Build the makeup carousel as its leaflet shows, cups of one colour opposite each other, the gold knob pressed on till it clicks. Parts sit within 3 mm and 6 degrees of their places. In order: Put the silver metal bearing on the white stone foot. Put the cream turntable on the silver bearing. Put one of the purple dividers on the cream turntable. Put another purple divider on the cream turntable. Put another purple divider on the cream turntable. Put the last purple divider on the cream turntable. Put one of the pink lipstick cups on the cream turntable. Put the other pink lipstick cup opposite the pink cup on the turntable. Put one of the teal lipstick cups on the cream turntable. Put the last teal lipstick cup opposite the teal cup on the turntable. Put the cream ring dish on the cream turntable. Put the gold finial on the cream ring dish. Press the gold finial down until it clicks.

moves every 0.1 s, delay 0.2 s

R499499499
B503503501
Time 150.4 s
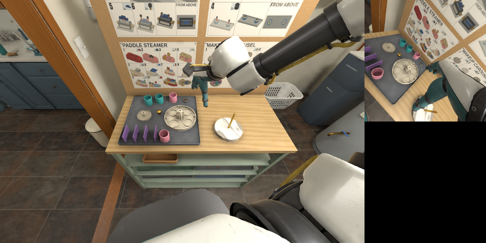C549 R516583359500600500467500595096t515488623i521606624m504606625r487607622l472604602e573484294

B509511503
B518522506
B526531509
B533539512
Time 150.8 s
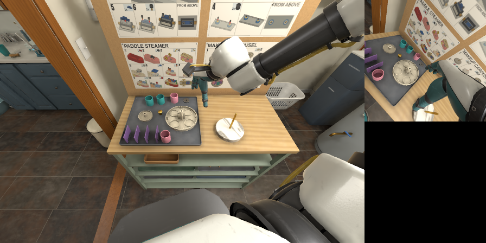C549 R514582359499600500467499595096t515488623i521606624m504606625r487607622l472604602e572484295

B537545513
B538547513
B537546513
B534542512
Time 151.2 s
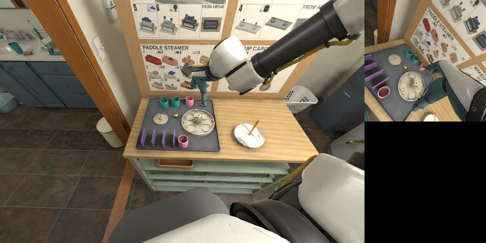C549 R515583359500600500467500594096t515488623i521606624m504606625r487607622l472604602e573484294

B529535510
B523527508
B514517505
hold
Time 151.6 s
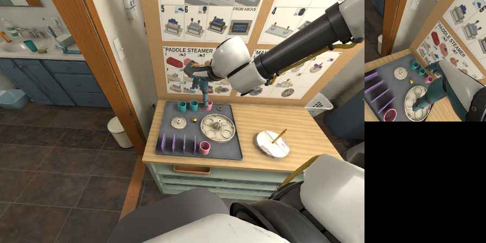C550 R517583359500600500467500595096t515488623i521606624m504606625r487607622l472604602e578485293

hold
hold
hold
hold
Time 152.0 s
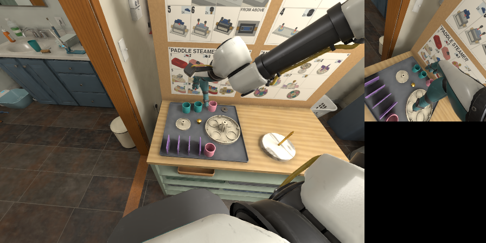C549 R516582359499600500467499595096t515488623i521606624m504606625r487607622l472604602e574485295

hold
hold
hold
hold
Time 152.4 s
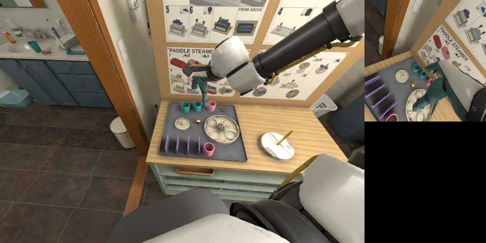C549 R516583359500600500467500594096t515488623i521606624m504606625r487607622l472604602e574484294

hold
hold
hold
R497498499500499500500
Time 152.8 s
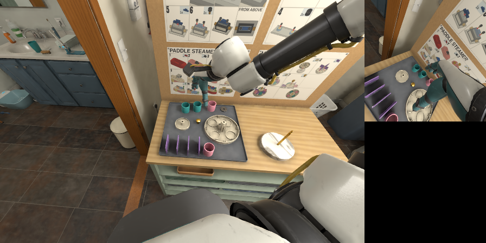C549 R516583359499600500467500595096t515488623i521606624m504606625r487607622l472604602e573484295

R497498499501498500500
R496497499502495500500
R495495498502493500500
R493493498503490500500
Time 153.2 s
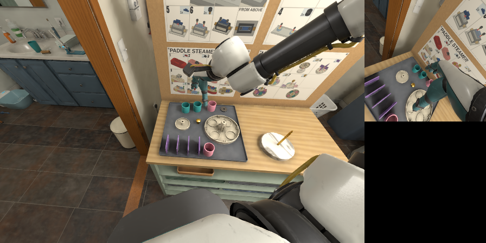C549 R515582359499600502463498593096t515488623i521606624m504606625r487607622l472604602e575485295

R492492497504488500500
R490492497505485500500
R490490496506483499500
R489489495507481499500
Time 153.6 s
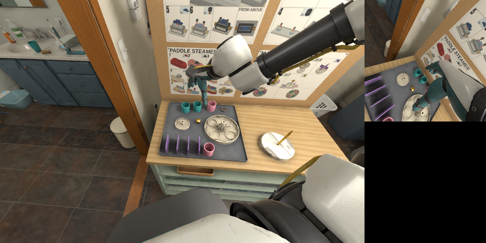C549 R512580358499600507447493584096t515488623i521606624m504606625r487607622l472604602e578486294

R488488494509479499500
R488487493510476499500
R489487492512475498500
R489487491514473497500
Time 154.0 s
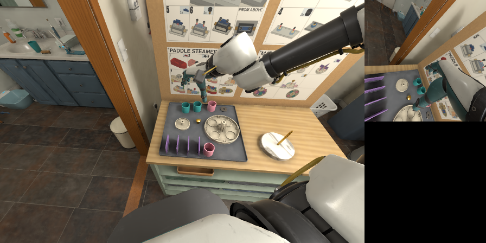C549 R508575357497598519423485563096t515488623i521606624m504606625r487607622l472604602e584489293

R490487489516472497500
R491487488517471496500
R492487486519470495500
R493488486521469494500
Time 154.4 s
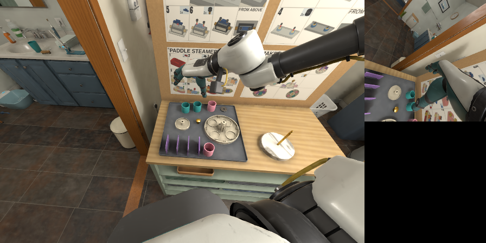C549 R505570353490591539405480524096t515488623i521606624m504606625r487607622l472604602e592495291

R494490485523468494500
R497492485525467493500
R499495484527467492500
R501497484528468491500
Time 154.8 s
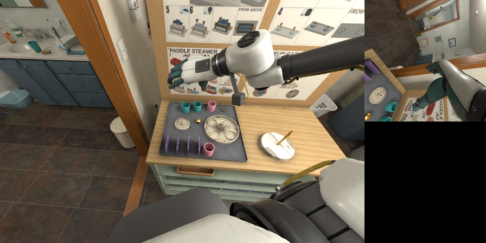C549 R503565348474576560404489473096t515488623i521606624m504606625r487607622l472604602e601504289

R502499485530468490500
R504502487531469489500
R505506488532469488500
R507509489533470486500
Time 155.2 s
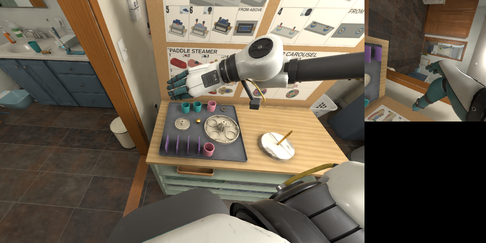C549 R504565343455554571422516439096t515488623i521606624m504606625r487607622l472604602e609515287

R508512491534470485500
R509515494533472485500
R510518497533473484500
R511520500533474482500
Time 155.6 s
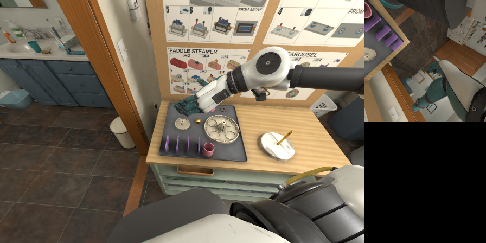C549 R507569339433530568458560432096t515488623i521606624m504606625r487607622l472604602e614528286

R512522504532475481500
R512524507531476479500
R513525511530478478500e502536498
R514525513528480477500
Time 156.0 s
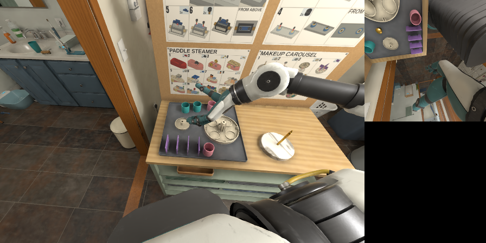C549 R512578339417520552498592461096t515488623i521606624m504606625r487607622l472604602e616543285

R514525516526482477500
R515523518525483476500
R515523520523485476500
R515522521521487475500
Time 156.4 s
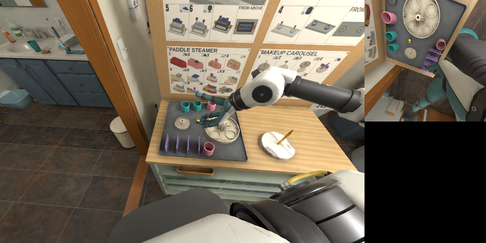C549 R519589346412532537537593508096t515488623i521606624m504606625r487607622l472604602e616539285

R515521523518488475500
R516519523515490475500
R517517522514492475500
R517515520512494476500
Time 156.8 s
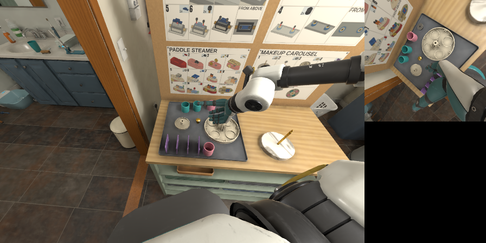C549 R527599355421551533561570537096t515488623i521606624m504606625r487607622l472604602e600508295

R516513519510495477500
R516511518508497478500
R517509516506499480500
R518508514505500481500
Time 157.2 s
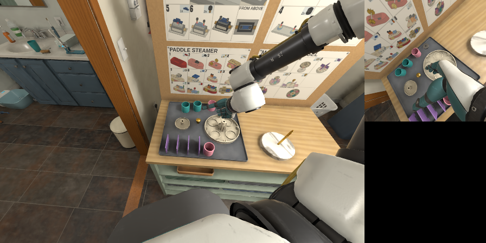C549 R534605362435567535574545550096t515488623i521606624m504606625r487607622l472604602e570493306

R517508511503500482500
R515505509502501483500
R512502508501501485500
R510501506501501486500
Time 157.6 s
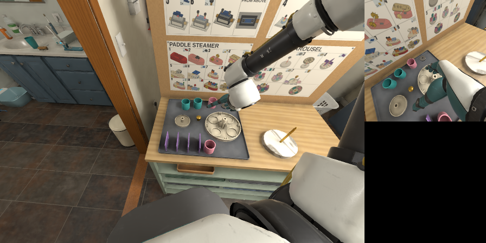C550 R542601367453579539582523552096t515488623i521606624m504606625r487607622l472604602e568491305

R509501505500501488500
R508502503500501490500
R507501503499501492500
R506500502499501493500
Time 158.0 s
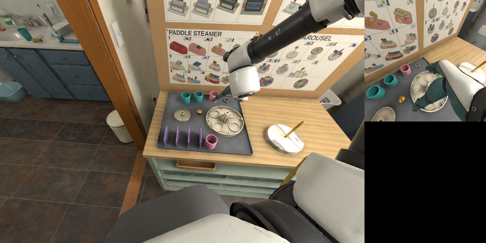C551 R548593367468586540586508551096t515488623i521606624m504606625r487607622l472604602e570487300

R505499501500501494500
R503502499499501495500
hold
R500498500500501498500
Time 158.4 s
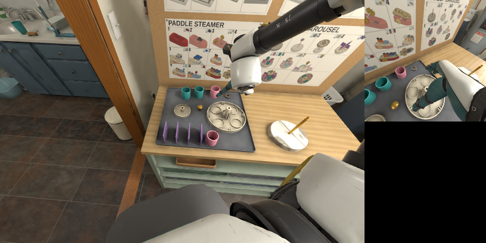C552 R551589367476589539587502550096t515488623i521606624m504606625r487607622l472604602e571485297

hold
hold
hold
hold
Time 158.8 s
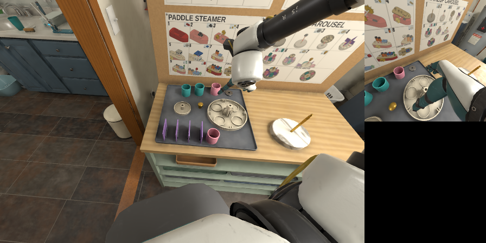C552 R551586366477589539587501549096t515488623i521606624m504606625r487607622l472604602e572484295

hold
hold
hold
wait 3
R498498497
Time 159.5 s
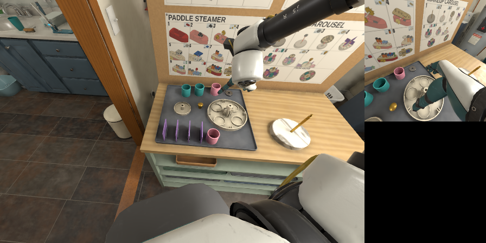C552 R551587366477589539587501549096t515488623i521606624m504606625r487607622l472604602e572484295

hold
R498498498500500500500
hold
R499498499
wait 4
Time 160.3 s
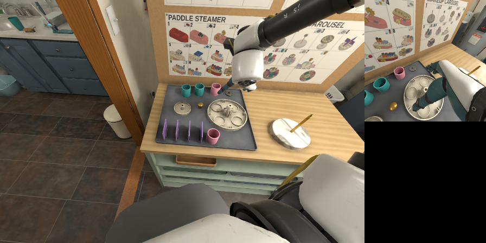C552 R551586366477589539587501549096t515488623i521606624m504606625r487607622l472604602e572484295

hold
R498499499500499500500
R497500499500497500500
R496500498500495500500
R495501498500492500500
R494501498500490500500
R492502497500489500500
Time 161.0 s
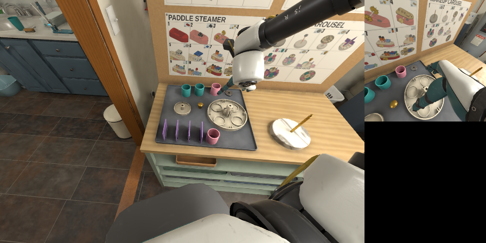C552 R550587366475589537583501555096t515488623i521606624m504606625r487607622l472604602e573485294

R490502496500487500500
R488502495500485501500
R487502494500483502500
R485502492499482502500
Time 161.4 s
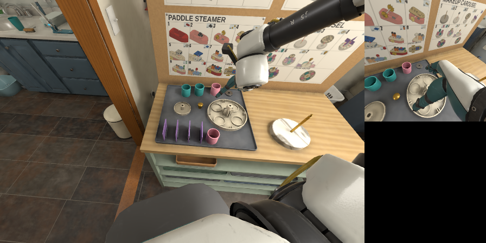C552 R546588364468589531572502569096t515488623i521606624m504606625r487607622l472604602e578487293

R484501489500481503500
R481500488500480504500
R480498486501480505500
R479496485501480506500
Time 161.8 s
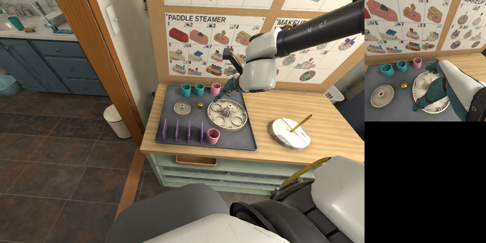C552 R539589360456588519548505588096t515488623i521606624m504606625r487607622l472604602e592494290

R478494483501480508500
R477491483502481509500e551679457
R475487482502481510500e528630465
R469485480503478513500e511575473
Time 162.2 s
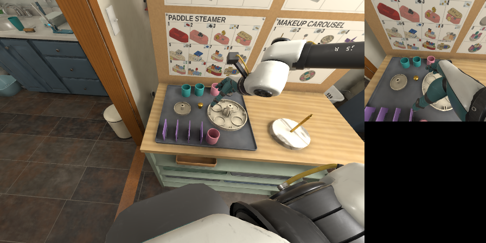C552 R532587355446583510528506596096t515488623i521606624m504606625r487607622l472604602e614526283

R469488480504479515500e501521478
R478482485506485516500e502481480
R484476490507490516500e503468483
R488473493507493517500e503467487
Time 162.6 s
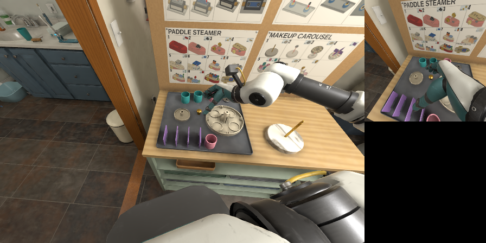C550 R519592351431573497501506600096t515488623i521606624m504606625r487607622l472604602e617550284

R491471497508495516500e502467492
R494471502508498515500e501468496
R495471507508501514500e499469501
R495472511508504513500e497471506
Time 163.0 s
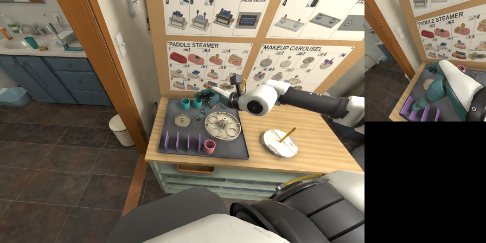C550 R514590352419559498495497600096t515488623i521606624m504606625r487607622l472604602e616546285

R496474516508506511500e494475510
R496477519508508509500
R499477522509510507500
R502479524509511506500
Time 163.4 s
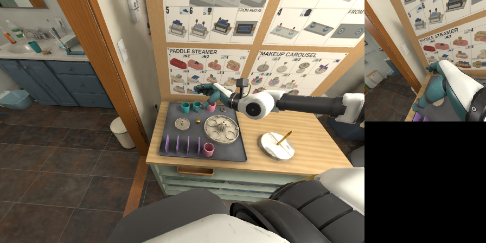C549 R513583360411546510503486599096t515488623i521606624m504606625r487607622l472604602e614537289

R505481524509512505500
R507484524508512503500
R509487523508513502500
R510490522508513500500
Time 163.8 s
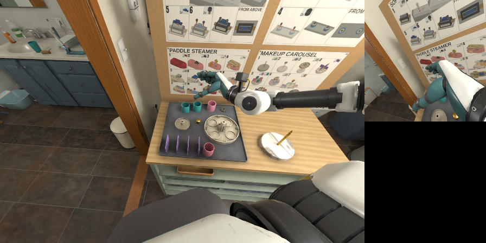C549 R516576370412537529520475595096t515488623i521606624m504606625r487607622l472604602e609529295

R510493520507513499500
R510493519506513498500
R509494516506511498500
R509496513505510498500
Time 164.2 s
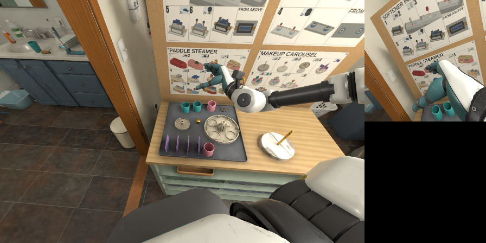C549 R520573380419534547536465587096t515488623i521606624m504606625r487607622l472604602e603524300

R508497511505510498500
R507497509504509497500
R505497507503507497500
R504498505502505498500
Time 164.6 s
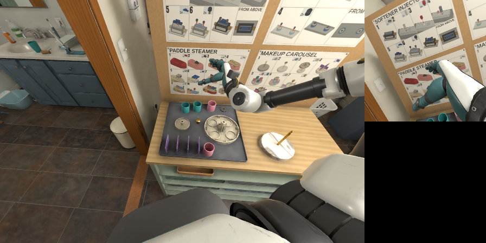C549 R525572386428533561547458578096t515488623i521606624m504606625r487607622l472604602e599521304

R503498503502503499500
R501498501501502499500
R500498500
hold
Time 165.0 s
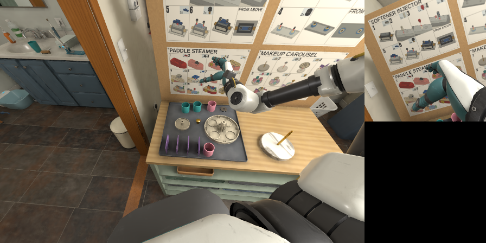C549 R526572388431533565549456575096t515488623i521606624m504606625r487607622l472604602e597520305

hold
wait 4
R506491500506501505500
R514485500512502510500
R519482498515502512500
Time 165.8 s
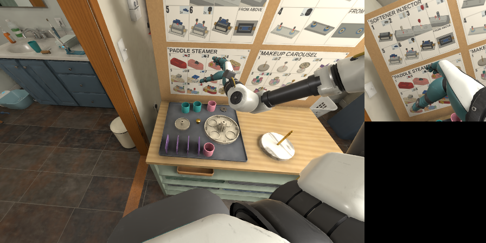C549 R527571388431530566550455574096t515488623i521606624m504606625r487607622l472604602e597520305

R519482495515501513500
R518483493515500513500
R517484490515499513500
R515485488514497512500
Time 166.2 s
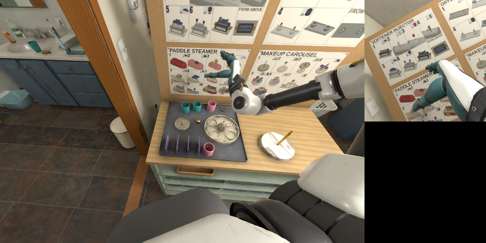C549 R534564388429507571559451564096t515488623i521606624m504606625r487607622l472604602e600525304

R515486486514496511500
R515487484514496511500
R516488481514495511500
R516490479514493511500
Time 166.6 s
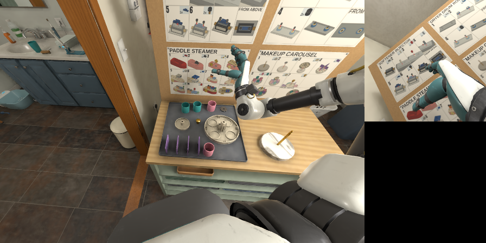C549 R541558383428481567565450557096t515488623i521606624m504606625r487607622l472604602e602529304

R516491477514492510500
R515493476514491509500
R514494475513491509500
R514495473513489509500
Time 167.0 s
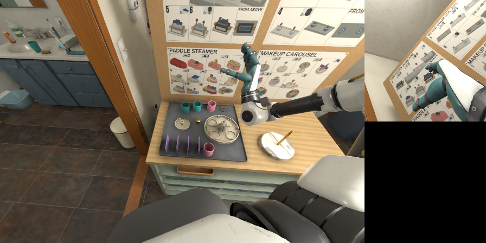C549 R548553374426459554568449554096t515488623i521606624m504606625r487607622l472604602e604533302

R515497471513488509500
R515499470513488507500
R515499471511488507500
R519496473510489509500
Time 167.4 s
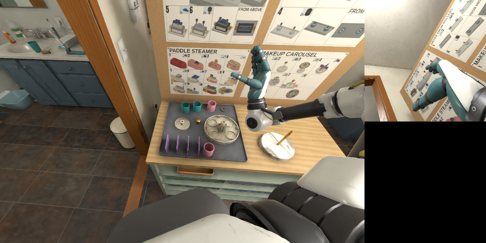C549 R555552363426442533566448555096t515488623i521606624m504606625r487607622l472604602e606536301

R524492477508490512500
R527491479507491515500
R528491480506492516500
R528492480506492516500
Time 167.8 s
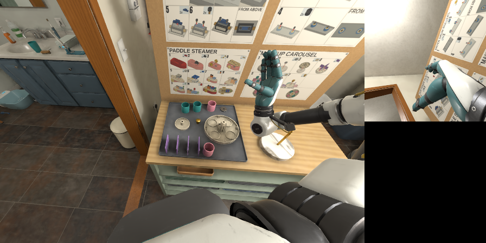C549 R566550351434426513565452558096t515488623i521606624m504606625r487607622l472604602e610541295

R526494481506492516500
R523496481506491515500
R519498483506492513500e513540464
R518501483507492513500e510548462
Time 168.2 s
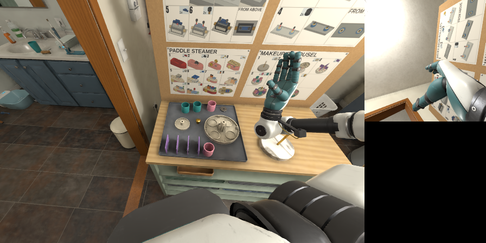C549 R576547344449414502568461562096t515488623i521606624m504606625r487607622l472604602e616548286

R517503482508491514500e504538474
R516505483509490514500e500526483
R513506484509491513500e498524486
R511507485509491512500e497526486
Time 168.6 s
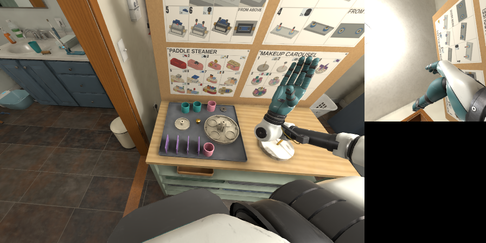C549 R585548337468406487567468567096t515488623i521606624m504606625r487607622l472604602e618564275

R510507485509491512500
R509509486510491512500
R508510486510490512500
R506511488511490511500
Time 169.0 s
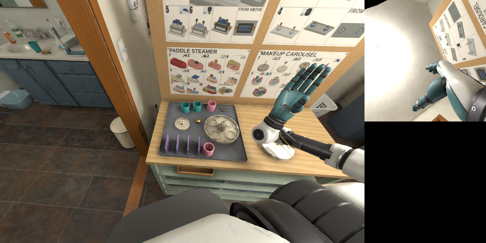C549 R592552329490405470563471572096t515488623i521606624m504606625r487607622l472604602e617575269

R504511488511490511500
R502513489512491511500
R501513490512491511500
R499513491512491510500
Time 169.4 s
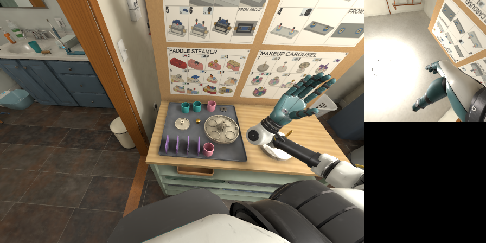C549 R595557324508410458558470576096t515488623i521606624m504606625r487607622l472604602e612586266

R498513492512491510500
R502511498512492511500
R508507504511493512500
R512505510511494513500
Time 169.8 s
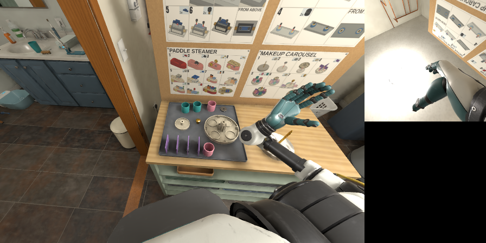C549 R597564320530423444553465577096t515488623i521606624m504606625r487607622l472604602e605597265

R513505512511495513500
R513506513511495514500
R512507512511495514500
R508505508507496510500
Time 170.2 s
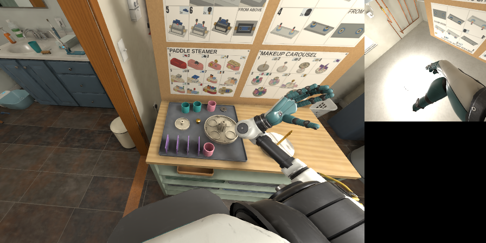C549 R603567324547439436554463575096t515488623i521606624m504606625r487607622l472604602e599603269

R503501503503498504500
hold
hold
hold
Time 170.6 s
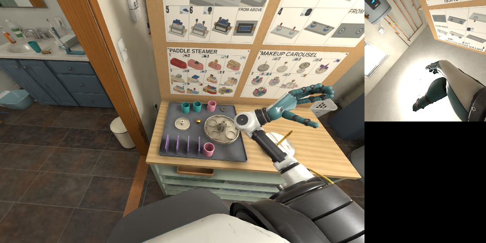C549 R606569326555448434555463575096t515488623i521606624m504606625r487607622l472604602e597605271

R502503506505498505500
R506507511510496511500
R507508514512495513500
R506508513511495512500
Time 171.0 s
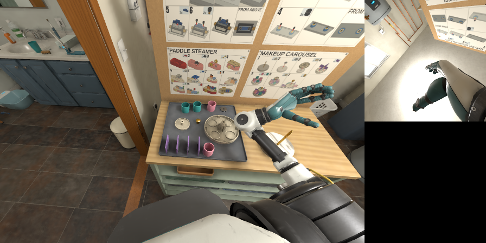C549 R607571329560456433556462574096t515488623i521606624m504606625r487607622l472604602e594606274

R505509514512495513500
R505510515513495513500
R503509515513496513500
R501509515513496512500
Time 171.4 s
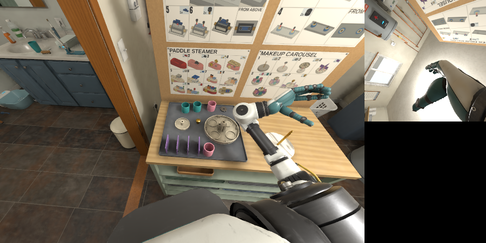C549 R610576334570480432558460571096t515488623i521606624m504606625r487607622l472604602e588609280

R499509517513496513500
R498510518514496513500
R497509518514496513500
R496508518514496512500
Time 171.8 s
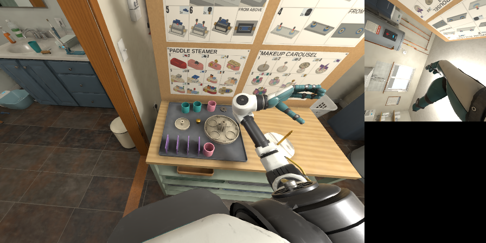C549 R611582342575506434562459567096t515488623i521606624m504606625r487607622l472604602e581610287

R494508519514497512500
R492508521515497513500
R490506521514497513500
R489505520513497512500
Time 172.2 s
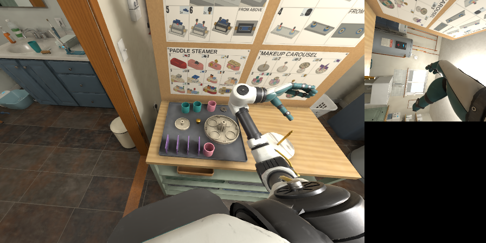C549 R609587350574532441567458561096t515488623i521606624m504606625r487607622l472604602e574610294

R488504519513498512500
R487503519513498512500
R486502520513498511500
R485502521513498512500
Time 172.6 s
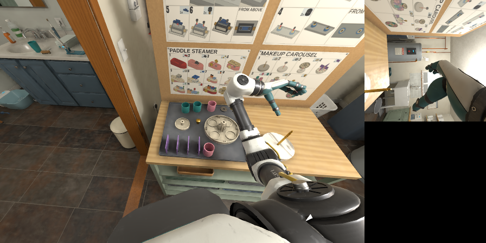C549 R605590358569552450572459556096t515488623i521606624m504606625r487607622l472604602e567608300

R482500523514498513500
R480499524515498513500
R481501525514498512500
R485505525513497511500
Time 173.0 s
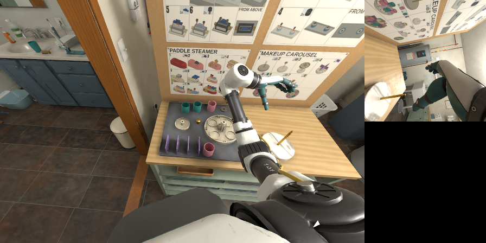C549 R597592369558574465578463550096t515488623i521606624m504606625r487607622l472604602e559605306

R489513527513494510500
R493519528514492510500
R492524529514492510500
R490523528514493511500
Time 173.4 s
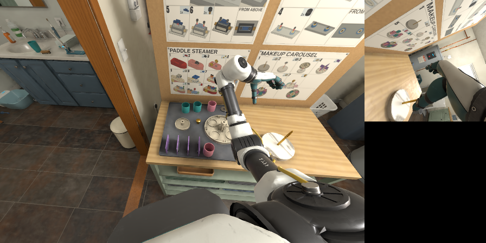C549 R592598381547587483580467550096t515488623i521606624m504606625r487607622l472604602e556604309

R487523526514493512500
R487520523513494512500
R491512514509497508500
R497504505504499503500
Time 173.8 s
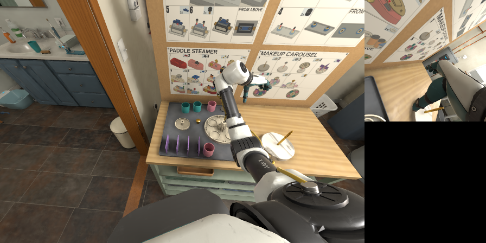C549 R586608393533594503581471551096t515488623i521606624m504606625r487607622l472604602e556606307

R499499499
hold
hold
hold
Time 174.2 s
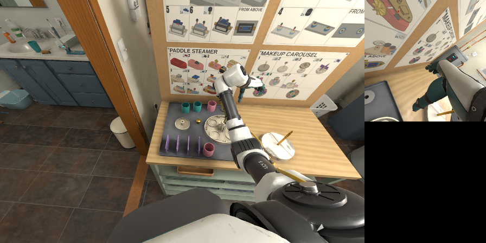C549 R586610395530595506581471551096t515488623i521606624m504606625r487607622l472604602e556606307

hold
Ri499500500m500493500r500499500
Ri497500500m500467494r500480501l501492504
Ri495500500m501444473r501448487l503463506
Ri495500500m502449457r502437457l507439486
Rm502472460r502458447l506446460
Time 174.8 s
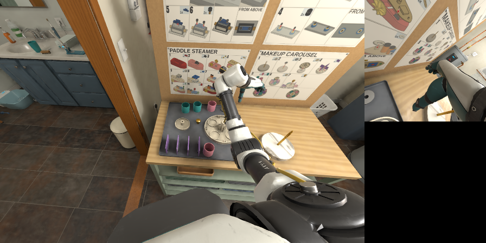C549 R586610395530595506581471551092t515488623i519606624m504584623r488594623l472599605e556606307

Rm501492478r502486460l505473456
Rm501497492r501499487l501496474
Rm500499495r500500498l500500491
Rm500500496r500500498
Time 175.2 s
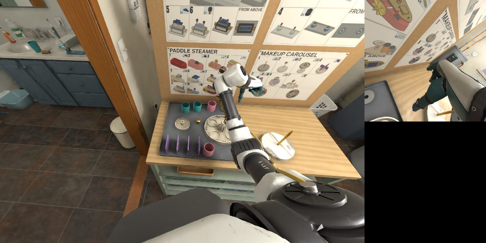C549 R586610395530595506581471551072t515488623i515605624m506544579r490540569l479538567e556606307

Rr500500498l500500498
Rr500500498l500500498
Rr500500498
Rl500500498
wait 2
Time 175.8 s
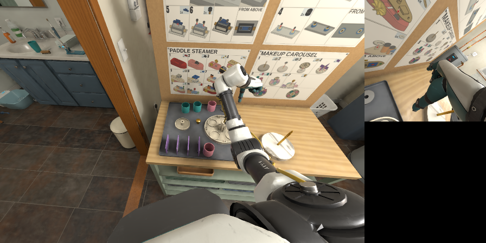C549 R586610395530595506581471551072t515488623i515605624m506544574r490540566l478539560e556606307

hold
R491498507502501503500t500506502i500488502
R482498516505502507500t500512501i500483498
R473497524507502510500i500484496
R469500527509503512500t500511499i500487487
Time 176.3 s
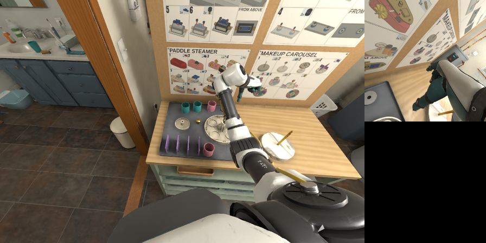C549 R581610399524597510584474549056t515496625i515590624m506544574r490540566l478539560e553604309

R474512523510504513500t500509495i500495493
R482527515510504513500t500511489i500496493
R490539508511503512500t501513488i500499500
R492545505511503512500t501517498i502487495m500500498r500500498l501501498
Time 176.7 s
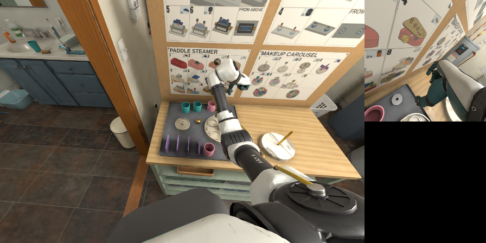C549 R571617408507597521590484541038t516510617i515581614m506544574r490540566l478539560e547602312

R493548505512503513500t500500499i501498496m500500499r500500501l500500499
R493547505511504513500t499499497i500501500r500500501
R494543504510503511500t500507495i500495500m500500499r500500499l500500499
R494537503509503510500t499497496i499502498m500500501r500501500l501500500
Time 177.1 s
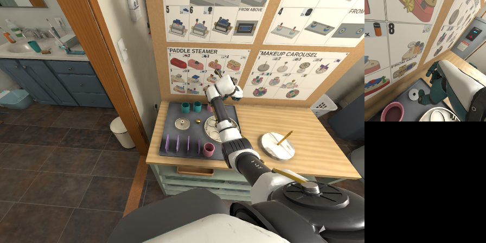C549 R568635411494594534593493536029t516516614i516577611m506544573r490540566l478539559e549608306

R496523501506502507500t500500501i500498498m500500501
R498511500503501503500t500506499i501493496m500500498r500500498l500501498
R499502500502500501500t500498499i500501500m500500501r500499500l500500501
Rt501504495i501498498m500500498r500500498l500500499
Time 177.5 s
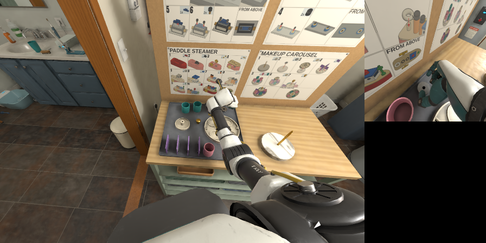C549 R566646413485589542594500533025t515519612i516574609m506544573r490541565l479539559e549611303

Rt500493497i499509500m500500502r500500502l500500502
Ri499506500l500500501
hold
hold
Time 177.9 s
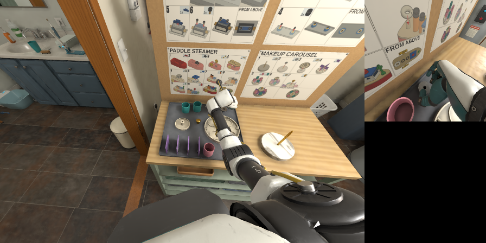C549 R566646413485589543594500533030t516516608i516579609m506543574r490540566l479539559e549611303

Rt500499500
hold
R500504498
R500515498
R500521497499500499500
R500519498
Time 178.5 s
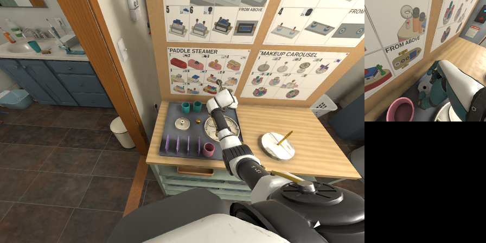C549 R566649413485589543594500533032t516515608i516579609m506544574r490540566l479539560e549611302

R500514499
R499512499
R499508498
hold
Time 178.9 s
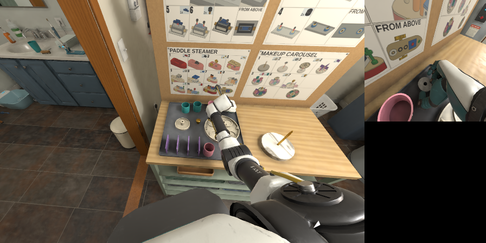C549 R566657412486590542594500533032t516515608i516579609m506544574r490540566l479539560e548611303

hold
hold
Rt501505499i501495499
hold
hold
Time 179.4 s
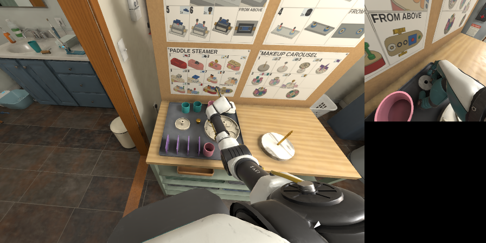C549 R566657413485589542594500533031t516515608i516579609m506544574r490540566l479539560e548611303

Rt500505499i501495499
hold
Rt499500500i500499500
Rt499503499i500496499m500500498r500500498l500500499
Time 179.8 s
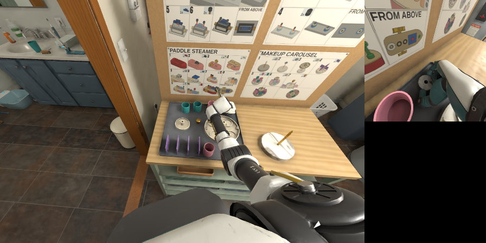C549 R566658412486590542594500533024t517520607i517574608m506544574r490540566l479539560e548611303

Rt500506499i501493498m500500497r500500497l501500497
R500495499t500507498m500500497
R500490499i501493498m500500497r500500497l501501497
R500480499t500504499i500496499m500500497r500500497l501501497
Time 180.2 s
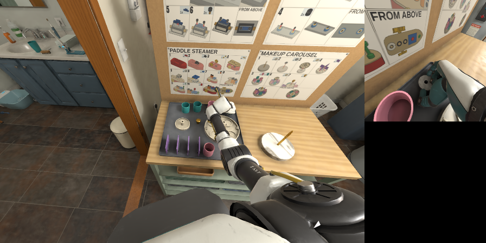C549 R566658412486590542594500533023t516520606i517573608m506544572r490540564l479539557e548611303

R500469499t501503499i500497499m500500497r500500497
R501457498500499500500m500500497r500500497l500500498
R503449497500498500500m500500497r500501498l500500498
R506444496500497500500i501496499m500500497
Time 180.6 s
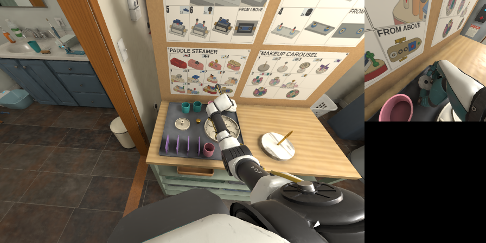C549 R567647412485589542594500533024t517520606i516574608m506544568r491540560l479540554e550611302

R509442496500496500500t500504499i501495498r499501498l500501499
R511446496t500505499i501494498m500501498l500501499
R510455495500497500500t500506499i501493498m500501498l500501499
R507469496t500505499i501494498m500501498r500501498l500501499
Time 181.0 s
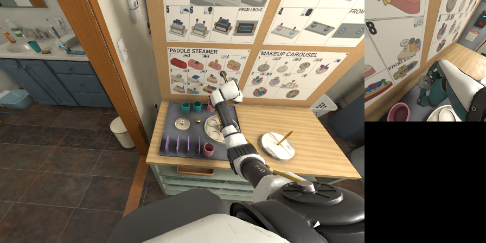C549 R570625411484589542593499537024t517520606i517574607m506544565r490541558l479541552e556608304

R503484497t500503499i500496499
Rm500500501r500501500
Rl500500501
hold
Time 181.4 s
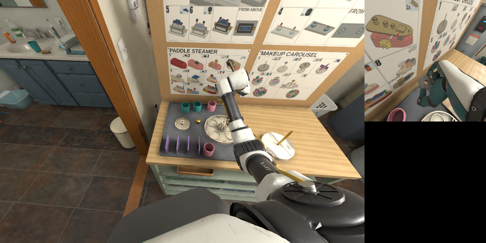C549 R572618410483589541592500539024t517520606i516573607m506545563r490542557l478542551e559606306

B499500499
B492503490
B478507475
B464511459
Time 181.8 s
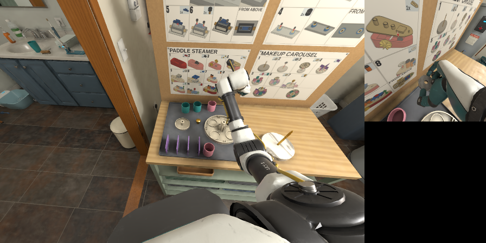C550 R572618410483590541592500539024t517520606i516574607m506545565r490542557l478542552e559606304

B454515447
B449518441
B451517443
B458514450
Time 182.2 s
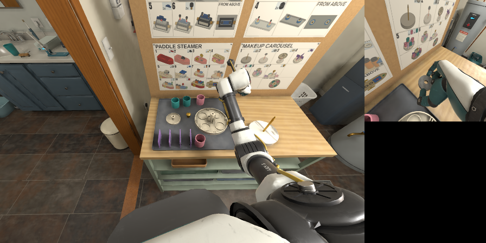C550 R572617408483589541592500539024t517520606i516574607m506545565r490542557l478542552e561607299

B470510464
B484505481
Rt500503500
hold
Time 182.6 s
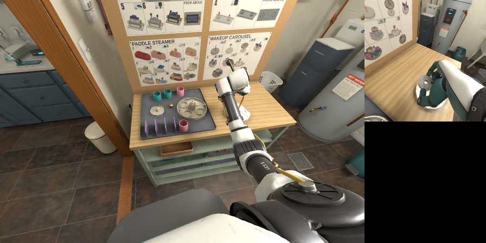C549 R572617412483589542592500539024t517520606i516574607m506545565r490542557l478542552e558606309

hold
Rl501499500
hold
hold
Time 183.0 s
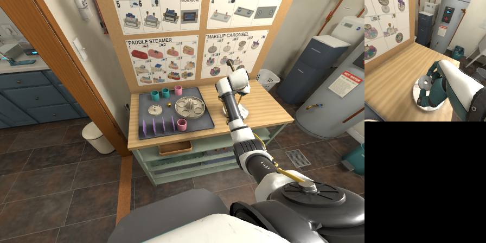C550 R572618410483590541592500539024t517520607i516573607m506545565r490542557l478542552e559606304

hold
hold
hold
hold
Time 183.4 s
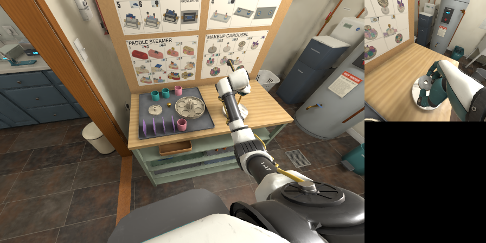C549 R572618410483589541592500539024t517520607i516573607m506545565r490542557l479541552e559606306

R507488496500497500500
R515481493500494500500
R523491491500493500500
R525507491500492501500
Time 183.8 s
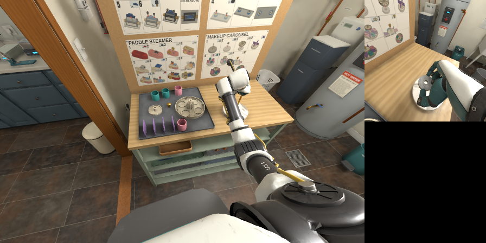C549 R575614409481589541591500542024t517520607i516573607m506545565r490542557l479541552e564605305

R519511494
R509505497500497500500
R501501498
hold
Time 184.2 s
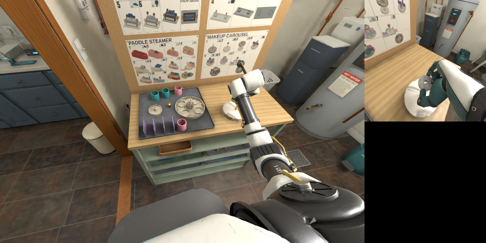C549 R582618408478589539587501549024t517520607i516573607m506545565r490542557l479541552e573605301

hold
hold
R501498499
hold
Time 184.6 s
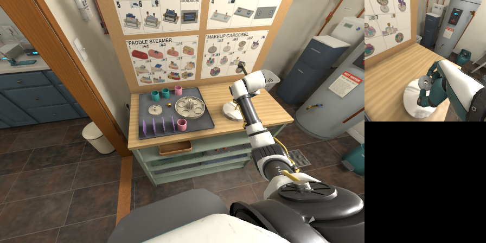C549 R583618407478590538587500550024t517520607i516573607m506545565r490542557l479541552e574605300

hold
hold
R499501498
R500506498
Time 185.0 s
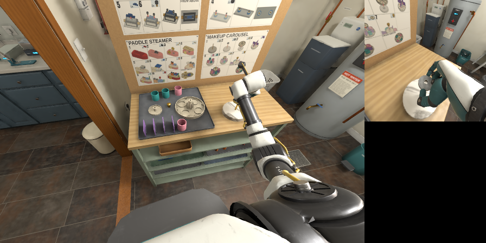C549 R583618407478590539587500550024t517520607i516573607m506545565r490542557l479541552e574605300

R500509498
R500509499500499500500
R499509499
R499508498
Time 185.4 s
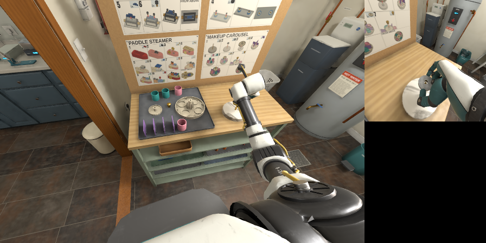C549 R583622407477590538587500550024t517520607i516573607m506545565r490542557l479541552e574605299

R499504498
hold
R499499499
hold
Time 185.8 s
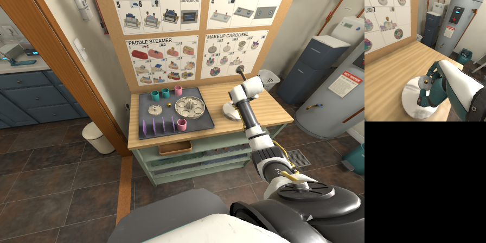C549 R583625407477590538586500550024t517520607i516573607m506545565r490542557l479541552e573606298

hold
hold
R499508499500500499500
R499519498
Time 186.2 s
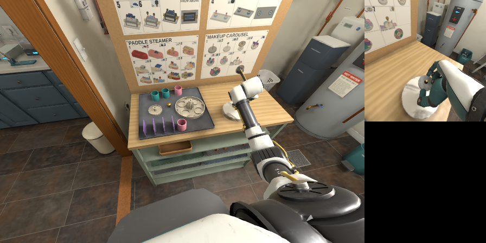C549 R583625407477590538586500550024t517520607i516573607m506545565r490542557l479541552e573606298

R499527498500500499500
R499528499
R499529499t501504499i500497500
R499529498
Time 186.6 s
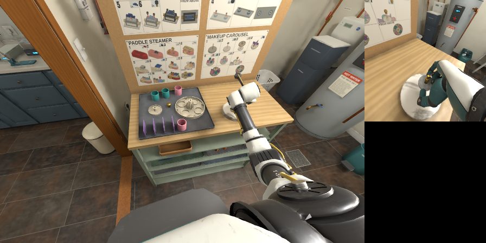C549 R583635407478590538586500550024t517520607i516573607m506545565r490542557l479541552e571609296

R499528498i500497499
R499527499
R499520499i500495498
R499513499t500503499i500496499
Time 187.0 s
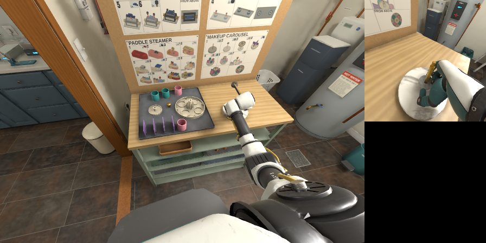C549 R583649407478590538586500550024t517520607i516574608m506545565r490542557l479541552e568611295

R499505499
R499501499
hold
hold
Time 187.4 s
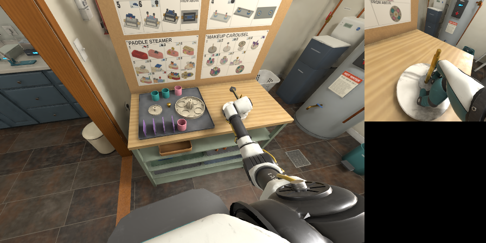C549 R583651407478590538586499550024t517520606i516574608m506545565r490542557l479541552e567612295

hold
Rt500501500i500498500
Rt501500500i500499500
Rt499498500i500502500
Rt499496500i500504499
Rt498492504i499508505m500499502r500500502l500500502
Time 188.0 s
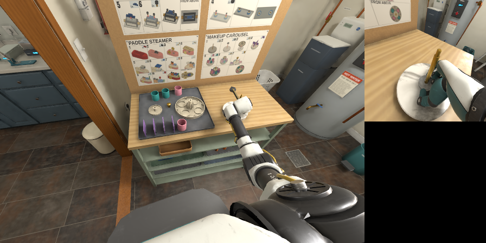C549 R583651407478590538586499550025t517520606i516575608m506545565r490542557l479541552e567612295

Rm500499505r500500503l501498503
Rt499496504i499504504m500499507r500500504l500499505
Rt499498502i499503502m500500506r500500504l500499504
Rt499498502m500500504r500500502l500500504
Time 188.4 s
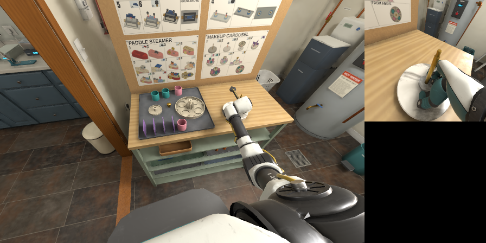C549 R583651408479590539586499550034t515513610i515580612m506544569r490542561l479539555e567612295

R500502499t499498502i499503501m500500503r500500502l500500502
hold
Ri500503501r500500502
Rt500498502r500499501l501500501
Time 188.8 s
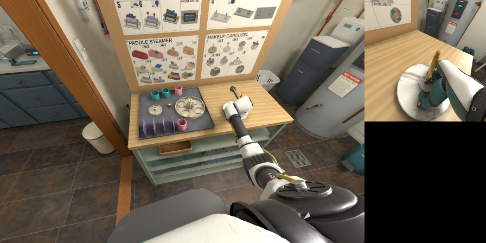C549 R583650408478590539586499550035t515513611i515581613m506543574r490542564l478539559e567612296

R500501498r500499501
R501494496r500499501
R502485493t499497501
R504472489t499499500i500499499r500499501
R505465487t500501499
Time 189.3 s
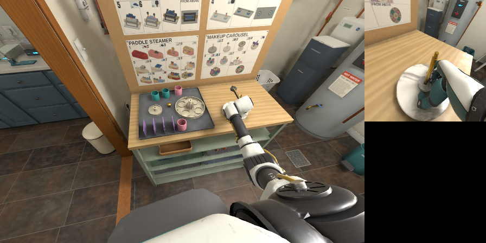C549 R584648406478590538586500550038t515511613i515584614m506543574r490541565l479539560e569612294

R505467487
R504473490t500501499i500499500
R502485494
R500493498
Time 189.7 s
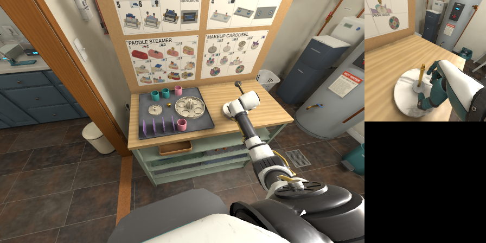C549 R586636402479590538587499550036t515512612i515582613m506543574r490540566l479539560e577610291

hold
hold
hold
hold
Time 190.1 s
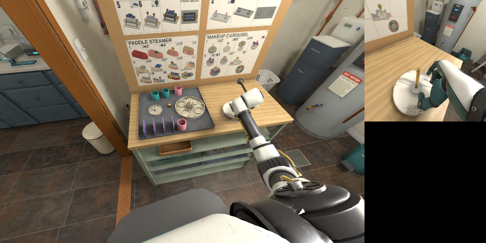C549 R586635402478590538586499550036t515512612i515582613m506543574r490540566l479539560e578609291

hold
R500498499
hold
R500498499
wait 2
Rt500499501i500501502m500500501
Rt501495505i501507507m499501511
Rt502488510i503515511m498514534
Rt501481510i507520509m499537546
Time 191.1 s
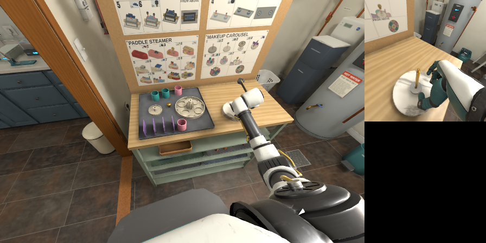C549 R586635402478590538586499550038t515510614i515584616m506543577r490540566l479539560e578609291

Rt498482506i506515504m501557538
Rt502488501i506507500m502543518
Rt499495500m502527502
Rm501512499
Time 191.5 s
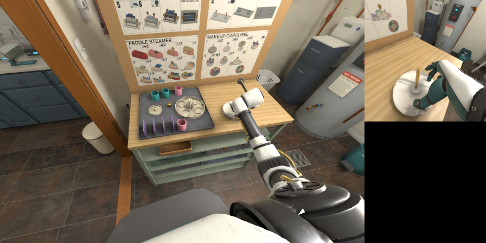C549 R586635402478590538586499550095t516490623i522605624m506594627r490540566l479539560e578609291

hold
Ri500503499
R497491501500498500500t500511501i500490500m500489500
R492479503500495500500t500516501
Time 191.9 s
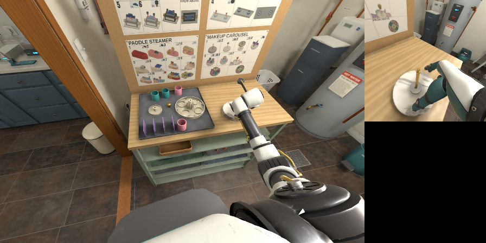C549 R586635402478590538586499550096t515488623i524603625m507606626r490540566l479539560e578609291

R487465507500491500500t500515501i500489500m500489500
R481455510500488500500t500512500i500490500m500489500
R475455514501485500500t500513500i500489500m500488500
R469463518501485500500t500513500i500490500m500488500
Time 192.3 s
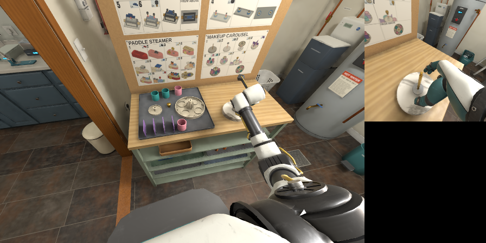C549 R583626404475590536582500557074t515504624i524591626m507594626r490540566l479539560e579606295

R463475523500485500500t500511500i500490500m500488500
R456486527500485500500t500509500i500489500m500488500
R451494525500485501500t500502499i500497499m500498499l500500499
R447497520500485501500t500501500i500496500m500496500l500500499
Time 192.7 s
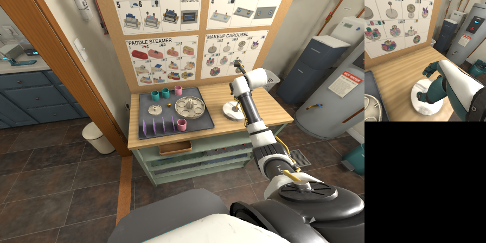C549 R567613413467590530566499575042t515519624i524576626m507576626r490540566l479539560e568603305

R446498512501485500500i500498500m500498500
R445500504501485500500t500506499i500494499m500494499r500500498l500500499
R445505499501485500500t500502500i500498500m500499500r500501500l500500501
R446511497500485501500t500507499i500496499m500497499r500500499l500500499
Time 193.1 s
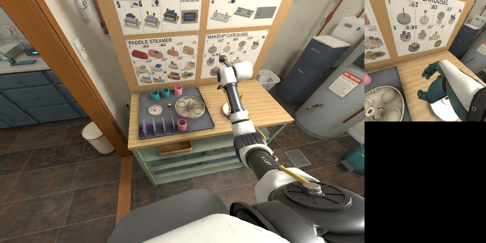C549 R548613418462590523551500586038t515520624i524572626m507573626r490540566l479539559e553602311

R450520495500485501500t500501500i500500501m500499500r500500501l500500501
R452528494500485501500t500499500i500502500m499500500
R455532494500486500500t500497501m500501501
R459530494500487500500
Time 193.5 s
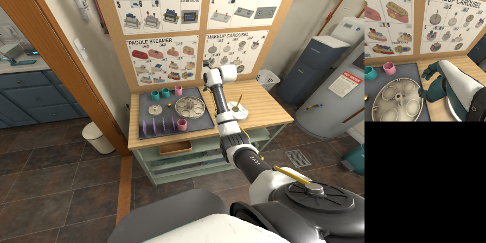C549 R527619417457589514531500595029t515525624i524569625m507570625r490540565l478539559e543605310

R469521495501490500500
R482511496501494500500
R493503498
hold
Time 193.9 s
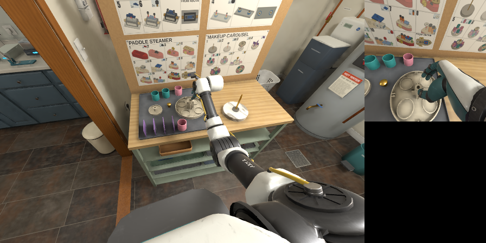C549 R512631414456589507515500599034t515522625i524572625m507571626r490540566l478539560e537606308

hold
R499498499
hold
hold
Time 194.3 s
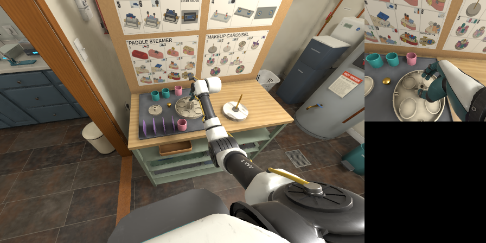C549 R511631414455589507515499599034t515522625i524572625m507571626r490540566l478539560e536606308

hold
R499507498500499501500
R499516498
R499519498
R499515499
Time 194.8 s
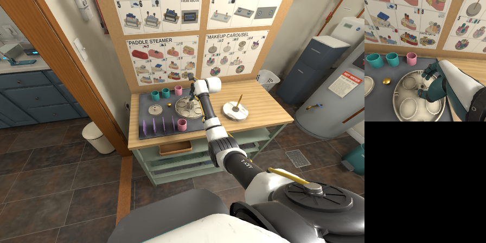C549 R511635414455589506514500599034t515522625i524572625m507571626r490540566l478539560e537607308

R499509499
hold
R499498498500500500500
Rt500506500i500496500m500494500
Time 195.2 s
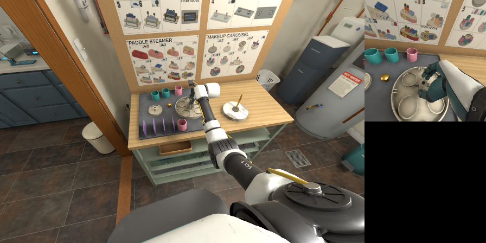C549 R511640414455589506514500599034t515522625i524572625m507571626r490540566l478539560e536607307

hold
Rt500506500i500496500m500494500
Rt500505500i500496500m500494500
Rt500504500i500496500m500499499
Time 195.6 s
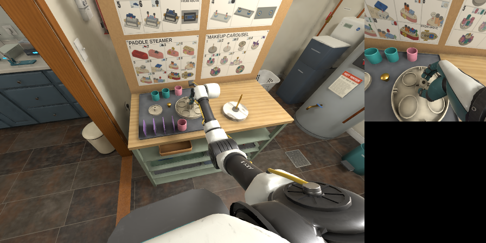C549 R511639414455589506514500599024t515528625i524568625m507566626r490540566l478539560e536607307

Rt500504500i500496500
Rt500500499i500496500
Rt500502499i500499500m500498500
Rt500510497i499496499m499495499r500500499l501500499
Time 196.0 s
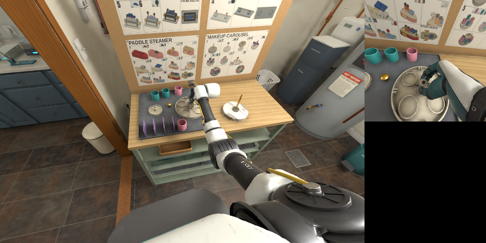C549 R511639414455589506514500599019t515530624i524564626m507565625r490540566l478539560e536607307

Rt501517495i499493498m499491497r500500497l501500497
R499497499t502519494i499492497m499491496
R499493499i499492497m500491496r500500497l501500497
R500488499t502518494i498492497r500500497l501500498
R500480499t502519493i498491497l500500498
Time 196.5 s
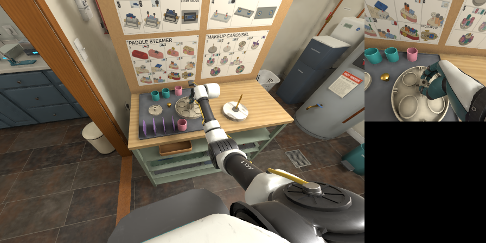C549 R511639414455589506514500599016t515533624i524563625m506563625r490540563l479539557e536607307

R500476499t502520493m500490496r500500497l500500498
R499474499l500500498
R499477498r500501497l500501498
R500484499
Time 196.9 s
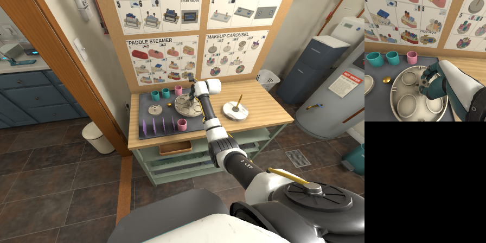C549 R511630414455589506514500599015t515533624i523563625m506563625r490540559l479539554e536606308

hold
Rr499501498l500501498
hold
hold
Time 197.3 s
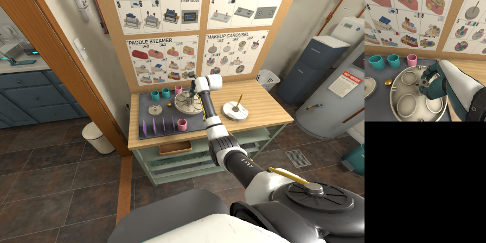C549 R511628414455589506514500599015t515533624i523563625m506563625r490541557l478541552e537605309

R506490500500501500500r500502499l500501499
R515482503500503499500
R524473506500505499500
R529469507500506498500
R532467509500507498500
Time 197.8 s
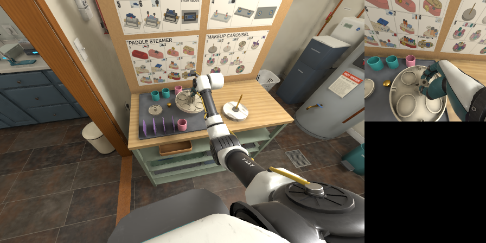C549 R517623416456589508517500598015t515533624i523563625m506563625r490543556l478542551e539604311

R533469509500507498500
R535472509500506498500
R537475510500506498500
R538476511500507499500
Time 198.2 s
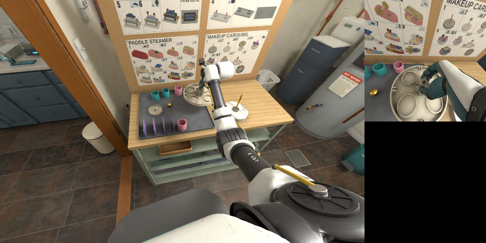C549 R530611420459590512526500596015t515533624i523563625m506563625r490543556l478542550e545598316

R538477510500507499500
R538477510500507498500
R538478510500507498500
R535483509500506498500
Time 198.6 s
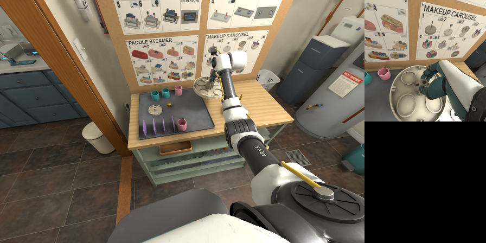C549 R544604425461591515534500594015t515533624i523563625m506563625r490543556l478542550e551590320

R531489508500505498500
R521493505
R511495502500502499500
R503497499
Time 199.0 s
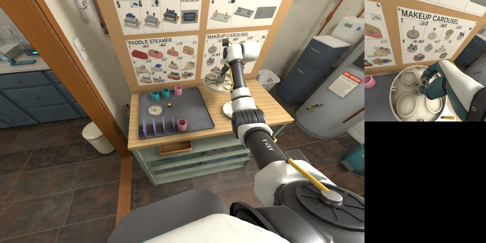C549 R559599430464592517542499591015t515533624i523563625m506563625r490543556l478542550e555582324

hold
hold
hold
hold
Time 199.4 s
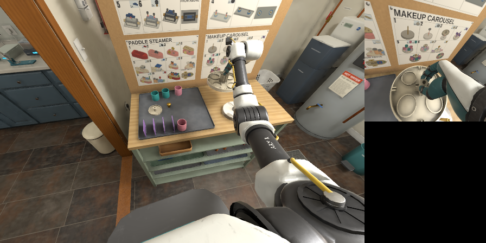C549 R560599430465592517543499591015t515533624i523563625m506563625r490543556l478542550e555582324

hold
hold
hold
hold
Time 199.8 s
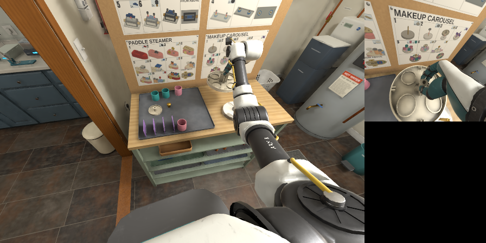C549 R560599430465592517543499591015t515533624i523563625m506563625r490543556l478542550e555582324

R504497492
R510497486
R517497480
R520497477500500500500
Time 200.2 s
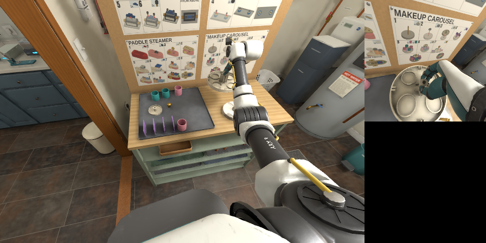C550 R561599429465592517542499591015t515533624i523563625m506563625r490543556l478542550e558584322

R521497475
R521497475
R521497476499500499500
R521498476
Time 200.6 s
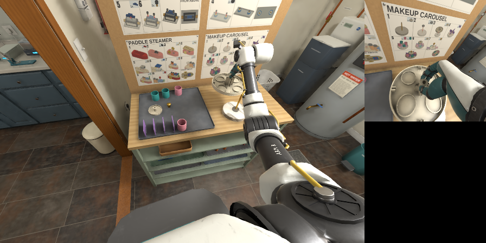C549 R570599419465592517543499590015t515533624i523563625m506563625r490543556l478542550e569590315

R523499474
R523500473
R517499478
R510498486
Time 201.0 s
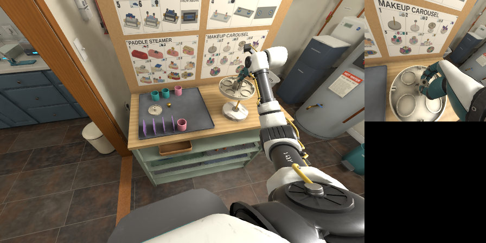C549 R579599411467593517543499590015t515533624i523563625m506563625r490543556l478542550e584591306

R505498492
R503498495
R502498496t501519493i498490497m500491497
R501497497
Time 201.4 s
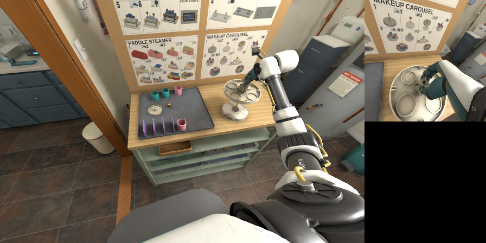C549 R583600406466593517543499590015t515533624i523563625m506563625r490543556l478542550e590589301

R501497497
hold
hold
hold
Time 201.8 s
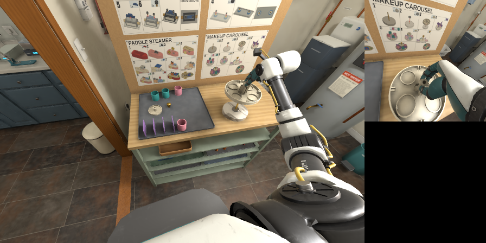C549 R584600406466593517543499590015t515533624i523563625m506564625r490543556l478542550e591589301

R498502499499500497500
R497506499498499495500
R497509499
R499509499500500498500
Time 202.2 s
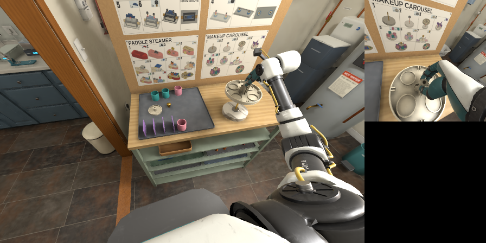C549 R583601406469594515542499591015t514533624i523563625m506564625r490543556l478542550e589590302

R500510499
R500509498
R499505498
hold
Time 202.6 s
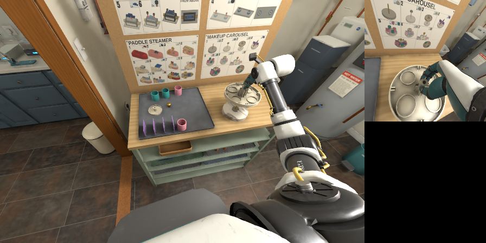C549 R584606406471594515542499591015t515533624i523563625m506564625r490543556l478542550e589592301

hold
hold
hold
R499510498
R499523499500500499500
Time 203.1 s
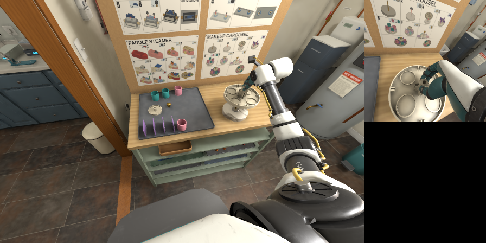C549 R583607406471594515542499591015t514533624i523563625m506564625r490543556l478542550e589592300

R499532498
R499532499500500499500
R499534498
R499532499
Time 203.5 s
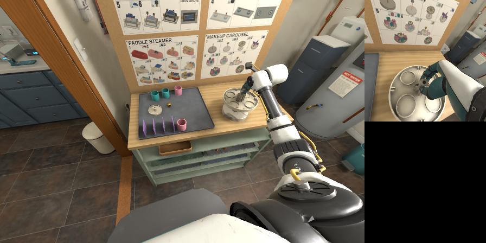C549 R583619406472595515542499591015t514533624i523563625m506564625r490543556l478542550e587597298

R499525498
R500516498
R500507498
hold
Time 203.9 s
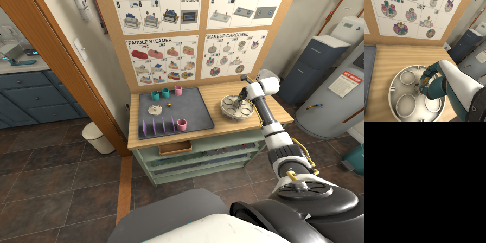C549 R583631406472595514542499591015t514533624i523563625m506564625r490543556l478542550e584601296

R499499499
Rt503518494i499489496m500490495
hold
hold
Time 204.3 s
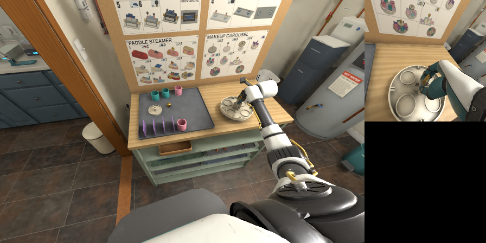C549 R583631406472595515542498591015t514533624i523563625m506564625r490543556l478542550e584601296

R499499499t501510497i499495498m500495498
Rt499500500i499501501m500500501
Rt499498500i499503500m500502500
Rt500496500i499504500m500504500
Rt500493500i500507500m500507500r500499502l500499501
Rt500492500i500507500m500507500r500496504l501498505
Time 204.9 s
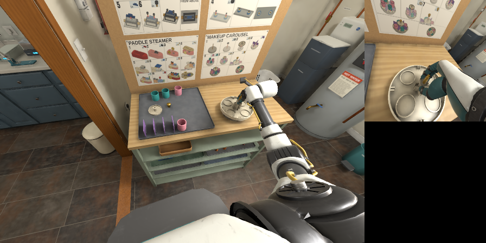C549 R583632406472595515542499591022t515530624i523566625m506567625r490543556l478542551e584601296

Rt500495500i500503500m500503500r500499505l500498504
Rr500499503l501498506
Rm500499500r500501505
Rm500499500l501499504
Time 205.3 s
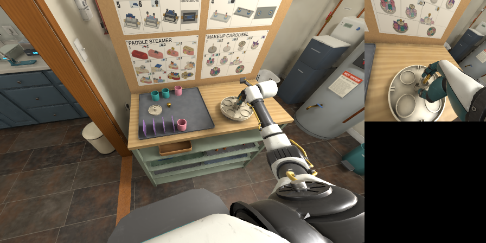C549 R583632406472595515542499591033t515524624i523571625m506571625r490541561l478539556e584601296

hold
Rr500500502
hold
R499497499r500499501
R501491498r500499501
R502483497
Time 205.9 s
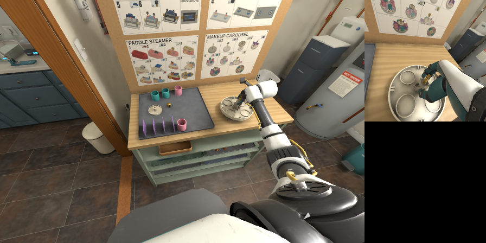C549 R583632406472595515542499591032t515523624i523571625m506571625r490541565l479539559e584601296

R505475495
R505471495
R505472495
R503478496
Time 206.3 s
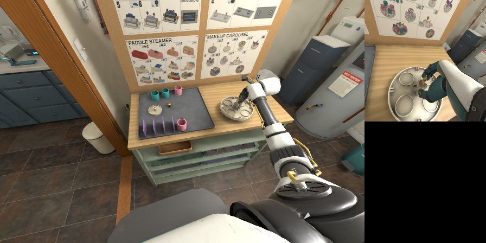C549 R585625405472595515542498591032t515523624i523571625m506570625r490540566l479539559e588598296

R502487497
hold
hold
hold
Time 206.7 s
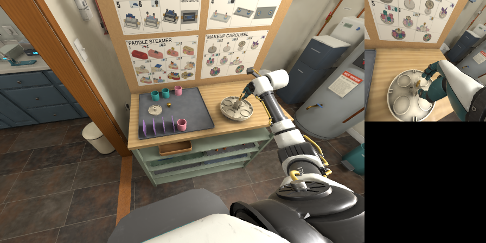C549 R587618404472595515542498591032t515523624i523571625m506570625r490540566l479539559e591595296

hold
hold
R499499500
hold
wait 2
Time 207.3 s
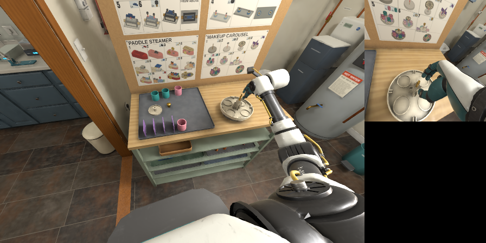C549 R587618405472595515542499591032t515523624i523571625m506570625r490540566l479539559e590595296

hold
Rt500496501i500505502m500496498
Rt500486502i498516503m499483487
Rt501474501i496525501m499475469
Rt501470498i495527497m500478460
Rt501478497i494519496m501490468
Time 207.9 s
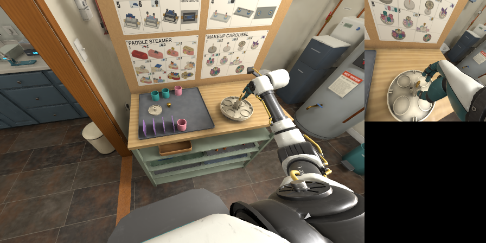C549 R587618405472595515542499591050t515505626i521591627m505548603r490540566l479539559e590595296

Rm501498480
hold
hold
R491498497500496498500t499510501i499495501m500500498
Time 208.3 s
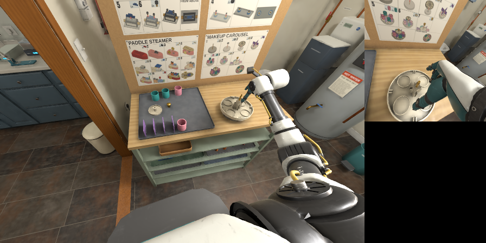C549 R587618405472595515542499591071t516488623i516606624m506543575r490540566l479539559e590595296

R482498495500491496500t499516501i499489501
R472498493500485495500t500515501i500487501
R468498492500483494500t500512500i500487500
R465498492500481493500t500512500i500487500
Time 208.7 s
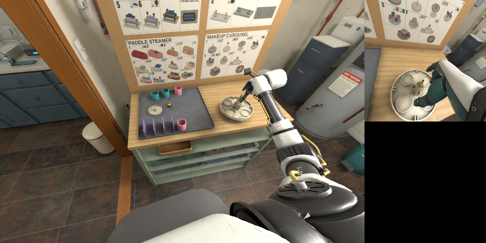C549 R581618403474596512532497595052t515502624i515595625m506543574r490540566l479539559e589596296

R464498492500481493500t500513500i500487500
R464497492500481493500t500512500i500487500
R465498491500481493500t500510500i500488500
R465498491500481493500t500508500i500488500
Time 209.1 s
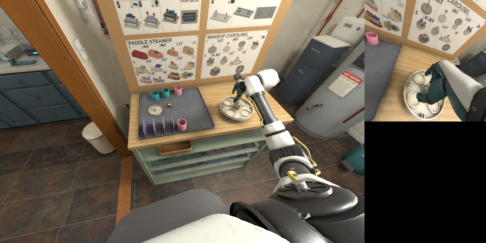C549 R565618399483598506502495600027t515518625i515577625m506543574r490540566l479539559e584600297

R464498491501481493500t500509500i500489500
R464498491502481493500t500503500i500496500
R464498491503481494500t500504500i500496500
R465498491503481494500t500502499i500497499
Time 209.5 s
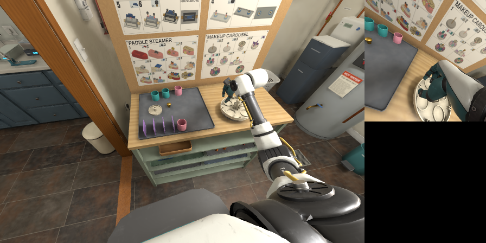C549 R553618396491599504478494597014t515526625i515566625m506543574r490540566l479539559e575605299

R465498490503481494500t501509498i501490498m500500498r500500498l500501499
R465498490503481494500t500504499i500497499m500501500r500501500l500501500
R465498490504481494500t501509498i501492498m500500498r500500498l500501499
R465498491505481495500t499500500i500501500m500500501r500500501l500500501
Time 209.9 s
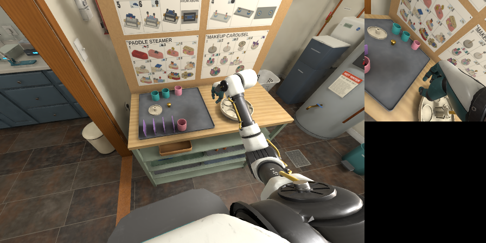C549 R538618392499600508449493586005t515532623i516560624m506544573r490540565l479539559e566609300

R465498491505481496500t499496501i499505501m500500501
R465499490505481496500t499494502i499507502m500500502
R465500489506481496500
R466501490506481496500
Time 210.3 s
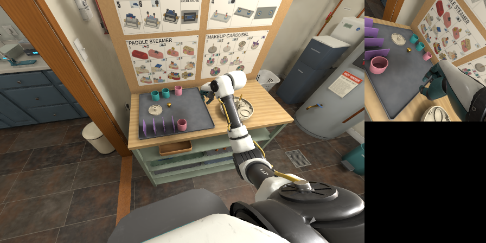C549 R526618389502599514430491571008t515530624i515563625m506544574r490540566l478539560e556612300

R467504490506481496500
R468506490506481498500
R469509490506481499500
R469511490507481500500
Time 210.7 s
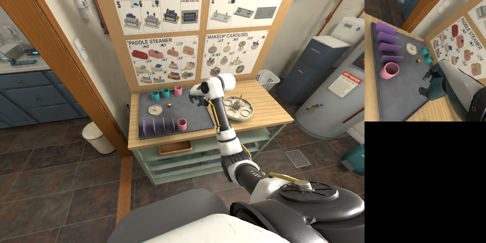C549 R511620385501597524412489546010t515529625i515564625m506543574r490540566l478539560e546615298

R470513491507482500500
R470514491507481500500
R470514491507481499500
R470515491507481499500
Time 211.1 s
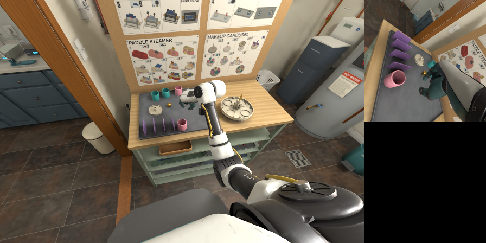C549 R501626382495595532404487523010t515529625i515564625m506543574r490540566l478539560e540617294

R471514491507482500500
R473513492507483500500
R478510493505486500500
R485506495504490500500
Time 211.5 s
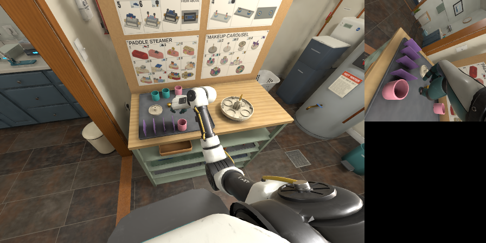C549 R488632379485591540401486494010t515529625i515564625m506543574r490540566l478539560e533618292

R492502496502494500500
R496500498
hold
R499499499
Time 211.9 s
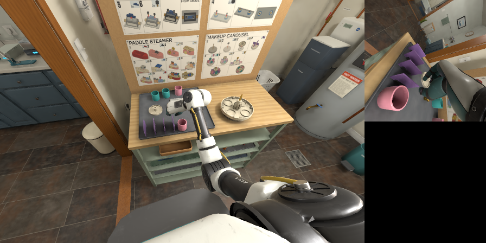C549 R484634378482590540402487486010t515529625i515564625m506543574r490540566l478539560e531618292

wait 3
R499507499
R499516500
R499519499500501499500
R500515499
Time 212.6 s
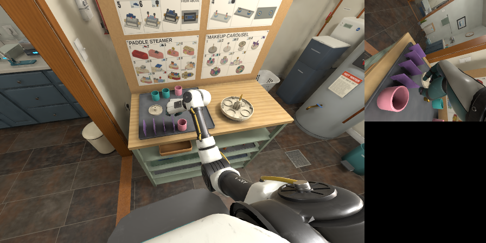C549 R484638378482590540402487486010t515529625i515564625m506543574r490540566l478539560e531618291

R500508498
hold
R499499499
Rt500506500i500496500
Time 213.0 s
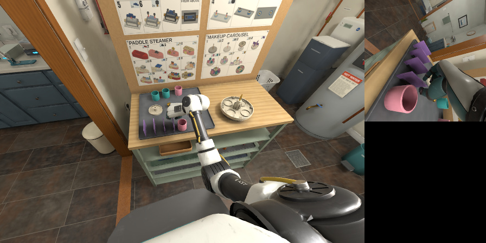C549 R485642378483590540402487487010t515529625i515564625m506543574r490540566l478539560e531619290

hold
Rt500506500i500495500
Rt500506500i500495500
Rt500505500i500495500
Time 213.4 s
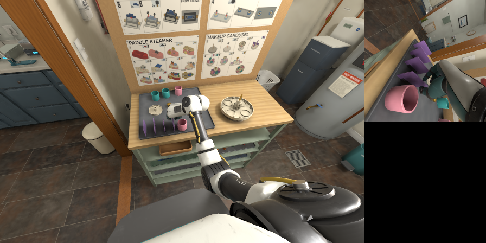C549 R484642378483590540402487487004t515534625i515561625m506543574r490540566l478539560e531619290

Rt500505500i500495500
Rt500506500i500495500
Rt500502500
Rt501506498i501495498m500500499
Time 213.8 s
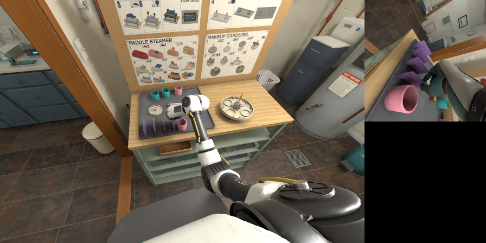C549 R484642378483590540402487487000t515539625i516556626m506543574r490540566l478539560e530619290

Rt501508496i501492496m500500497r500500497l501500497
R499498499t501509497i501493497
R499493499t501510497i502491497m500500497r500500497
R500488499m500500497r500500497l500500498
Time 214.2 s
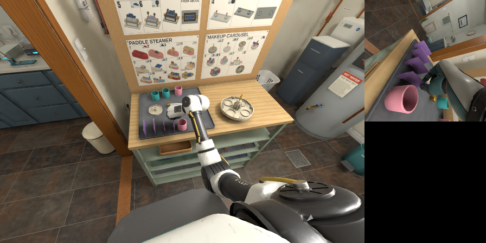C549 R484642378483590540402487487000t515540624i516555625m506543573r490540564l479539558e530619290

R500481499m500500497r500500497l500500498
R500477498
R499476498t501508497i501491497m500500497r500501497l500501498
R499479499
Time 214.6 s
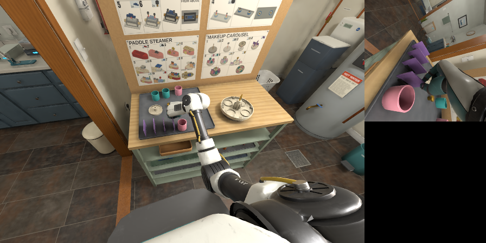C549 R485637378483590541402487487000t515541625i517555626m506544569r490540561l479539555e530618291

R499486499
Rm500501498r499501499l500501498
hold
hold
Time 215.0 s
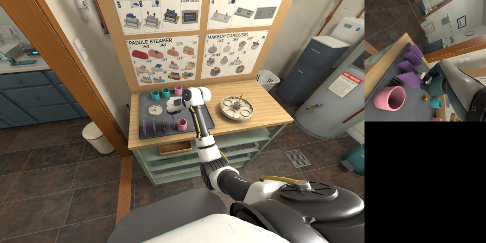C549 R485631378483590540402487487000t515541624i517555626m506544566r490541558l478541553e530617293

R505487500
R512474501500501500500
R519461502500503500500
R523457503500503500500
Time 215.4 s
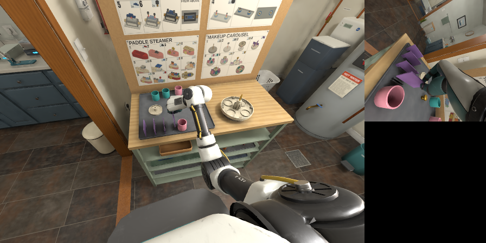C549 R487626379483590541402487488000t515541624i517555626m506545565r490542558l478541552e532617295

R529459504500503500500
R534466505499503500500
R540476505499503500500
R545485506499503500500
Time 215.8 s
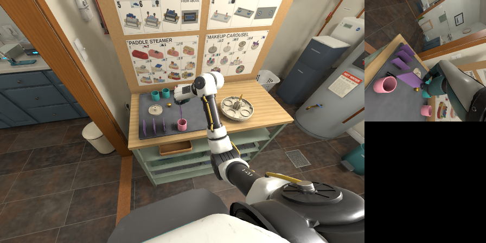C549 R500610381485590541401487493000t515541624i517555626m506545565r490542558l478541552e543612302

R550492507500503500500
R552496508500503500500
R554498508500503500500
R553498508499503501500
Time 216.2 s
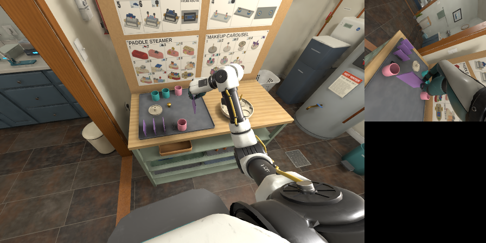C549 R518607384487590541401487497000t515541624i517555626m506545565r490542558l478541552e566606303

R552498507499503500500
R554499508500503500500
R553501508500503500500
R553503507500503500500
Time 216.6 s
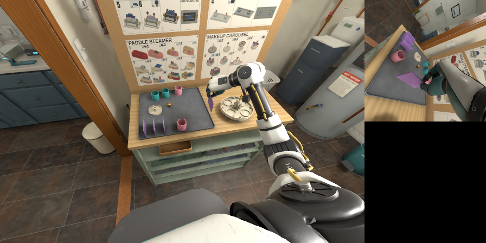C549 R543607389488591541401487501000t515541624i517555626m506545565r490542558l478541552e586596300

R551506507500503500500
R550510507500503500500t502509497m500500499r500501499
R550514508499504500500
R550515508499504499500
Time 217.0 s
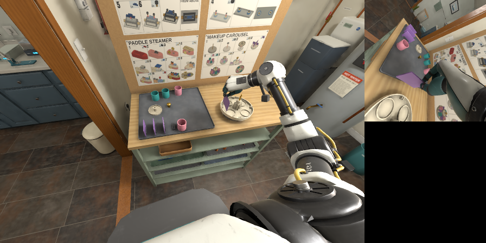C549 R564611393490591541401486506000t515541624i517555626m506545565r490542557l478541552e596587298

R546515507500503499500
R539513505500502499500
R525508503
R511502501500501500500
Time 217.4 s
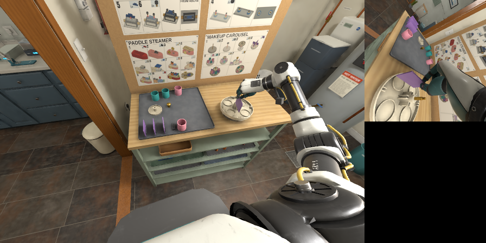C549 R582618396492591540401487510000t515541624i517555626m506545564r490542557l478541552e597583299

R503499499
hold
R499498498
hold
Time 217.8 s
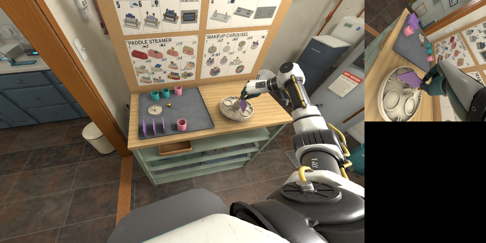C549 R584618397492591540401487510000t515541624i517555626m506545564r490542557l478541552e597583300

hold
R499500501500499499500
R499503503500498499500
R498506503
R498509501
R499514499
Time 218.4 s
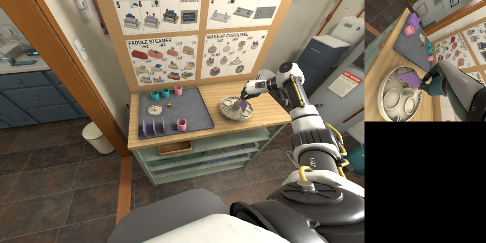C549 R584620398492591540401487509000t515541624i517555626m506545564r490542557l478541552e594583303

R499517498
R499518498
R499516499
R499515499
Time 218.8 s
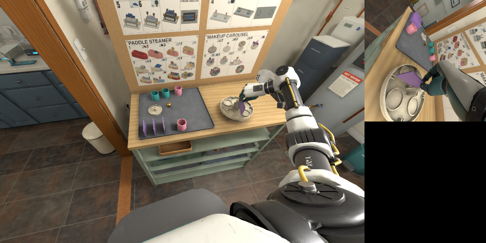C549 R584626398492591540401487509000t515541624i517555626m506545564r490542557l478541552e592585303

R499513498
R499508498
hold
hold
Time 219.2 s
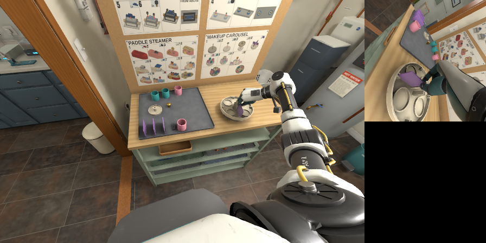C549 R584633398492591540401487509000t515541624i517555626m506545564r490542557l478541552e590587303

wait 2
Rt501504499i500496499
Rt501500500i500499500
Rt500498500i500502500
Rt500496500i500504500
Rt500491499i499508499m500500502r500500502l500500502
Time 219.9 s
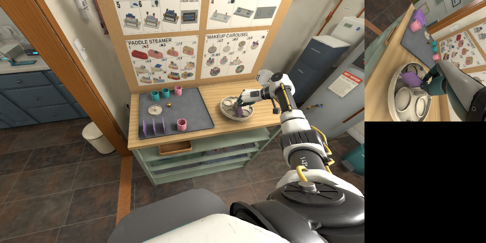C549 R584633398492591540401487509000t515540625i516556626m506545564r490542557l478541552e590587304

Rt500492500m500498504r500498503l501498503
Rt500495500i499503500m500498505r500497504l501498505
Rm500500502r500499503
Rm500500502r500500502l500500504
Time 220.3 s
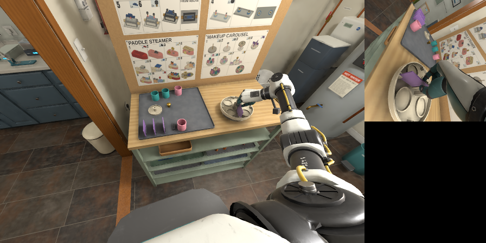C549 R584633398492591540401487509007t515531624i516563625m507543568r490541560l479539555e590587303

Rm500500502r500500502
Rm500500502r500499503l500500502
Rm500500502r500500502
Rm500500502r500500502
Rm500500502
Rm500500502r500500501
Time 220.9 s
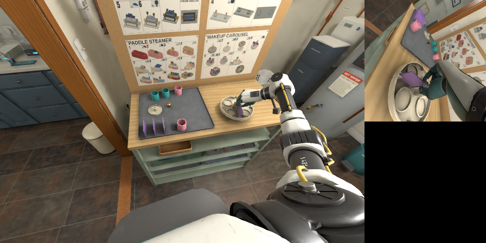C549 R584633398492591540401487509007t515531624i515562626m507543573r490540566l478539559e590587303

Rm500500502r500500501
Rm499501502
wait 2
R499489498
R497480497t500498500i500502500
R488471495
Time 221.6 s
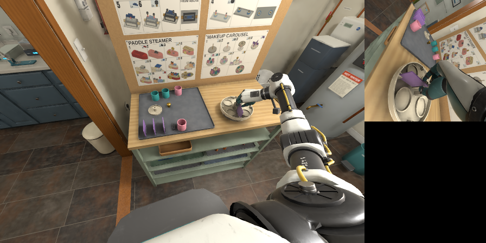C549 R584632398492591540401487509007t515531624i515562626m506544574r490540566l478539559e590587303

R475470492
R461479488501501500500
R453493486
R458507487
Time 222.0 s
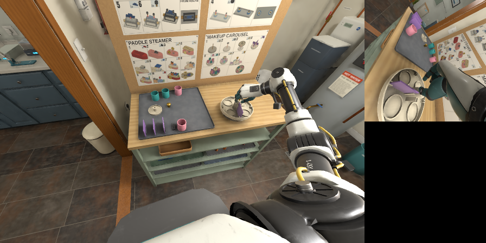C549 R575622396493591541401488509010t515529624i516564626m506544575r490540566l478539559e595587298

R468513491
R482510495500501501500
R493503498
hold
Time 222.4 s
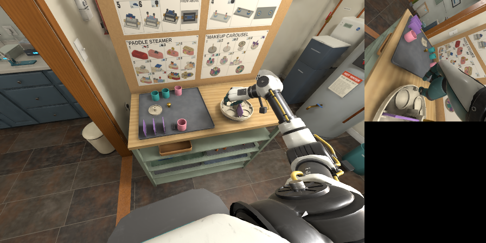C549 R562626392493591541401487511010t515529624i516564626m506544575r490540566l478539559e595593294

hold
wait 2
R500499500
hold
hold
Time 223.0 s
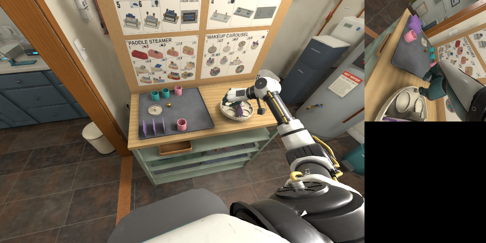C549 R562627392492591541401487511010t515529624i516564626m506544575r490540566l478539559e595593294

hold
B500500501
B498504510
B495510527
B492515544
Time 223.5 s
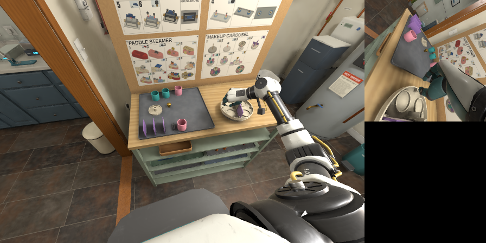C550 R562627392492591541401487511010t515529624i516564626m506544575r490540566l478539559e595593293

B490520556
B489521560
R499498498 B490520557
B492517547
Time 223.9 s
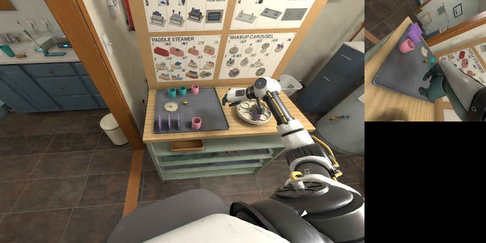C549 R561626392492591541401487510010t515529624i516564626m506544575r490540566l478539559e595593293

B495512532
B497505515
hold
hold
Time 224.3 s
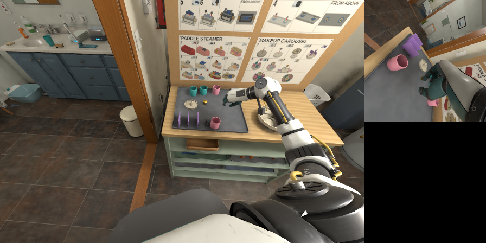C549 R563627392493591541401487511010t515529624i516564626m506544575r490540566l478539559e596593294

hold
hold
hold
R487498496
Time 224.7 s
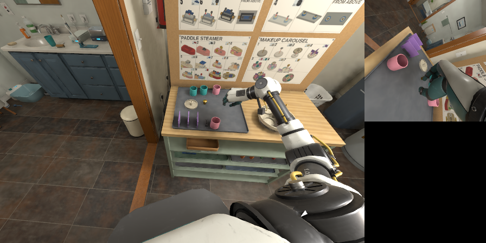C549 R562627392492591541401487511010t515529624i516564626m506544575r490540566l478539559e594593294

R476498493
R464499490501501500500
R455499488
R451499487501501500500
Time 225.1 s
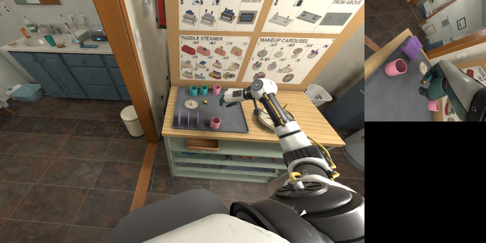C549 R551627389493591542401487511010t515529624i516564626m506544575r490540566l478539559e593596292

R450499487501501500500
R452505488
R455512489501501500500
R460517490
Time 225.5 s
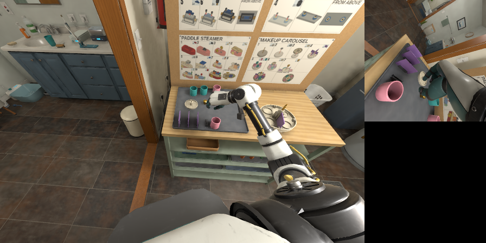C549 R535628385493590543402487512010t515529624i516564626m506544575r490540566l478539559e581608290

R467518491500501500500
R478513494
R489506496
hold
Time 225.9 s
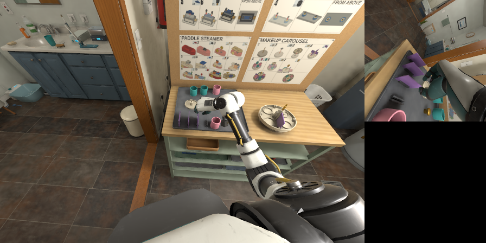C549 R522635382493590543402487513010t515529624i516564626m506544575r490540566l478539559e567617287

R499499499501500500500
hold
hold
hold
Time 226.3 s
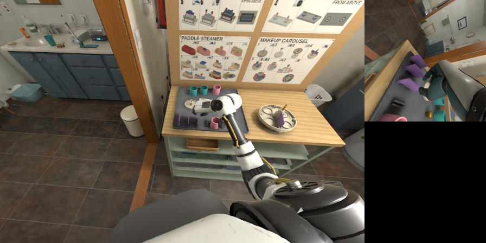C549 R521635381494590544402487513010t515529624i516564626m506544575r490540566l478539559e566617286

R500508499
R501517499
R501520499
R500516500
R499508499500500499500
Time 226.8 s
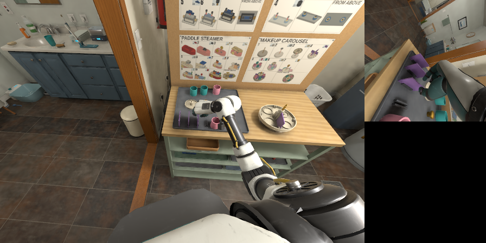C549 R521641381493590543402487513010t515529624i516564626m506544575r490540566l478539559e566618285

R499502499
hold
Rt500506500i500494500
hold
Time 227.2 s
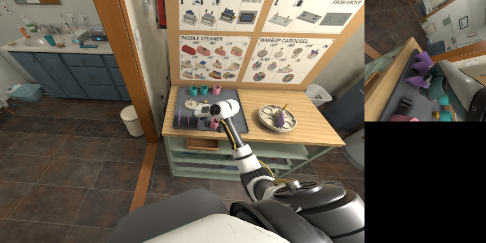C549 R521644381494590543402487513010t515529624i516564626m506544575r490540566l478539559e565619284

Ri500494500
Rt500505500i501493500
Rt500505500i501494500
Rt500505500i501494499
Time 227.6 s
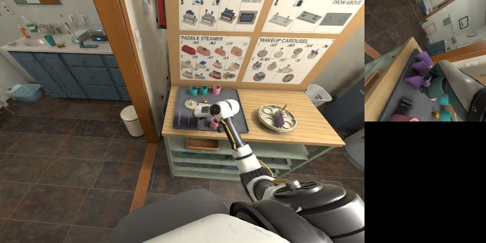C549 R521644381494590543402487513000t515535625i516557626m506544574r490540566l478539559e564619284

Rt500505500
R500494499t500504498i501494498m500500499
R500488499t501508497i502491497m501500497r500500497l500500498
R499481499t501507497l501500497
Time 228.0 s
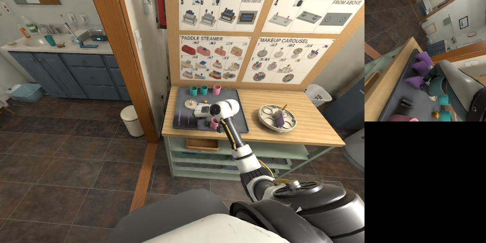C549 R521643381494590543402487513000t515538625i516554626m506544574r490540566l478539559e565619285

R499477499t501508497i501490497m500500497r500500497
R499476499m500500497r500500497l501501498
R499479499m500500497r500500497l500500498
R499487499
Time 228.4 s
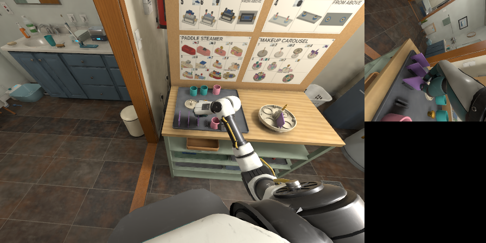C549 R521635381494590543402487513000t515538624i516552626m506544570r490540562l479539556e566617287

Ri501493498m500500497r500501497l500500498
hold
hold
R508493500500505500500m500501497r500501499l500501499
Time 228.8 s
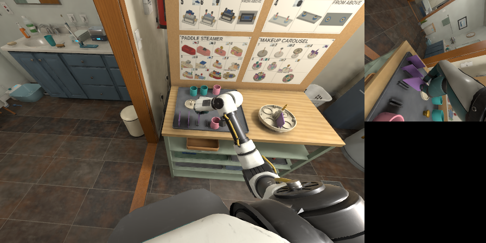C549 R521632381494590543402487513000t515537624i517552626m506544567r490540559l479540554e567617288

R517487500500510500500
R526482501500515500500
R531480501500518500500r500501499l500501499
R535477502500520500500
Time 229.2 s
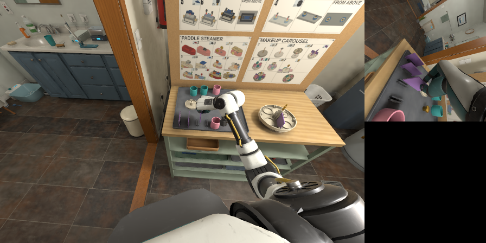C549 R526629382498590544403487522000t515537624i517552626m506545564r490541558l478541553e573615286

R535477502500520500500
R534478502500520500500
R534480502500520500500
R535482503500520500500
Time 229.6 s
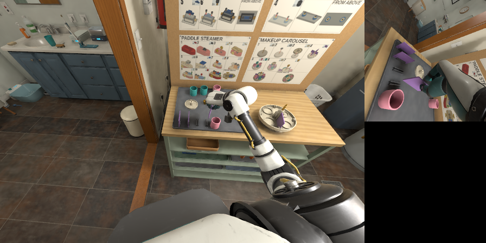C549 R543620383511590542415487551000t515537624i517552626m506545564r490542557l478542552e585609284

R537486503500521499500
R538491503501521499500
R539495503500520500500
R540497503500520500500
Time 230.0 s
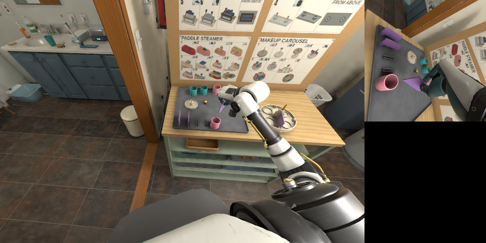C549 R558615385523590537433487573000t515537624i517552626m506545564r490542557l478542552e595601283

R541497504500520500500
R541498503500520499500
R540498504500520499500
R540499504500521499500
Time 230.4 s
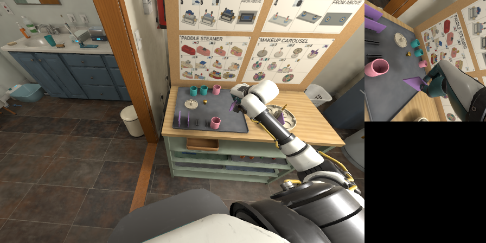C549 R575614387532590529456487589000t515537624i517552626m506545564r490542557l478542552e603593281

R540499504500520500500
R540500504500520500500
R541502503500520499500
R540504503500520499500
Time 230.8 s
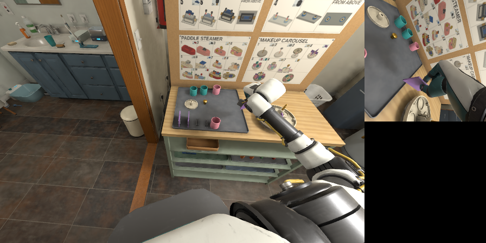C549 R590615388537591520479487597000t515537624i517552626m506545564r490542557l478542552e605590281

R540504504500520499500
R540505504500520500500
R540505504501520500500
R536504503501518499500
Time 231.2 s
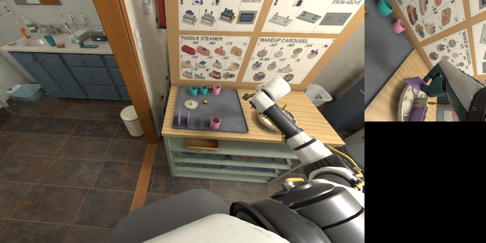C549 R608617390542591508507487599000t515537624i517552626m506545564r490542557l478542552e601592285

R531503503500516499500
R520502501500511499500
R510500500
R503499499500502499500
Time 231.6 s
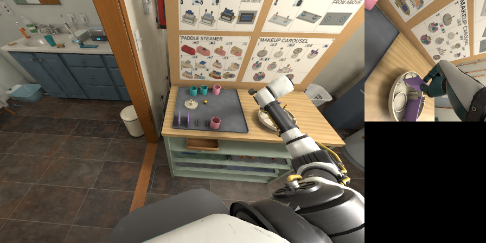C549 R622619391542591498531487594000t515537624i517552626m506545564r490542557l478542552e596594290

hold
hold
hold
R499498500
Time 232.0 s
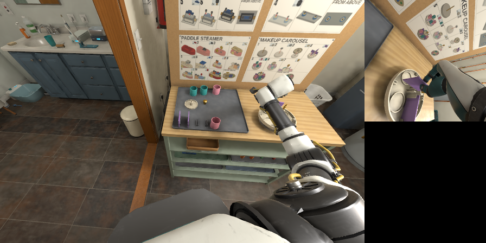C549 R624619391543590497534487593000t515537624i517552626m506545564r490542557l478542552e595595291

hold
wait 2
R501500499
R503503498500500501500
R503506498
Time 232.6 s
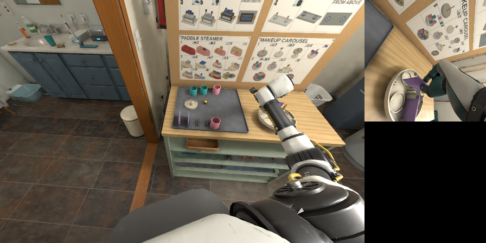C549 R624619391543590497534487593000t515537624i517552626m506545564r490542557l478542552e595595291

R501509499t502510497i501494498
R500514499
R499518499
R499519499
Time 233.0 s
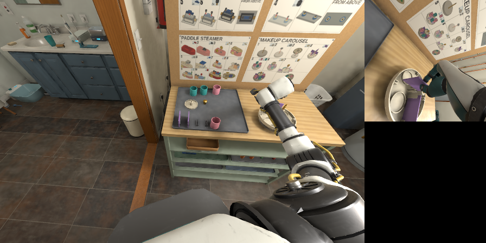C549 R625624391542591497534488593000t515537624i517551626m506545564r490542557l478542552e595596290

R499517499
R499514499
R499513499
R499507499
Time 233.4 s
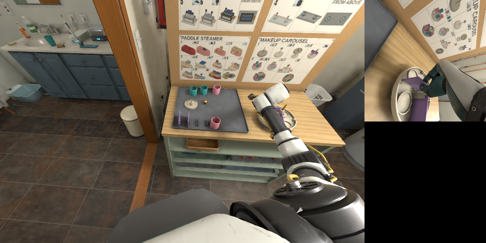C549 R625632391542591497534488593000t515537624i517551626m506545564r490542557l478542552e592599290

R499502499
hold
hold
hold
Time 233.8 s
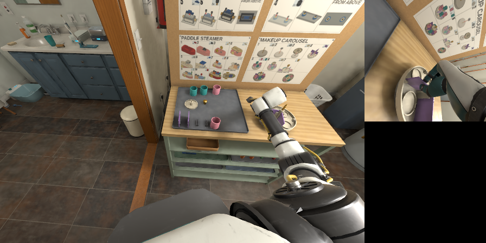C549 R625634391542591497534488593000t515537624i517551626m506545564r490542557l478542552e591600290

Rt501505499i500497499
Rt501500500i500501500
Rt500498500i500502501
Rt500496500i499505501
Rt500492499i498516501m500499503r500500502l500500501
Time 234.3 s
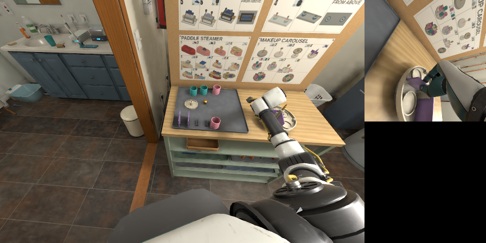C549 R625634391542591497534488593000t515535625i517552626m506545564r490542557l478542552e591600290

Rt500492499i497518500m500499505l500499504
Rt500498500i499509499m500499507r500498506
Rt500502500i500500499m500498504l501498505
Rm500499504r500500503
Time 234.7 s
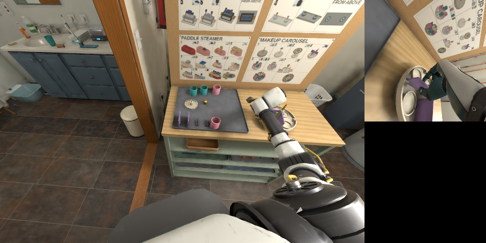C549 R625634391542591497534488593012t515528624i515566626m506544570r490541562l478540556e591600290

Rm500500502r500500502l501499503
Rm500500502r500500502
Rm500501502
Rr500500502
R499497499
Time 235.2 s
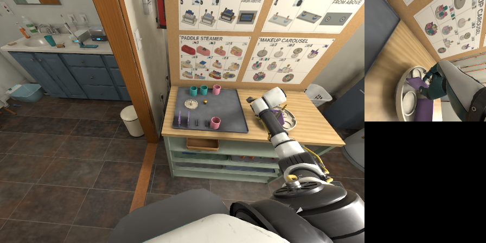C549 R625634391542591497534488593007t515531624i515563626m507543574r490540565l479539559e591600290

R499490499
R497482499500499500500t500498500i500502500
R486479498500494500500
R473481496500489500500t500499500i500501500
R461486495500484500500
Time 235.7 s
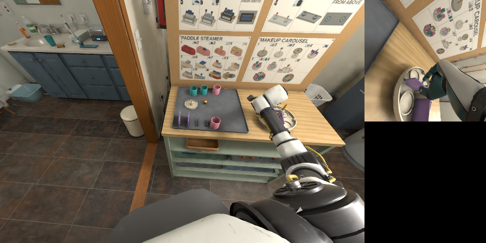C549 R623629391542591498531487594009t515530624i515564626m507544574r490540566l479539559e593598289

R456490495500481499500
R453492495500480500500
R452492496500480500500
R453493496500480500500
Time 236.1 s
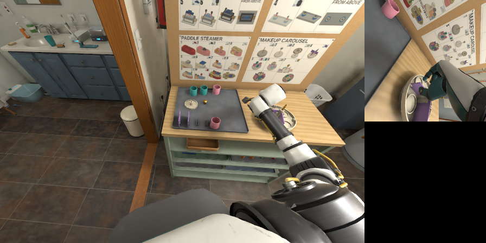C549 R604625390542590510503487599009t515529624i515564626m507544574r490540566l479539559e598598283

R453494496500480500500
R452495496500480501500
R452496496500480501500
R452498496500480500500
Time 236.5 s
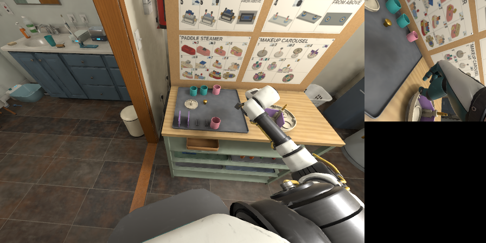C549 R585623388538590522476487596009t515529624i515564626m507544574r490540566l479539559e597600280

R452498496500480500500
R452498496500480500500
R453499496500480500500
R453499496500480500500
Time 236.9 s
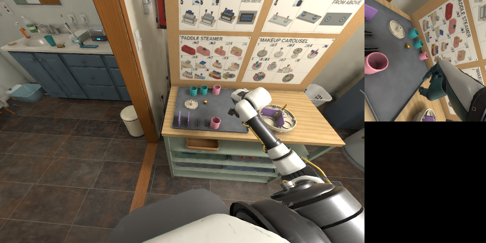C549 R568623387532590530453487587009t515529624i515564626m507544574r490540566l479539559e591606280

R454499496500480500500
R454500497500480500500
R454503497500480501500
R454506497500480501500
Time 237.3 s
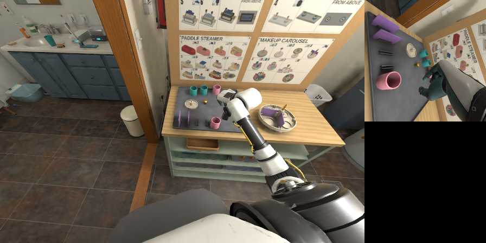C549 R547623385521590539428487568009t515529624i515564626m507544574r490540566l479539559e580613282

R455509496500480500500
R456511496500480500500
R456513496500480500500
R457514497500480500500
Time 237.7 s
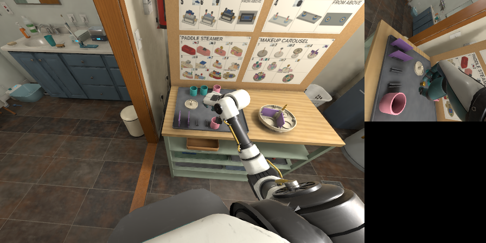C549 R529628384509590543412487545009t515529624i515564626m507544574r490540566l479539559e567618284

R457514497500480501500
R459512497500481501500
R465510497500484500500
R477506498501490500500
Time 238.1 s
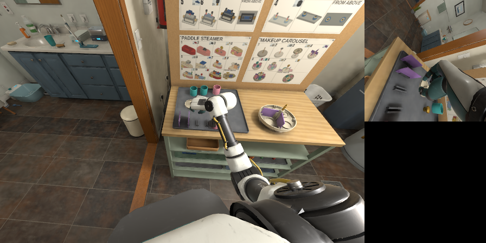C549 R512634383497590544403487520009t515529624i515564626m507544574r490540566l479539559e554621287

R489503498500495500500
R497500498500498500500
R499498499
R499498499
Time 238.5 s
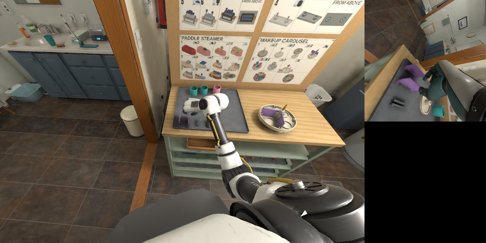C549 R507636382494590544402487513009t515529624i515564626m507544574r490540566l479539559e549621288

hold
hold
hold
R500507499
R501516499500501501500
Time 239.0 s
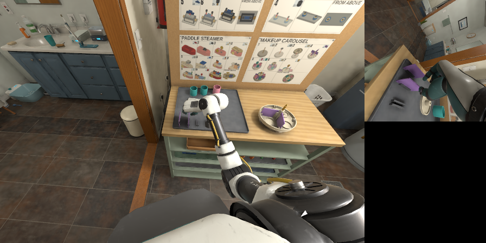C549 R507635382494590544402487513009t515529624i515564626m507544574r490540566l479539559e549621288

R501520498
R500516499
R499508499
hold
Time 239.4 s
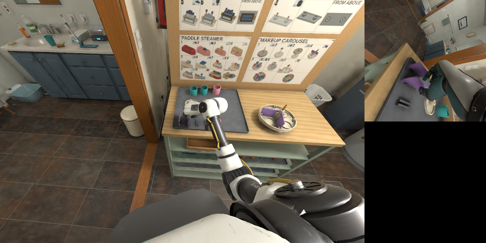C549 R508643382494590544402486514009t515529624i515564626m507544574r490540566l479539559e549622286

hold
Rt500505500i501494500
hold
Ri501494500
Rt500504500i500494500
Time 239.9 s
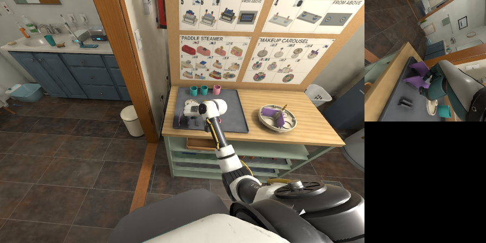C549 R508643382494590544402486514004t515533624i516560626m507544574r490540566l479539559e549622285

Rt500504500i500494500
Rt500504500i501494499
Rt500504500
Rt500502499i501497499
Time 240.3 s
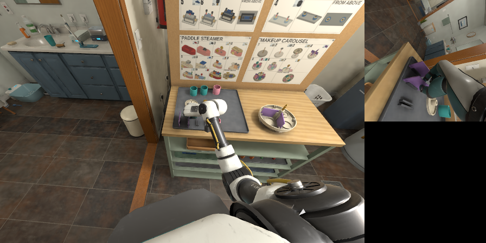C549 R508643382494590544402486514000t515537624i516554626m507544574r490540566l479539559e549622285

Rt501506498i501493498m500500498r500500498l500500499
Rt501506497i501491497m500500497r500500497l500500497
Rm500500497
R499494499t500507498m500500497r500500497
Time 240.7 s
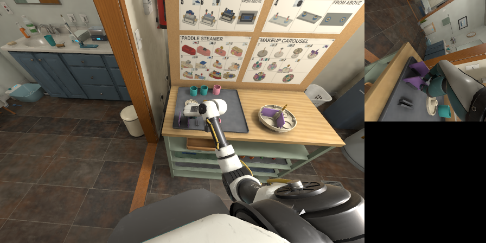C549 R508643382494590544402486514000t516537624i517552626m507544572r490540565l479539558e549622285

R499488499i501494498m500500497r500500497l501501498
R499481499m500500497l501501498
R500477499m500500497r500500497l501501498
R500477499t501507498i501493498m500500497l500500498
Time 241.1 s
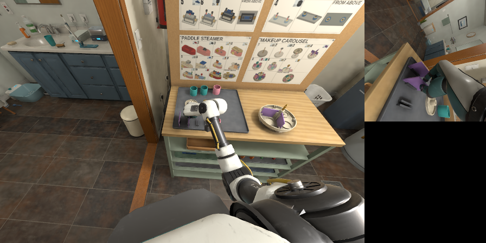C549 R507640382494590544402486514000t515537624i517552626m507544569r491540561l479540555e549621286

R499480499
R499487498m500501498r499501498l500501498
R499494499
hold
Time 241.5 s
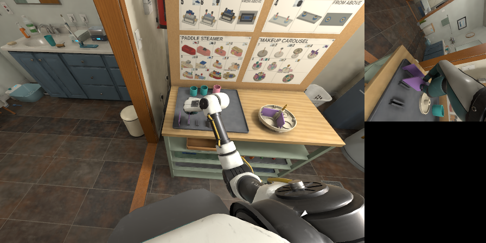C549 R508632382494590544402486514000t515538624i517552626m507544566r490540559l479540553e550620289

R499498499m500500499r500501499
hold
R503495499500504500500
R509489501500511500500
R515485503500517500500
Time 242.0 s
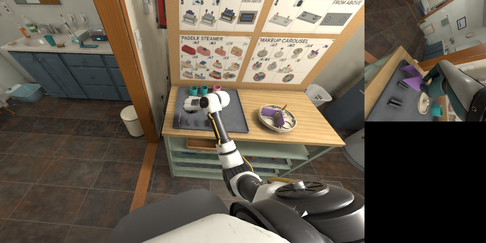C549 R508632382494590544402486516000t515538624i517552626m507545564r490542557l479541552e550620288

R517483504500519500500
R517483504501520500500
R516483504501520500500
R517484504500520500500
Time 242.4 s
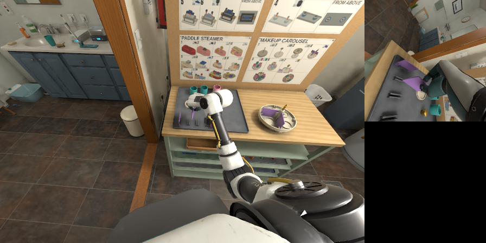C549 R516625385506590544411485543000t515538624i517552626m507545564r490542557l479541552e550621287

R518484505500519499500
R521485505500519499500
R525487505500519500500
R532490506500519500500
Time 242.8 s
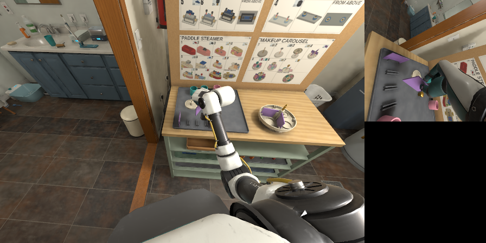C549 R524620387517590541423486563000t515538624i517552626m507545564r490542557l479541552e548621288

R538492507500518499500
R544494507500516499500
R549496507501516500500
R552498508501516500500
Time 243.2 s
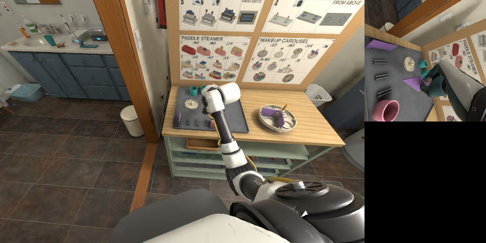C549 R539618390526590535441486580000t515538624i517552626m507545564r490542557l479541552e556619290

R554498508500516500500
R554498508500515500500
R554498508500516499500
R553499508500516499500
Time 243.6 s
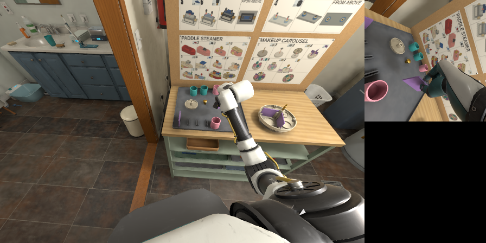C549 R564618394533590528463486592000t515538624i517552626m507545564r490542557l479541552e573613290

R554498507501516500500
R554498505501515500500t502507498r500501500
R555498503500513500500
R555498502500512499500
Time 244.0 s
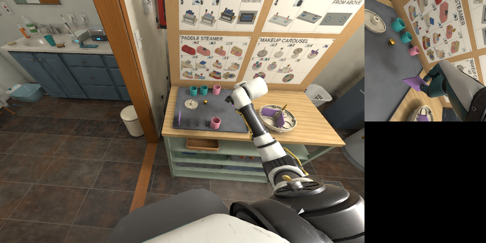C549 R583618397538590521482485597000t515538624i517552626m507545564r490542557l479541552e585605290

R556498500500511499500
R554498498501511500500
R554498497501511500500
R555498497501511500500
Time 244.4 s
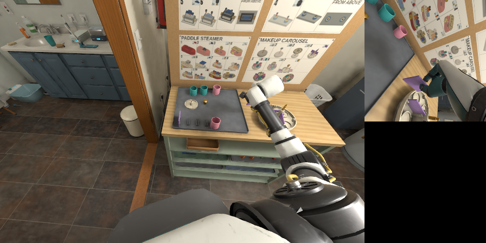C549 R606618398541590514498486599000t516537624i517552626m507545564r490543558l479541552e595596289

R555498497500510499500
R555498497500510499500
R554498497500510500500
R551498494500510500500
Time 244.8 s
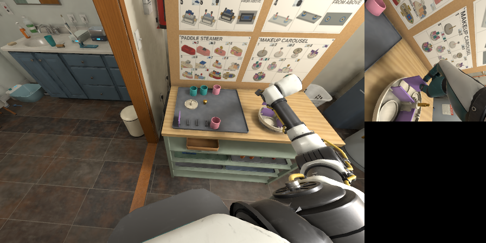C549 R629618397543590508512485598000t516537624i517552626m507545564r490543558l479541552e600589290

R545499487501510499500
R535500479501509499500
R521500473500507499500
R510499471500506499500
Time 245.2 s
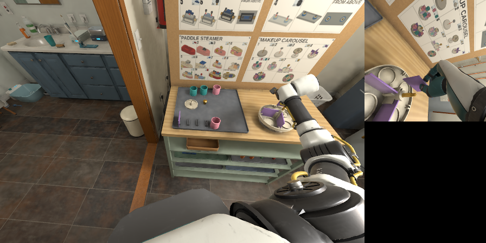C549 R649619392543590502527485595000t516537624i517552626m507545564r490543558l479541552e603584290

R504500475500504500500
R501499484500502500500
hold
R498498497500501500500
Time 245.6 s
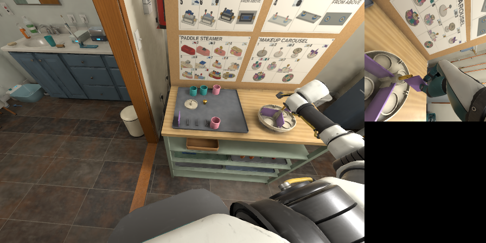C549 R652619384544590500531485594000t516537624i517552626m507545564r490543558l479541552e613573281

hold
hold
hold
hold
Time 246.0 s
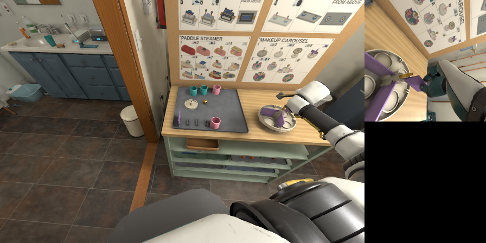C549 R651619384544590500532485594000t516537624i517552626m507545564r490543558l479541552e614572280

hold
R498501498499498501500
R497504498499496501500
R498507498499497500500
R498509499499498500500
R498514499
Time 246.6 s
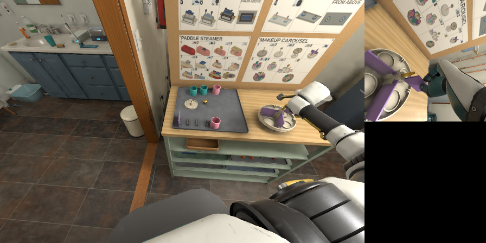C549 R651622384543590500528486595000t516537624i517552626m507545564r490543558l479541552e614572280

R498518499
R498518499
R499516499
R499514498
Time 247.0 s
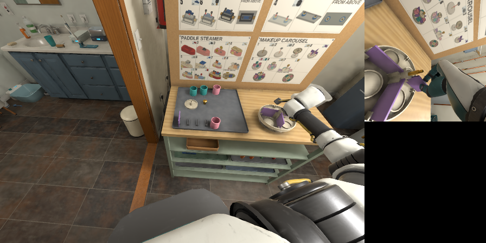C549 R651629384543590500528487595000t516537624i517552626m507545564r490543558l479541552e610581281

R499513498
R499507499
hold
R498499499
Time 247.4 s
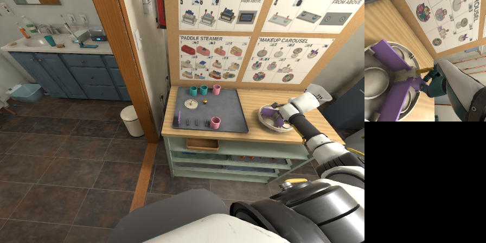C549 R651634384543590500528487595000t516538624i517552626m507545564r490543558l479541552e607586282

hold
hold
hold
Rt501504499i501497499
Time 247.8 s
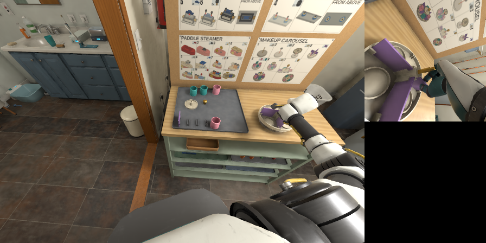C549 R651634384543590500528487595000t516538624i517552626m507545564r490543558l479541552e607586282

Rt500499500i500499500
Rt500498500i500502500
Rt500496500i499504500
Rt500492500i499511500m500499502r500500502l500499502
Ri499510499m500499505r500500503
Rt500498500i499506499m500500505r500498506l500498505
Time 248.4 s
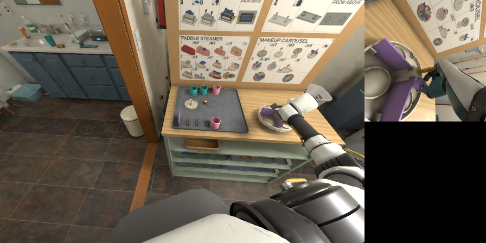C549 R651635384543590500528487595005t516532624i516559626m507544565r490542559l479541553e607586282

Rm500500503
Rm500500502r500500502l500499504
Rm500500502r500500502
Rr500500502
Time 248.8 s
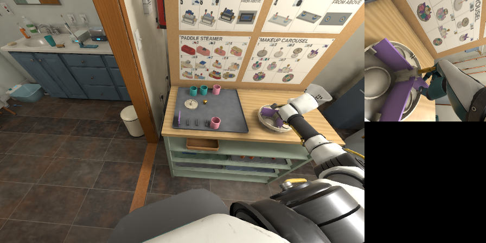C549 R651635384543590500528487595007t516531624i515563625m507544570r490541564l478539558e607586282

Rm499500502r500499503l501500501
Rt499500500m499500502r500499501
R499496499m500500502
R499489499m500500502
R499481499500499500500t500498500i500501500m500500502
R498473502500494500500
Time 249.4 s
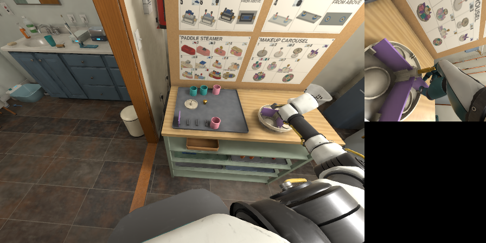C549 R651632384543590500528487595007t515531624i515563625m506544573r490540566l479539559e607585281

R496469506500489500500
R495468510500484500500
R494468512500481500500
R494469513500480500500
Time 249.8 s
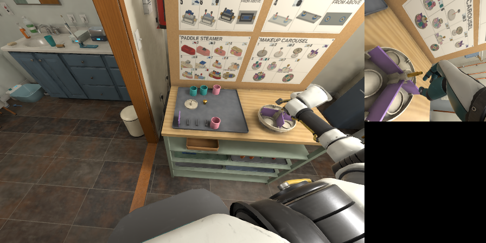C549 R650623387543590506515487598010t515529624i516564625m506544574r490540566l479539559e613574281

R493469513500480500500
R491472512500480500500
R487474511500480500500
R479479510501481500500
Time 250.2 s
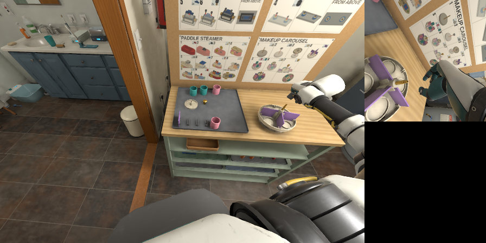C549 R647610394539590519483487598010t515529624i516564625m506544574r490540566l479539559e615563283

R470485509501482500500
R461491508500484499500
R453495507500485499500
R446500507500486500500
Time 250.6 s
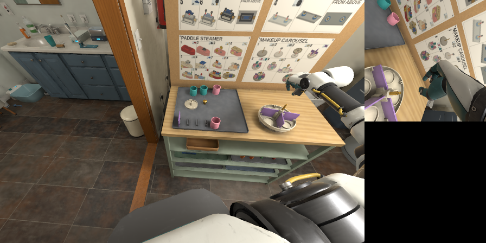C549 R634605399534590528460487591010t515529624i516564625m506544574r490540566l479539559e615562284

R443502507500486500500
R442503507500486500500
R442503507500486500500
R442503507500486500500
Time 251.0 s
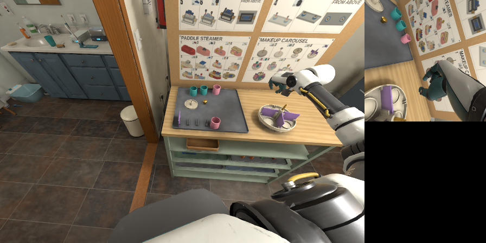C549 R612606402528590534443487581010t515529624i516564625m506544574r490540566l479539559e612571286

R442503507500486500500
R442503505500486500500
R443504501500486500500
R444503496500488500500
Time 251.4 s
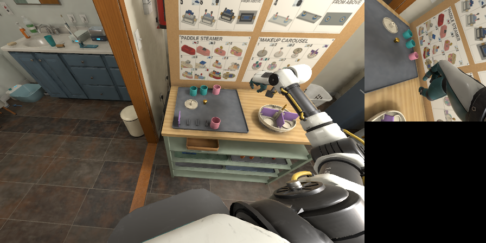C549 R588608404521590539428487568010t515529624i516564625m506544574r490540566l479539559e602584292

R445503492500489500500
R445502487500490500500
R446503482500490501500
R446503479500490501500
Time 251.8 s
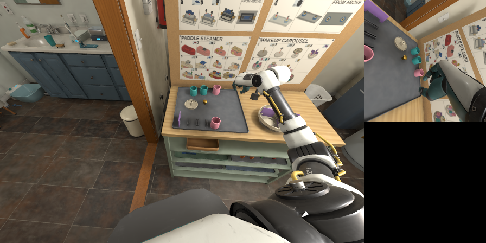C549 R566610400515589542418487556010t515529624i516564625m506544574r490540566l479539559e594593294

R447503478500490500500
R446503477500491500500
R445504477500491500500
R446503477500490500500
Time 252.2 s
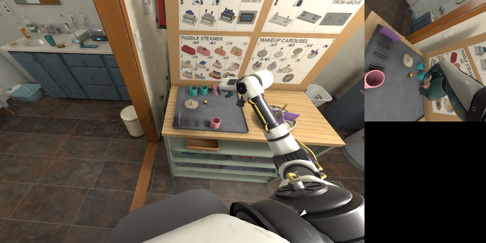C549 R547612393510589544412487546010t515529624i516564625m506544574r490540566l479539559e585603293

R447503478500490500500
R447504479500490500500
R447507481500491500500
R450512486500491500500
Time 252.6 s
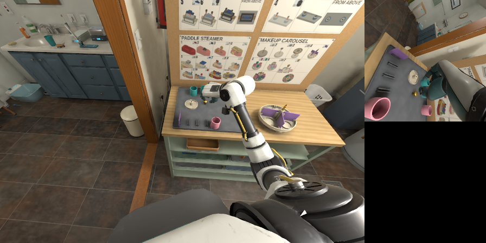C549 R523614383503589545406487532010t515529624i516564625m506544574r490540566l479539559e567614292

R453519492500491500500
R456527499499491500500
R460533505499492500500
R464534508500492500500
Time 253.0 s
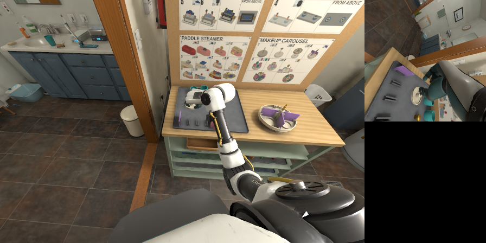C549 R504624380497590544403487521010t515529624i516564625m506544574r490540566l479539559e545620289

R470531508501494500500
R480520504501496500500
R490509501
hold
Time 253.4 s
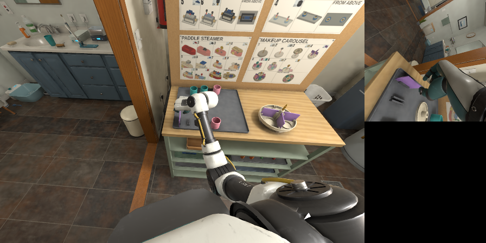C549 R494635383494589545402487513010t515529624i516564625m506544574r490540566l479539559e534620288

R499499499
hold
hold
hold
R500507499
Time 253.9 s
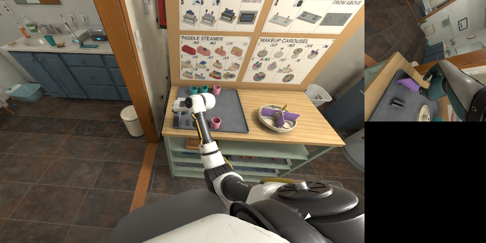C549 R494635383494589545402487513010t515529624i516564625m506544574r490540566l479539559e533620288

R501516499
R501520499499500500500
R501516499
R500509499
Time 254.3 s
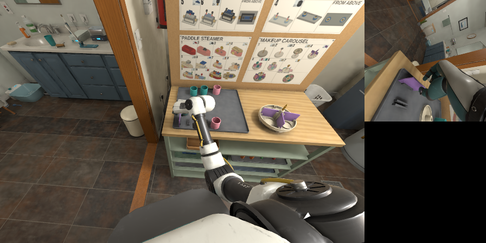C549 R494641383494590544402487513010t515529624i516564625m506544574r490540566l479539559e534621287

hold
hold
Rt500505500i500497500
hold
Rt500505500i500497500
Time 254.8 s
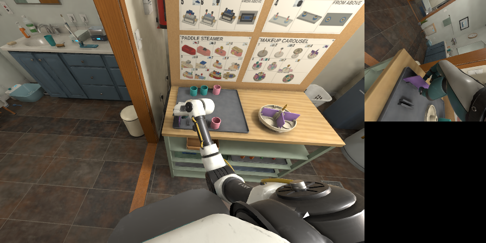C549 R494644383494590544402487513009t515530624i516564625m506544574r490540566l479539559e534621286

Rt500504500i500496500
Rt500504500
Rt500504500i500496500
Rt500504500i501496500
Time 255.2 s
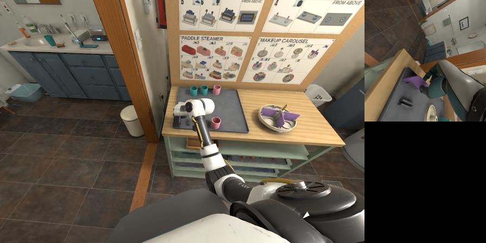C549 R494644383494590544402487513000t515536624i516559625m506544574r490540566l479539559e534621286

Rt500504500i501496500
Rt500504500i501496500
Rt500501499i500499499
Rt500505498i500495498m500500498r500500499l500500499
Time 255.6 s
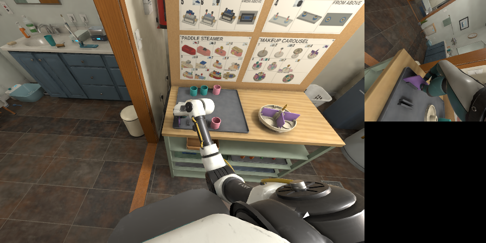C549 R494644383494590544402487513000t515539625i517556626m506544574r490540566l479539559e534621286

Rt501507497i501494497m500500497r500500497l500500497
R499497499i501494498m500500497
R499491499t501506498m500500497r500500497l501500497
R500483499m500500497r500500497l501501498
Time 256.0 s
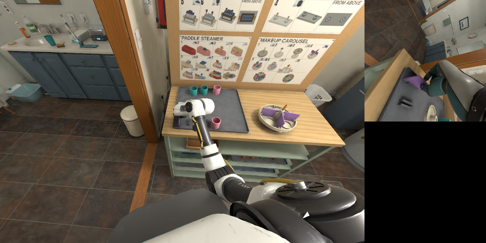C549 R494644383494590544402487513000t515540624i517555625m506544572r490540563l479539557e534621286

R501473499m500500497l501501498
R506465499m500500497r500500497l500501498
R518460501500502500500
R531460504500503500500m500500497r499501498l500501498
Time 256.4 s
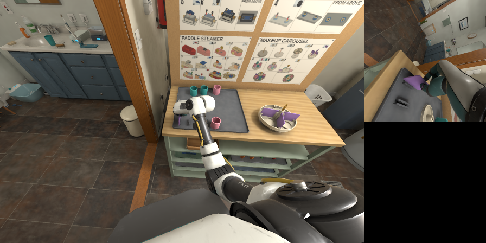C549 R495636383494590544402487513000t515540624i516555625m506544569r491540561l479540554e535620289

R542465505500504500500
R546471506500504500500
R543479506500503500500m500500498r500501499l500501500
R534485504500502500500
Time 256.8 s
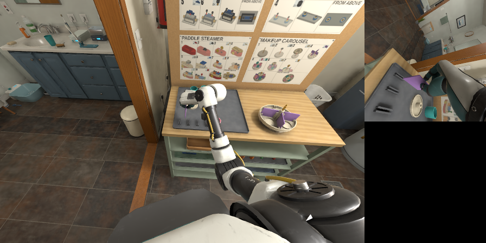C549 R508622385496589544402487517000t515540624i516555625m506544566r490541558l479541552e551616295

R518492501
R506496500
hold
hold
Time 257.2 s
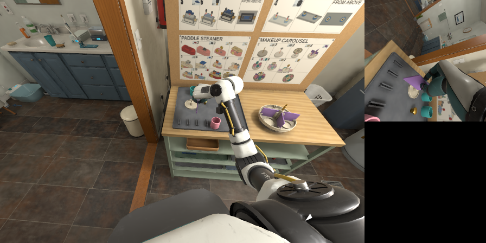C549 R519617387497590544403487520000t515540624i516555625m506544564r490541558l478542552e561613296

hold
B500498500
B498494500
B496489500
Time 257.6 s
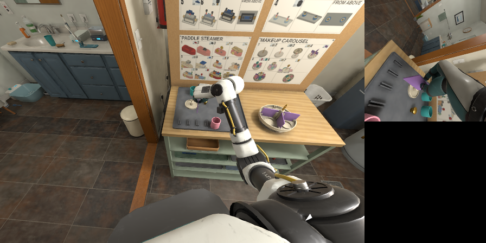C549 R520617388497590544403487520000t515540624i516555625m506544564r490542558l478542552e562613296

B495483500
B494477500
B492471500
B491466501
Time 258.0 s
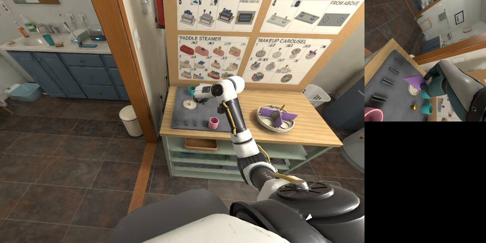C549 R521617388497590545403487520000t515540624i516555625m506544564r490542558l478542552e565613297

B490463501
B489460500
R497498498 B487457500
B487456500
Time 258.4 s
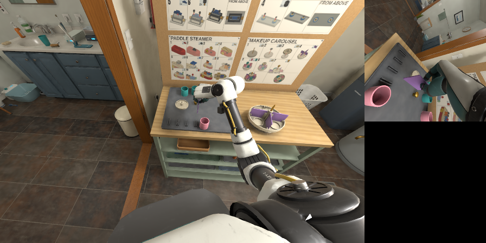C549 R520617388497590544403487520000t515540624i516555625m506544564r490542558l478542552e565613296

B488456500
B487454500
B487456500
B488459500
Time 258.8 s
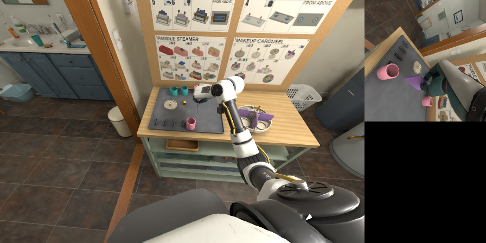C549 R520617388497590544403487520000t515540624i516555625m506544564r490542558l478542552e564613297

B489461500
B490464500
B492468500
B493473500
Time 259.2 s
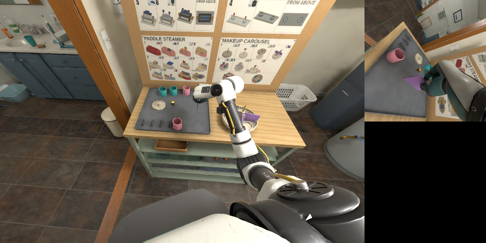C549 R519617388497590544403487520000t515540624i516555625m506544564r490542558l478542552e562613296

B494478500
B495484500
B497490500
hold
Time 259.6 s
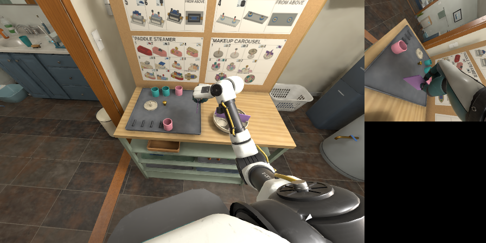C549 R519617387497590544403487520000t515540624i516555625m506544564r490542558l478542552e560613296

hold
hold
hold
hold
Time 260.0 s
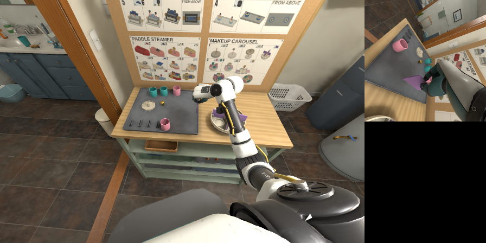C549 R519617387497590544403487520000t515540624i516555625m506544564r490542558l478542552e561613296

hold
hold
hold
hold
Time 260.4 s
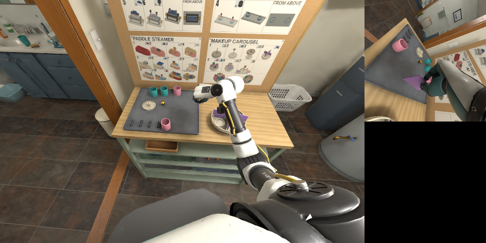C549 R520617388497590544403487520000t515540624i516555625m506544564r490542558l478542552e562613296

hold
hold
R513494501500501500500
R527489503500502500500
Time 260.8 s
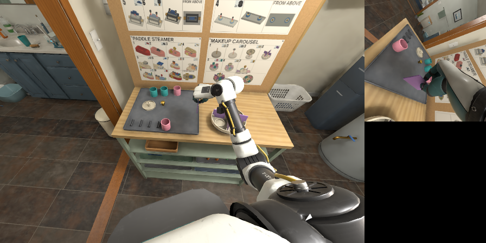C549 R520617388497590544403487520000t515540624i516555625m506544564r490542558l478542552e562613296

R542486505500503500500
R551487506500503500500
R556490507500504501500
R556495507500504501500
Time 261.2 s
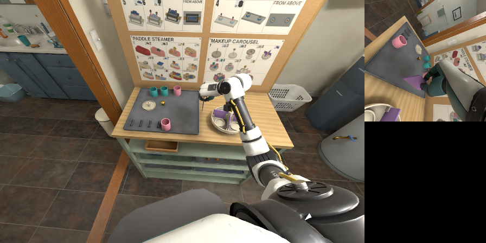C549 R535613390499590544404487523000t515540624i516555625m506544564r490542558l478542552e578605296

R555503507500504500500
R553509507500504500500
R548514506500504500500
R541516505500503500500
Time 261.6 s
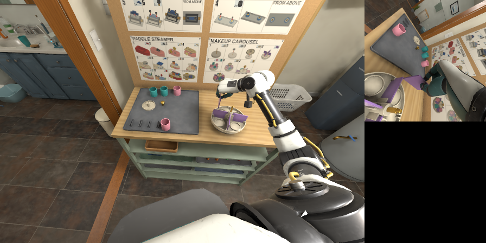C549 R558614394501590544405486529000t515540624i516555625m506544564r490542558l478542552e596592293

R526512503500502500500
R512505501
hold
R500499499
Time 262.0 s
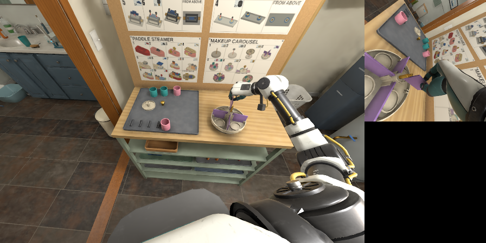C549 R570620396501590544406486532000t515540624i516555625m506544564r490542558l478542552e600588291

hold
hold
R499498499
hold
hold
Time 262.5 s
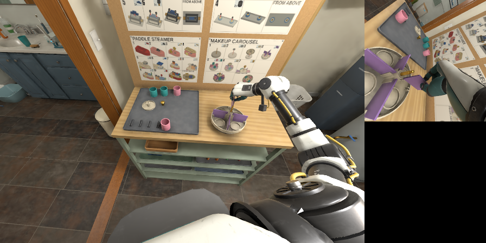C549 R570620396502590544406486532000t515540624i516555625m506544564r490542558l478542552e600588291

R498500497
R497503496
R497506496499501499500
R497509497
R498514498
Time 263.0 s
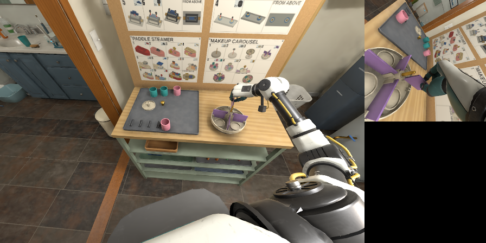C549 R570622395502590543406487532000t515540624i516555625m506544564r490542558l478542552e600589290

R499518499
R499519499
R499517499
R499514499
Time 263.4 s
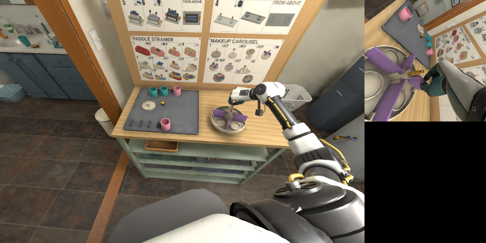C549 R569629395503590543406487533000t515540624i516555625m506544564r490542558l478542552e598593289

R499513499
R499507499
hold
hold
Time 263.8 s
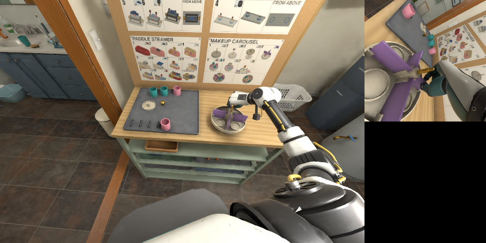C549 R569635395503590543406487533000t515540624i516555625m506544564r490542558l478542552e596595289

R499499499
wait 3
Rt500502499i500497499
Rt501500500i500499500
Rt500498500i500502500
Rt500496500i500504500
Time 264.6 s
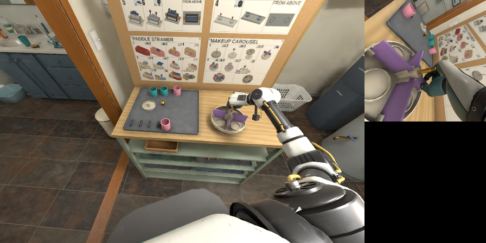C549 R569635395503590543406487533000t515540624i516556625m506544564r490542558l478542552e596595289

Rt500493500i499506500m500500502r500500502l500499501
Rt500493500r500498503l500498503
Rm500499507r500499506l500499503
Rm500500505l501498503
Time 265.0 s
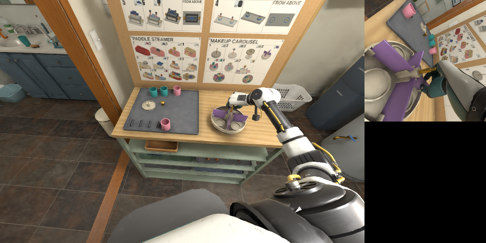C549 R569635395503590543406487533004t515533624i516561625m506544566r490541559l478541554e596595289

Rm500500504l501498503
Rm500500502r500500502l501499503
Rm500500502r500500502
Rm500500502
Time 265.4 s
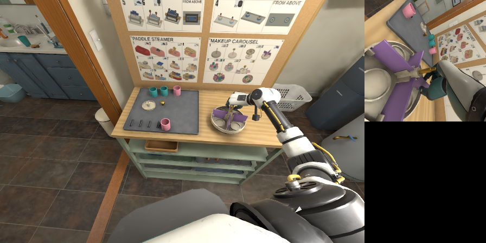C549 R569635395503590543406487533007t515531624i515562625m506544571r490540564l479538558e596595289

Rm500500502l500500501
R500497499m500500502
R500490499
R497481499t500493500i500507500
R487470500497500501500t500481500i500519500
R475464501493501502500t500477500i500523500
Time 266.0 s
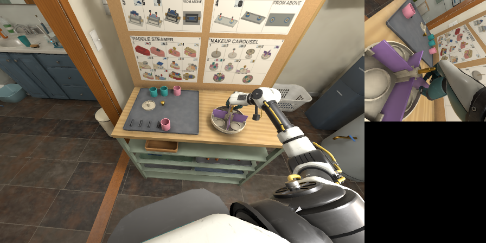C549 R569632395503590543406487533008t515530624i515563625m507543574r490540566l479539559e597594289

R464465503490502502500t500483500
R455471504488502503500
R449481506488502503500
R446490506488502503500
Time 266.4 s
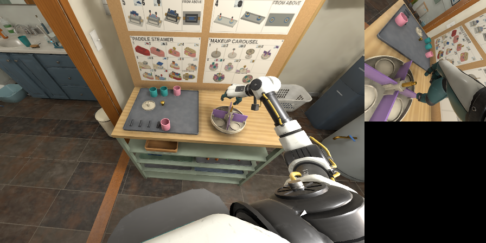C549 R556619396501595531407489536042t515508624i515586625m507544574r490540566l479539559e588596298

R444496505488502503500
R444497503488502503500
R444497498488502503500
R445498493488502504500
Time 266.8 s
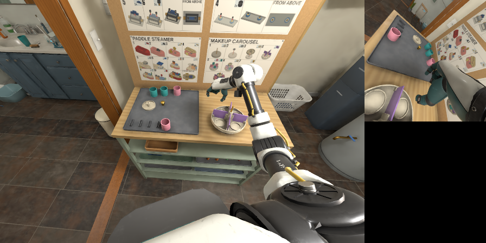C549 R537617397497599517409491540043t515507624i515586625m507544574r490540566l479539559e564600309

R447498487488502504500
R448500483488502504500
R449503480488502504500
R451508480488502504500
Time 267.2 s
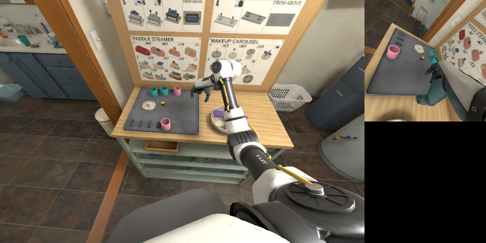C549 R513617392492600497411494544043t515507624i515586625m507544574r490540566l479539559e547602312

R452514480488502504500
R454519479488502505500
R455524479488502505500
R457527479489502505500
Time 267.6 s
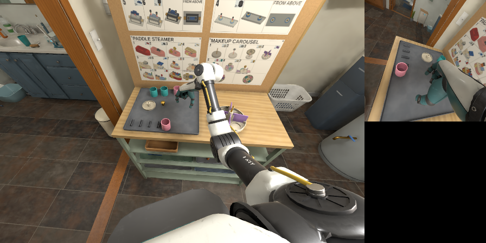C549 R496622384487598482412497547043t515507624i515586625m507544574r490540566l479539559e533604309

R460527480490502504500
R466523483491502504500
R478513489494501503500
R489506494497501501500
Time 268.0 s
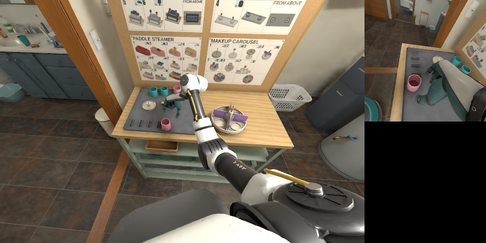C549 R477634375480592466414500550043t515507624i515586625m507544574r490540566l479539559e524607305

hold
hold
R499498499
hold
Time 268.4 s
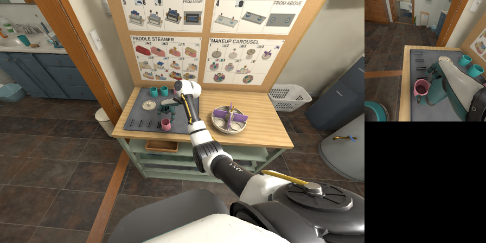C549 R474636373479591464414500551043t515507624i515586625m507544574r490540566l479539559e522607304

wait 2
R500507499
R500516499500500501500
R500520499
R500516499
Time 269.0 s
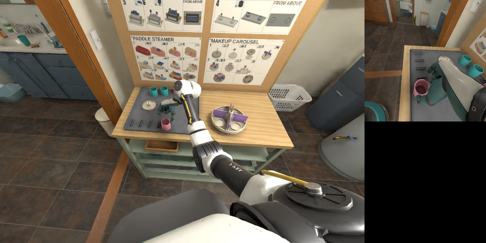C549 R474638373479591464414500551043t515507624i515586625m507544574r490540566l479539559e523608304

R500508498
R499502498
hold
R499498499t500506500i500494500
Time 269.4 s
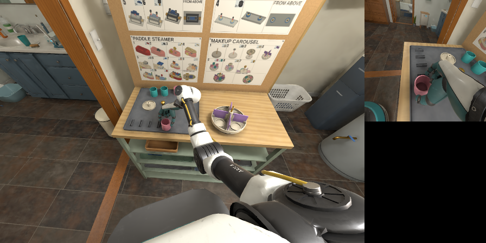C549 R475644373478590464414500551043t515507624i515586625m507544574r490540566l479539559e523608303

hold
Rt500506500
Rt500504500i500495500
Rt500503500i500495500
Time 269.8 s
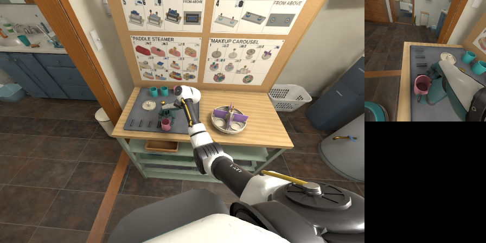C549 R474644373478591464414500551035t515513624i515581625m507544574r490540566l479539559e523608303

Rt500503500i500495500
Rt500501500i500499500
Rt500506500i500495500m500500499r500500499l500501499
Rt501510499i501490499m500500497r500500497l501500498
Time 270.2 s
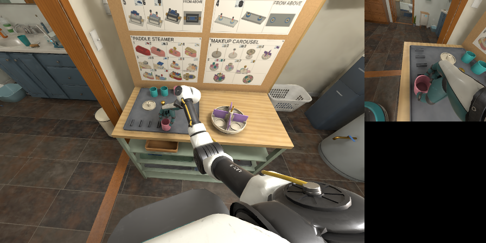C549 R475644373478591464414500551031t515514624i515578625m507544574r490540566l479539559e523608303

Rt501511499i501489499l501500497
Rt501512498i501487498m500500497r500500497l501500497
R499494499m500500497r500500497
R499488499m500500497r500500497l500500498
R499481499t501512499m500500497r500500497l500500498
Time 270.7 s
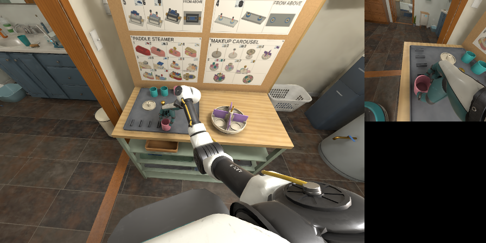C549 R475643373478591464414500551030t515516624i515577625m507544569r490540561l479539555e523608303

R500477498
R500476498m500500497r500501497l500501498
R500479499
R499487499m500500497
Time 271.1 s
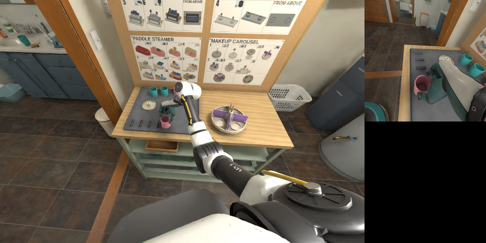C549 R475634373478591464414499551030t515515624i515576625m507544566r490541558l479540553e523608304

R499494499m500501498r499501498l500501499
hold
hold
Rt500512498m500501499r500502499l500501499
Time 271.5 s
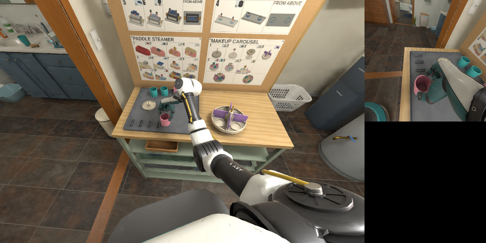C549 R475632373478591464414500551030t515515624i515576625m507545564r490542556l478541551e523607304

R504493502
R512484508500502500500
R522473515500504500500
R530465519500505500500
R534460522500506500500
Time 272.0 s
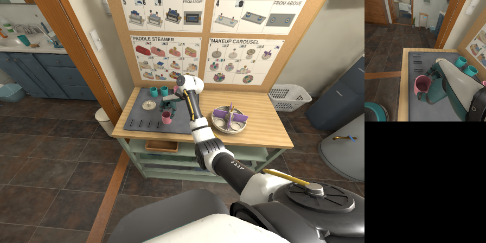C549 R479627377477591464415500553031t514516624i515577625m507545563r490543556l478542551e526605308

R535458524500507500500
R535458524500507500500
R535460523500506500500
R536465524500506499500
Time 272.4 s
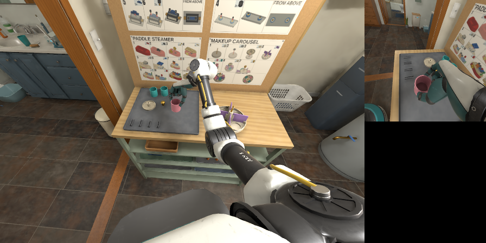C549 R493611387474591466421500561031t514516624i515577625m507545563r490543556l478542551e535597316

R539471526500507499500
R542480528500507500500
R546488529501507500500
R548494524501506500500
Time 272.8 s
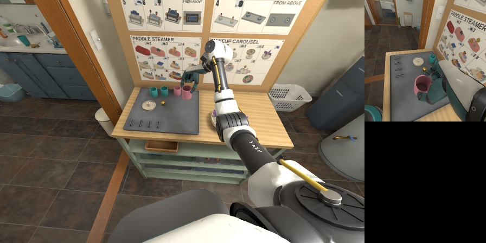C549 R508600398471590469426500568031t514516624i515577625m507545563r490543556l478542551e543585324

R549497515501506500500
R551498503500507500500
R554499492500507499500
R554502483501506499500
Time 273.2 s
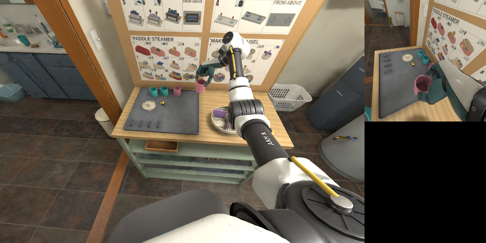C550 R531599406468590472434500575030t514516624i515577625m507545563r490543556l478542551e553577326

R552507480501506500500
R552513480500507500500
R550519481499507500500
R548522482500506500500
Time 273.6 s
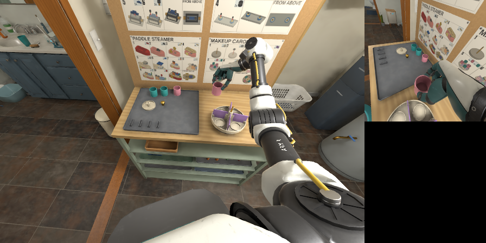C549 R550603400466591475440500580031t514516624i515576625m507545563r490543556l478542551e572583318

R549525481500506500500
R546523482500506500500
R543522483500506500500
R532516487500504500500
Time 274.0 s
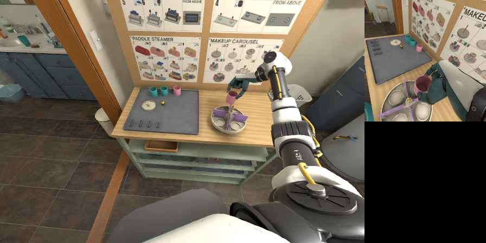C549 R572614393464591478448500585031t514516624i515576625m507545563r490543556l478542551e587584308

R518509492
R506502496500501500500
hold
hold
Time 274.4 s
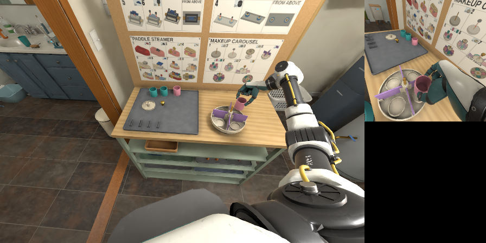C549 R579618391463591479451500587031t514516624i515576625m507545563r490543556l478542551e593584303

hold
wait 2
R499505498
R499513497
R499523497
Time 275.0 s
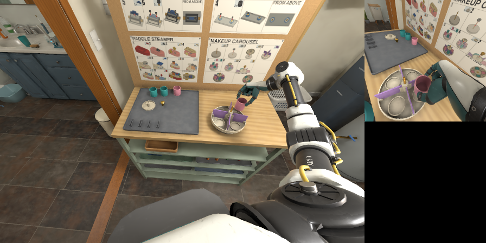C549 R579618391463591479451500587031t514516624i515576625m507545563r490543556l478542551e593584303

R500527498
R499525499
R499520499
R499514498500500499500
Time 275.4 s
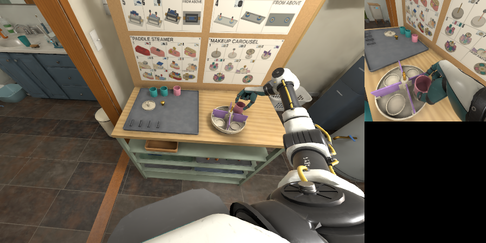C549 R580629391463590479451500587031t514516624i515576625m507545563r490543556l478542551e590587303

R499510498
R499505498
hold
hold
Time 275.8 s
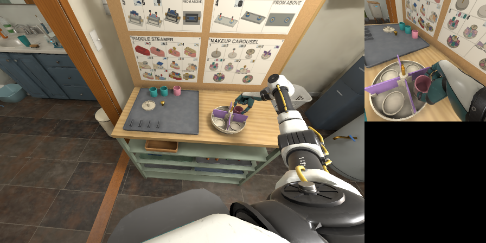C549 R580634391463591479451500587031t514516624i515576625m507545563r490543556l478542551e589588304

hold
hold
hold
Rt501506499i501494499
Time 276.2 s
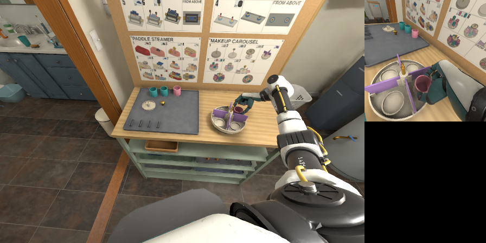C549 R580635391464591479451500587031t514516624i515576625m507545563r490543556l478542551e589588304

Rt500501500i500499500
Rt500498500i500502500
Rt500496500i500504500
Rt500495500i500506500m500499503r500499502l500499501
Rm500499506r500496504l501497503
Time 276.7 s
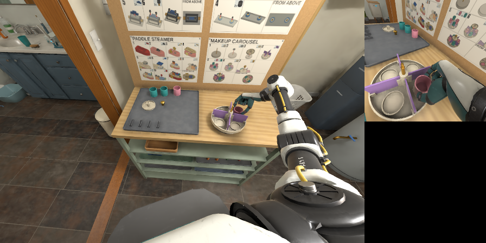C549 R580635391464591479451500587034t515513624i515579625m507545563r490543556l478542551e589588304

Rt500498500r500499505l501498505
Rm500500506r500499503
Rt501501500m500500505r500501505l500500502
Rm500499505l500501503
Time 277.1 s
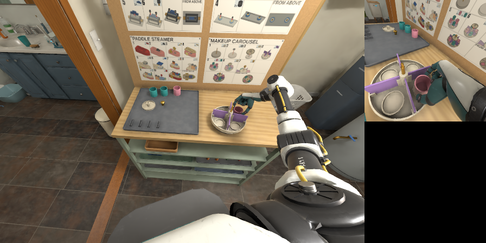C549 R580635391464591479451500587039t515510624i515584625m507544569r490541561l479539555e589588304

hold
Rr500500502l500500503
hold
R499497498r500499501
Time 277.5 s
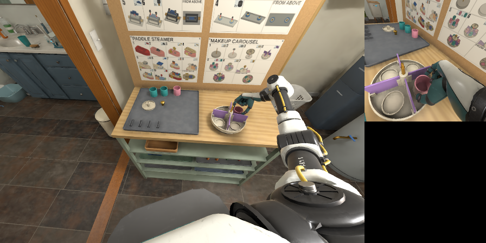C549 R580635391464591479451500587038t515510624i515584625m507543574r490541565l478540558e589588304

R499490498r500499501
R498481499t500497500i500503500l501500501
R492474502503498495500
R484472506506497490500
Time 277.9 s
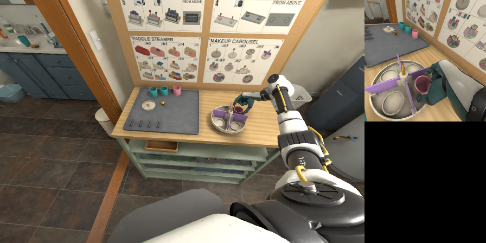C549 R579630391464591479451500587040t515509624i515585625m507543574r490540566l479539560e590588303

R477475511508495486500
R473480514509495485500
R474486513508495486500
R479491510507497489500
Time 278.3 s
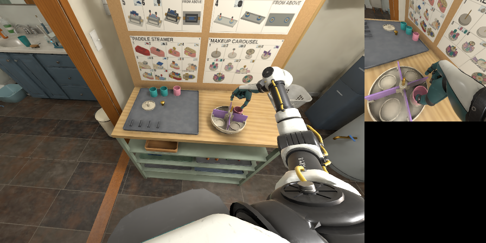C549 R572622396481597487446500584042t515508624i515586625m507543574r490540566l479539560e587590305

R488494505504498494500
R495496501502499498500
hold
hold
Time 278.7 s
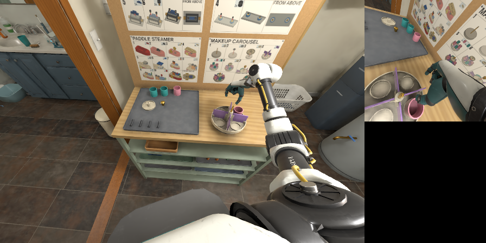C549 R567620399491599493443500582042t515508624i515586625m507543574r490540566l479539560e582592306

hold
B502501500
B507506500
B515512500
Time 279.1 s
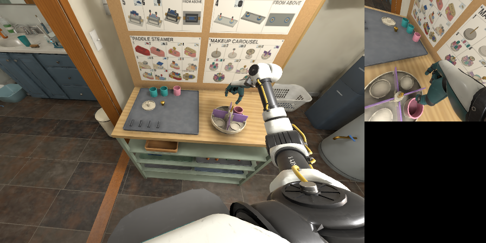C549 R567620399491599493443500582042t515508624i515586625m507543574r490540566l479539560e581593306

B523518500
B531523499
B537528499
B541532499
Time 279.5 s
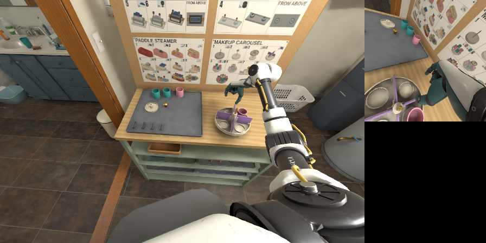C549 R566620399491599494443500582042t515508624i515586625m507543574r490540566l479539560e582593306

B544535500
B546536500
B546535499
B545535499
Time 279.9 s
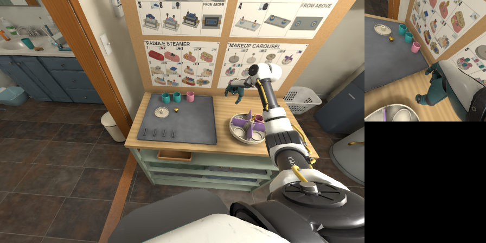C549 R567620399491599493443500582042t515508624i515586625m507543574r490540566l479539560e585593305

B542532499
R501498497 B538529500
B532525500
B525520500
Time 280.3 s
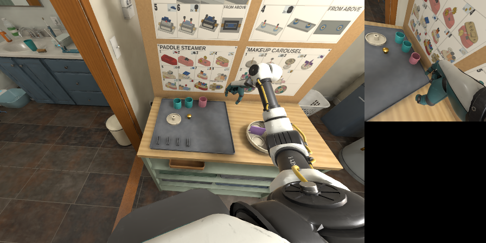C550 R568621398491599493443500582042t515508624i515586625m507543574r490540566l479539560e583592305

B518514499
B510507500
hold
hold
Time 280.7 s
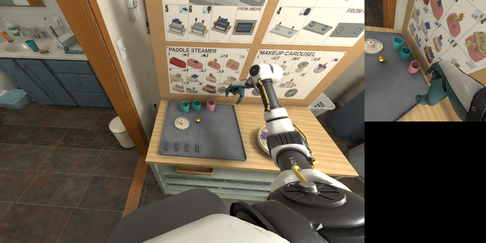C550 R569621398491599493443500582042t515508624i515586625m507543574r490540566l479539560e584592305

hold
hold
hold
hold
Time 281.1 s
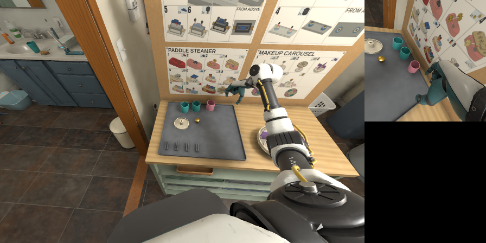C549 R567620399491599493443500582042t515508624i515586625m507543574r490540566l479539560e582593306

hold
hold
R491498503503499496500
R481498509506497492500
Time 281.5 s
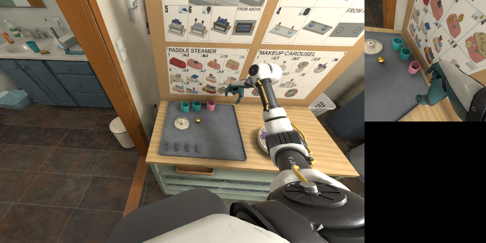C549 R567621399491599494443500582042t515508624i515586625m507543574r490540566l479539560e582593306

R470498514508496489500
R466498517510495486500
R464501518511495485500
R467506517512494485500
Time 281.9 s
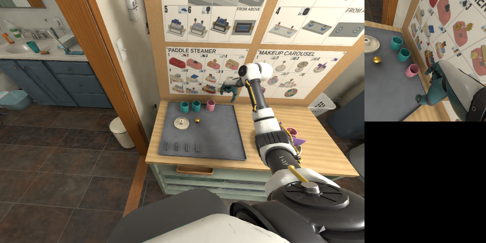C549 R558621404504600504439500579042t515508624i515586625m507543574r490540566l479539560e570597309

R474517513512494485500
R480527508512495485500
R483531505512495487500
R485526505511496489500
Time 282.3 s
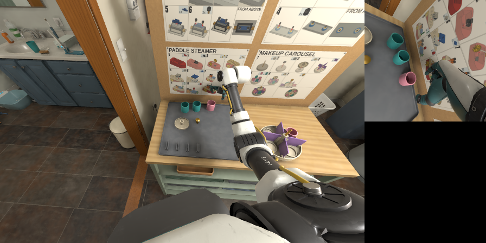C549 R548627411524595521433500574042t515508624i515586625m507543574r490540566l479539560e556604309

R490516503507497493500
R494508501504498496500
R498502500
hold
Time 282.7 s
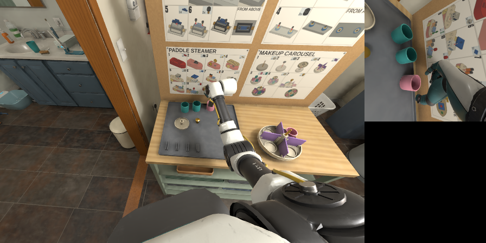C549 R544635413532589533430500571042t515508624i515586625m507543574r490540566l479539560e550609305

hold
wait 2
R499507499500500499500
R499516498
R499520498
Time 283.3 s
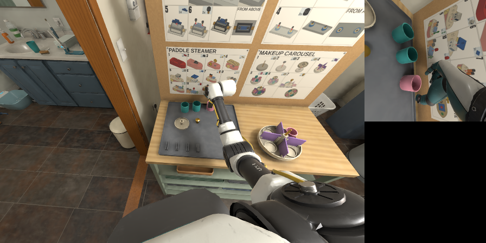C549 R544636413533589533430500571042t515508624i515586625m507543574r490540566l479539560e549609305

R499516499
R499508499
hold
hold
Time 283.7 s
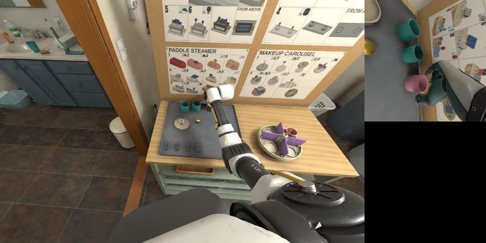C549 R544644413533589532430500571042t515508624i515586625m507543574r490540566l479539560e549610304

Rt500506500i500495500
hold
Ri500495500
Rt500504500i500495500
Rt500503500i500495500
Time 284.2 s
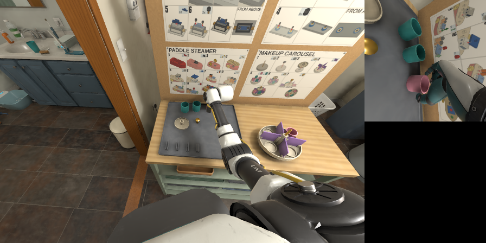C549 R544644413533589533429500571035t515513624i515582625m507543574r490540566l479539560e549610304

Rt500503500i500495500
Rt500500501i500499500
Rt500505500i500495500m500500499r500500499l500500499
Rt501510499i501491499m500500497r500500497l500500497
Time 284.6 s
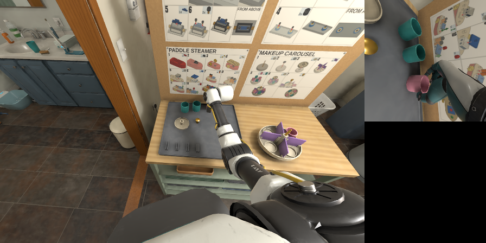C549 R544644413533589533429500571032t515514624i515578626m507543574r490540566l479539560e549610304

Rt501512498i501489498
Rm500500497r500500497l501500497
R500491499t500513498i501487498m500500497r500500497l501501498
R499483499m500500497l501501498
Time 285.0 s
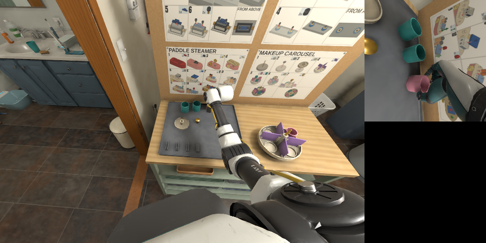C549 R544644413533589533430500571030t515516624i515577625m507543571r490540563l479539557e549610304

R499471499m500500497r500500497l500500498
R499464498
R499458498m500500497r500501497l500500498
R499456499
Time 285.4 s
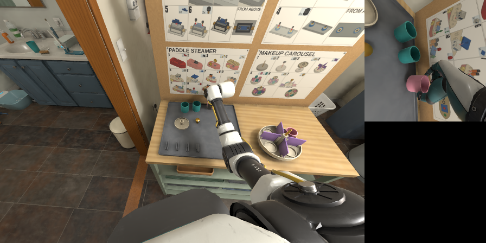C549 R544632413533588533430500571029t515516624i515577625m507543567r490540560l479540554e549609305

R500455499m500500497r500501498l500501498
R500457499
R499463499t501512498m500501498r499501498l500501498
R499470499
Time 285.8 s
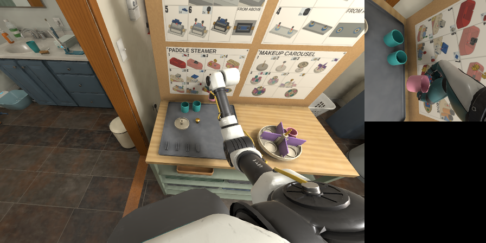C549 R544618413533588533429500571029t515516624i515577625m507543564r490541557l478541552e550604309

R499482498
Rm500501499r500502499
hold
hold
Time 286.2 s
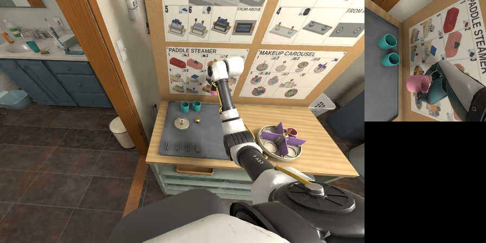C549 R544610413533588533429500571030t515516624i515577625m507545563r490542556l478541551e550602312

B500501497
B499502487
B498505472
B497507459
B496510447
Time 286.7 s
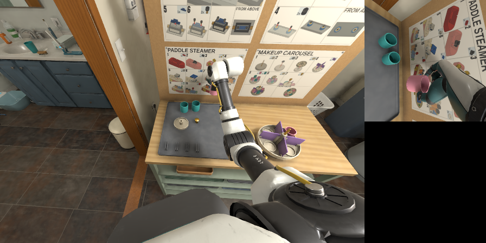C550 R544610413533589533430500571030t515516624i515577625m507545562r490543555l478541551e550602310

R499497498 B496511438
B496512430
B495513428
B495513428
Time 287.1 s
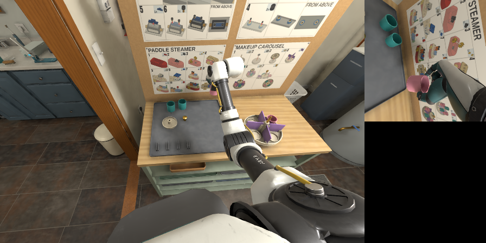C549 R544610413533588533429500571030t515516624i515577625m507545562r490543555l478541551e549602312

B496513430
B496512437
B496510445
B497507457
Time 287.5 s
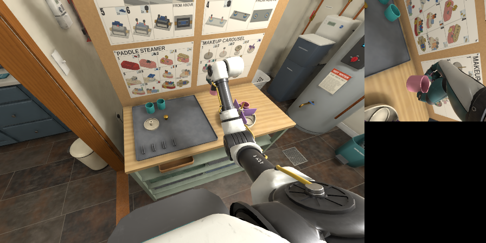C549 R544610413533589533429500571030t515516624i515577625m507545562r490543555l478541551e551602310

B498505469
B499503484
hold
hold
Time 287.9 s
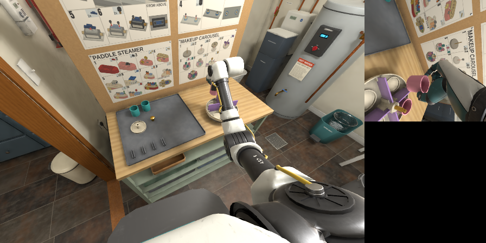C549 R544610414533589533429500571030t515516624i515577625m507545562r490543555l478541551e550602312

hold
hold
hold
hold
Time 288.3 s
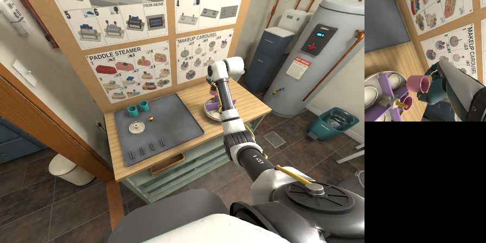C549 R544610413533589533429500571030t515516624i515577625m507545562r490543555l478541551e550602312

hold
R500497497
R501492490500498500500
R504486480501495500500
R507485468501492500500
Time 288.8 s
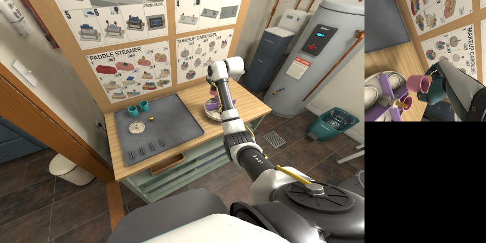C549 R544610413533589533429500571030t515516624i515577625m507545562r490543555l478541551e551602311

R508489461501490500500
R508503461500489500500
R506518465500489500500
R504527473500490501500
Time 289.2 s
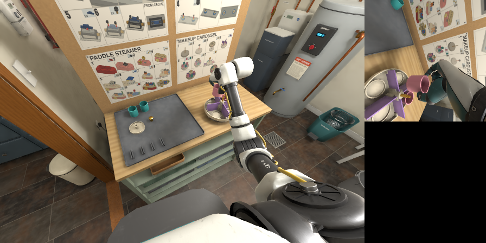C549 R547606399529588538420499561030t515516624i515577625m507545562r490543555l478541551e566606303

R503527480500491501500
R502519487500494500500
R500510493500497500500
hold
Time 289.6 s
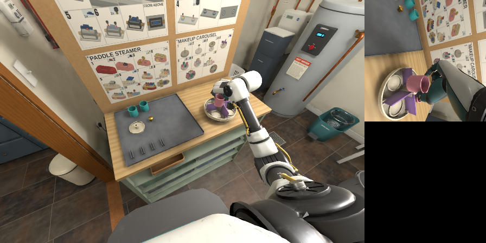C549 R549616391524588542414499551030t515516624i515577625m507545562r490543555l478541551e579608292

R499499499499499500500
R500499499
R500499499500500500500
hold
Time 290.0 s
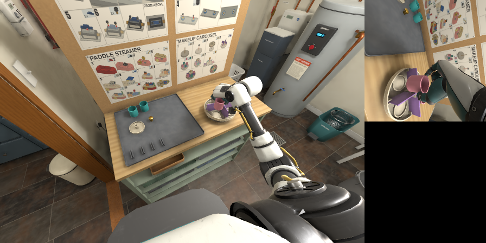C549 R549618390523588542413499549030t515516624i515577625m507545562r490543555l478541551e580608291

hold
R499505499501500500500
R499513499502500500500
R500523499502500500500
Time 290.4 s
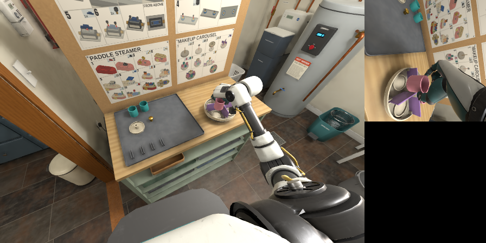C549 R549619390523588542413499550030t515516624i515577625m507545562r490543555l478541551e580608291

R500527499t502513499i501488499
R499525499
R499520499
R499514499
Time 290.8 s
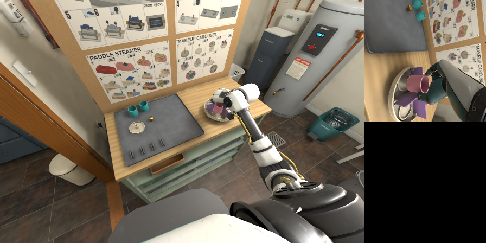C549 R549629390522587543413498550030t516516624i515577626m507545562r490543555l478541551e578612287

R499511498
R499505499
hold
hold
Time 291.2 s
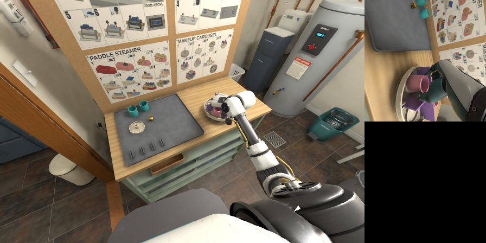C549 R549634390523587543413498550030t516516625i515577626m507545562r490543555l478541551e577613285

R499499499
hold
hold
Rt500506499i501494499
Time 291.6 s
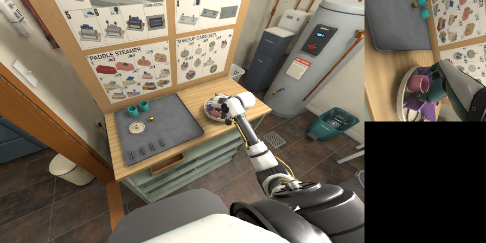C549 R549634390523587544413498550030t516516625i515577626m507545562r490543555l478541551e577613285

Rt501500500i500499500
Rt500498500i500502500
Rt501496500i500504500
Rt500494500i500506500m500499503r500499502l500499501
Rt500496500m500499506r500496503l501498505
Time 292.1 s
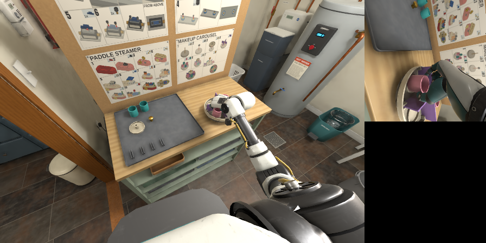C549 R549635390523587544413498550033t516514625i515579626m507545562r490543555l478541551e577613285

Ri500502500r500499505l500499504
Rm500500506r500499504l500499503
Rm500500506r500500506l500499504
Rt499500500r500499505l501499504
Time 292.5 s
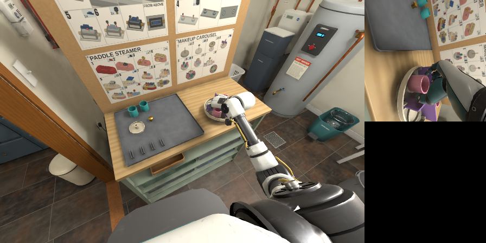C549 R549635390523587544413498550039t516510625i515584626m507544568r490541560l478540555e577613285

Rm500500503r500500504l501500504
Rr500500502
hold
hold
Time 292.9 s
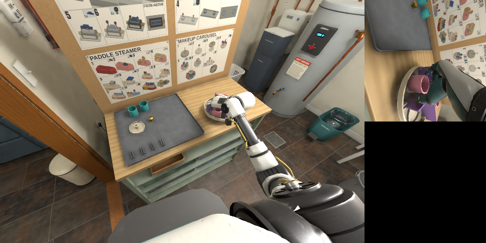C549 R549635390523587544413498550039t515510625i515584626m507544574r490540566l479539560e577613285

R499491499
R499483499
R499475500
R499471500
R499472499
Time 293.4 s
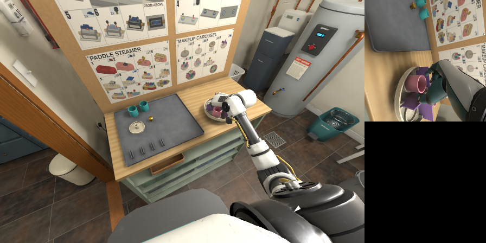C549 R549629390523587544413498550039t515510625i515584626m507544574r490540566l479539560e578612286

R499477499
R499487499
hold
hold
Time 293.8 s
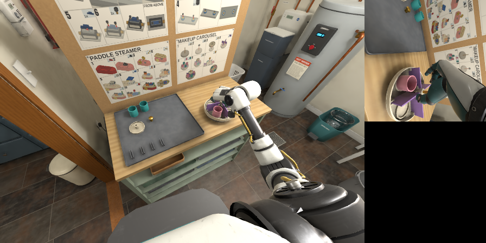C549 R549621390523587544413498550039t515510625i515584626m507544574r490540566l479539560e580609289

hold
B500500503
B500500513
B500500527
B500501541
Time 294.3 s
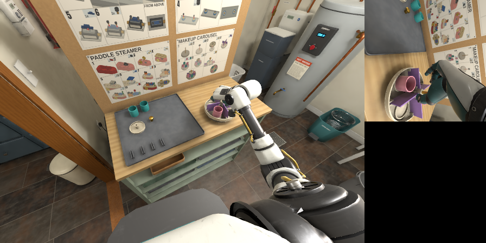C549 R549621390522587544413498550039t515510625i515584626m507544574r490540566l479539560e581609289

B500501553
B499501562
B499501568
B500501572
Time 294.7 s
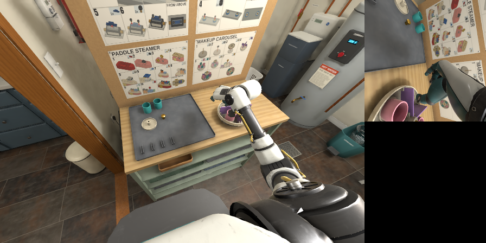C549 R549621390523587543413498550039t515510625i515584626m507544574r490540566l479539560e582609287

B500501573
B499502571
B499502566
B500501555
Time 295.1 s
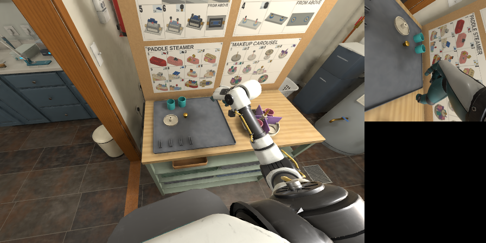C549 R549621390523587543413498550039t515510625i515584626m507544574r490540566l479539560e581609287

B500500545
B500500533
B500500519
hold
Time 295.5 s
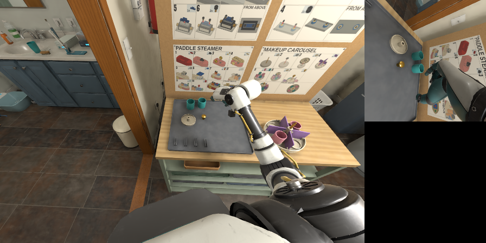C549 R549621390523587543413498550039t515510625i515584626m507544574r490540566l479539560e580609289

hold
hold
hold
hold
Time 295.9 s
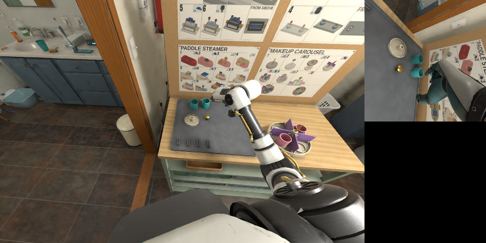C549 R549621390523587544413498550039t515510625i515584626m507544574r490540566l479539560e580609289

R494498512500503500500t500498500i500502500
R488498525500506500500
R480499538499508500500t500498500
R476501545499510499500
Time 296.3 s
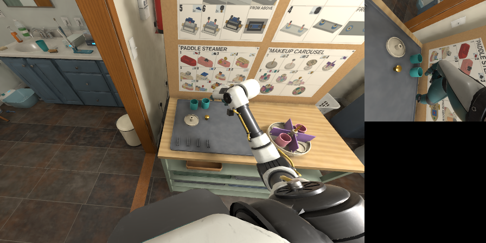C549 R546621397525587542416497554041t515508625i515585626m507544574r490540566l479539560e572611294

R476510543499511499500
R480522537499511499500
R485530529499510499500
R489531522500509500500
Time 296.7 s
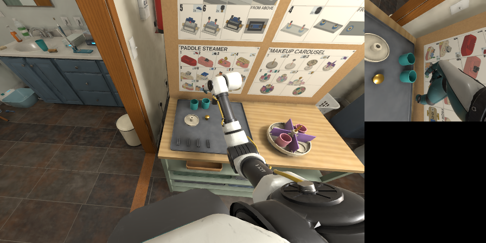C549 R539626411530588536424499565042t515508625i515586626m507544574r490540566l479539560e550608306

R493522513500506500500
R496511505501503500500
hold
R499500499
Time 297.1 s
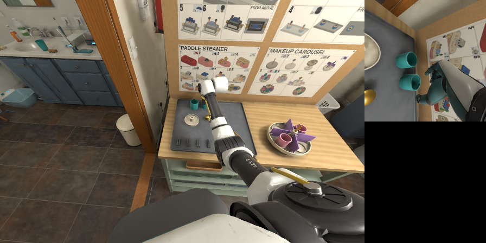C549 R536635418533589533430500571042t515508625i515586626m507544574r490540566l479539560e542606309

hold
hold
hold
R499507499500501499500
R498516498
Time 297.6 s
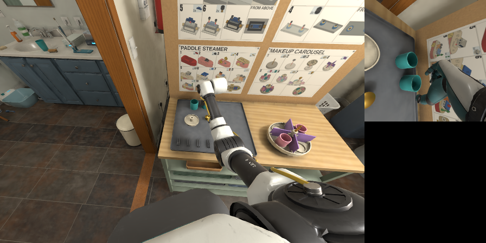C549 R536636418533588533430500571042t515508625i515586626m507544574r490540566l479539560e541606309

R498519498
R499515498
R500508498
hold
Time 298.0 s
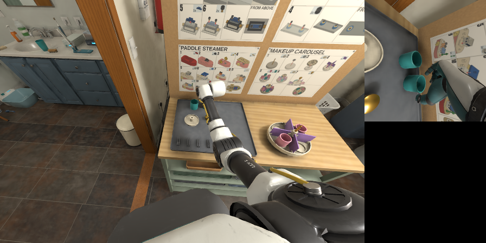C549 R536643418534588533431500572042t515508625i515586626m507544574r490540566l479539560e540607308

R499498499
Rt500504500i500497500
hold
Ri500497500
Rt500503500i500496500
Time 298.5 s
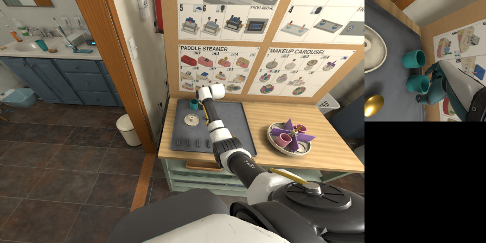C549 R536644418534588533431500572037t515511625i515583626m507544574r490540566l479539560e540607308

Rt500503500i500496500
Rt500503500i500496500
Rt500503500i500495500
Rt500504500i500495500
Rt501500500i500498500
Rt501505499i501495499r500500499l500500499
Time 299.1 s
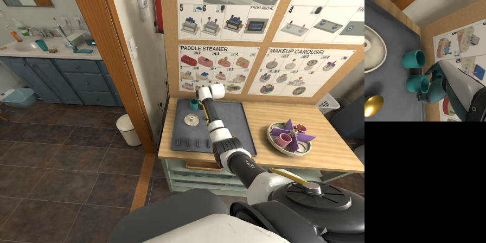C549 R536644418534588533431500572032t514514625i515578626m507544574r490540566l479539560e540607308

Rt501510499i501490499m500500497r500500497l500500497
Rt500512498i501489498l501500497
R500497499m500500497r500500497
R499493499t500513498i501487498m500500497r500500497l501501497
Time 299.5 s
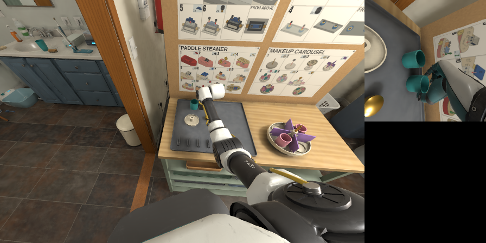C549 R536644418534588533430500572031t515515624i515577626m507544572r490540564l479539558e540607308

R499487499m500500497
R499481499m500500497r500500497
R500477498t501513499m500500497r500500497l500500498
R500476498
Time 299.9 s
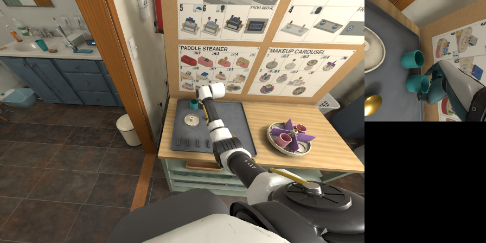C549 R536640418534588533431500572030t514515624i515576625m507544568r490540560l479540555e540606308

R499478499m500500497r500501497l500500498
R499486499
hold
Rm500501498r499501499l500501499
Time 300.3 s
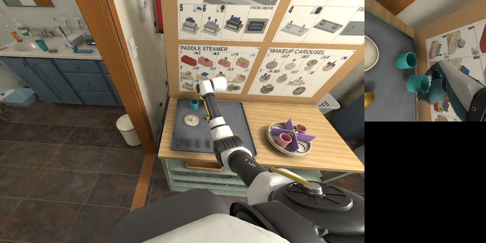C549 R535633418534588533430500572030t514515624i515576625m507544565r490541557l479540552e541605309

hold
hold
R507496494500504500500r500502499l500501499
R516493489500509500500
R525491484500515500500
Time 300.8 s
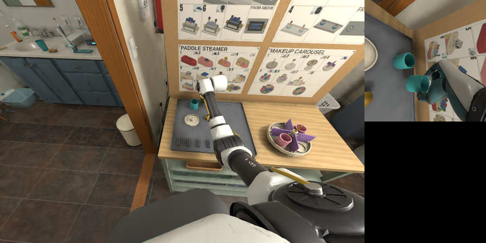C549 R536632418535588532432500573031t514515624i515576625m507545563r490542556l478541551e541606309

R529490482500518500500
R532490480500519500500
R533489480500519499500
R532490480500519499500
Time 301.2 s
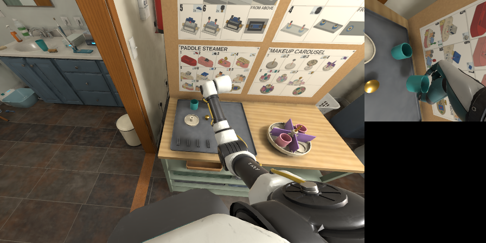C549 R550629410542588522453500588031t514515624i515576625m507545563r490543556l478542551e547609305

R532490481500519499500
R532491481500519500500
R532491480500519500500
R533492480500519499500
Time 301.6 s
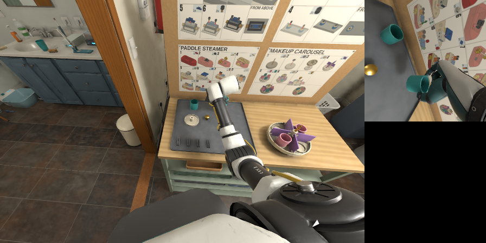C549 R564626402546588510478500598031t514515624i515576625m507545563r490543556l478542551e553611301

R534492480500519499500
R533493480500519499500
R533493480500519500500
R534493480500519500500
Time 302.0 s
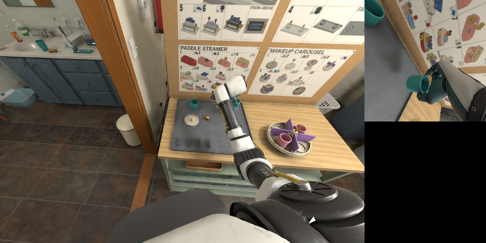C549 R576624396548588500501500600031t514515624i515576625m507545563r490543556l478542551e561611299

R534493480500519499500
R533494480499519499500
R533493480499519499500
R533493480500519500500
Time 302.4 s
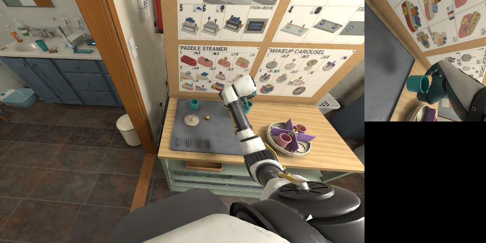C549 R590622388546588487528499596031t514515624i515576625m507545563r490543556l478542551e570609297

R533494480500519500500
R534493480500519499500
R535493480500519499500
R535493480499519500500
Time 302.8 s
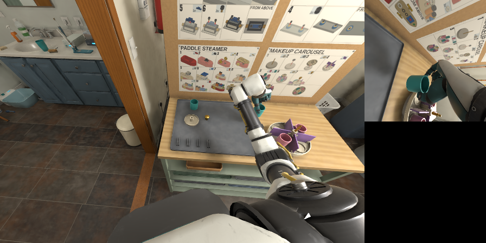C549 R604620380541588475552499585031t514515624i515576625m507545563r490543556l478542551e578605296

R534494480499519500500
R534495480500519499500
R533496480500518499500
R531496482500517499500
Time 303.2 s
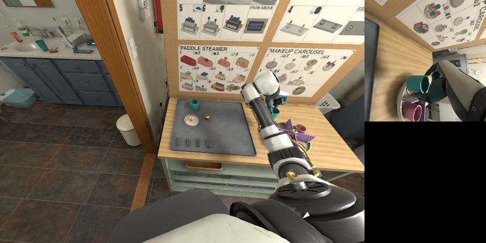C549 R618619372533588465573500568031t514515624i515576625m507545563r490543556l478542551e587600295

R526497484500515500500
R517498489500510500500
R509498494500505500500
R502498497
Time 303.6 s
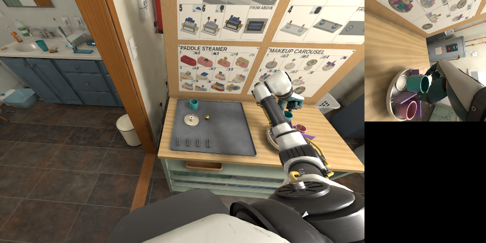C549 R629618366525588459586500551031t514515624i515576625m507545563r490543556l478542551e592595295

R500498498
hold
hold
hold
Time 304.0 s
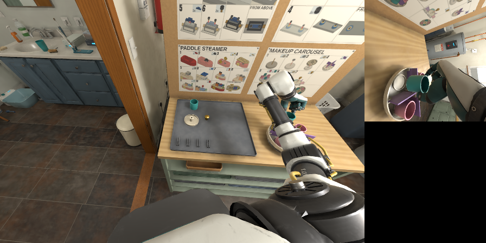C549 R630618365525588458586499551031t514515624i515576625m507545563r490543556l478542551e593594294

R499505499499501499500
R499513499498501498500
R499523499
R499527499
R499525499
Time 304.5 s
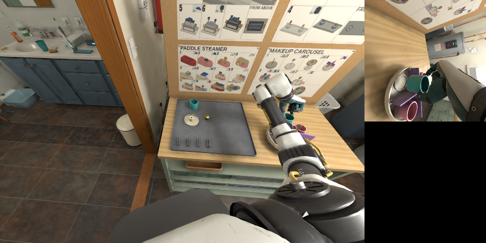C549 R630623365526586457587499550031t514515624i515576625m507545563r490543556l478542551e590597295

R499519499
R499513499
R499510499
R499506499
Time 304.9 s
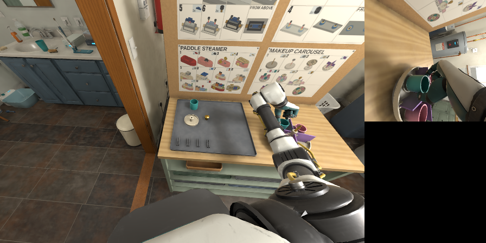C549 R630633365526586457587499550031t514515624i515576625m507545563r490543556l478542551e587600294

R499501499
hold
hold
hold
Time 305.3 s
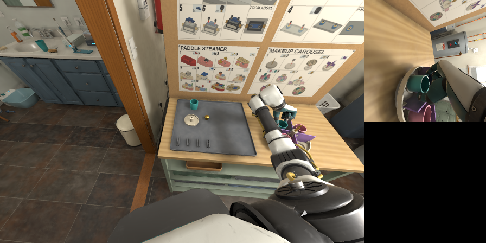C549 R630635365526586457587499550031t514515624i515576625m507545563r490543556l478542551e587601294

Rt501506499i501494499
Rt500501500i500499500
Rt500498500i500502500
Rt500496500i500504500
Rt500495500i500506500m500499503r500499502l500499501
Rm500499507r500496504l501498505
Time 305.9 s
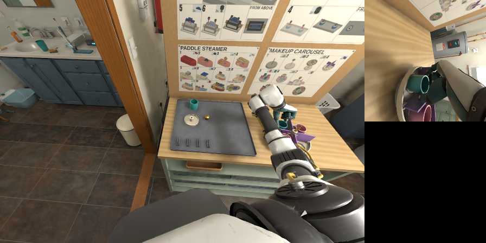C549 R630635365526586457587499550034t514513624i515579625m507545563r490543556l478542551e587601294

Rt500499500m500498507r500499505l500499504
Rt501500500m500499507r500499503l501498504
Rm500500505r500501505l500499504
Rl501499504
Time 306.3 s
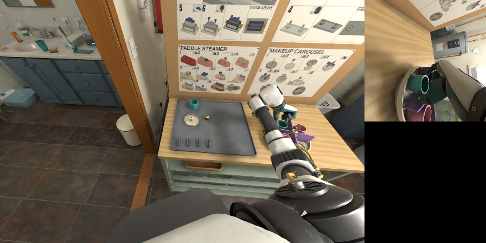C549 R630635365526586457587499550039t514510624i514584625m507543570r490541560l478540555e587601294

hold
Rr500500502
Rl500500501
R499497499m500500501r500499501
R499490499r500499501
R497482500501500500500t500498500i501503500
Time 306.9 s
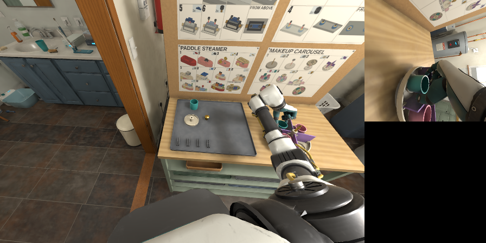C549 R630635365526586457587499550039t515510624i514584625m507544574r490541565l479539559e587601294

R484478506503498502500
R469480512506496504500t500498500i500502500
R457484518509495506500
R450488520510494507500
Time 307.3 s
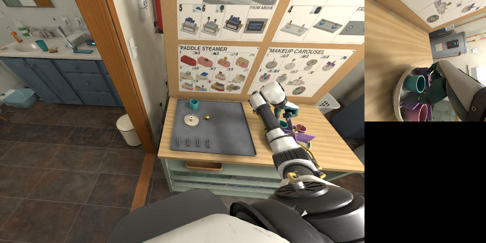C549 R626629367525588460586499551042t515508624i515586625m507544574r490540566l479539560e587600295

R447490522511493507500
R447491522511493507500
R448492522511493508500
R448494522511493509500
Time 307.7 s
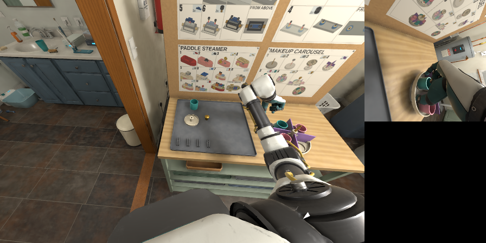C549 R606625376520595475581499559042t515508624i515586625m507544574r490540566l479539560e578604297

R448496522511493509500
R448497522510493509500
R448498523510493509500
R448498523510493509500
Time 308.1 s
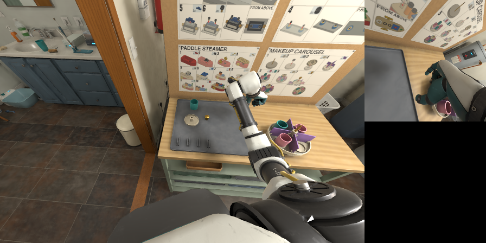C549 R582623387508599492574499567042t515508624i515586625m507544574r490540566l479539560e566608300

R448499522510493510500
R448499522509493510500
R450502522509493510500
R449506522509493510500
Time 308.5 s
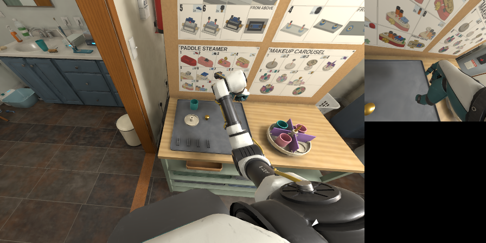C549 R561623396495600505567500574042t515508624i515586625m507544574r490540566l479539560e553610303

R450511522509493511500
R451513521509493511500
R452516521508494511500
R452517521508494511500
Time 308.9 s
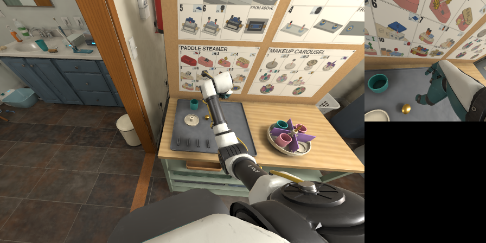C549 R540628406479597515560500580042t515508624i515586625m507544574r490540566l479539560e542611303

R456516519508494510500
R462514516507494509500
R475509510505496506500
R488503505
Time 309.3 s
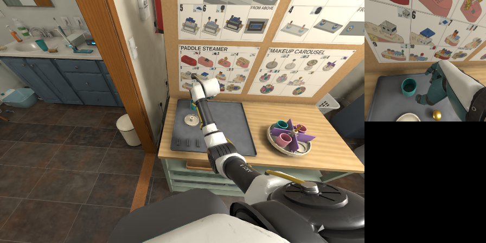C549 R523634413466592521553501585042t515508624i515586625m507544574r490540566l479539560e533610304

R497500500501500501500
R499499499
hold
hold
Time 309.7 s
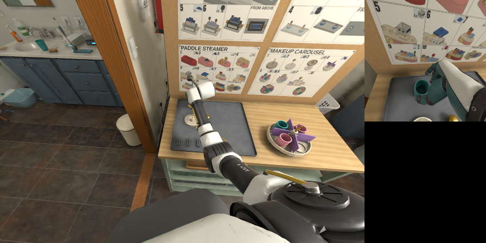C549 R518636416461589523551500586042t515508624i515586625m507544574r490540566l479539560e532609304

hold
R500507498501500500500
R500515498
R499519498
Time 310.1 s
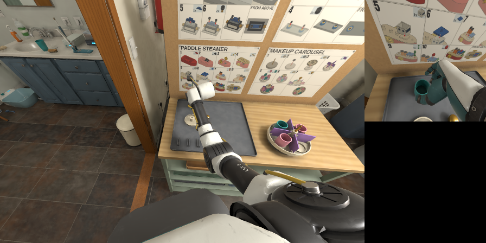C549 R518637416461589523551500586042t515508624i515586625m507544574r490540566l479539560e532610304

R499514499
R499508498
hold
hold
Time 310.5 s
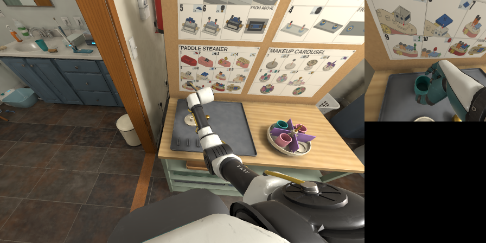C549 R518644415461589524551500586042t515508624i515586625m507544574r490540566l479539560e532611303

Rt500504500i500495500
hold
Rt500504500i500495500
Rt500504500i500495500
Ri500495500
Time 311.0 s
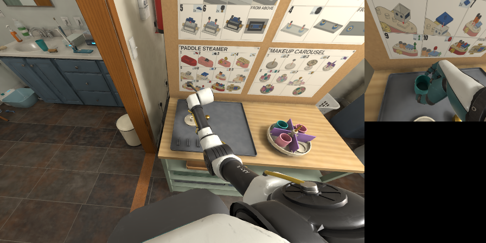C549 R518644415461589524551500586037t515511624i515582625m507544574r490540566l479539560e532611303

Rt500503500i500495500
Rt500504500i500495500
Rt500501500i500498500
Rt501506499i501494499m500500498r500500499l500500499
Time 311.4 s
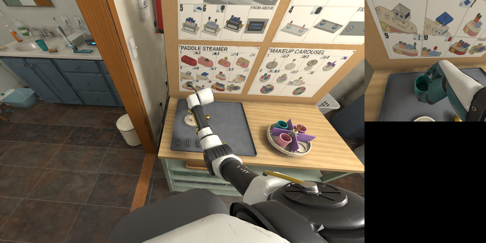C549 R518644415461589524551500586032t515514625i515577626m507544574r490540566l479539560e532611303

Rt501510499i502490499m500500497r500500497l501500497
R500497499t501511498i502489498m500500497
R500491499t500513498i501488498m500500497r500500497l501501497
R500483499m500500497r500500497l501500497
R499472499m500500497l500500498
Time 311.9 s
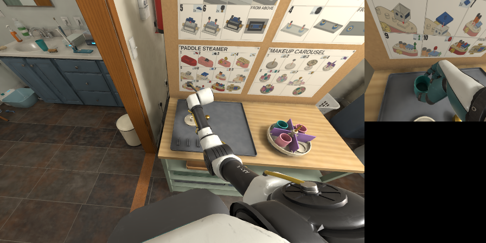C549 R518643415461589524551500586030t515515624i516576625m507544571r490540563l479539557e532611303

R499463499t501512499i501488498m500500497r500500497l500500498
R499458499
R500456499m500500497r500501497l500501498
R500457499
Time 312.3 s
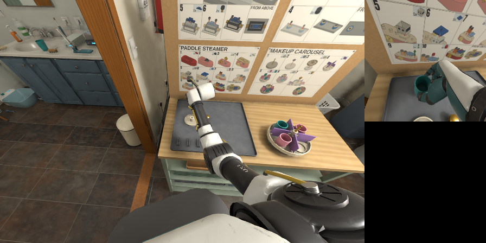C549 R518630415461589524551500586030t515515624i515576625m507544567r490540559l479540554e532609305

R499456499m500500497l500501498
R499463498r499501498
R499470499
R499483499m500501499l500501499
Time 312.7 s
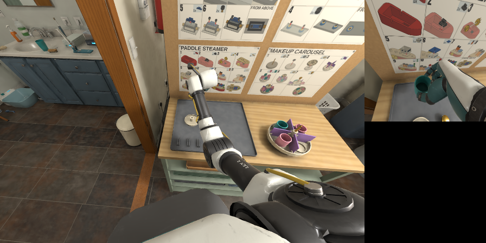C549 R518614415461589524551499586030t515515624i515576625m507544564r490541557l478541552e531605309

Rm500501499r500502499
hold
hold
B500500497
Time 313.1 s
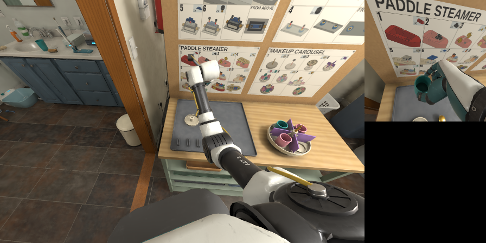C549 R518610415461589524551500586031t515515624i515576625m507545563r490543556l478542551e531603310

B499500489
R500497498 B497500476
B496501464
B495501453
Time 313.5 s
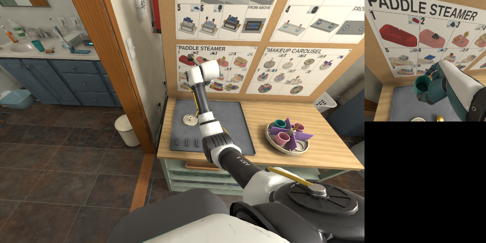C550 R518610415461589524551500586031t515515624i515576625m507545563r490543556l478542551e530603310

R499498498 B494501442
B493501435
B493501430
B493501424
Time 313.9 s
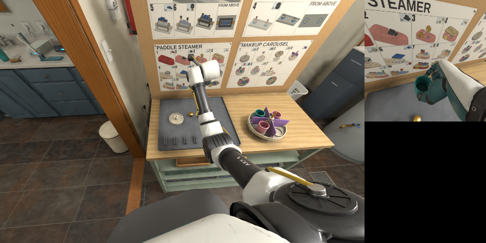C549 R518610415461589524551500586031t515515624i515576625m507545563r490543556l478542551e531603310

Rt502513498 B492501425
B492501426
B493501428
B493501433
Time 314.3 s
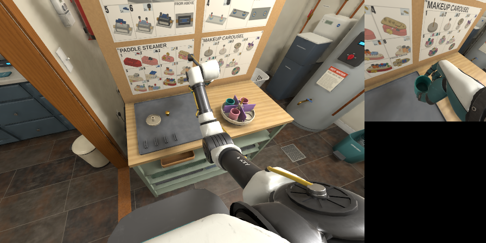C549 R518610415461589524551500586030t516515624i515576625m507545563r490543556l478542551e528603311

B494501442
B495501451
B496500462
B497500474
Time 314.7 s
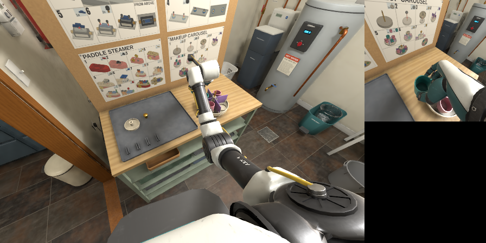C549 R518610416461589524551500586030t516515624i515576625m507545563r490543556l478542551e529603311

B499500487
hold
hold
hold
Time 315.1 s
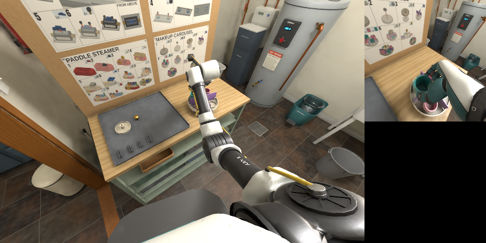C549 R518610416461589524551500586030t516515624i515576625m507545563r490543556l478542551e531603310

hold
hold
hold
hold
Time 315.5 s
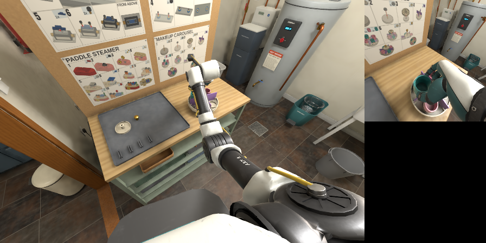C549 R518610415461589524551500586030t516515624i515576625m507545563r490543556l478542551e531603310

R501498497
R508498489500499500500t500512499
R519498479500497500500
R530498470499496500500
R537498469499495500500
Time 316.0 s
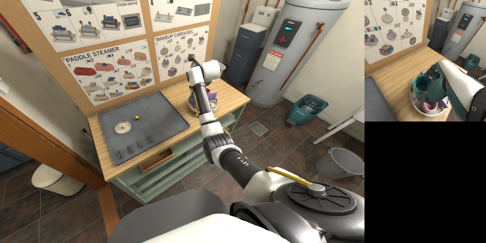C549 R520610413461589523550500586031t516515624i515576625m507545563r490543556l478542551e535606308

R541502486499494500500
R541507508499494500500
R538514521499495500500
R531518521500496501500
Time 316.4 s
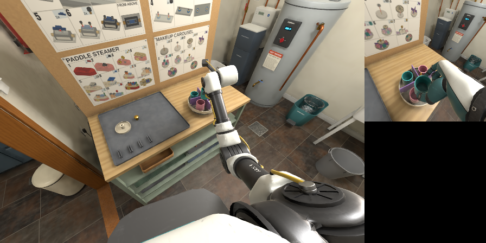C549 R535611406459589520544500590031t515515624i515576625m507545563r490543556l478542551e553608305

R520514513
R509506505500499500500
hold
R500498499
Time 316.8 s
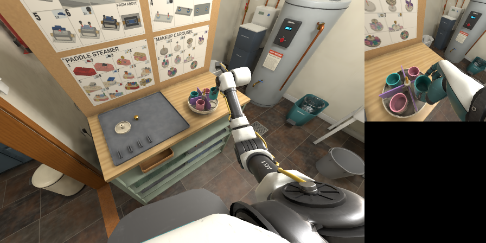C549 R546618413457589516539502592031t515515624i515576625m507545563r490543556l478542551e560605306

hold
hold
hold
hold
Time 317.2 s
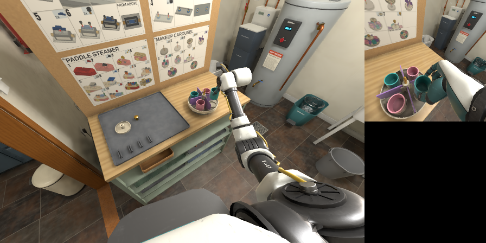C549 R547618413458589516539502592031t515515624i515576625m507545563r490543556l478542551e560605307

hold
R499505499501499500500
R499513500
R500523500
R500527499
R499525498
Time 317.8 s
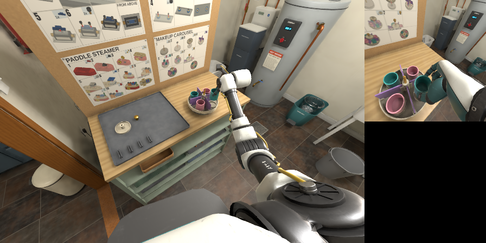C549 R547623414458589517539501592031t515515624i515576625m507545563r490543556l478542551e560606306

R499519498
R499514499
R499511499
R499505499500500499500
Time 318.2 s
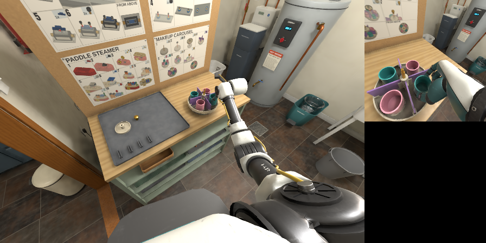C549 R547633413458589517539501592031t515515624i515576625m507545563r490543556l478542551e559608303

hold
R499498499
hold
hold
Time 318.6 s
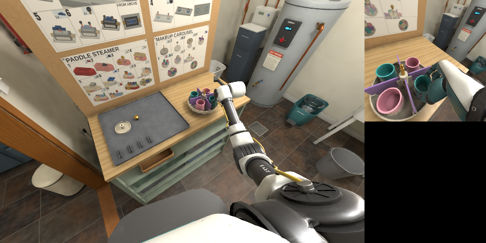C549 R547635414458589517539501592031t515514624i515576625m507545563r490543556l478542551e558608303

Rt500506499i500494499
Rt500499500i500499500
Rt500498500i500502500
Rt500496500i500504500
Rt500495500i500507500m500499503r500499502l500499501
Rt500496500m500500506r500496503l501497503
Rt500499500m500500506r500499505l501498505
R500498498t500501500m500500506r500499504
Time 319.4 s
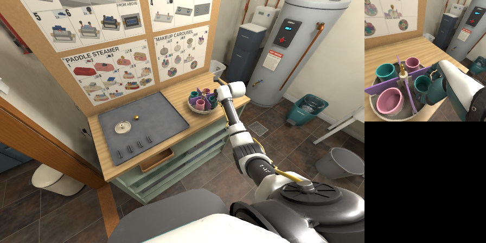C549 R547635414458589517539501592039t515509624i515582625m507544566r490542557l478540552e558608303

Rm500499505r500501505l500500502
Rt500501500m500499504r500499505l500500502
hold
Rr500500502
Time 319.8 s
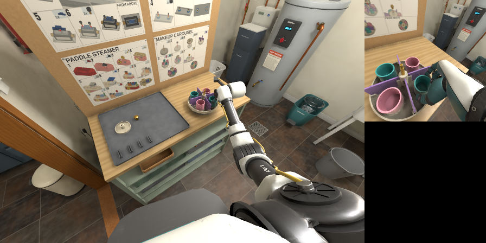C549 R547635413458589517539501592039t515510624i515583625m507543573r490540564l478539556e558609303

Rm500500501r500500501l500500502
R499496499
R499489499
R497481499l501500501
R484475500500496500500
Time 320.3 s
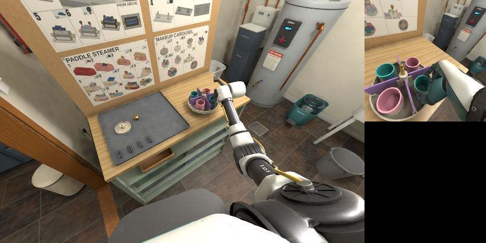C549 R547632414458589517539501592039t515510624i515583625m507543574r490540566l478539559e559608303

R469472501500493500500
R456471503500490500500
R449474503500488500500
R446478503500487500500
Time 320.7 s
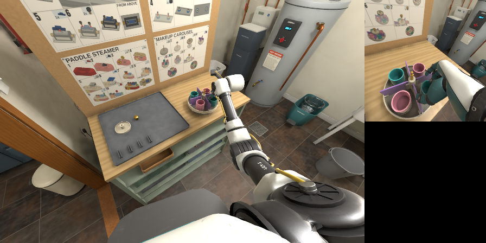C549 R533622414457589512529501596039t515510624i515583625m507543574r490540566l479539559e552606307

R445483502500487500500
R445490500501488500500
R444495497501488500500
R445498488500488500500
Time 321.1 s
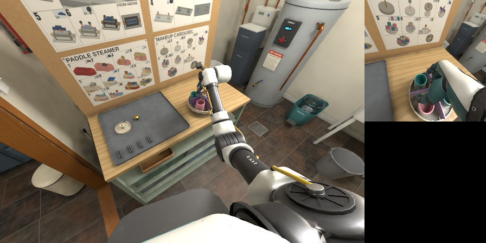C549 R514617415455589506514501599039t515510624i515583625m507543574r490540566l479539559e539602312

R448499479500488499500
R451505473500487500500
R451511471500487500500
R453517472500488500500
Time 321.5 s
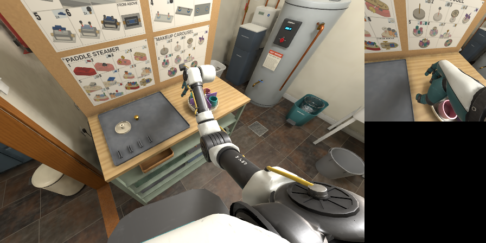C549 R491619406456590497494501600039t515510624i515583625m507543574r490540566l479539559e526603309

R454520472500488500500
R462519476501489500500
R470514481501492500500
R483507489500495500500
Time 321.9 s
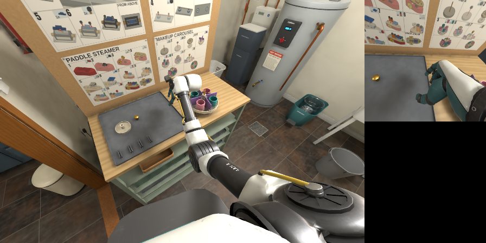C549 R476626396457590491479500598039t515510624i515583625m507543574r490540566l479539559e517607302

R493502495
hold
hold
hold
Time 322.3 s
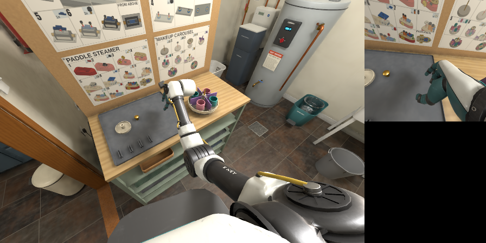C549 R472628394457590489475500597039t515510624i515583625m507543574r490540566l479539559e515607300

Ri501501500
Rt500495501i502507501m499501512
Rt500487501i505514501m498515535
Rt500481499i506519499m499537547
Rt500483498i506512499m501558537
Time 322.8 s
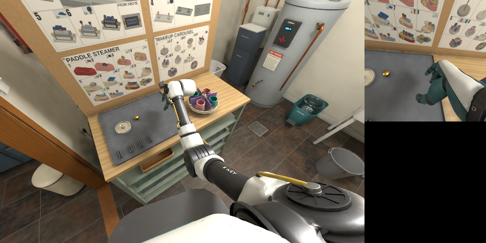C549 R472628394457590489475500597044t515507625i516588626m506543581r490540566l479539559e515607300

Ri504508498m502543517
Rm501528502
Rm500512499
Rm500507499
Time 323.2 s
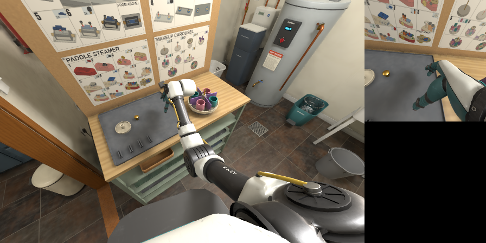C549 R472628394457590489475500597096t515488623i523604625m506598626r490540566l479539559e515607300

hold
hold
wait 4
B500500505
B500500517
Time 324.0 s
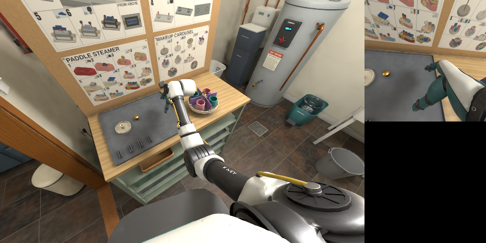C549 R472628394457590489475500597096t515488623i523603625m506607625r490540566l479539559e515607300

B501500533
B501500547
B501500559
B501500565
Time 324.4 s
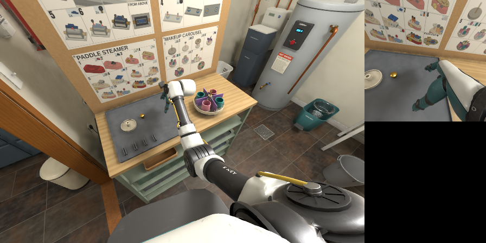C549 R471628394457590489475500597096t515488623i523603625m506607625r490540566l479539559e516607300

B501500568
B501499566
B501499559
B501500547
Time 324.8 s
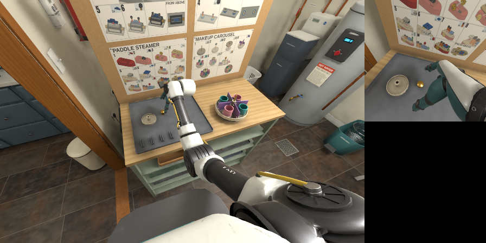C549 R472628394457590489475500597096t515488623i523603625m506607625r490540566l479539559e516607300

B501500532
B501500516
hold
hold
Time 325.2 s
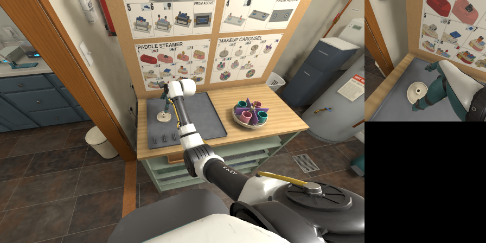C549 R472628394457590489475500597096t515488623i523603625m506607625r490540566l479539559e515607300

B500500500
hold
Rt500502501i501500500m500499500
R499504499t500517501i501489500m500488500
R498513498m500488500
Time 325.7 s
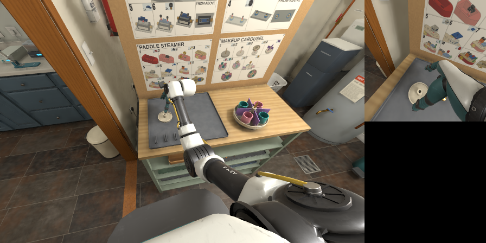C549 R472628394457590489475500597096t515488623i523603625m506606625r490540566l479539559e515607300

R498522497t500513500i500490499m500488500
R498526497t500512500i500490500m500488500
R499521498t500514500i500487500m500488500
R499514498t500514500i500488500m500488500
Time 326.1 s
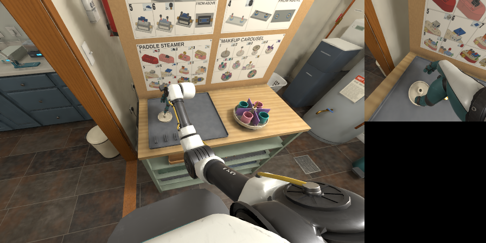C549 R471635393457590489475500597072t515505624i524591625m506593625r490540566l479539559e515609298

R499504499t500511500i500489500m500488500
R499501498t500507500m500488500
Rt500501500i500495500m500495500
Rt500502500i500496500m500495500
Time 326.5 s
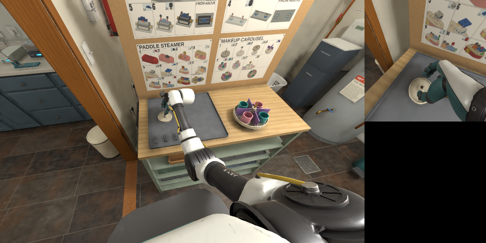C549 R471640393457590489475500597042t515520624i524576626m506577625r490540566l479539559e515610298

Rm500499500
Rt500507499i499496499m500496499r500500498l500500499
Rt500502500i500498500m500499500r499500500l500500501
Rt500505499i500496499m500496499r500500499l500500499
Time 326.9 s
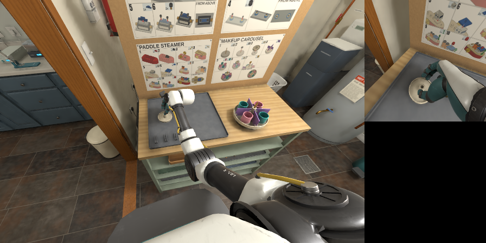C549 R471641393457590489475500597034t515523624i524571626m506572625r490540566l479539559e515610298

Rt500498500i500501500m500500501r500500501l500500501
R499501499
R499510500t500497501
R499519500m500501500
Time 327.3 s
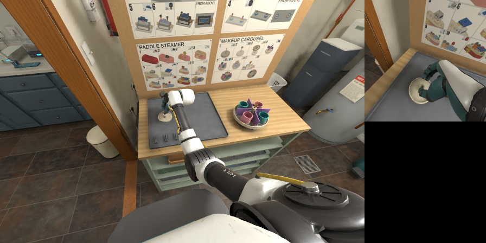C549 R471641393457590489475500597030t515525624i523569625m506570626r490540566l479539559e515610298

R500521499
R500518499
R500509499
hold
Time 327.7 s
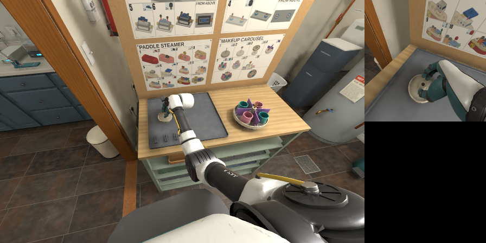C549 R471649393457590489475500597032t515523625i523570625m506571626r490540566l479539560e516610297

hold
Rt500506500i500496501m500494500
hold
Rt500506500i500495500m500494500
Rt500505500i500493500m500494500
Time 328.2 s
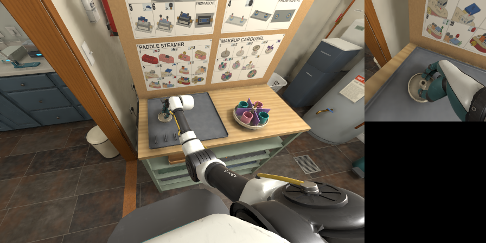C549 R471650393457590489475500597027t515526625i523569626m506568626r490540566l479539560e516610297

Rt500505500i500493500m500494500
Rt500500499i500494500m500494500
Rt500504499i500498499m500498499
Rt501510497i499496498m500497498r500500498l500500499
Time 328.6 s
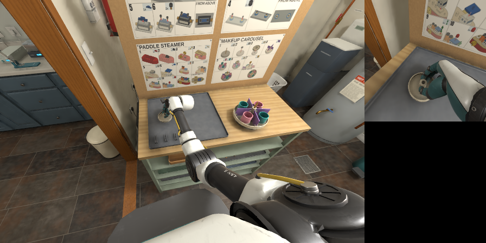C549 R471650393457590489475500597017t515530625i524562626m506562626r490540566l479539560e516610297

Rt502517495i499495498m500496497r500500497l501500497
Rt501517495i499493498m500494497
Rr500500497l501501497
R499494499t501514496m499493497r500500497l501501497
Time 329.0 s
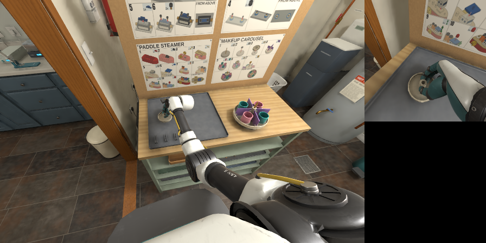C549 R471650393457590489475500597015t515532624i524562626m507561625r490540563l479539557e516610297

R499489499
R499483499i499492497r500500497l500500498
R500480499
R500478499r500501497l500500498
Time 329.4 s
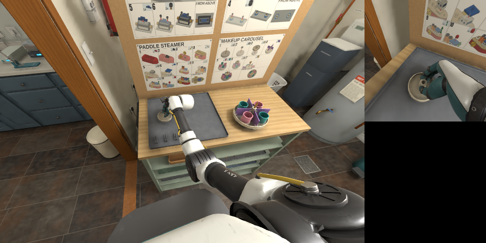C549 R471648393457590489475500597014t515532624i524562626m506561625r490540561l479540555e516610297

R499481499
R499488499
R499494499500499500500r500501498l500501499
hold
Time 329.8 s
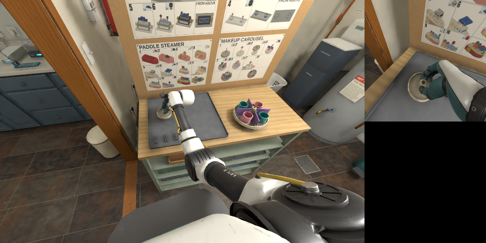C549 R471640393457590489475500597014t515532624i524561625m506561625r490541558l479540553e515610298

hold
R501497498500501500500t502514496r499502499l500501499
R510489498500504500500
R520480497500509500500
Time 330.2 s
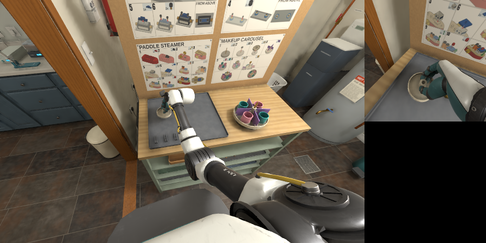C549 R471640393457590489475500597014t515532624i524561625m506561625r490542556l478541551e516609298

R531471497501513500500
R538465495500516499500
R542461496500517499500
R542461496500518499500
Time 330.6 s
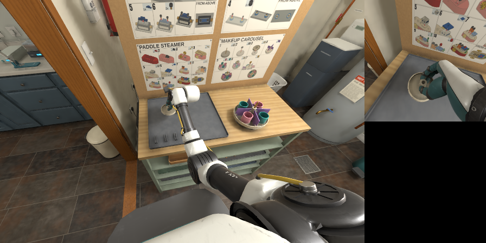C549 R483630393456590496491500600014t515532624i524561625m506560625r490543556l478542551e519613296

R542461496500518499500
R542462496500518499500
R543465496500518499500
R545470496500518499500
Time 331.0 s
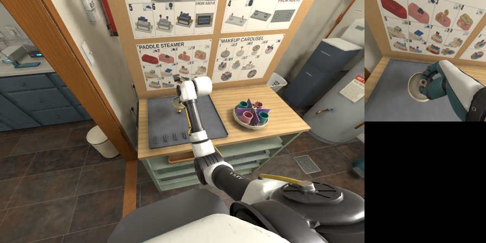C549 R500615393457590508516499599014t515532624i524561625m506560625r490543556l478542551e525614297

R548478496499517499500
R550486496499517499500
R553492496500518499500
R554496496500518499500
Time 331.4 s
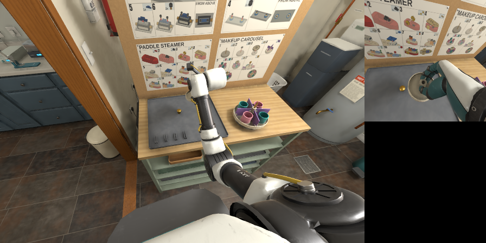C549 R520606392461591517540500591014t515532624i524561625m506560625r490543556l478542551e536614299

R555498496500518499500
R555498496500518499500
R554498496500517500500
R554499496499517500500
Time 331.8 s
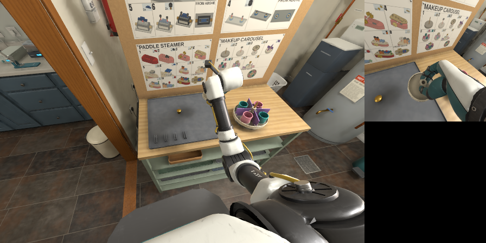C549 R542606392468591527562499578014t515532624i524561625m506560625r490543556l478542551e554614298

R555500495499518499500
R555501495499518499500
R554502496500518499500
R553503497500518499500
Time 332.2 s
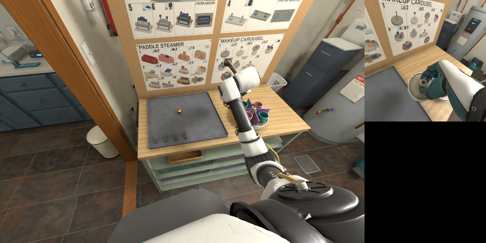C549 R568607391476591533581500558014t515532624i524561625m506560625r490543556l478542551e573609295

R553504496500518499500
R553505496499518499500
R550505497499516499500
R543504497500514499500
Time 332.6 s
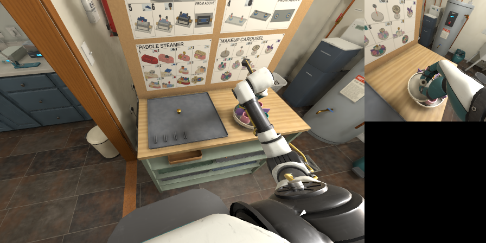C549 R587609391485592537592499539014t515532624i524561625m506560625r490543556l478542551e587602292

R527501498500509499500
R512499498500505500500
R503498499500502500500
hold
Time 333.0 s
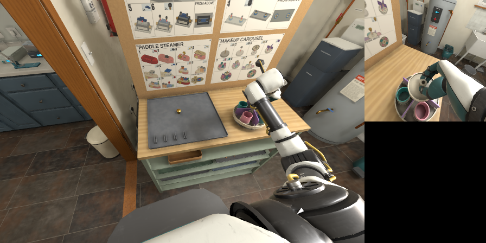C549 R600610391491592539597499525014t515532624i524561625m506560625r490543556l478542551e593597291

Ri498491498
hold
hold
R499503499500500499500
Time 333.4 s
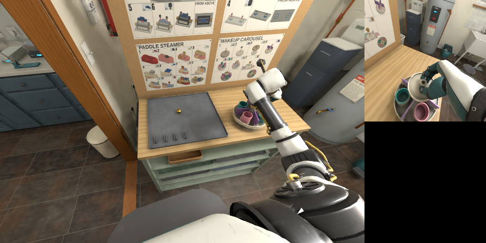C549 R601611391491592539597499525014t515532624i524561626m506560625r490543556l478542551e593597291

R498507499499500498500
R498510499499500498500
R498509499
R499509499
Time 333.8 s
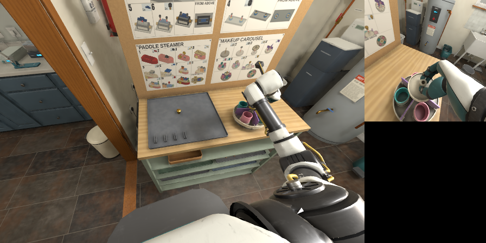C549 R601614391493592538597497525014t515532624i524561626m506560625r490543556l478542551e591599291

R499508499
R500505499
R499502499
R499499499
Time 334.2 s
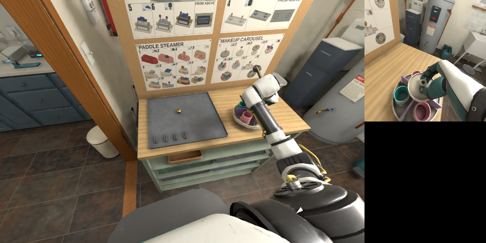C549 R601617391493592538597497525014t515532624i524561626m506560625r490543556l478542551e590601290

hold
hold
R499506499501500499500i498491496m501495498
R499513499502500499500
R499515498
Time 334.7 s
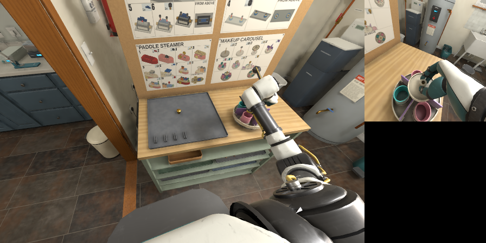C549 R601618391493592538597497525014t515532624i524561626m506560625r490543556l478542551e590602289

R499511499
R499506499
hold
hold
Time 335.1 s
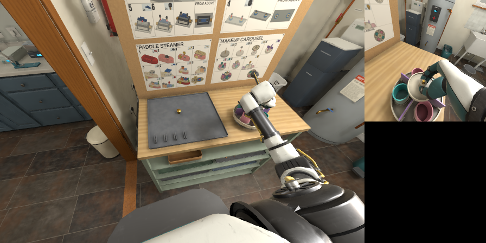C549 R601624391494592539597496525014t515532624i523561625m507560625r490543556l478542551e589604287

hold
hold
Rt501508498i499496499m500497499
Rt499500500i500499500m500500501
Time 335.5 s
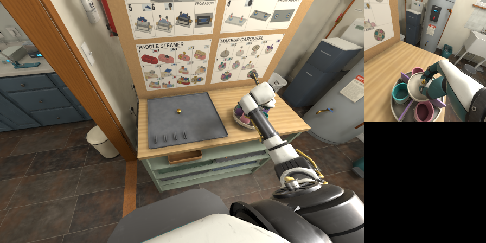C549 R601624390494592539597496525014t516532624i523561625m507560625r490543556l478542551e589604287

Rt500498500i500502500m500502500
Rt500496500i500504500m500504500
R499499500t500493500i500507500m500509500r500499502l500499501
Ri500507500m500508500r501496503l501497503
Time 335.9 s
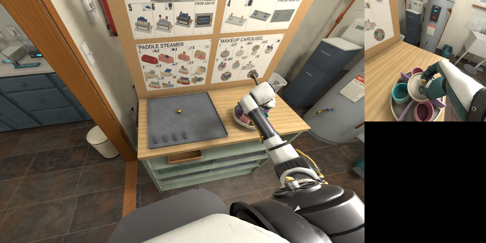C549 R601624390494592539597496525019t515529625i523564625m507562625r490543556l478542551e589604287

Ri500503500m499504500r500499505l500499504
Rt500499500r500499504l500499503
Rr500501505l500501504
Rr500499505l501499504
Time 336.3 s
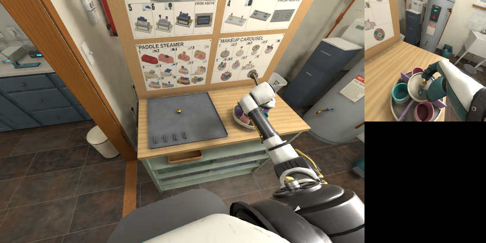C549 R601624390494592539597496525031t515524625i523570625m506570626r490541560l478540554e589604287

Rl501499504
Rr500500502
Rr500500501
R499497499
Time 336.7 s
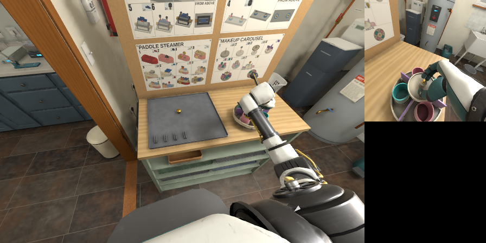C549 R601624391494592539597496525030t515524625i523569625m506569626r490540565l479539559e589604287

R499490499
R498481499500499499500t500496500i500504500m500504500
R494472500499495499500
R487469501497489499500
R472477504496485499500t500499500
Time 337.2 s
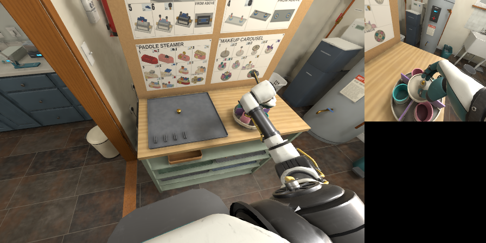C549 R600619390494592539596495526034t515522625i523571626m506571626r490540566l479539559e590602288

R457489506496482498500
R447497507496481498500
R446498507495481498500
R446498508495481498500
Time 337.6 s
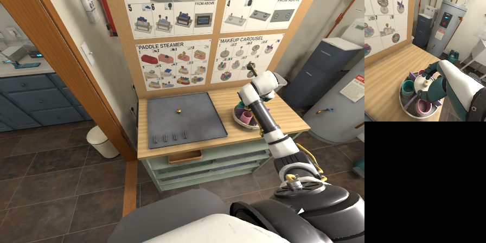C549 R588613392488594532588495546038t515520625i523573626m506573626r490540566l479539559e583605293

R447499508496481498500
R447499507496481497500
R447498506496481497500
R447498506497481497500
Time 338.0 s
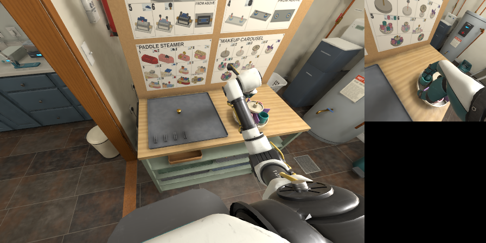C549 R563613395484596521570497571038t515520625i523573626m506573626r490540566l479539559e565610299

R447498507497481496500
R447498507497481496500
R446498506497481496500
R448502506498481496500
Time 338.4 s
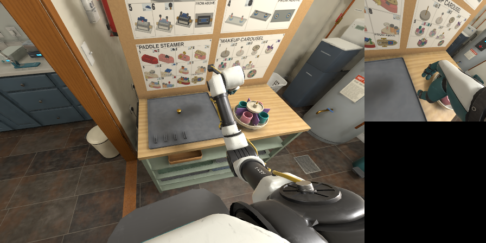C549 R545613397484598513552497585038t515520625i523573626m506573626r490540566l479539559e546611303

R450506506498481496500
R452512505498481496500
R454516505499481496500
R457523504499481495500
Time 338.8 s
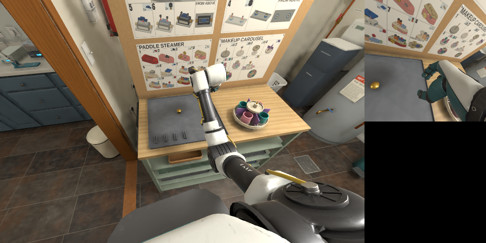C549 R524615399488599505527498596038t515520625i523573626m506573626r490540566l479539559e530609305

R458528504500481495500
R460532504500482495500
R461534504500482496500
R465532503500483496500
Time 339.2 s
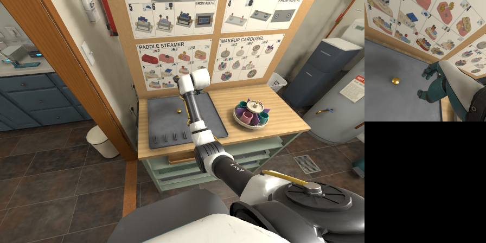C549 R505627401495600501497499600038t515520625i523573626m506573626r490540566l479539559e521608303

R470528502500485497500
R480517501500490498500
R490508500
R497501499501499500500
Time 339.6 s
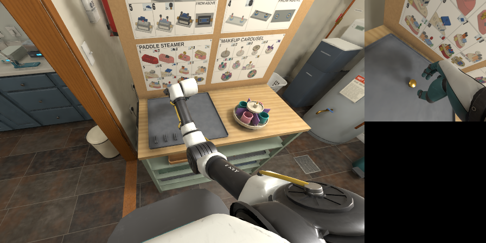C549 R493639402500600499476500597038t515520625i523573626m506573626r490540566l479539559e516606303

hold
hold
R499499499500500500500
hold
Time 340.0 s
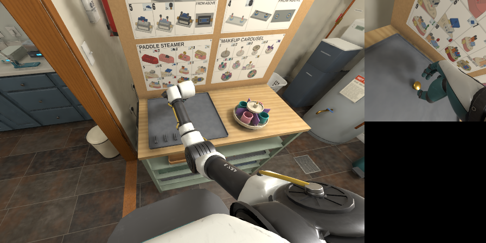C549 R493640402500600500475500597038t515520625i523573626m506573626r490540566l479539559e516606303

R499498499
hold
hold
hold
R499509499
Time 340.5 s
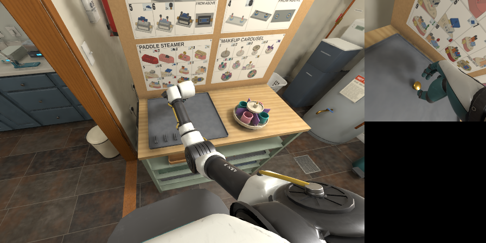C549 R493640402500600500475500597038t515520625i523573626m506573626r490540566l479539559e516606303

R499518499
R500522499500499499500
R500517499
R499509499500500500500
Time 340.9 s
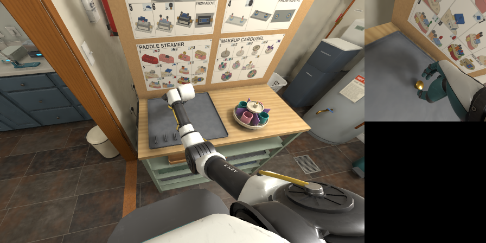C549 R493646403500600500475500597038t515520625i523573626m506573626r490540566l479539559e516606302

hold
R499498499
Rt500506500i500495500m500494500
hold
Rt500506500i500495500m500494500
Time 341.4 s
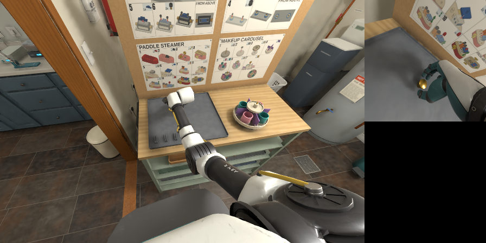C549 R492649403500600500475500597036t515521625i523572626m506572626r490540566l479539559e516607302

Rt500505500i500495500m500494500
Rt500505500i500495500m500494500
Rt499500500i500494500m500499500
Rt500502499i500499500m500498499
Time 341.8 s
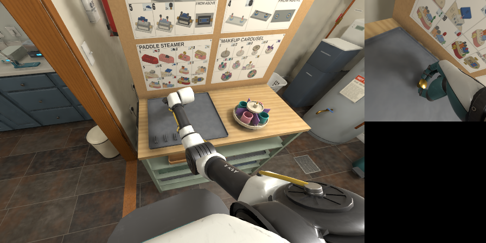C549 R492649403500600500475500597024t515527625i524566626m506565626r490540566l479539559e516607302

Rt500507498i500498499m500496498r500500499l500500499
Rt501511497i500498499m500495498r500500497l501500497
Ri499497499
R500497499i499496499r500500497l501501497
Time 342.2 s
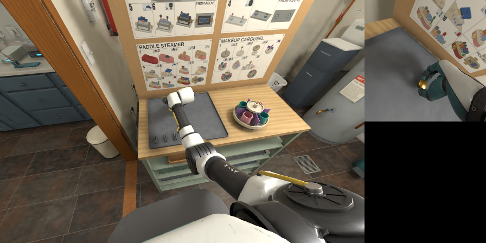C549 R492649403500600500475500597023t515527624i524565626m506565626r490540565l479539559e516607302

R500493499m500495498r500500497l501500497
R500489499l500500498
R499483499r500500497l500500498
R499480498
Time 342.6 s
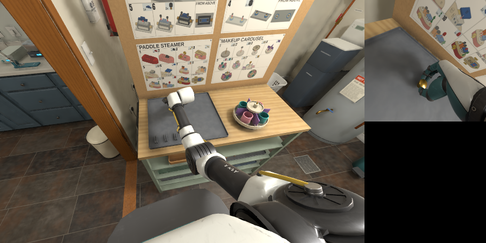C549 R493647403500600500475500597022t515528624i524565626m506565626r490540561l479539555e516607302

R499478499
R499481499r500501498l500501498
R499487499
hold
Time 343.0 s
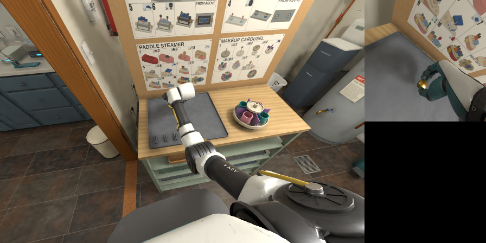C549 R492640403500600500475500597022t515528624i524565626m506565626r490540559l479540553e515605303

Rr499501499l500501499
hold
hold
R511493497500503500500r500502499
R524487495500507500500
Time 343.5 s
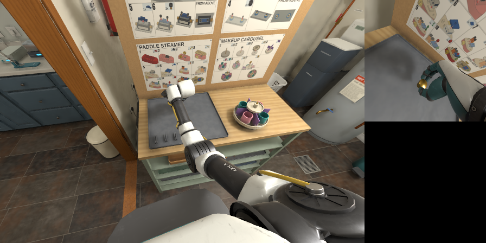C549 R492639403500600500475500597022t515528624i524565626m506565626r490542557l478541551e515605303

R537482494501511500500
R544479494500513500500
R548477493500514500500
R548477493500514500500t501510498i499495498m500494498
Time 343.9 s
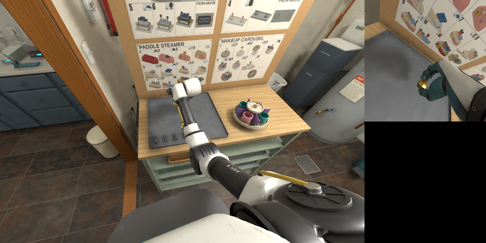C549 R508632401500600500491500600022t515528624i524565626m506565626r490543556l478541551e522609302

R548479493500514499500t501511498
R548480493500514499500t501510498
R549482493500514499500t501509498i500496499m500495498
R549483492500514500500
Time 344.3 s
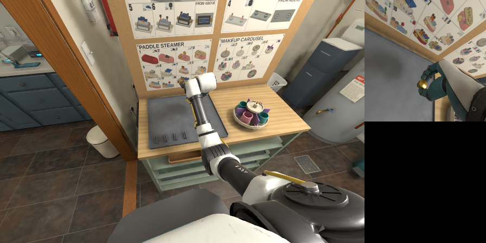C549 R526625399500600501508499600022t515528625i523564625m506564626r490543556l478541551e533610303

R550485492500514500500
R550485492500514500500
R550486493500514499500
R550486493500514499500
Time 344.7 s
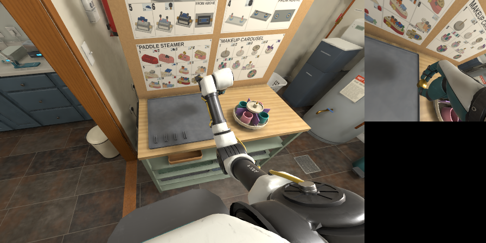C549 R546619397500600501528499596022t516528625i524564625m506564625r490543556l478541551e548610304

R550486493500514500500
R551485492500514500500
R551486492500514499500
R551486492500514499500
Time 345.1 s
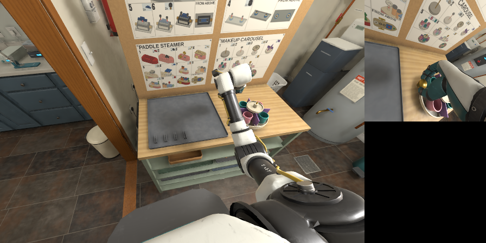C549 R567614395500600501546499589022t516528625i524564625m506564625r490543556l478541551e564606303

R551487492500514500500
R550490492500514500500
R546493493500513499500
R540495494500511499500
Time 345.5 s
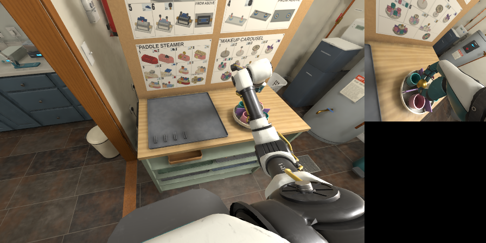C549 R588610393500600500563499578022t516528625i524564625m506564625r490543556l478541551e579600302

R526497495500507500500
R513498497500503500500
hold
hold
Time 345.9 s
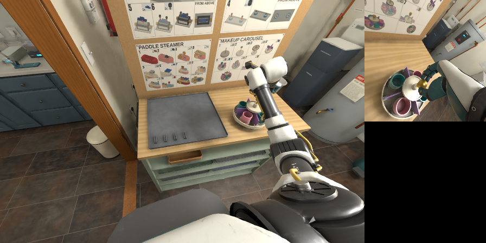C549 R600610391501600500571500570022t516528625i524564625m506564625r490543556l478541551e586595300

hold
hold
R500498499
hold
hold
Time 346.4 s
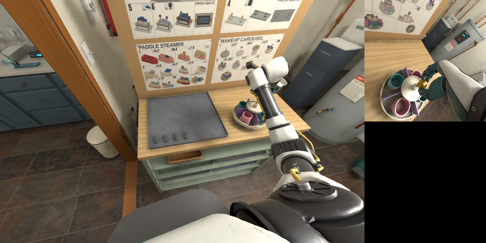C549 R601610391501600500571499570022t516528625i524564625m506564625r490543556l478541551e586595300

hold
R499501498500501499500
R498505498
R498508498
R499507499
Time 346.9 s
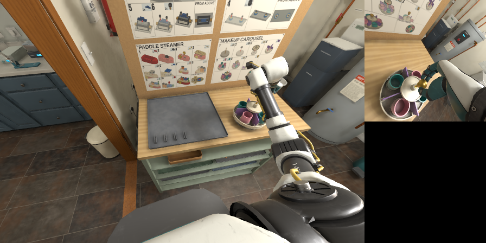C549 R601611391502600500572499570022t516528625i524564625m506564625r490543556l478541551e586596300

R499504499
hold
hold
hold
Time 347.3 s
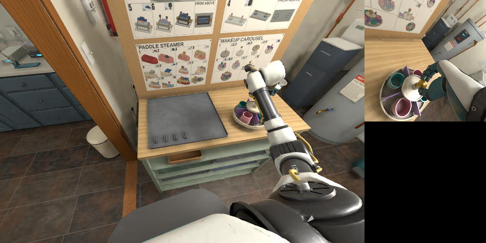C549 R601613391502600500572499570022t516528625i524564625m506564625r490543556l478541551e586597299

R499500499t502516495i498493498m499492497r500499501l500500501
R499502499
R500502499t501505499i500498499m500497499r499500500
Rt500498500i501501500m501501500r500501499l500500499
Rt499496500i501503500m501504500
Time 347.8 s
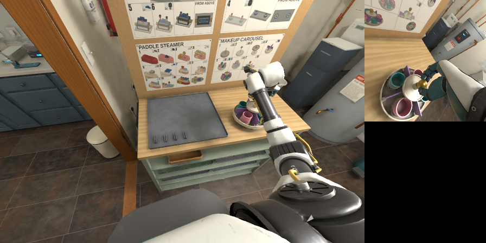C549 R601615391502600500571499570021t516528624i524565625m506564625r490542557l478541552e585597299

Rt499495500i500505500m500505500
Rm500504500
Rt500498500m500503500r500499502l500500501
Rr500498506l501498505
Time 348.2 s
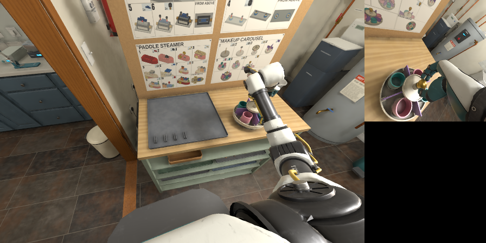C549 R601615391502600500572499570032t515523624i524569625m506570626r490543556l478541551e586597299

Rr500499504l501499504
R499494498500501501500r500497504l501498504
R499489498r500498504l501499504
R499486499
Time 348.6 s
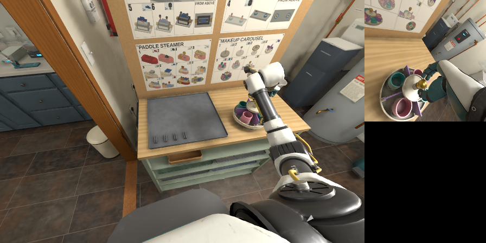C549 R601614391501600500572499570032t515523624i524570625m507571626r490541561l478540555e586597299

R499487499l500500503
R499491499r500501502
hold
hold
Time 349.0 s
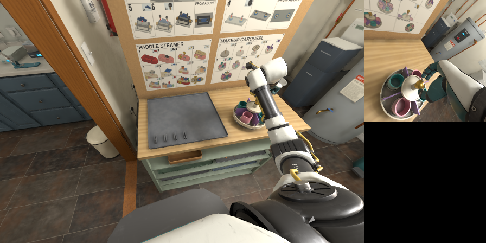C549 R601610391501600500572500569033t515523624i524570625m507571626r490540565l479539559e586596300

Rt500505500i500496501m500494500
hold
Ri499495500m500494500
Rt499504500i499493500m500494500
Rt499504500i500494500m500494500
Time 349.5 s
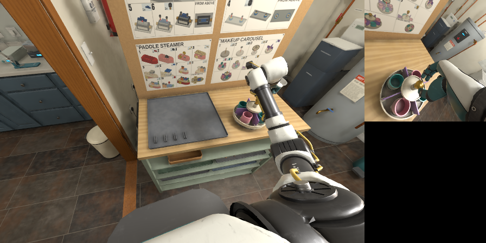C549 R601610391501600500572500569023t516527624i524566626m507565626r490540566l479539559e586595300

Rt500504500i500494500m500494500
Rt500504500i500493500m500494500
Rt500504500i500494500m500494500
Rt500504500i500493499m500494499
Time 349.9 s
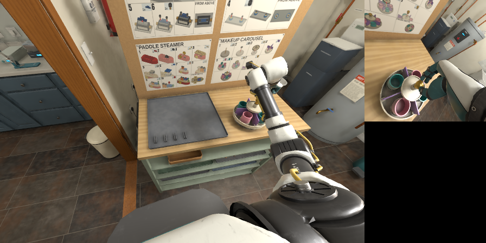C549 R601610391501600500572500569013t515531624i524559626m507559626r490540566l479539559e586596300

Rt500505500i500494499m500495499
Rt500505500
Rt500505500m500498500
Rt500505500
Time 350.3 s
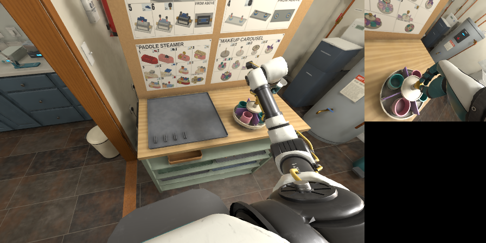C549 R601610391501600500572500569000t515537624i524551625m507551625r490540566l479539559e586596300

R499502499t500502500
R499505499t501511496i498495498m499495497r500500499l500500499
R499507499t503525488i496488495m498488493r500500497l501501498
R500506498t504529485i496486493m498486492l501501497
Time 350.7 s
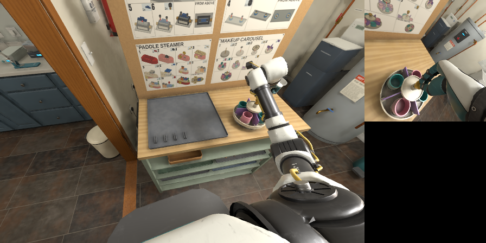C549 R601611391501600500572499569000t515540625i524551625m507551625r490540566l479539559e586596300

R500508498500500501500t503522490i498489495m498490495r500500497
R500511498t503522490i498488495r500500497l500500498
R500513499t503523489m499491495r500500497l500500498
R500514499t503522489r500500497l500500498
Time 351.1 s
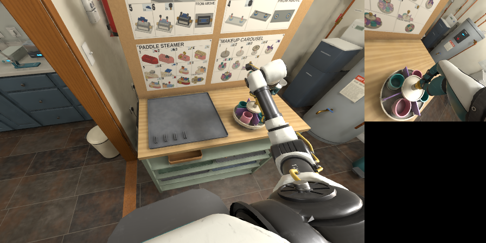C549 R601612392501600501572499569000t515544623i523549625m504546623r490540563l479540557e587596300

Rt504523489i497488495m501493496r500501498l500501498
R499515499t504524488i497488494m501492495
Rt503525487r499501499l500501499
Rt501517493i495495497m499497498
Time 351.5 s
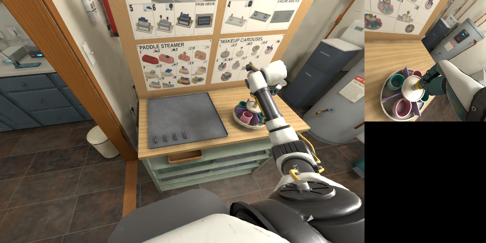C549 R602612392501600502572498569000t516545623i525547624m506545623r490541559l479540554e588596300

Rt503525487i494490495m500492495
R497511498t504525486m500491494r500501499l500500499
R498505497t503521489i496491496m500492495r500501498l500500498
R499500498t502514493i497493497m500495497
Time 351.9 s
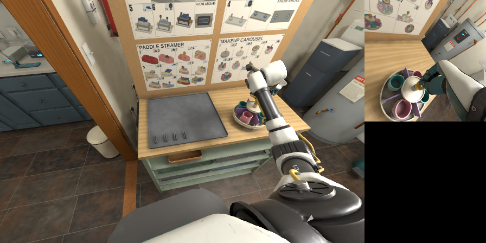C549 R601612392500600503572498569000t515549622i524546624m505545622r490541559l478541553e587596300

R500495498t502511495i497494497m500496498r500501498
R500492498t502508496i499495498m500499499r500501500
Rt500494501i500506501m501510502r500499504l501500501
Rt500478503i501517501m501522503l501498506
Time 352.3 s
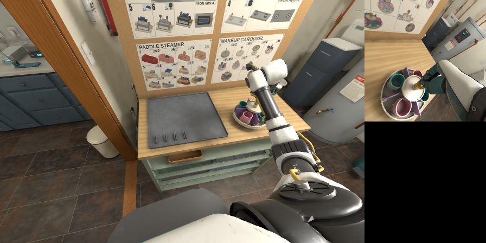C549 R601611391500600500572500569000t516550622i524549625m505545622r490543557l478541551e587595299

Rt499473503i500520500m501519502r500498507l500499504
Rt499473503i501515500m500518503l500499503
Rt499488501i499508500m500510501r500499505l500500502
Rt500496500i499503500r500500502
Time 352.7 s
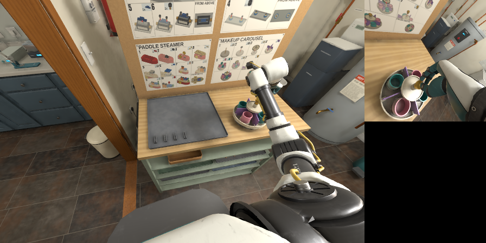C549 R601610391500600500572500569021t515529624i524566626m506564624r490541563l478540556e587595300

hold
Rl501500502
hold
R499500499
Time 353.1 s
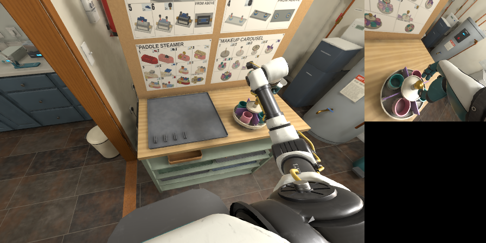C549 R601610391500600500572500569034t515522624i524571626m506572625r490540566l479539559e587595300

R499503499
R499506499
R499507499
R499507499
R499507499
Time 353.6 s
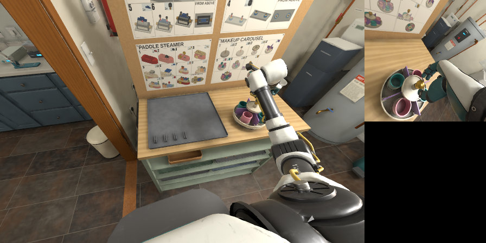C549 R601613391500600500572500569034t515522624i524571626m506572625r490540566l479539559e586596299

R499506499
hold
hold
hold
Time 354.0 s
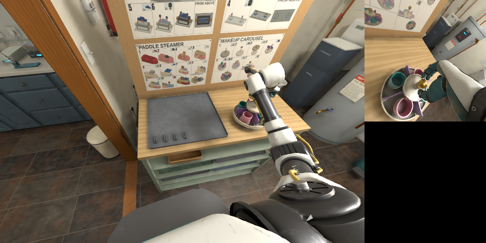C549 R601616391500600500572500569034t515522624i524571626m506572625r490540566l479539559e586597298

Rt500505500i500494500m500495500
hold
Ri500494500m500495500
Rt500504500i500494500m500495500
Rt500499500i500499500m500495500
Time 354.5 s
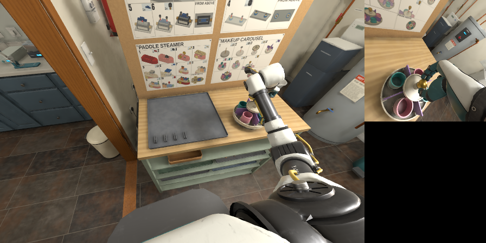C549 R601615391500600500572500569025t515526624i524565626m506566625r490540566l479539559e586597298

Rm500495500
Rt500504499i500496499m500499499
Rt501510498i499493498m500497498r500500498l500500498
Rt501512498i499492498m500496498r500500497
Rm500495498l501500497
Rr500500497
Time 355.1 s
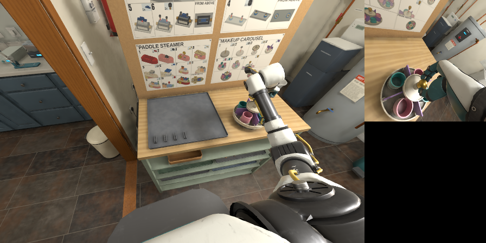C549 R601615391500600500572500569021t515528624i524564626m506564625r490540564l479539557e586597298

R499497499r500500497l501501498
R499496499l500500498
Rt500510497r500500497l500500498
R499495498t501511497l500500498
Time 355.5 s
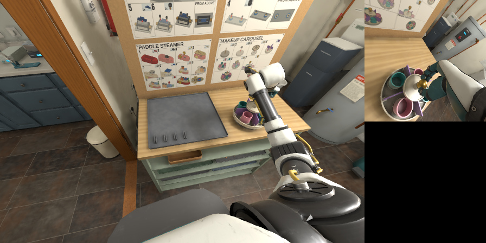C549 R601615391500600500572500569021t515528625i524564626m506564625r490540561l479540555e586597298

Rt501512497i499492498m500494498r500501497l500501498
Rt501514496i498491497m500493497l500501498
R499494499r500501498
Rr500501498l500501499
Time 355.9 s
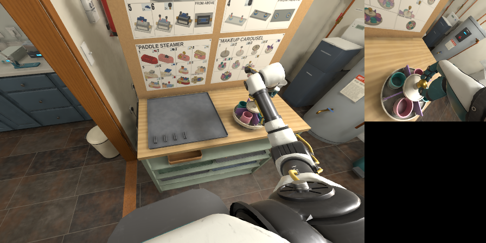C549 R600615391500600500572500569021t515528624i524564626m507564625r490541558l479541552e586597298

Rl500501499
hold
R499495498r499502499
hold
Rt501510497i499493498m500495498r500501500
Rt500503499i500498499m500498499r500499500
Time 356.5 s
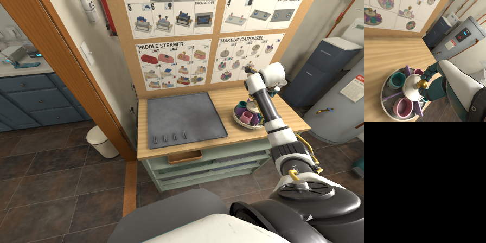C549 R600615391500600500572500569021t515527624i524564626m507564625r490543556l478542551e586597298

Rt500499500i500501500m500501500
Rt500497500i500503500m500503500r500499500
Rt500495500i500505500m500505500
Rt500494500i500509500m500508500r500499504l500498504
Rt500496500i500506500m500506500l500499503
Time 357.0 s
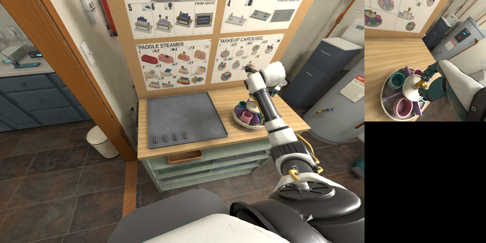C549 R601614391500600501572499569030t515523624i524568626m507568625r490542556l478542551e586597299

Rt500499500m500503500r500499507l501498506
Rl501500503
Rr500500504l500500503
Rr500500502l500500502
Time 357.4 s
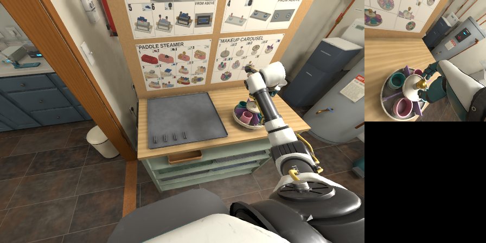C549 R601614391500600500572500569036t515521624i524573626m507573625r490540563l479540557e586597298

Rr500500502l500499503
hold
Rr500500501
R499494499
R499486499
R496479492
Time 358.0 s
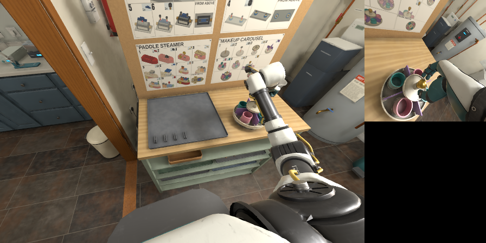C549 R601614391500600500572500569036t515521624i524573626m507573625r490540566l478539560e586597299

R489476481
R482476469
R477476461
R477480460
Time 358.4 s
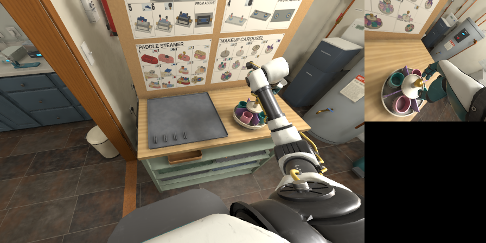C549 R597606385500600501572499569036t515521624i524573626m507573625r490540566l478539560e592594295

R479483464
R482486471
R488491482e534444485
R492495491e523451492
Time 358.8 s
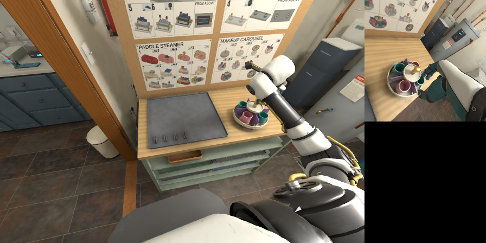C549 R590600372501600501572499569036t515521624i524573626m507573625r490540566l478539560e608580286

R495497497e513467497
Re505482500
hold
Re499503501
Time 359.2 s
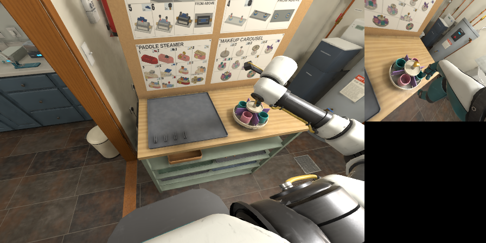C549 R588598368500600500572499569036t515521624i524573626m507573625r490540566l478539560e614566284

R498499500
hold
hold
hold
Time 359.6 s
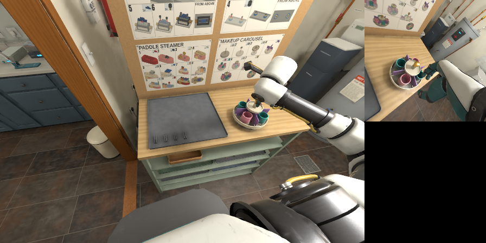C549 R588599368500600500572500569036t515521624i524573626m507573625r490540566l478539560e614567284

hold
hold
hold
hold
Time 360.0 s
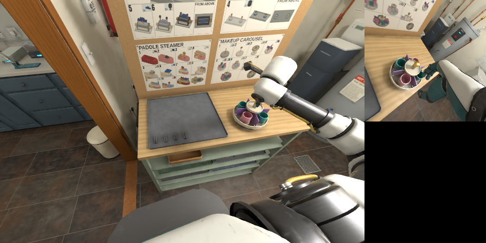C549 R588599368500600500572500569036t515521624i524573626m507573625r490540566l478539560e614567284

hold
hold
hold
hold
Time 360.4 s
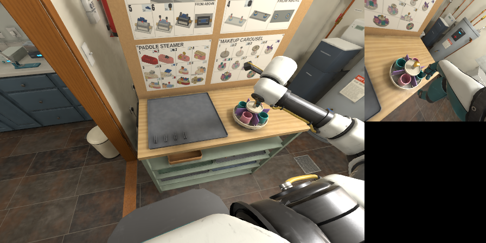C549 R588599368500600500572500569036t515521624i524573626m507573625r490540566l478539560e614567284

done
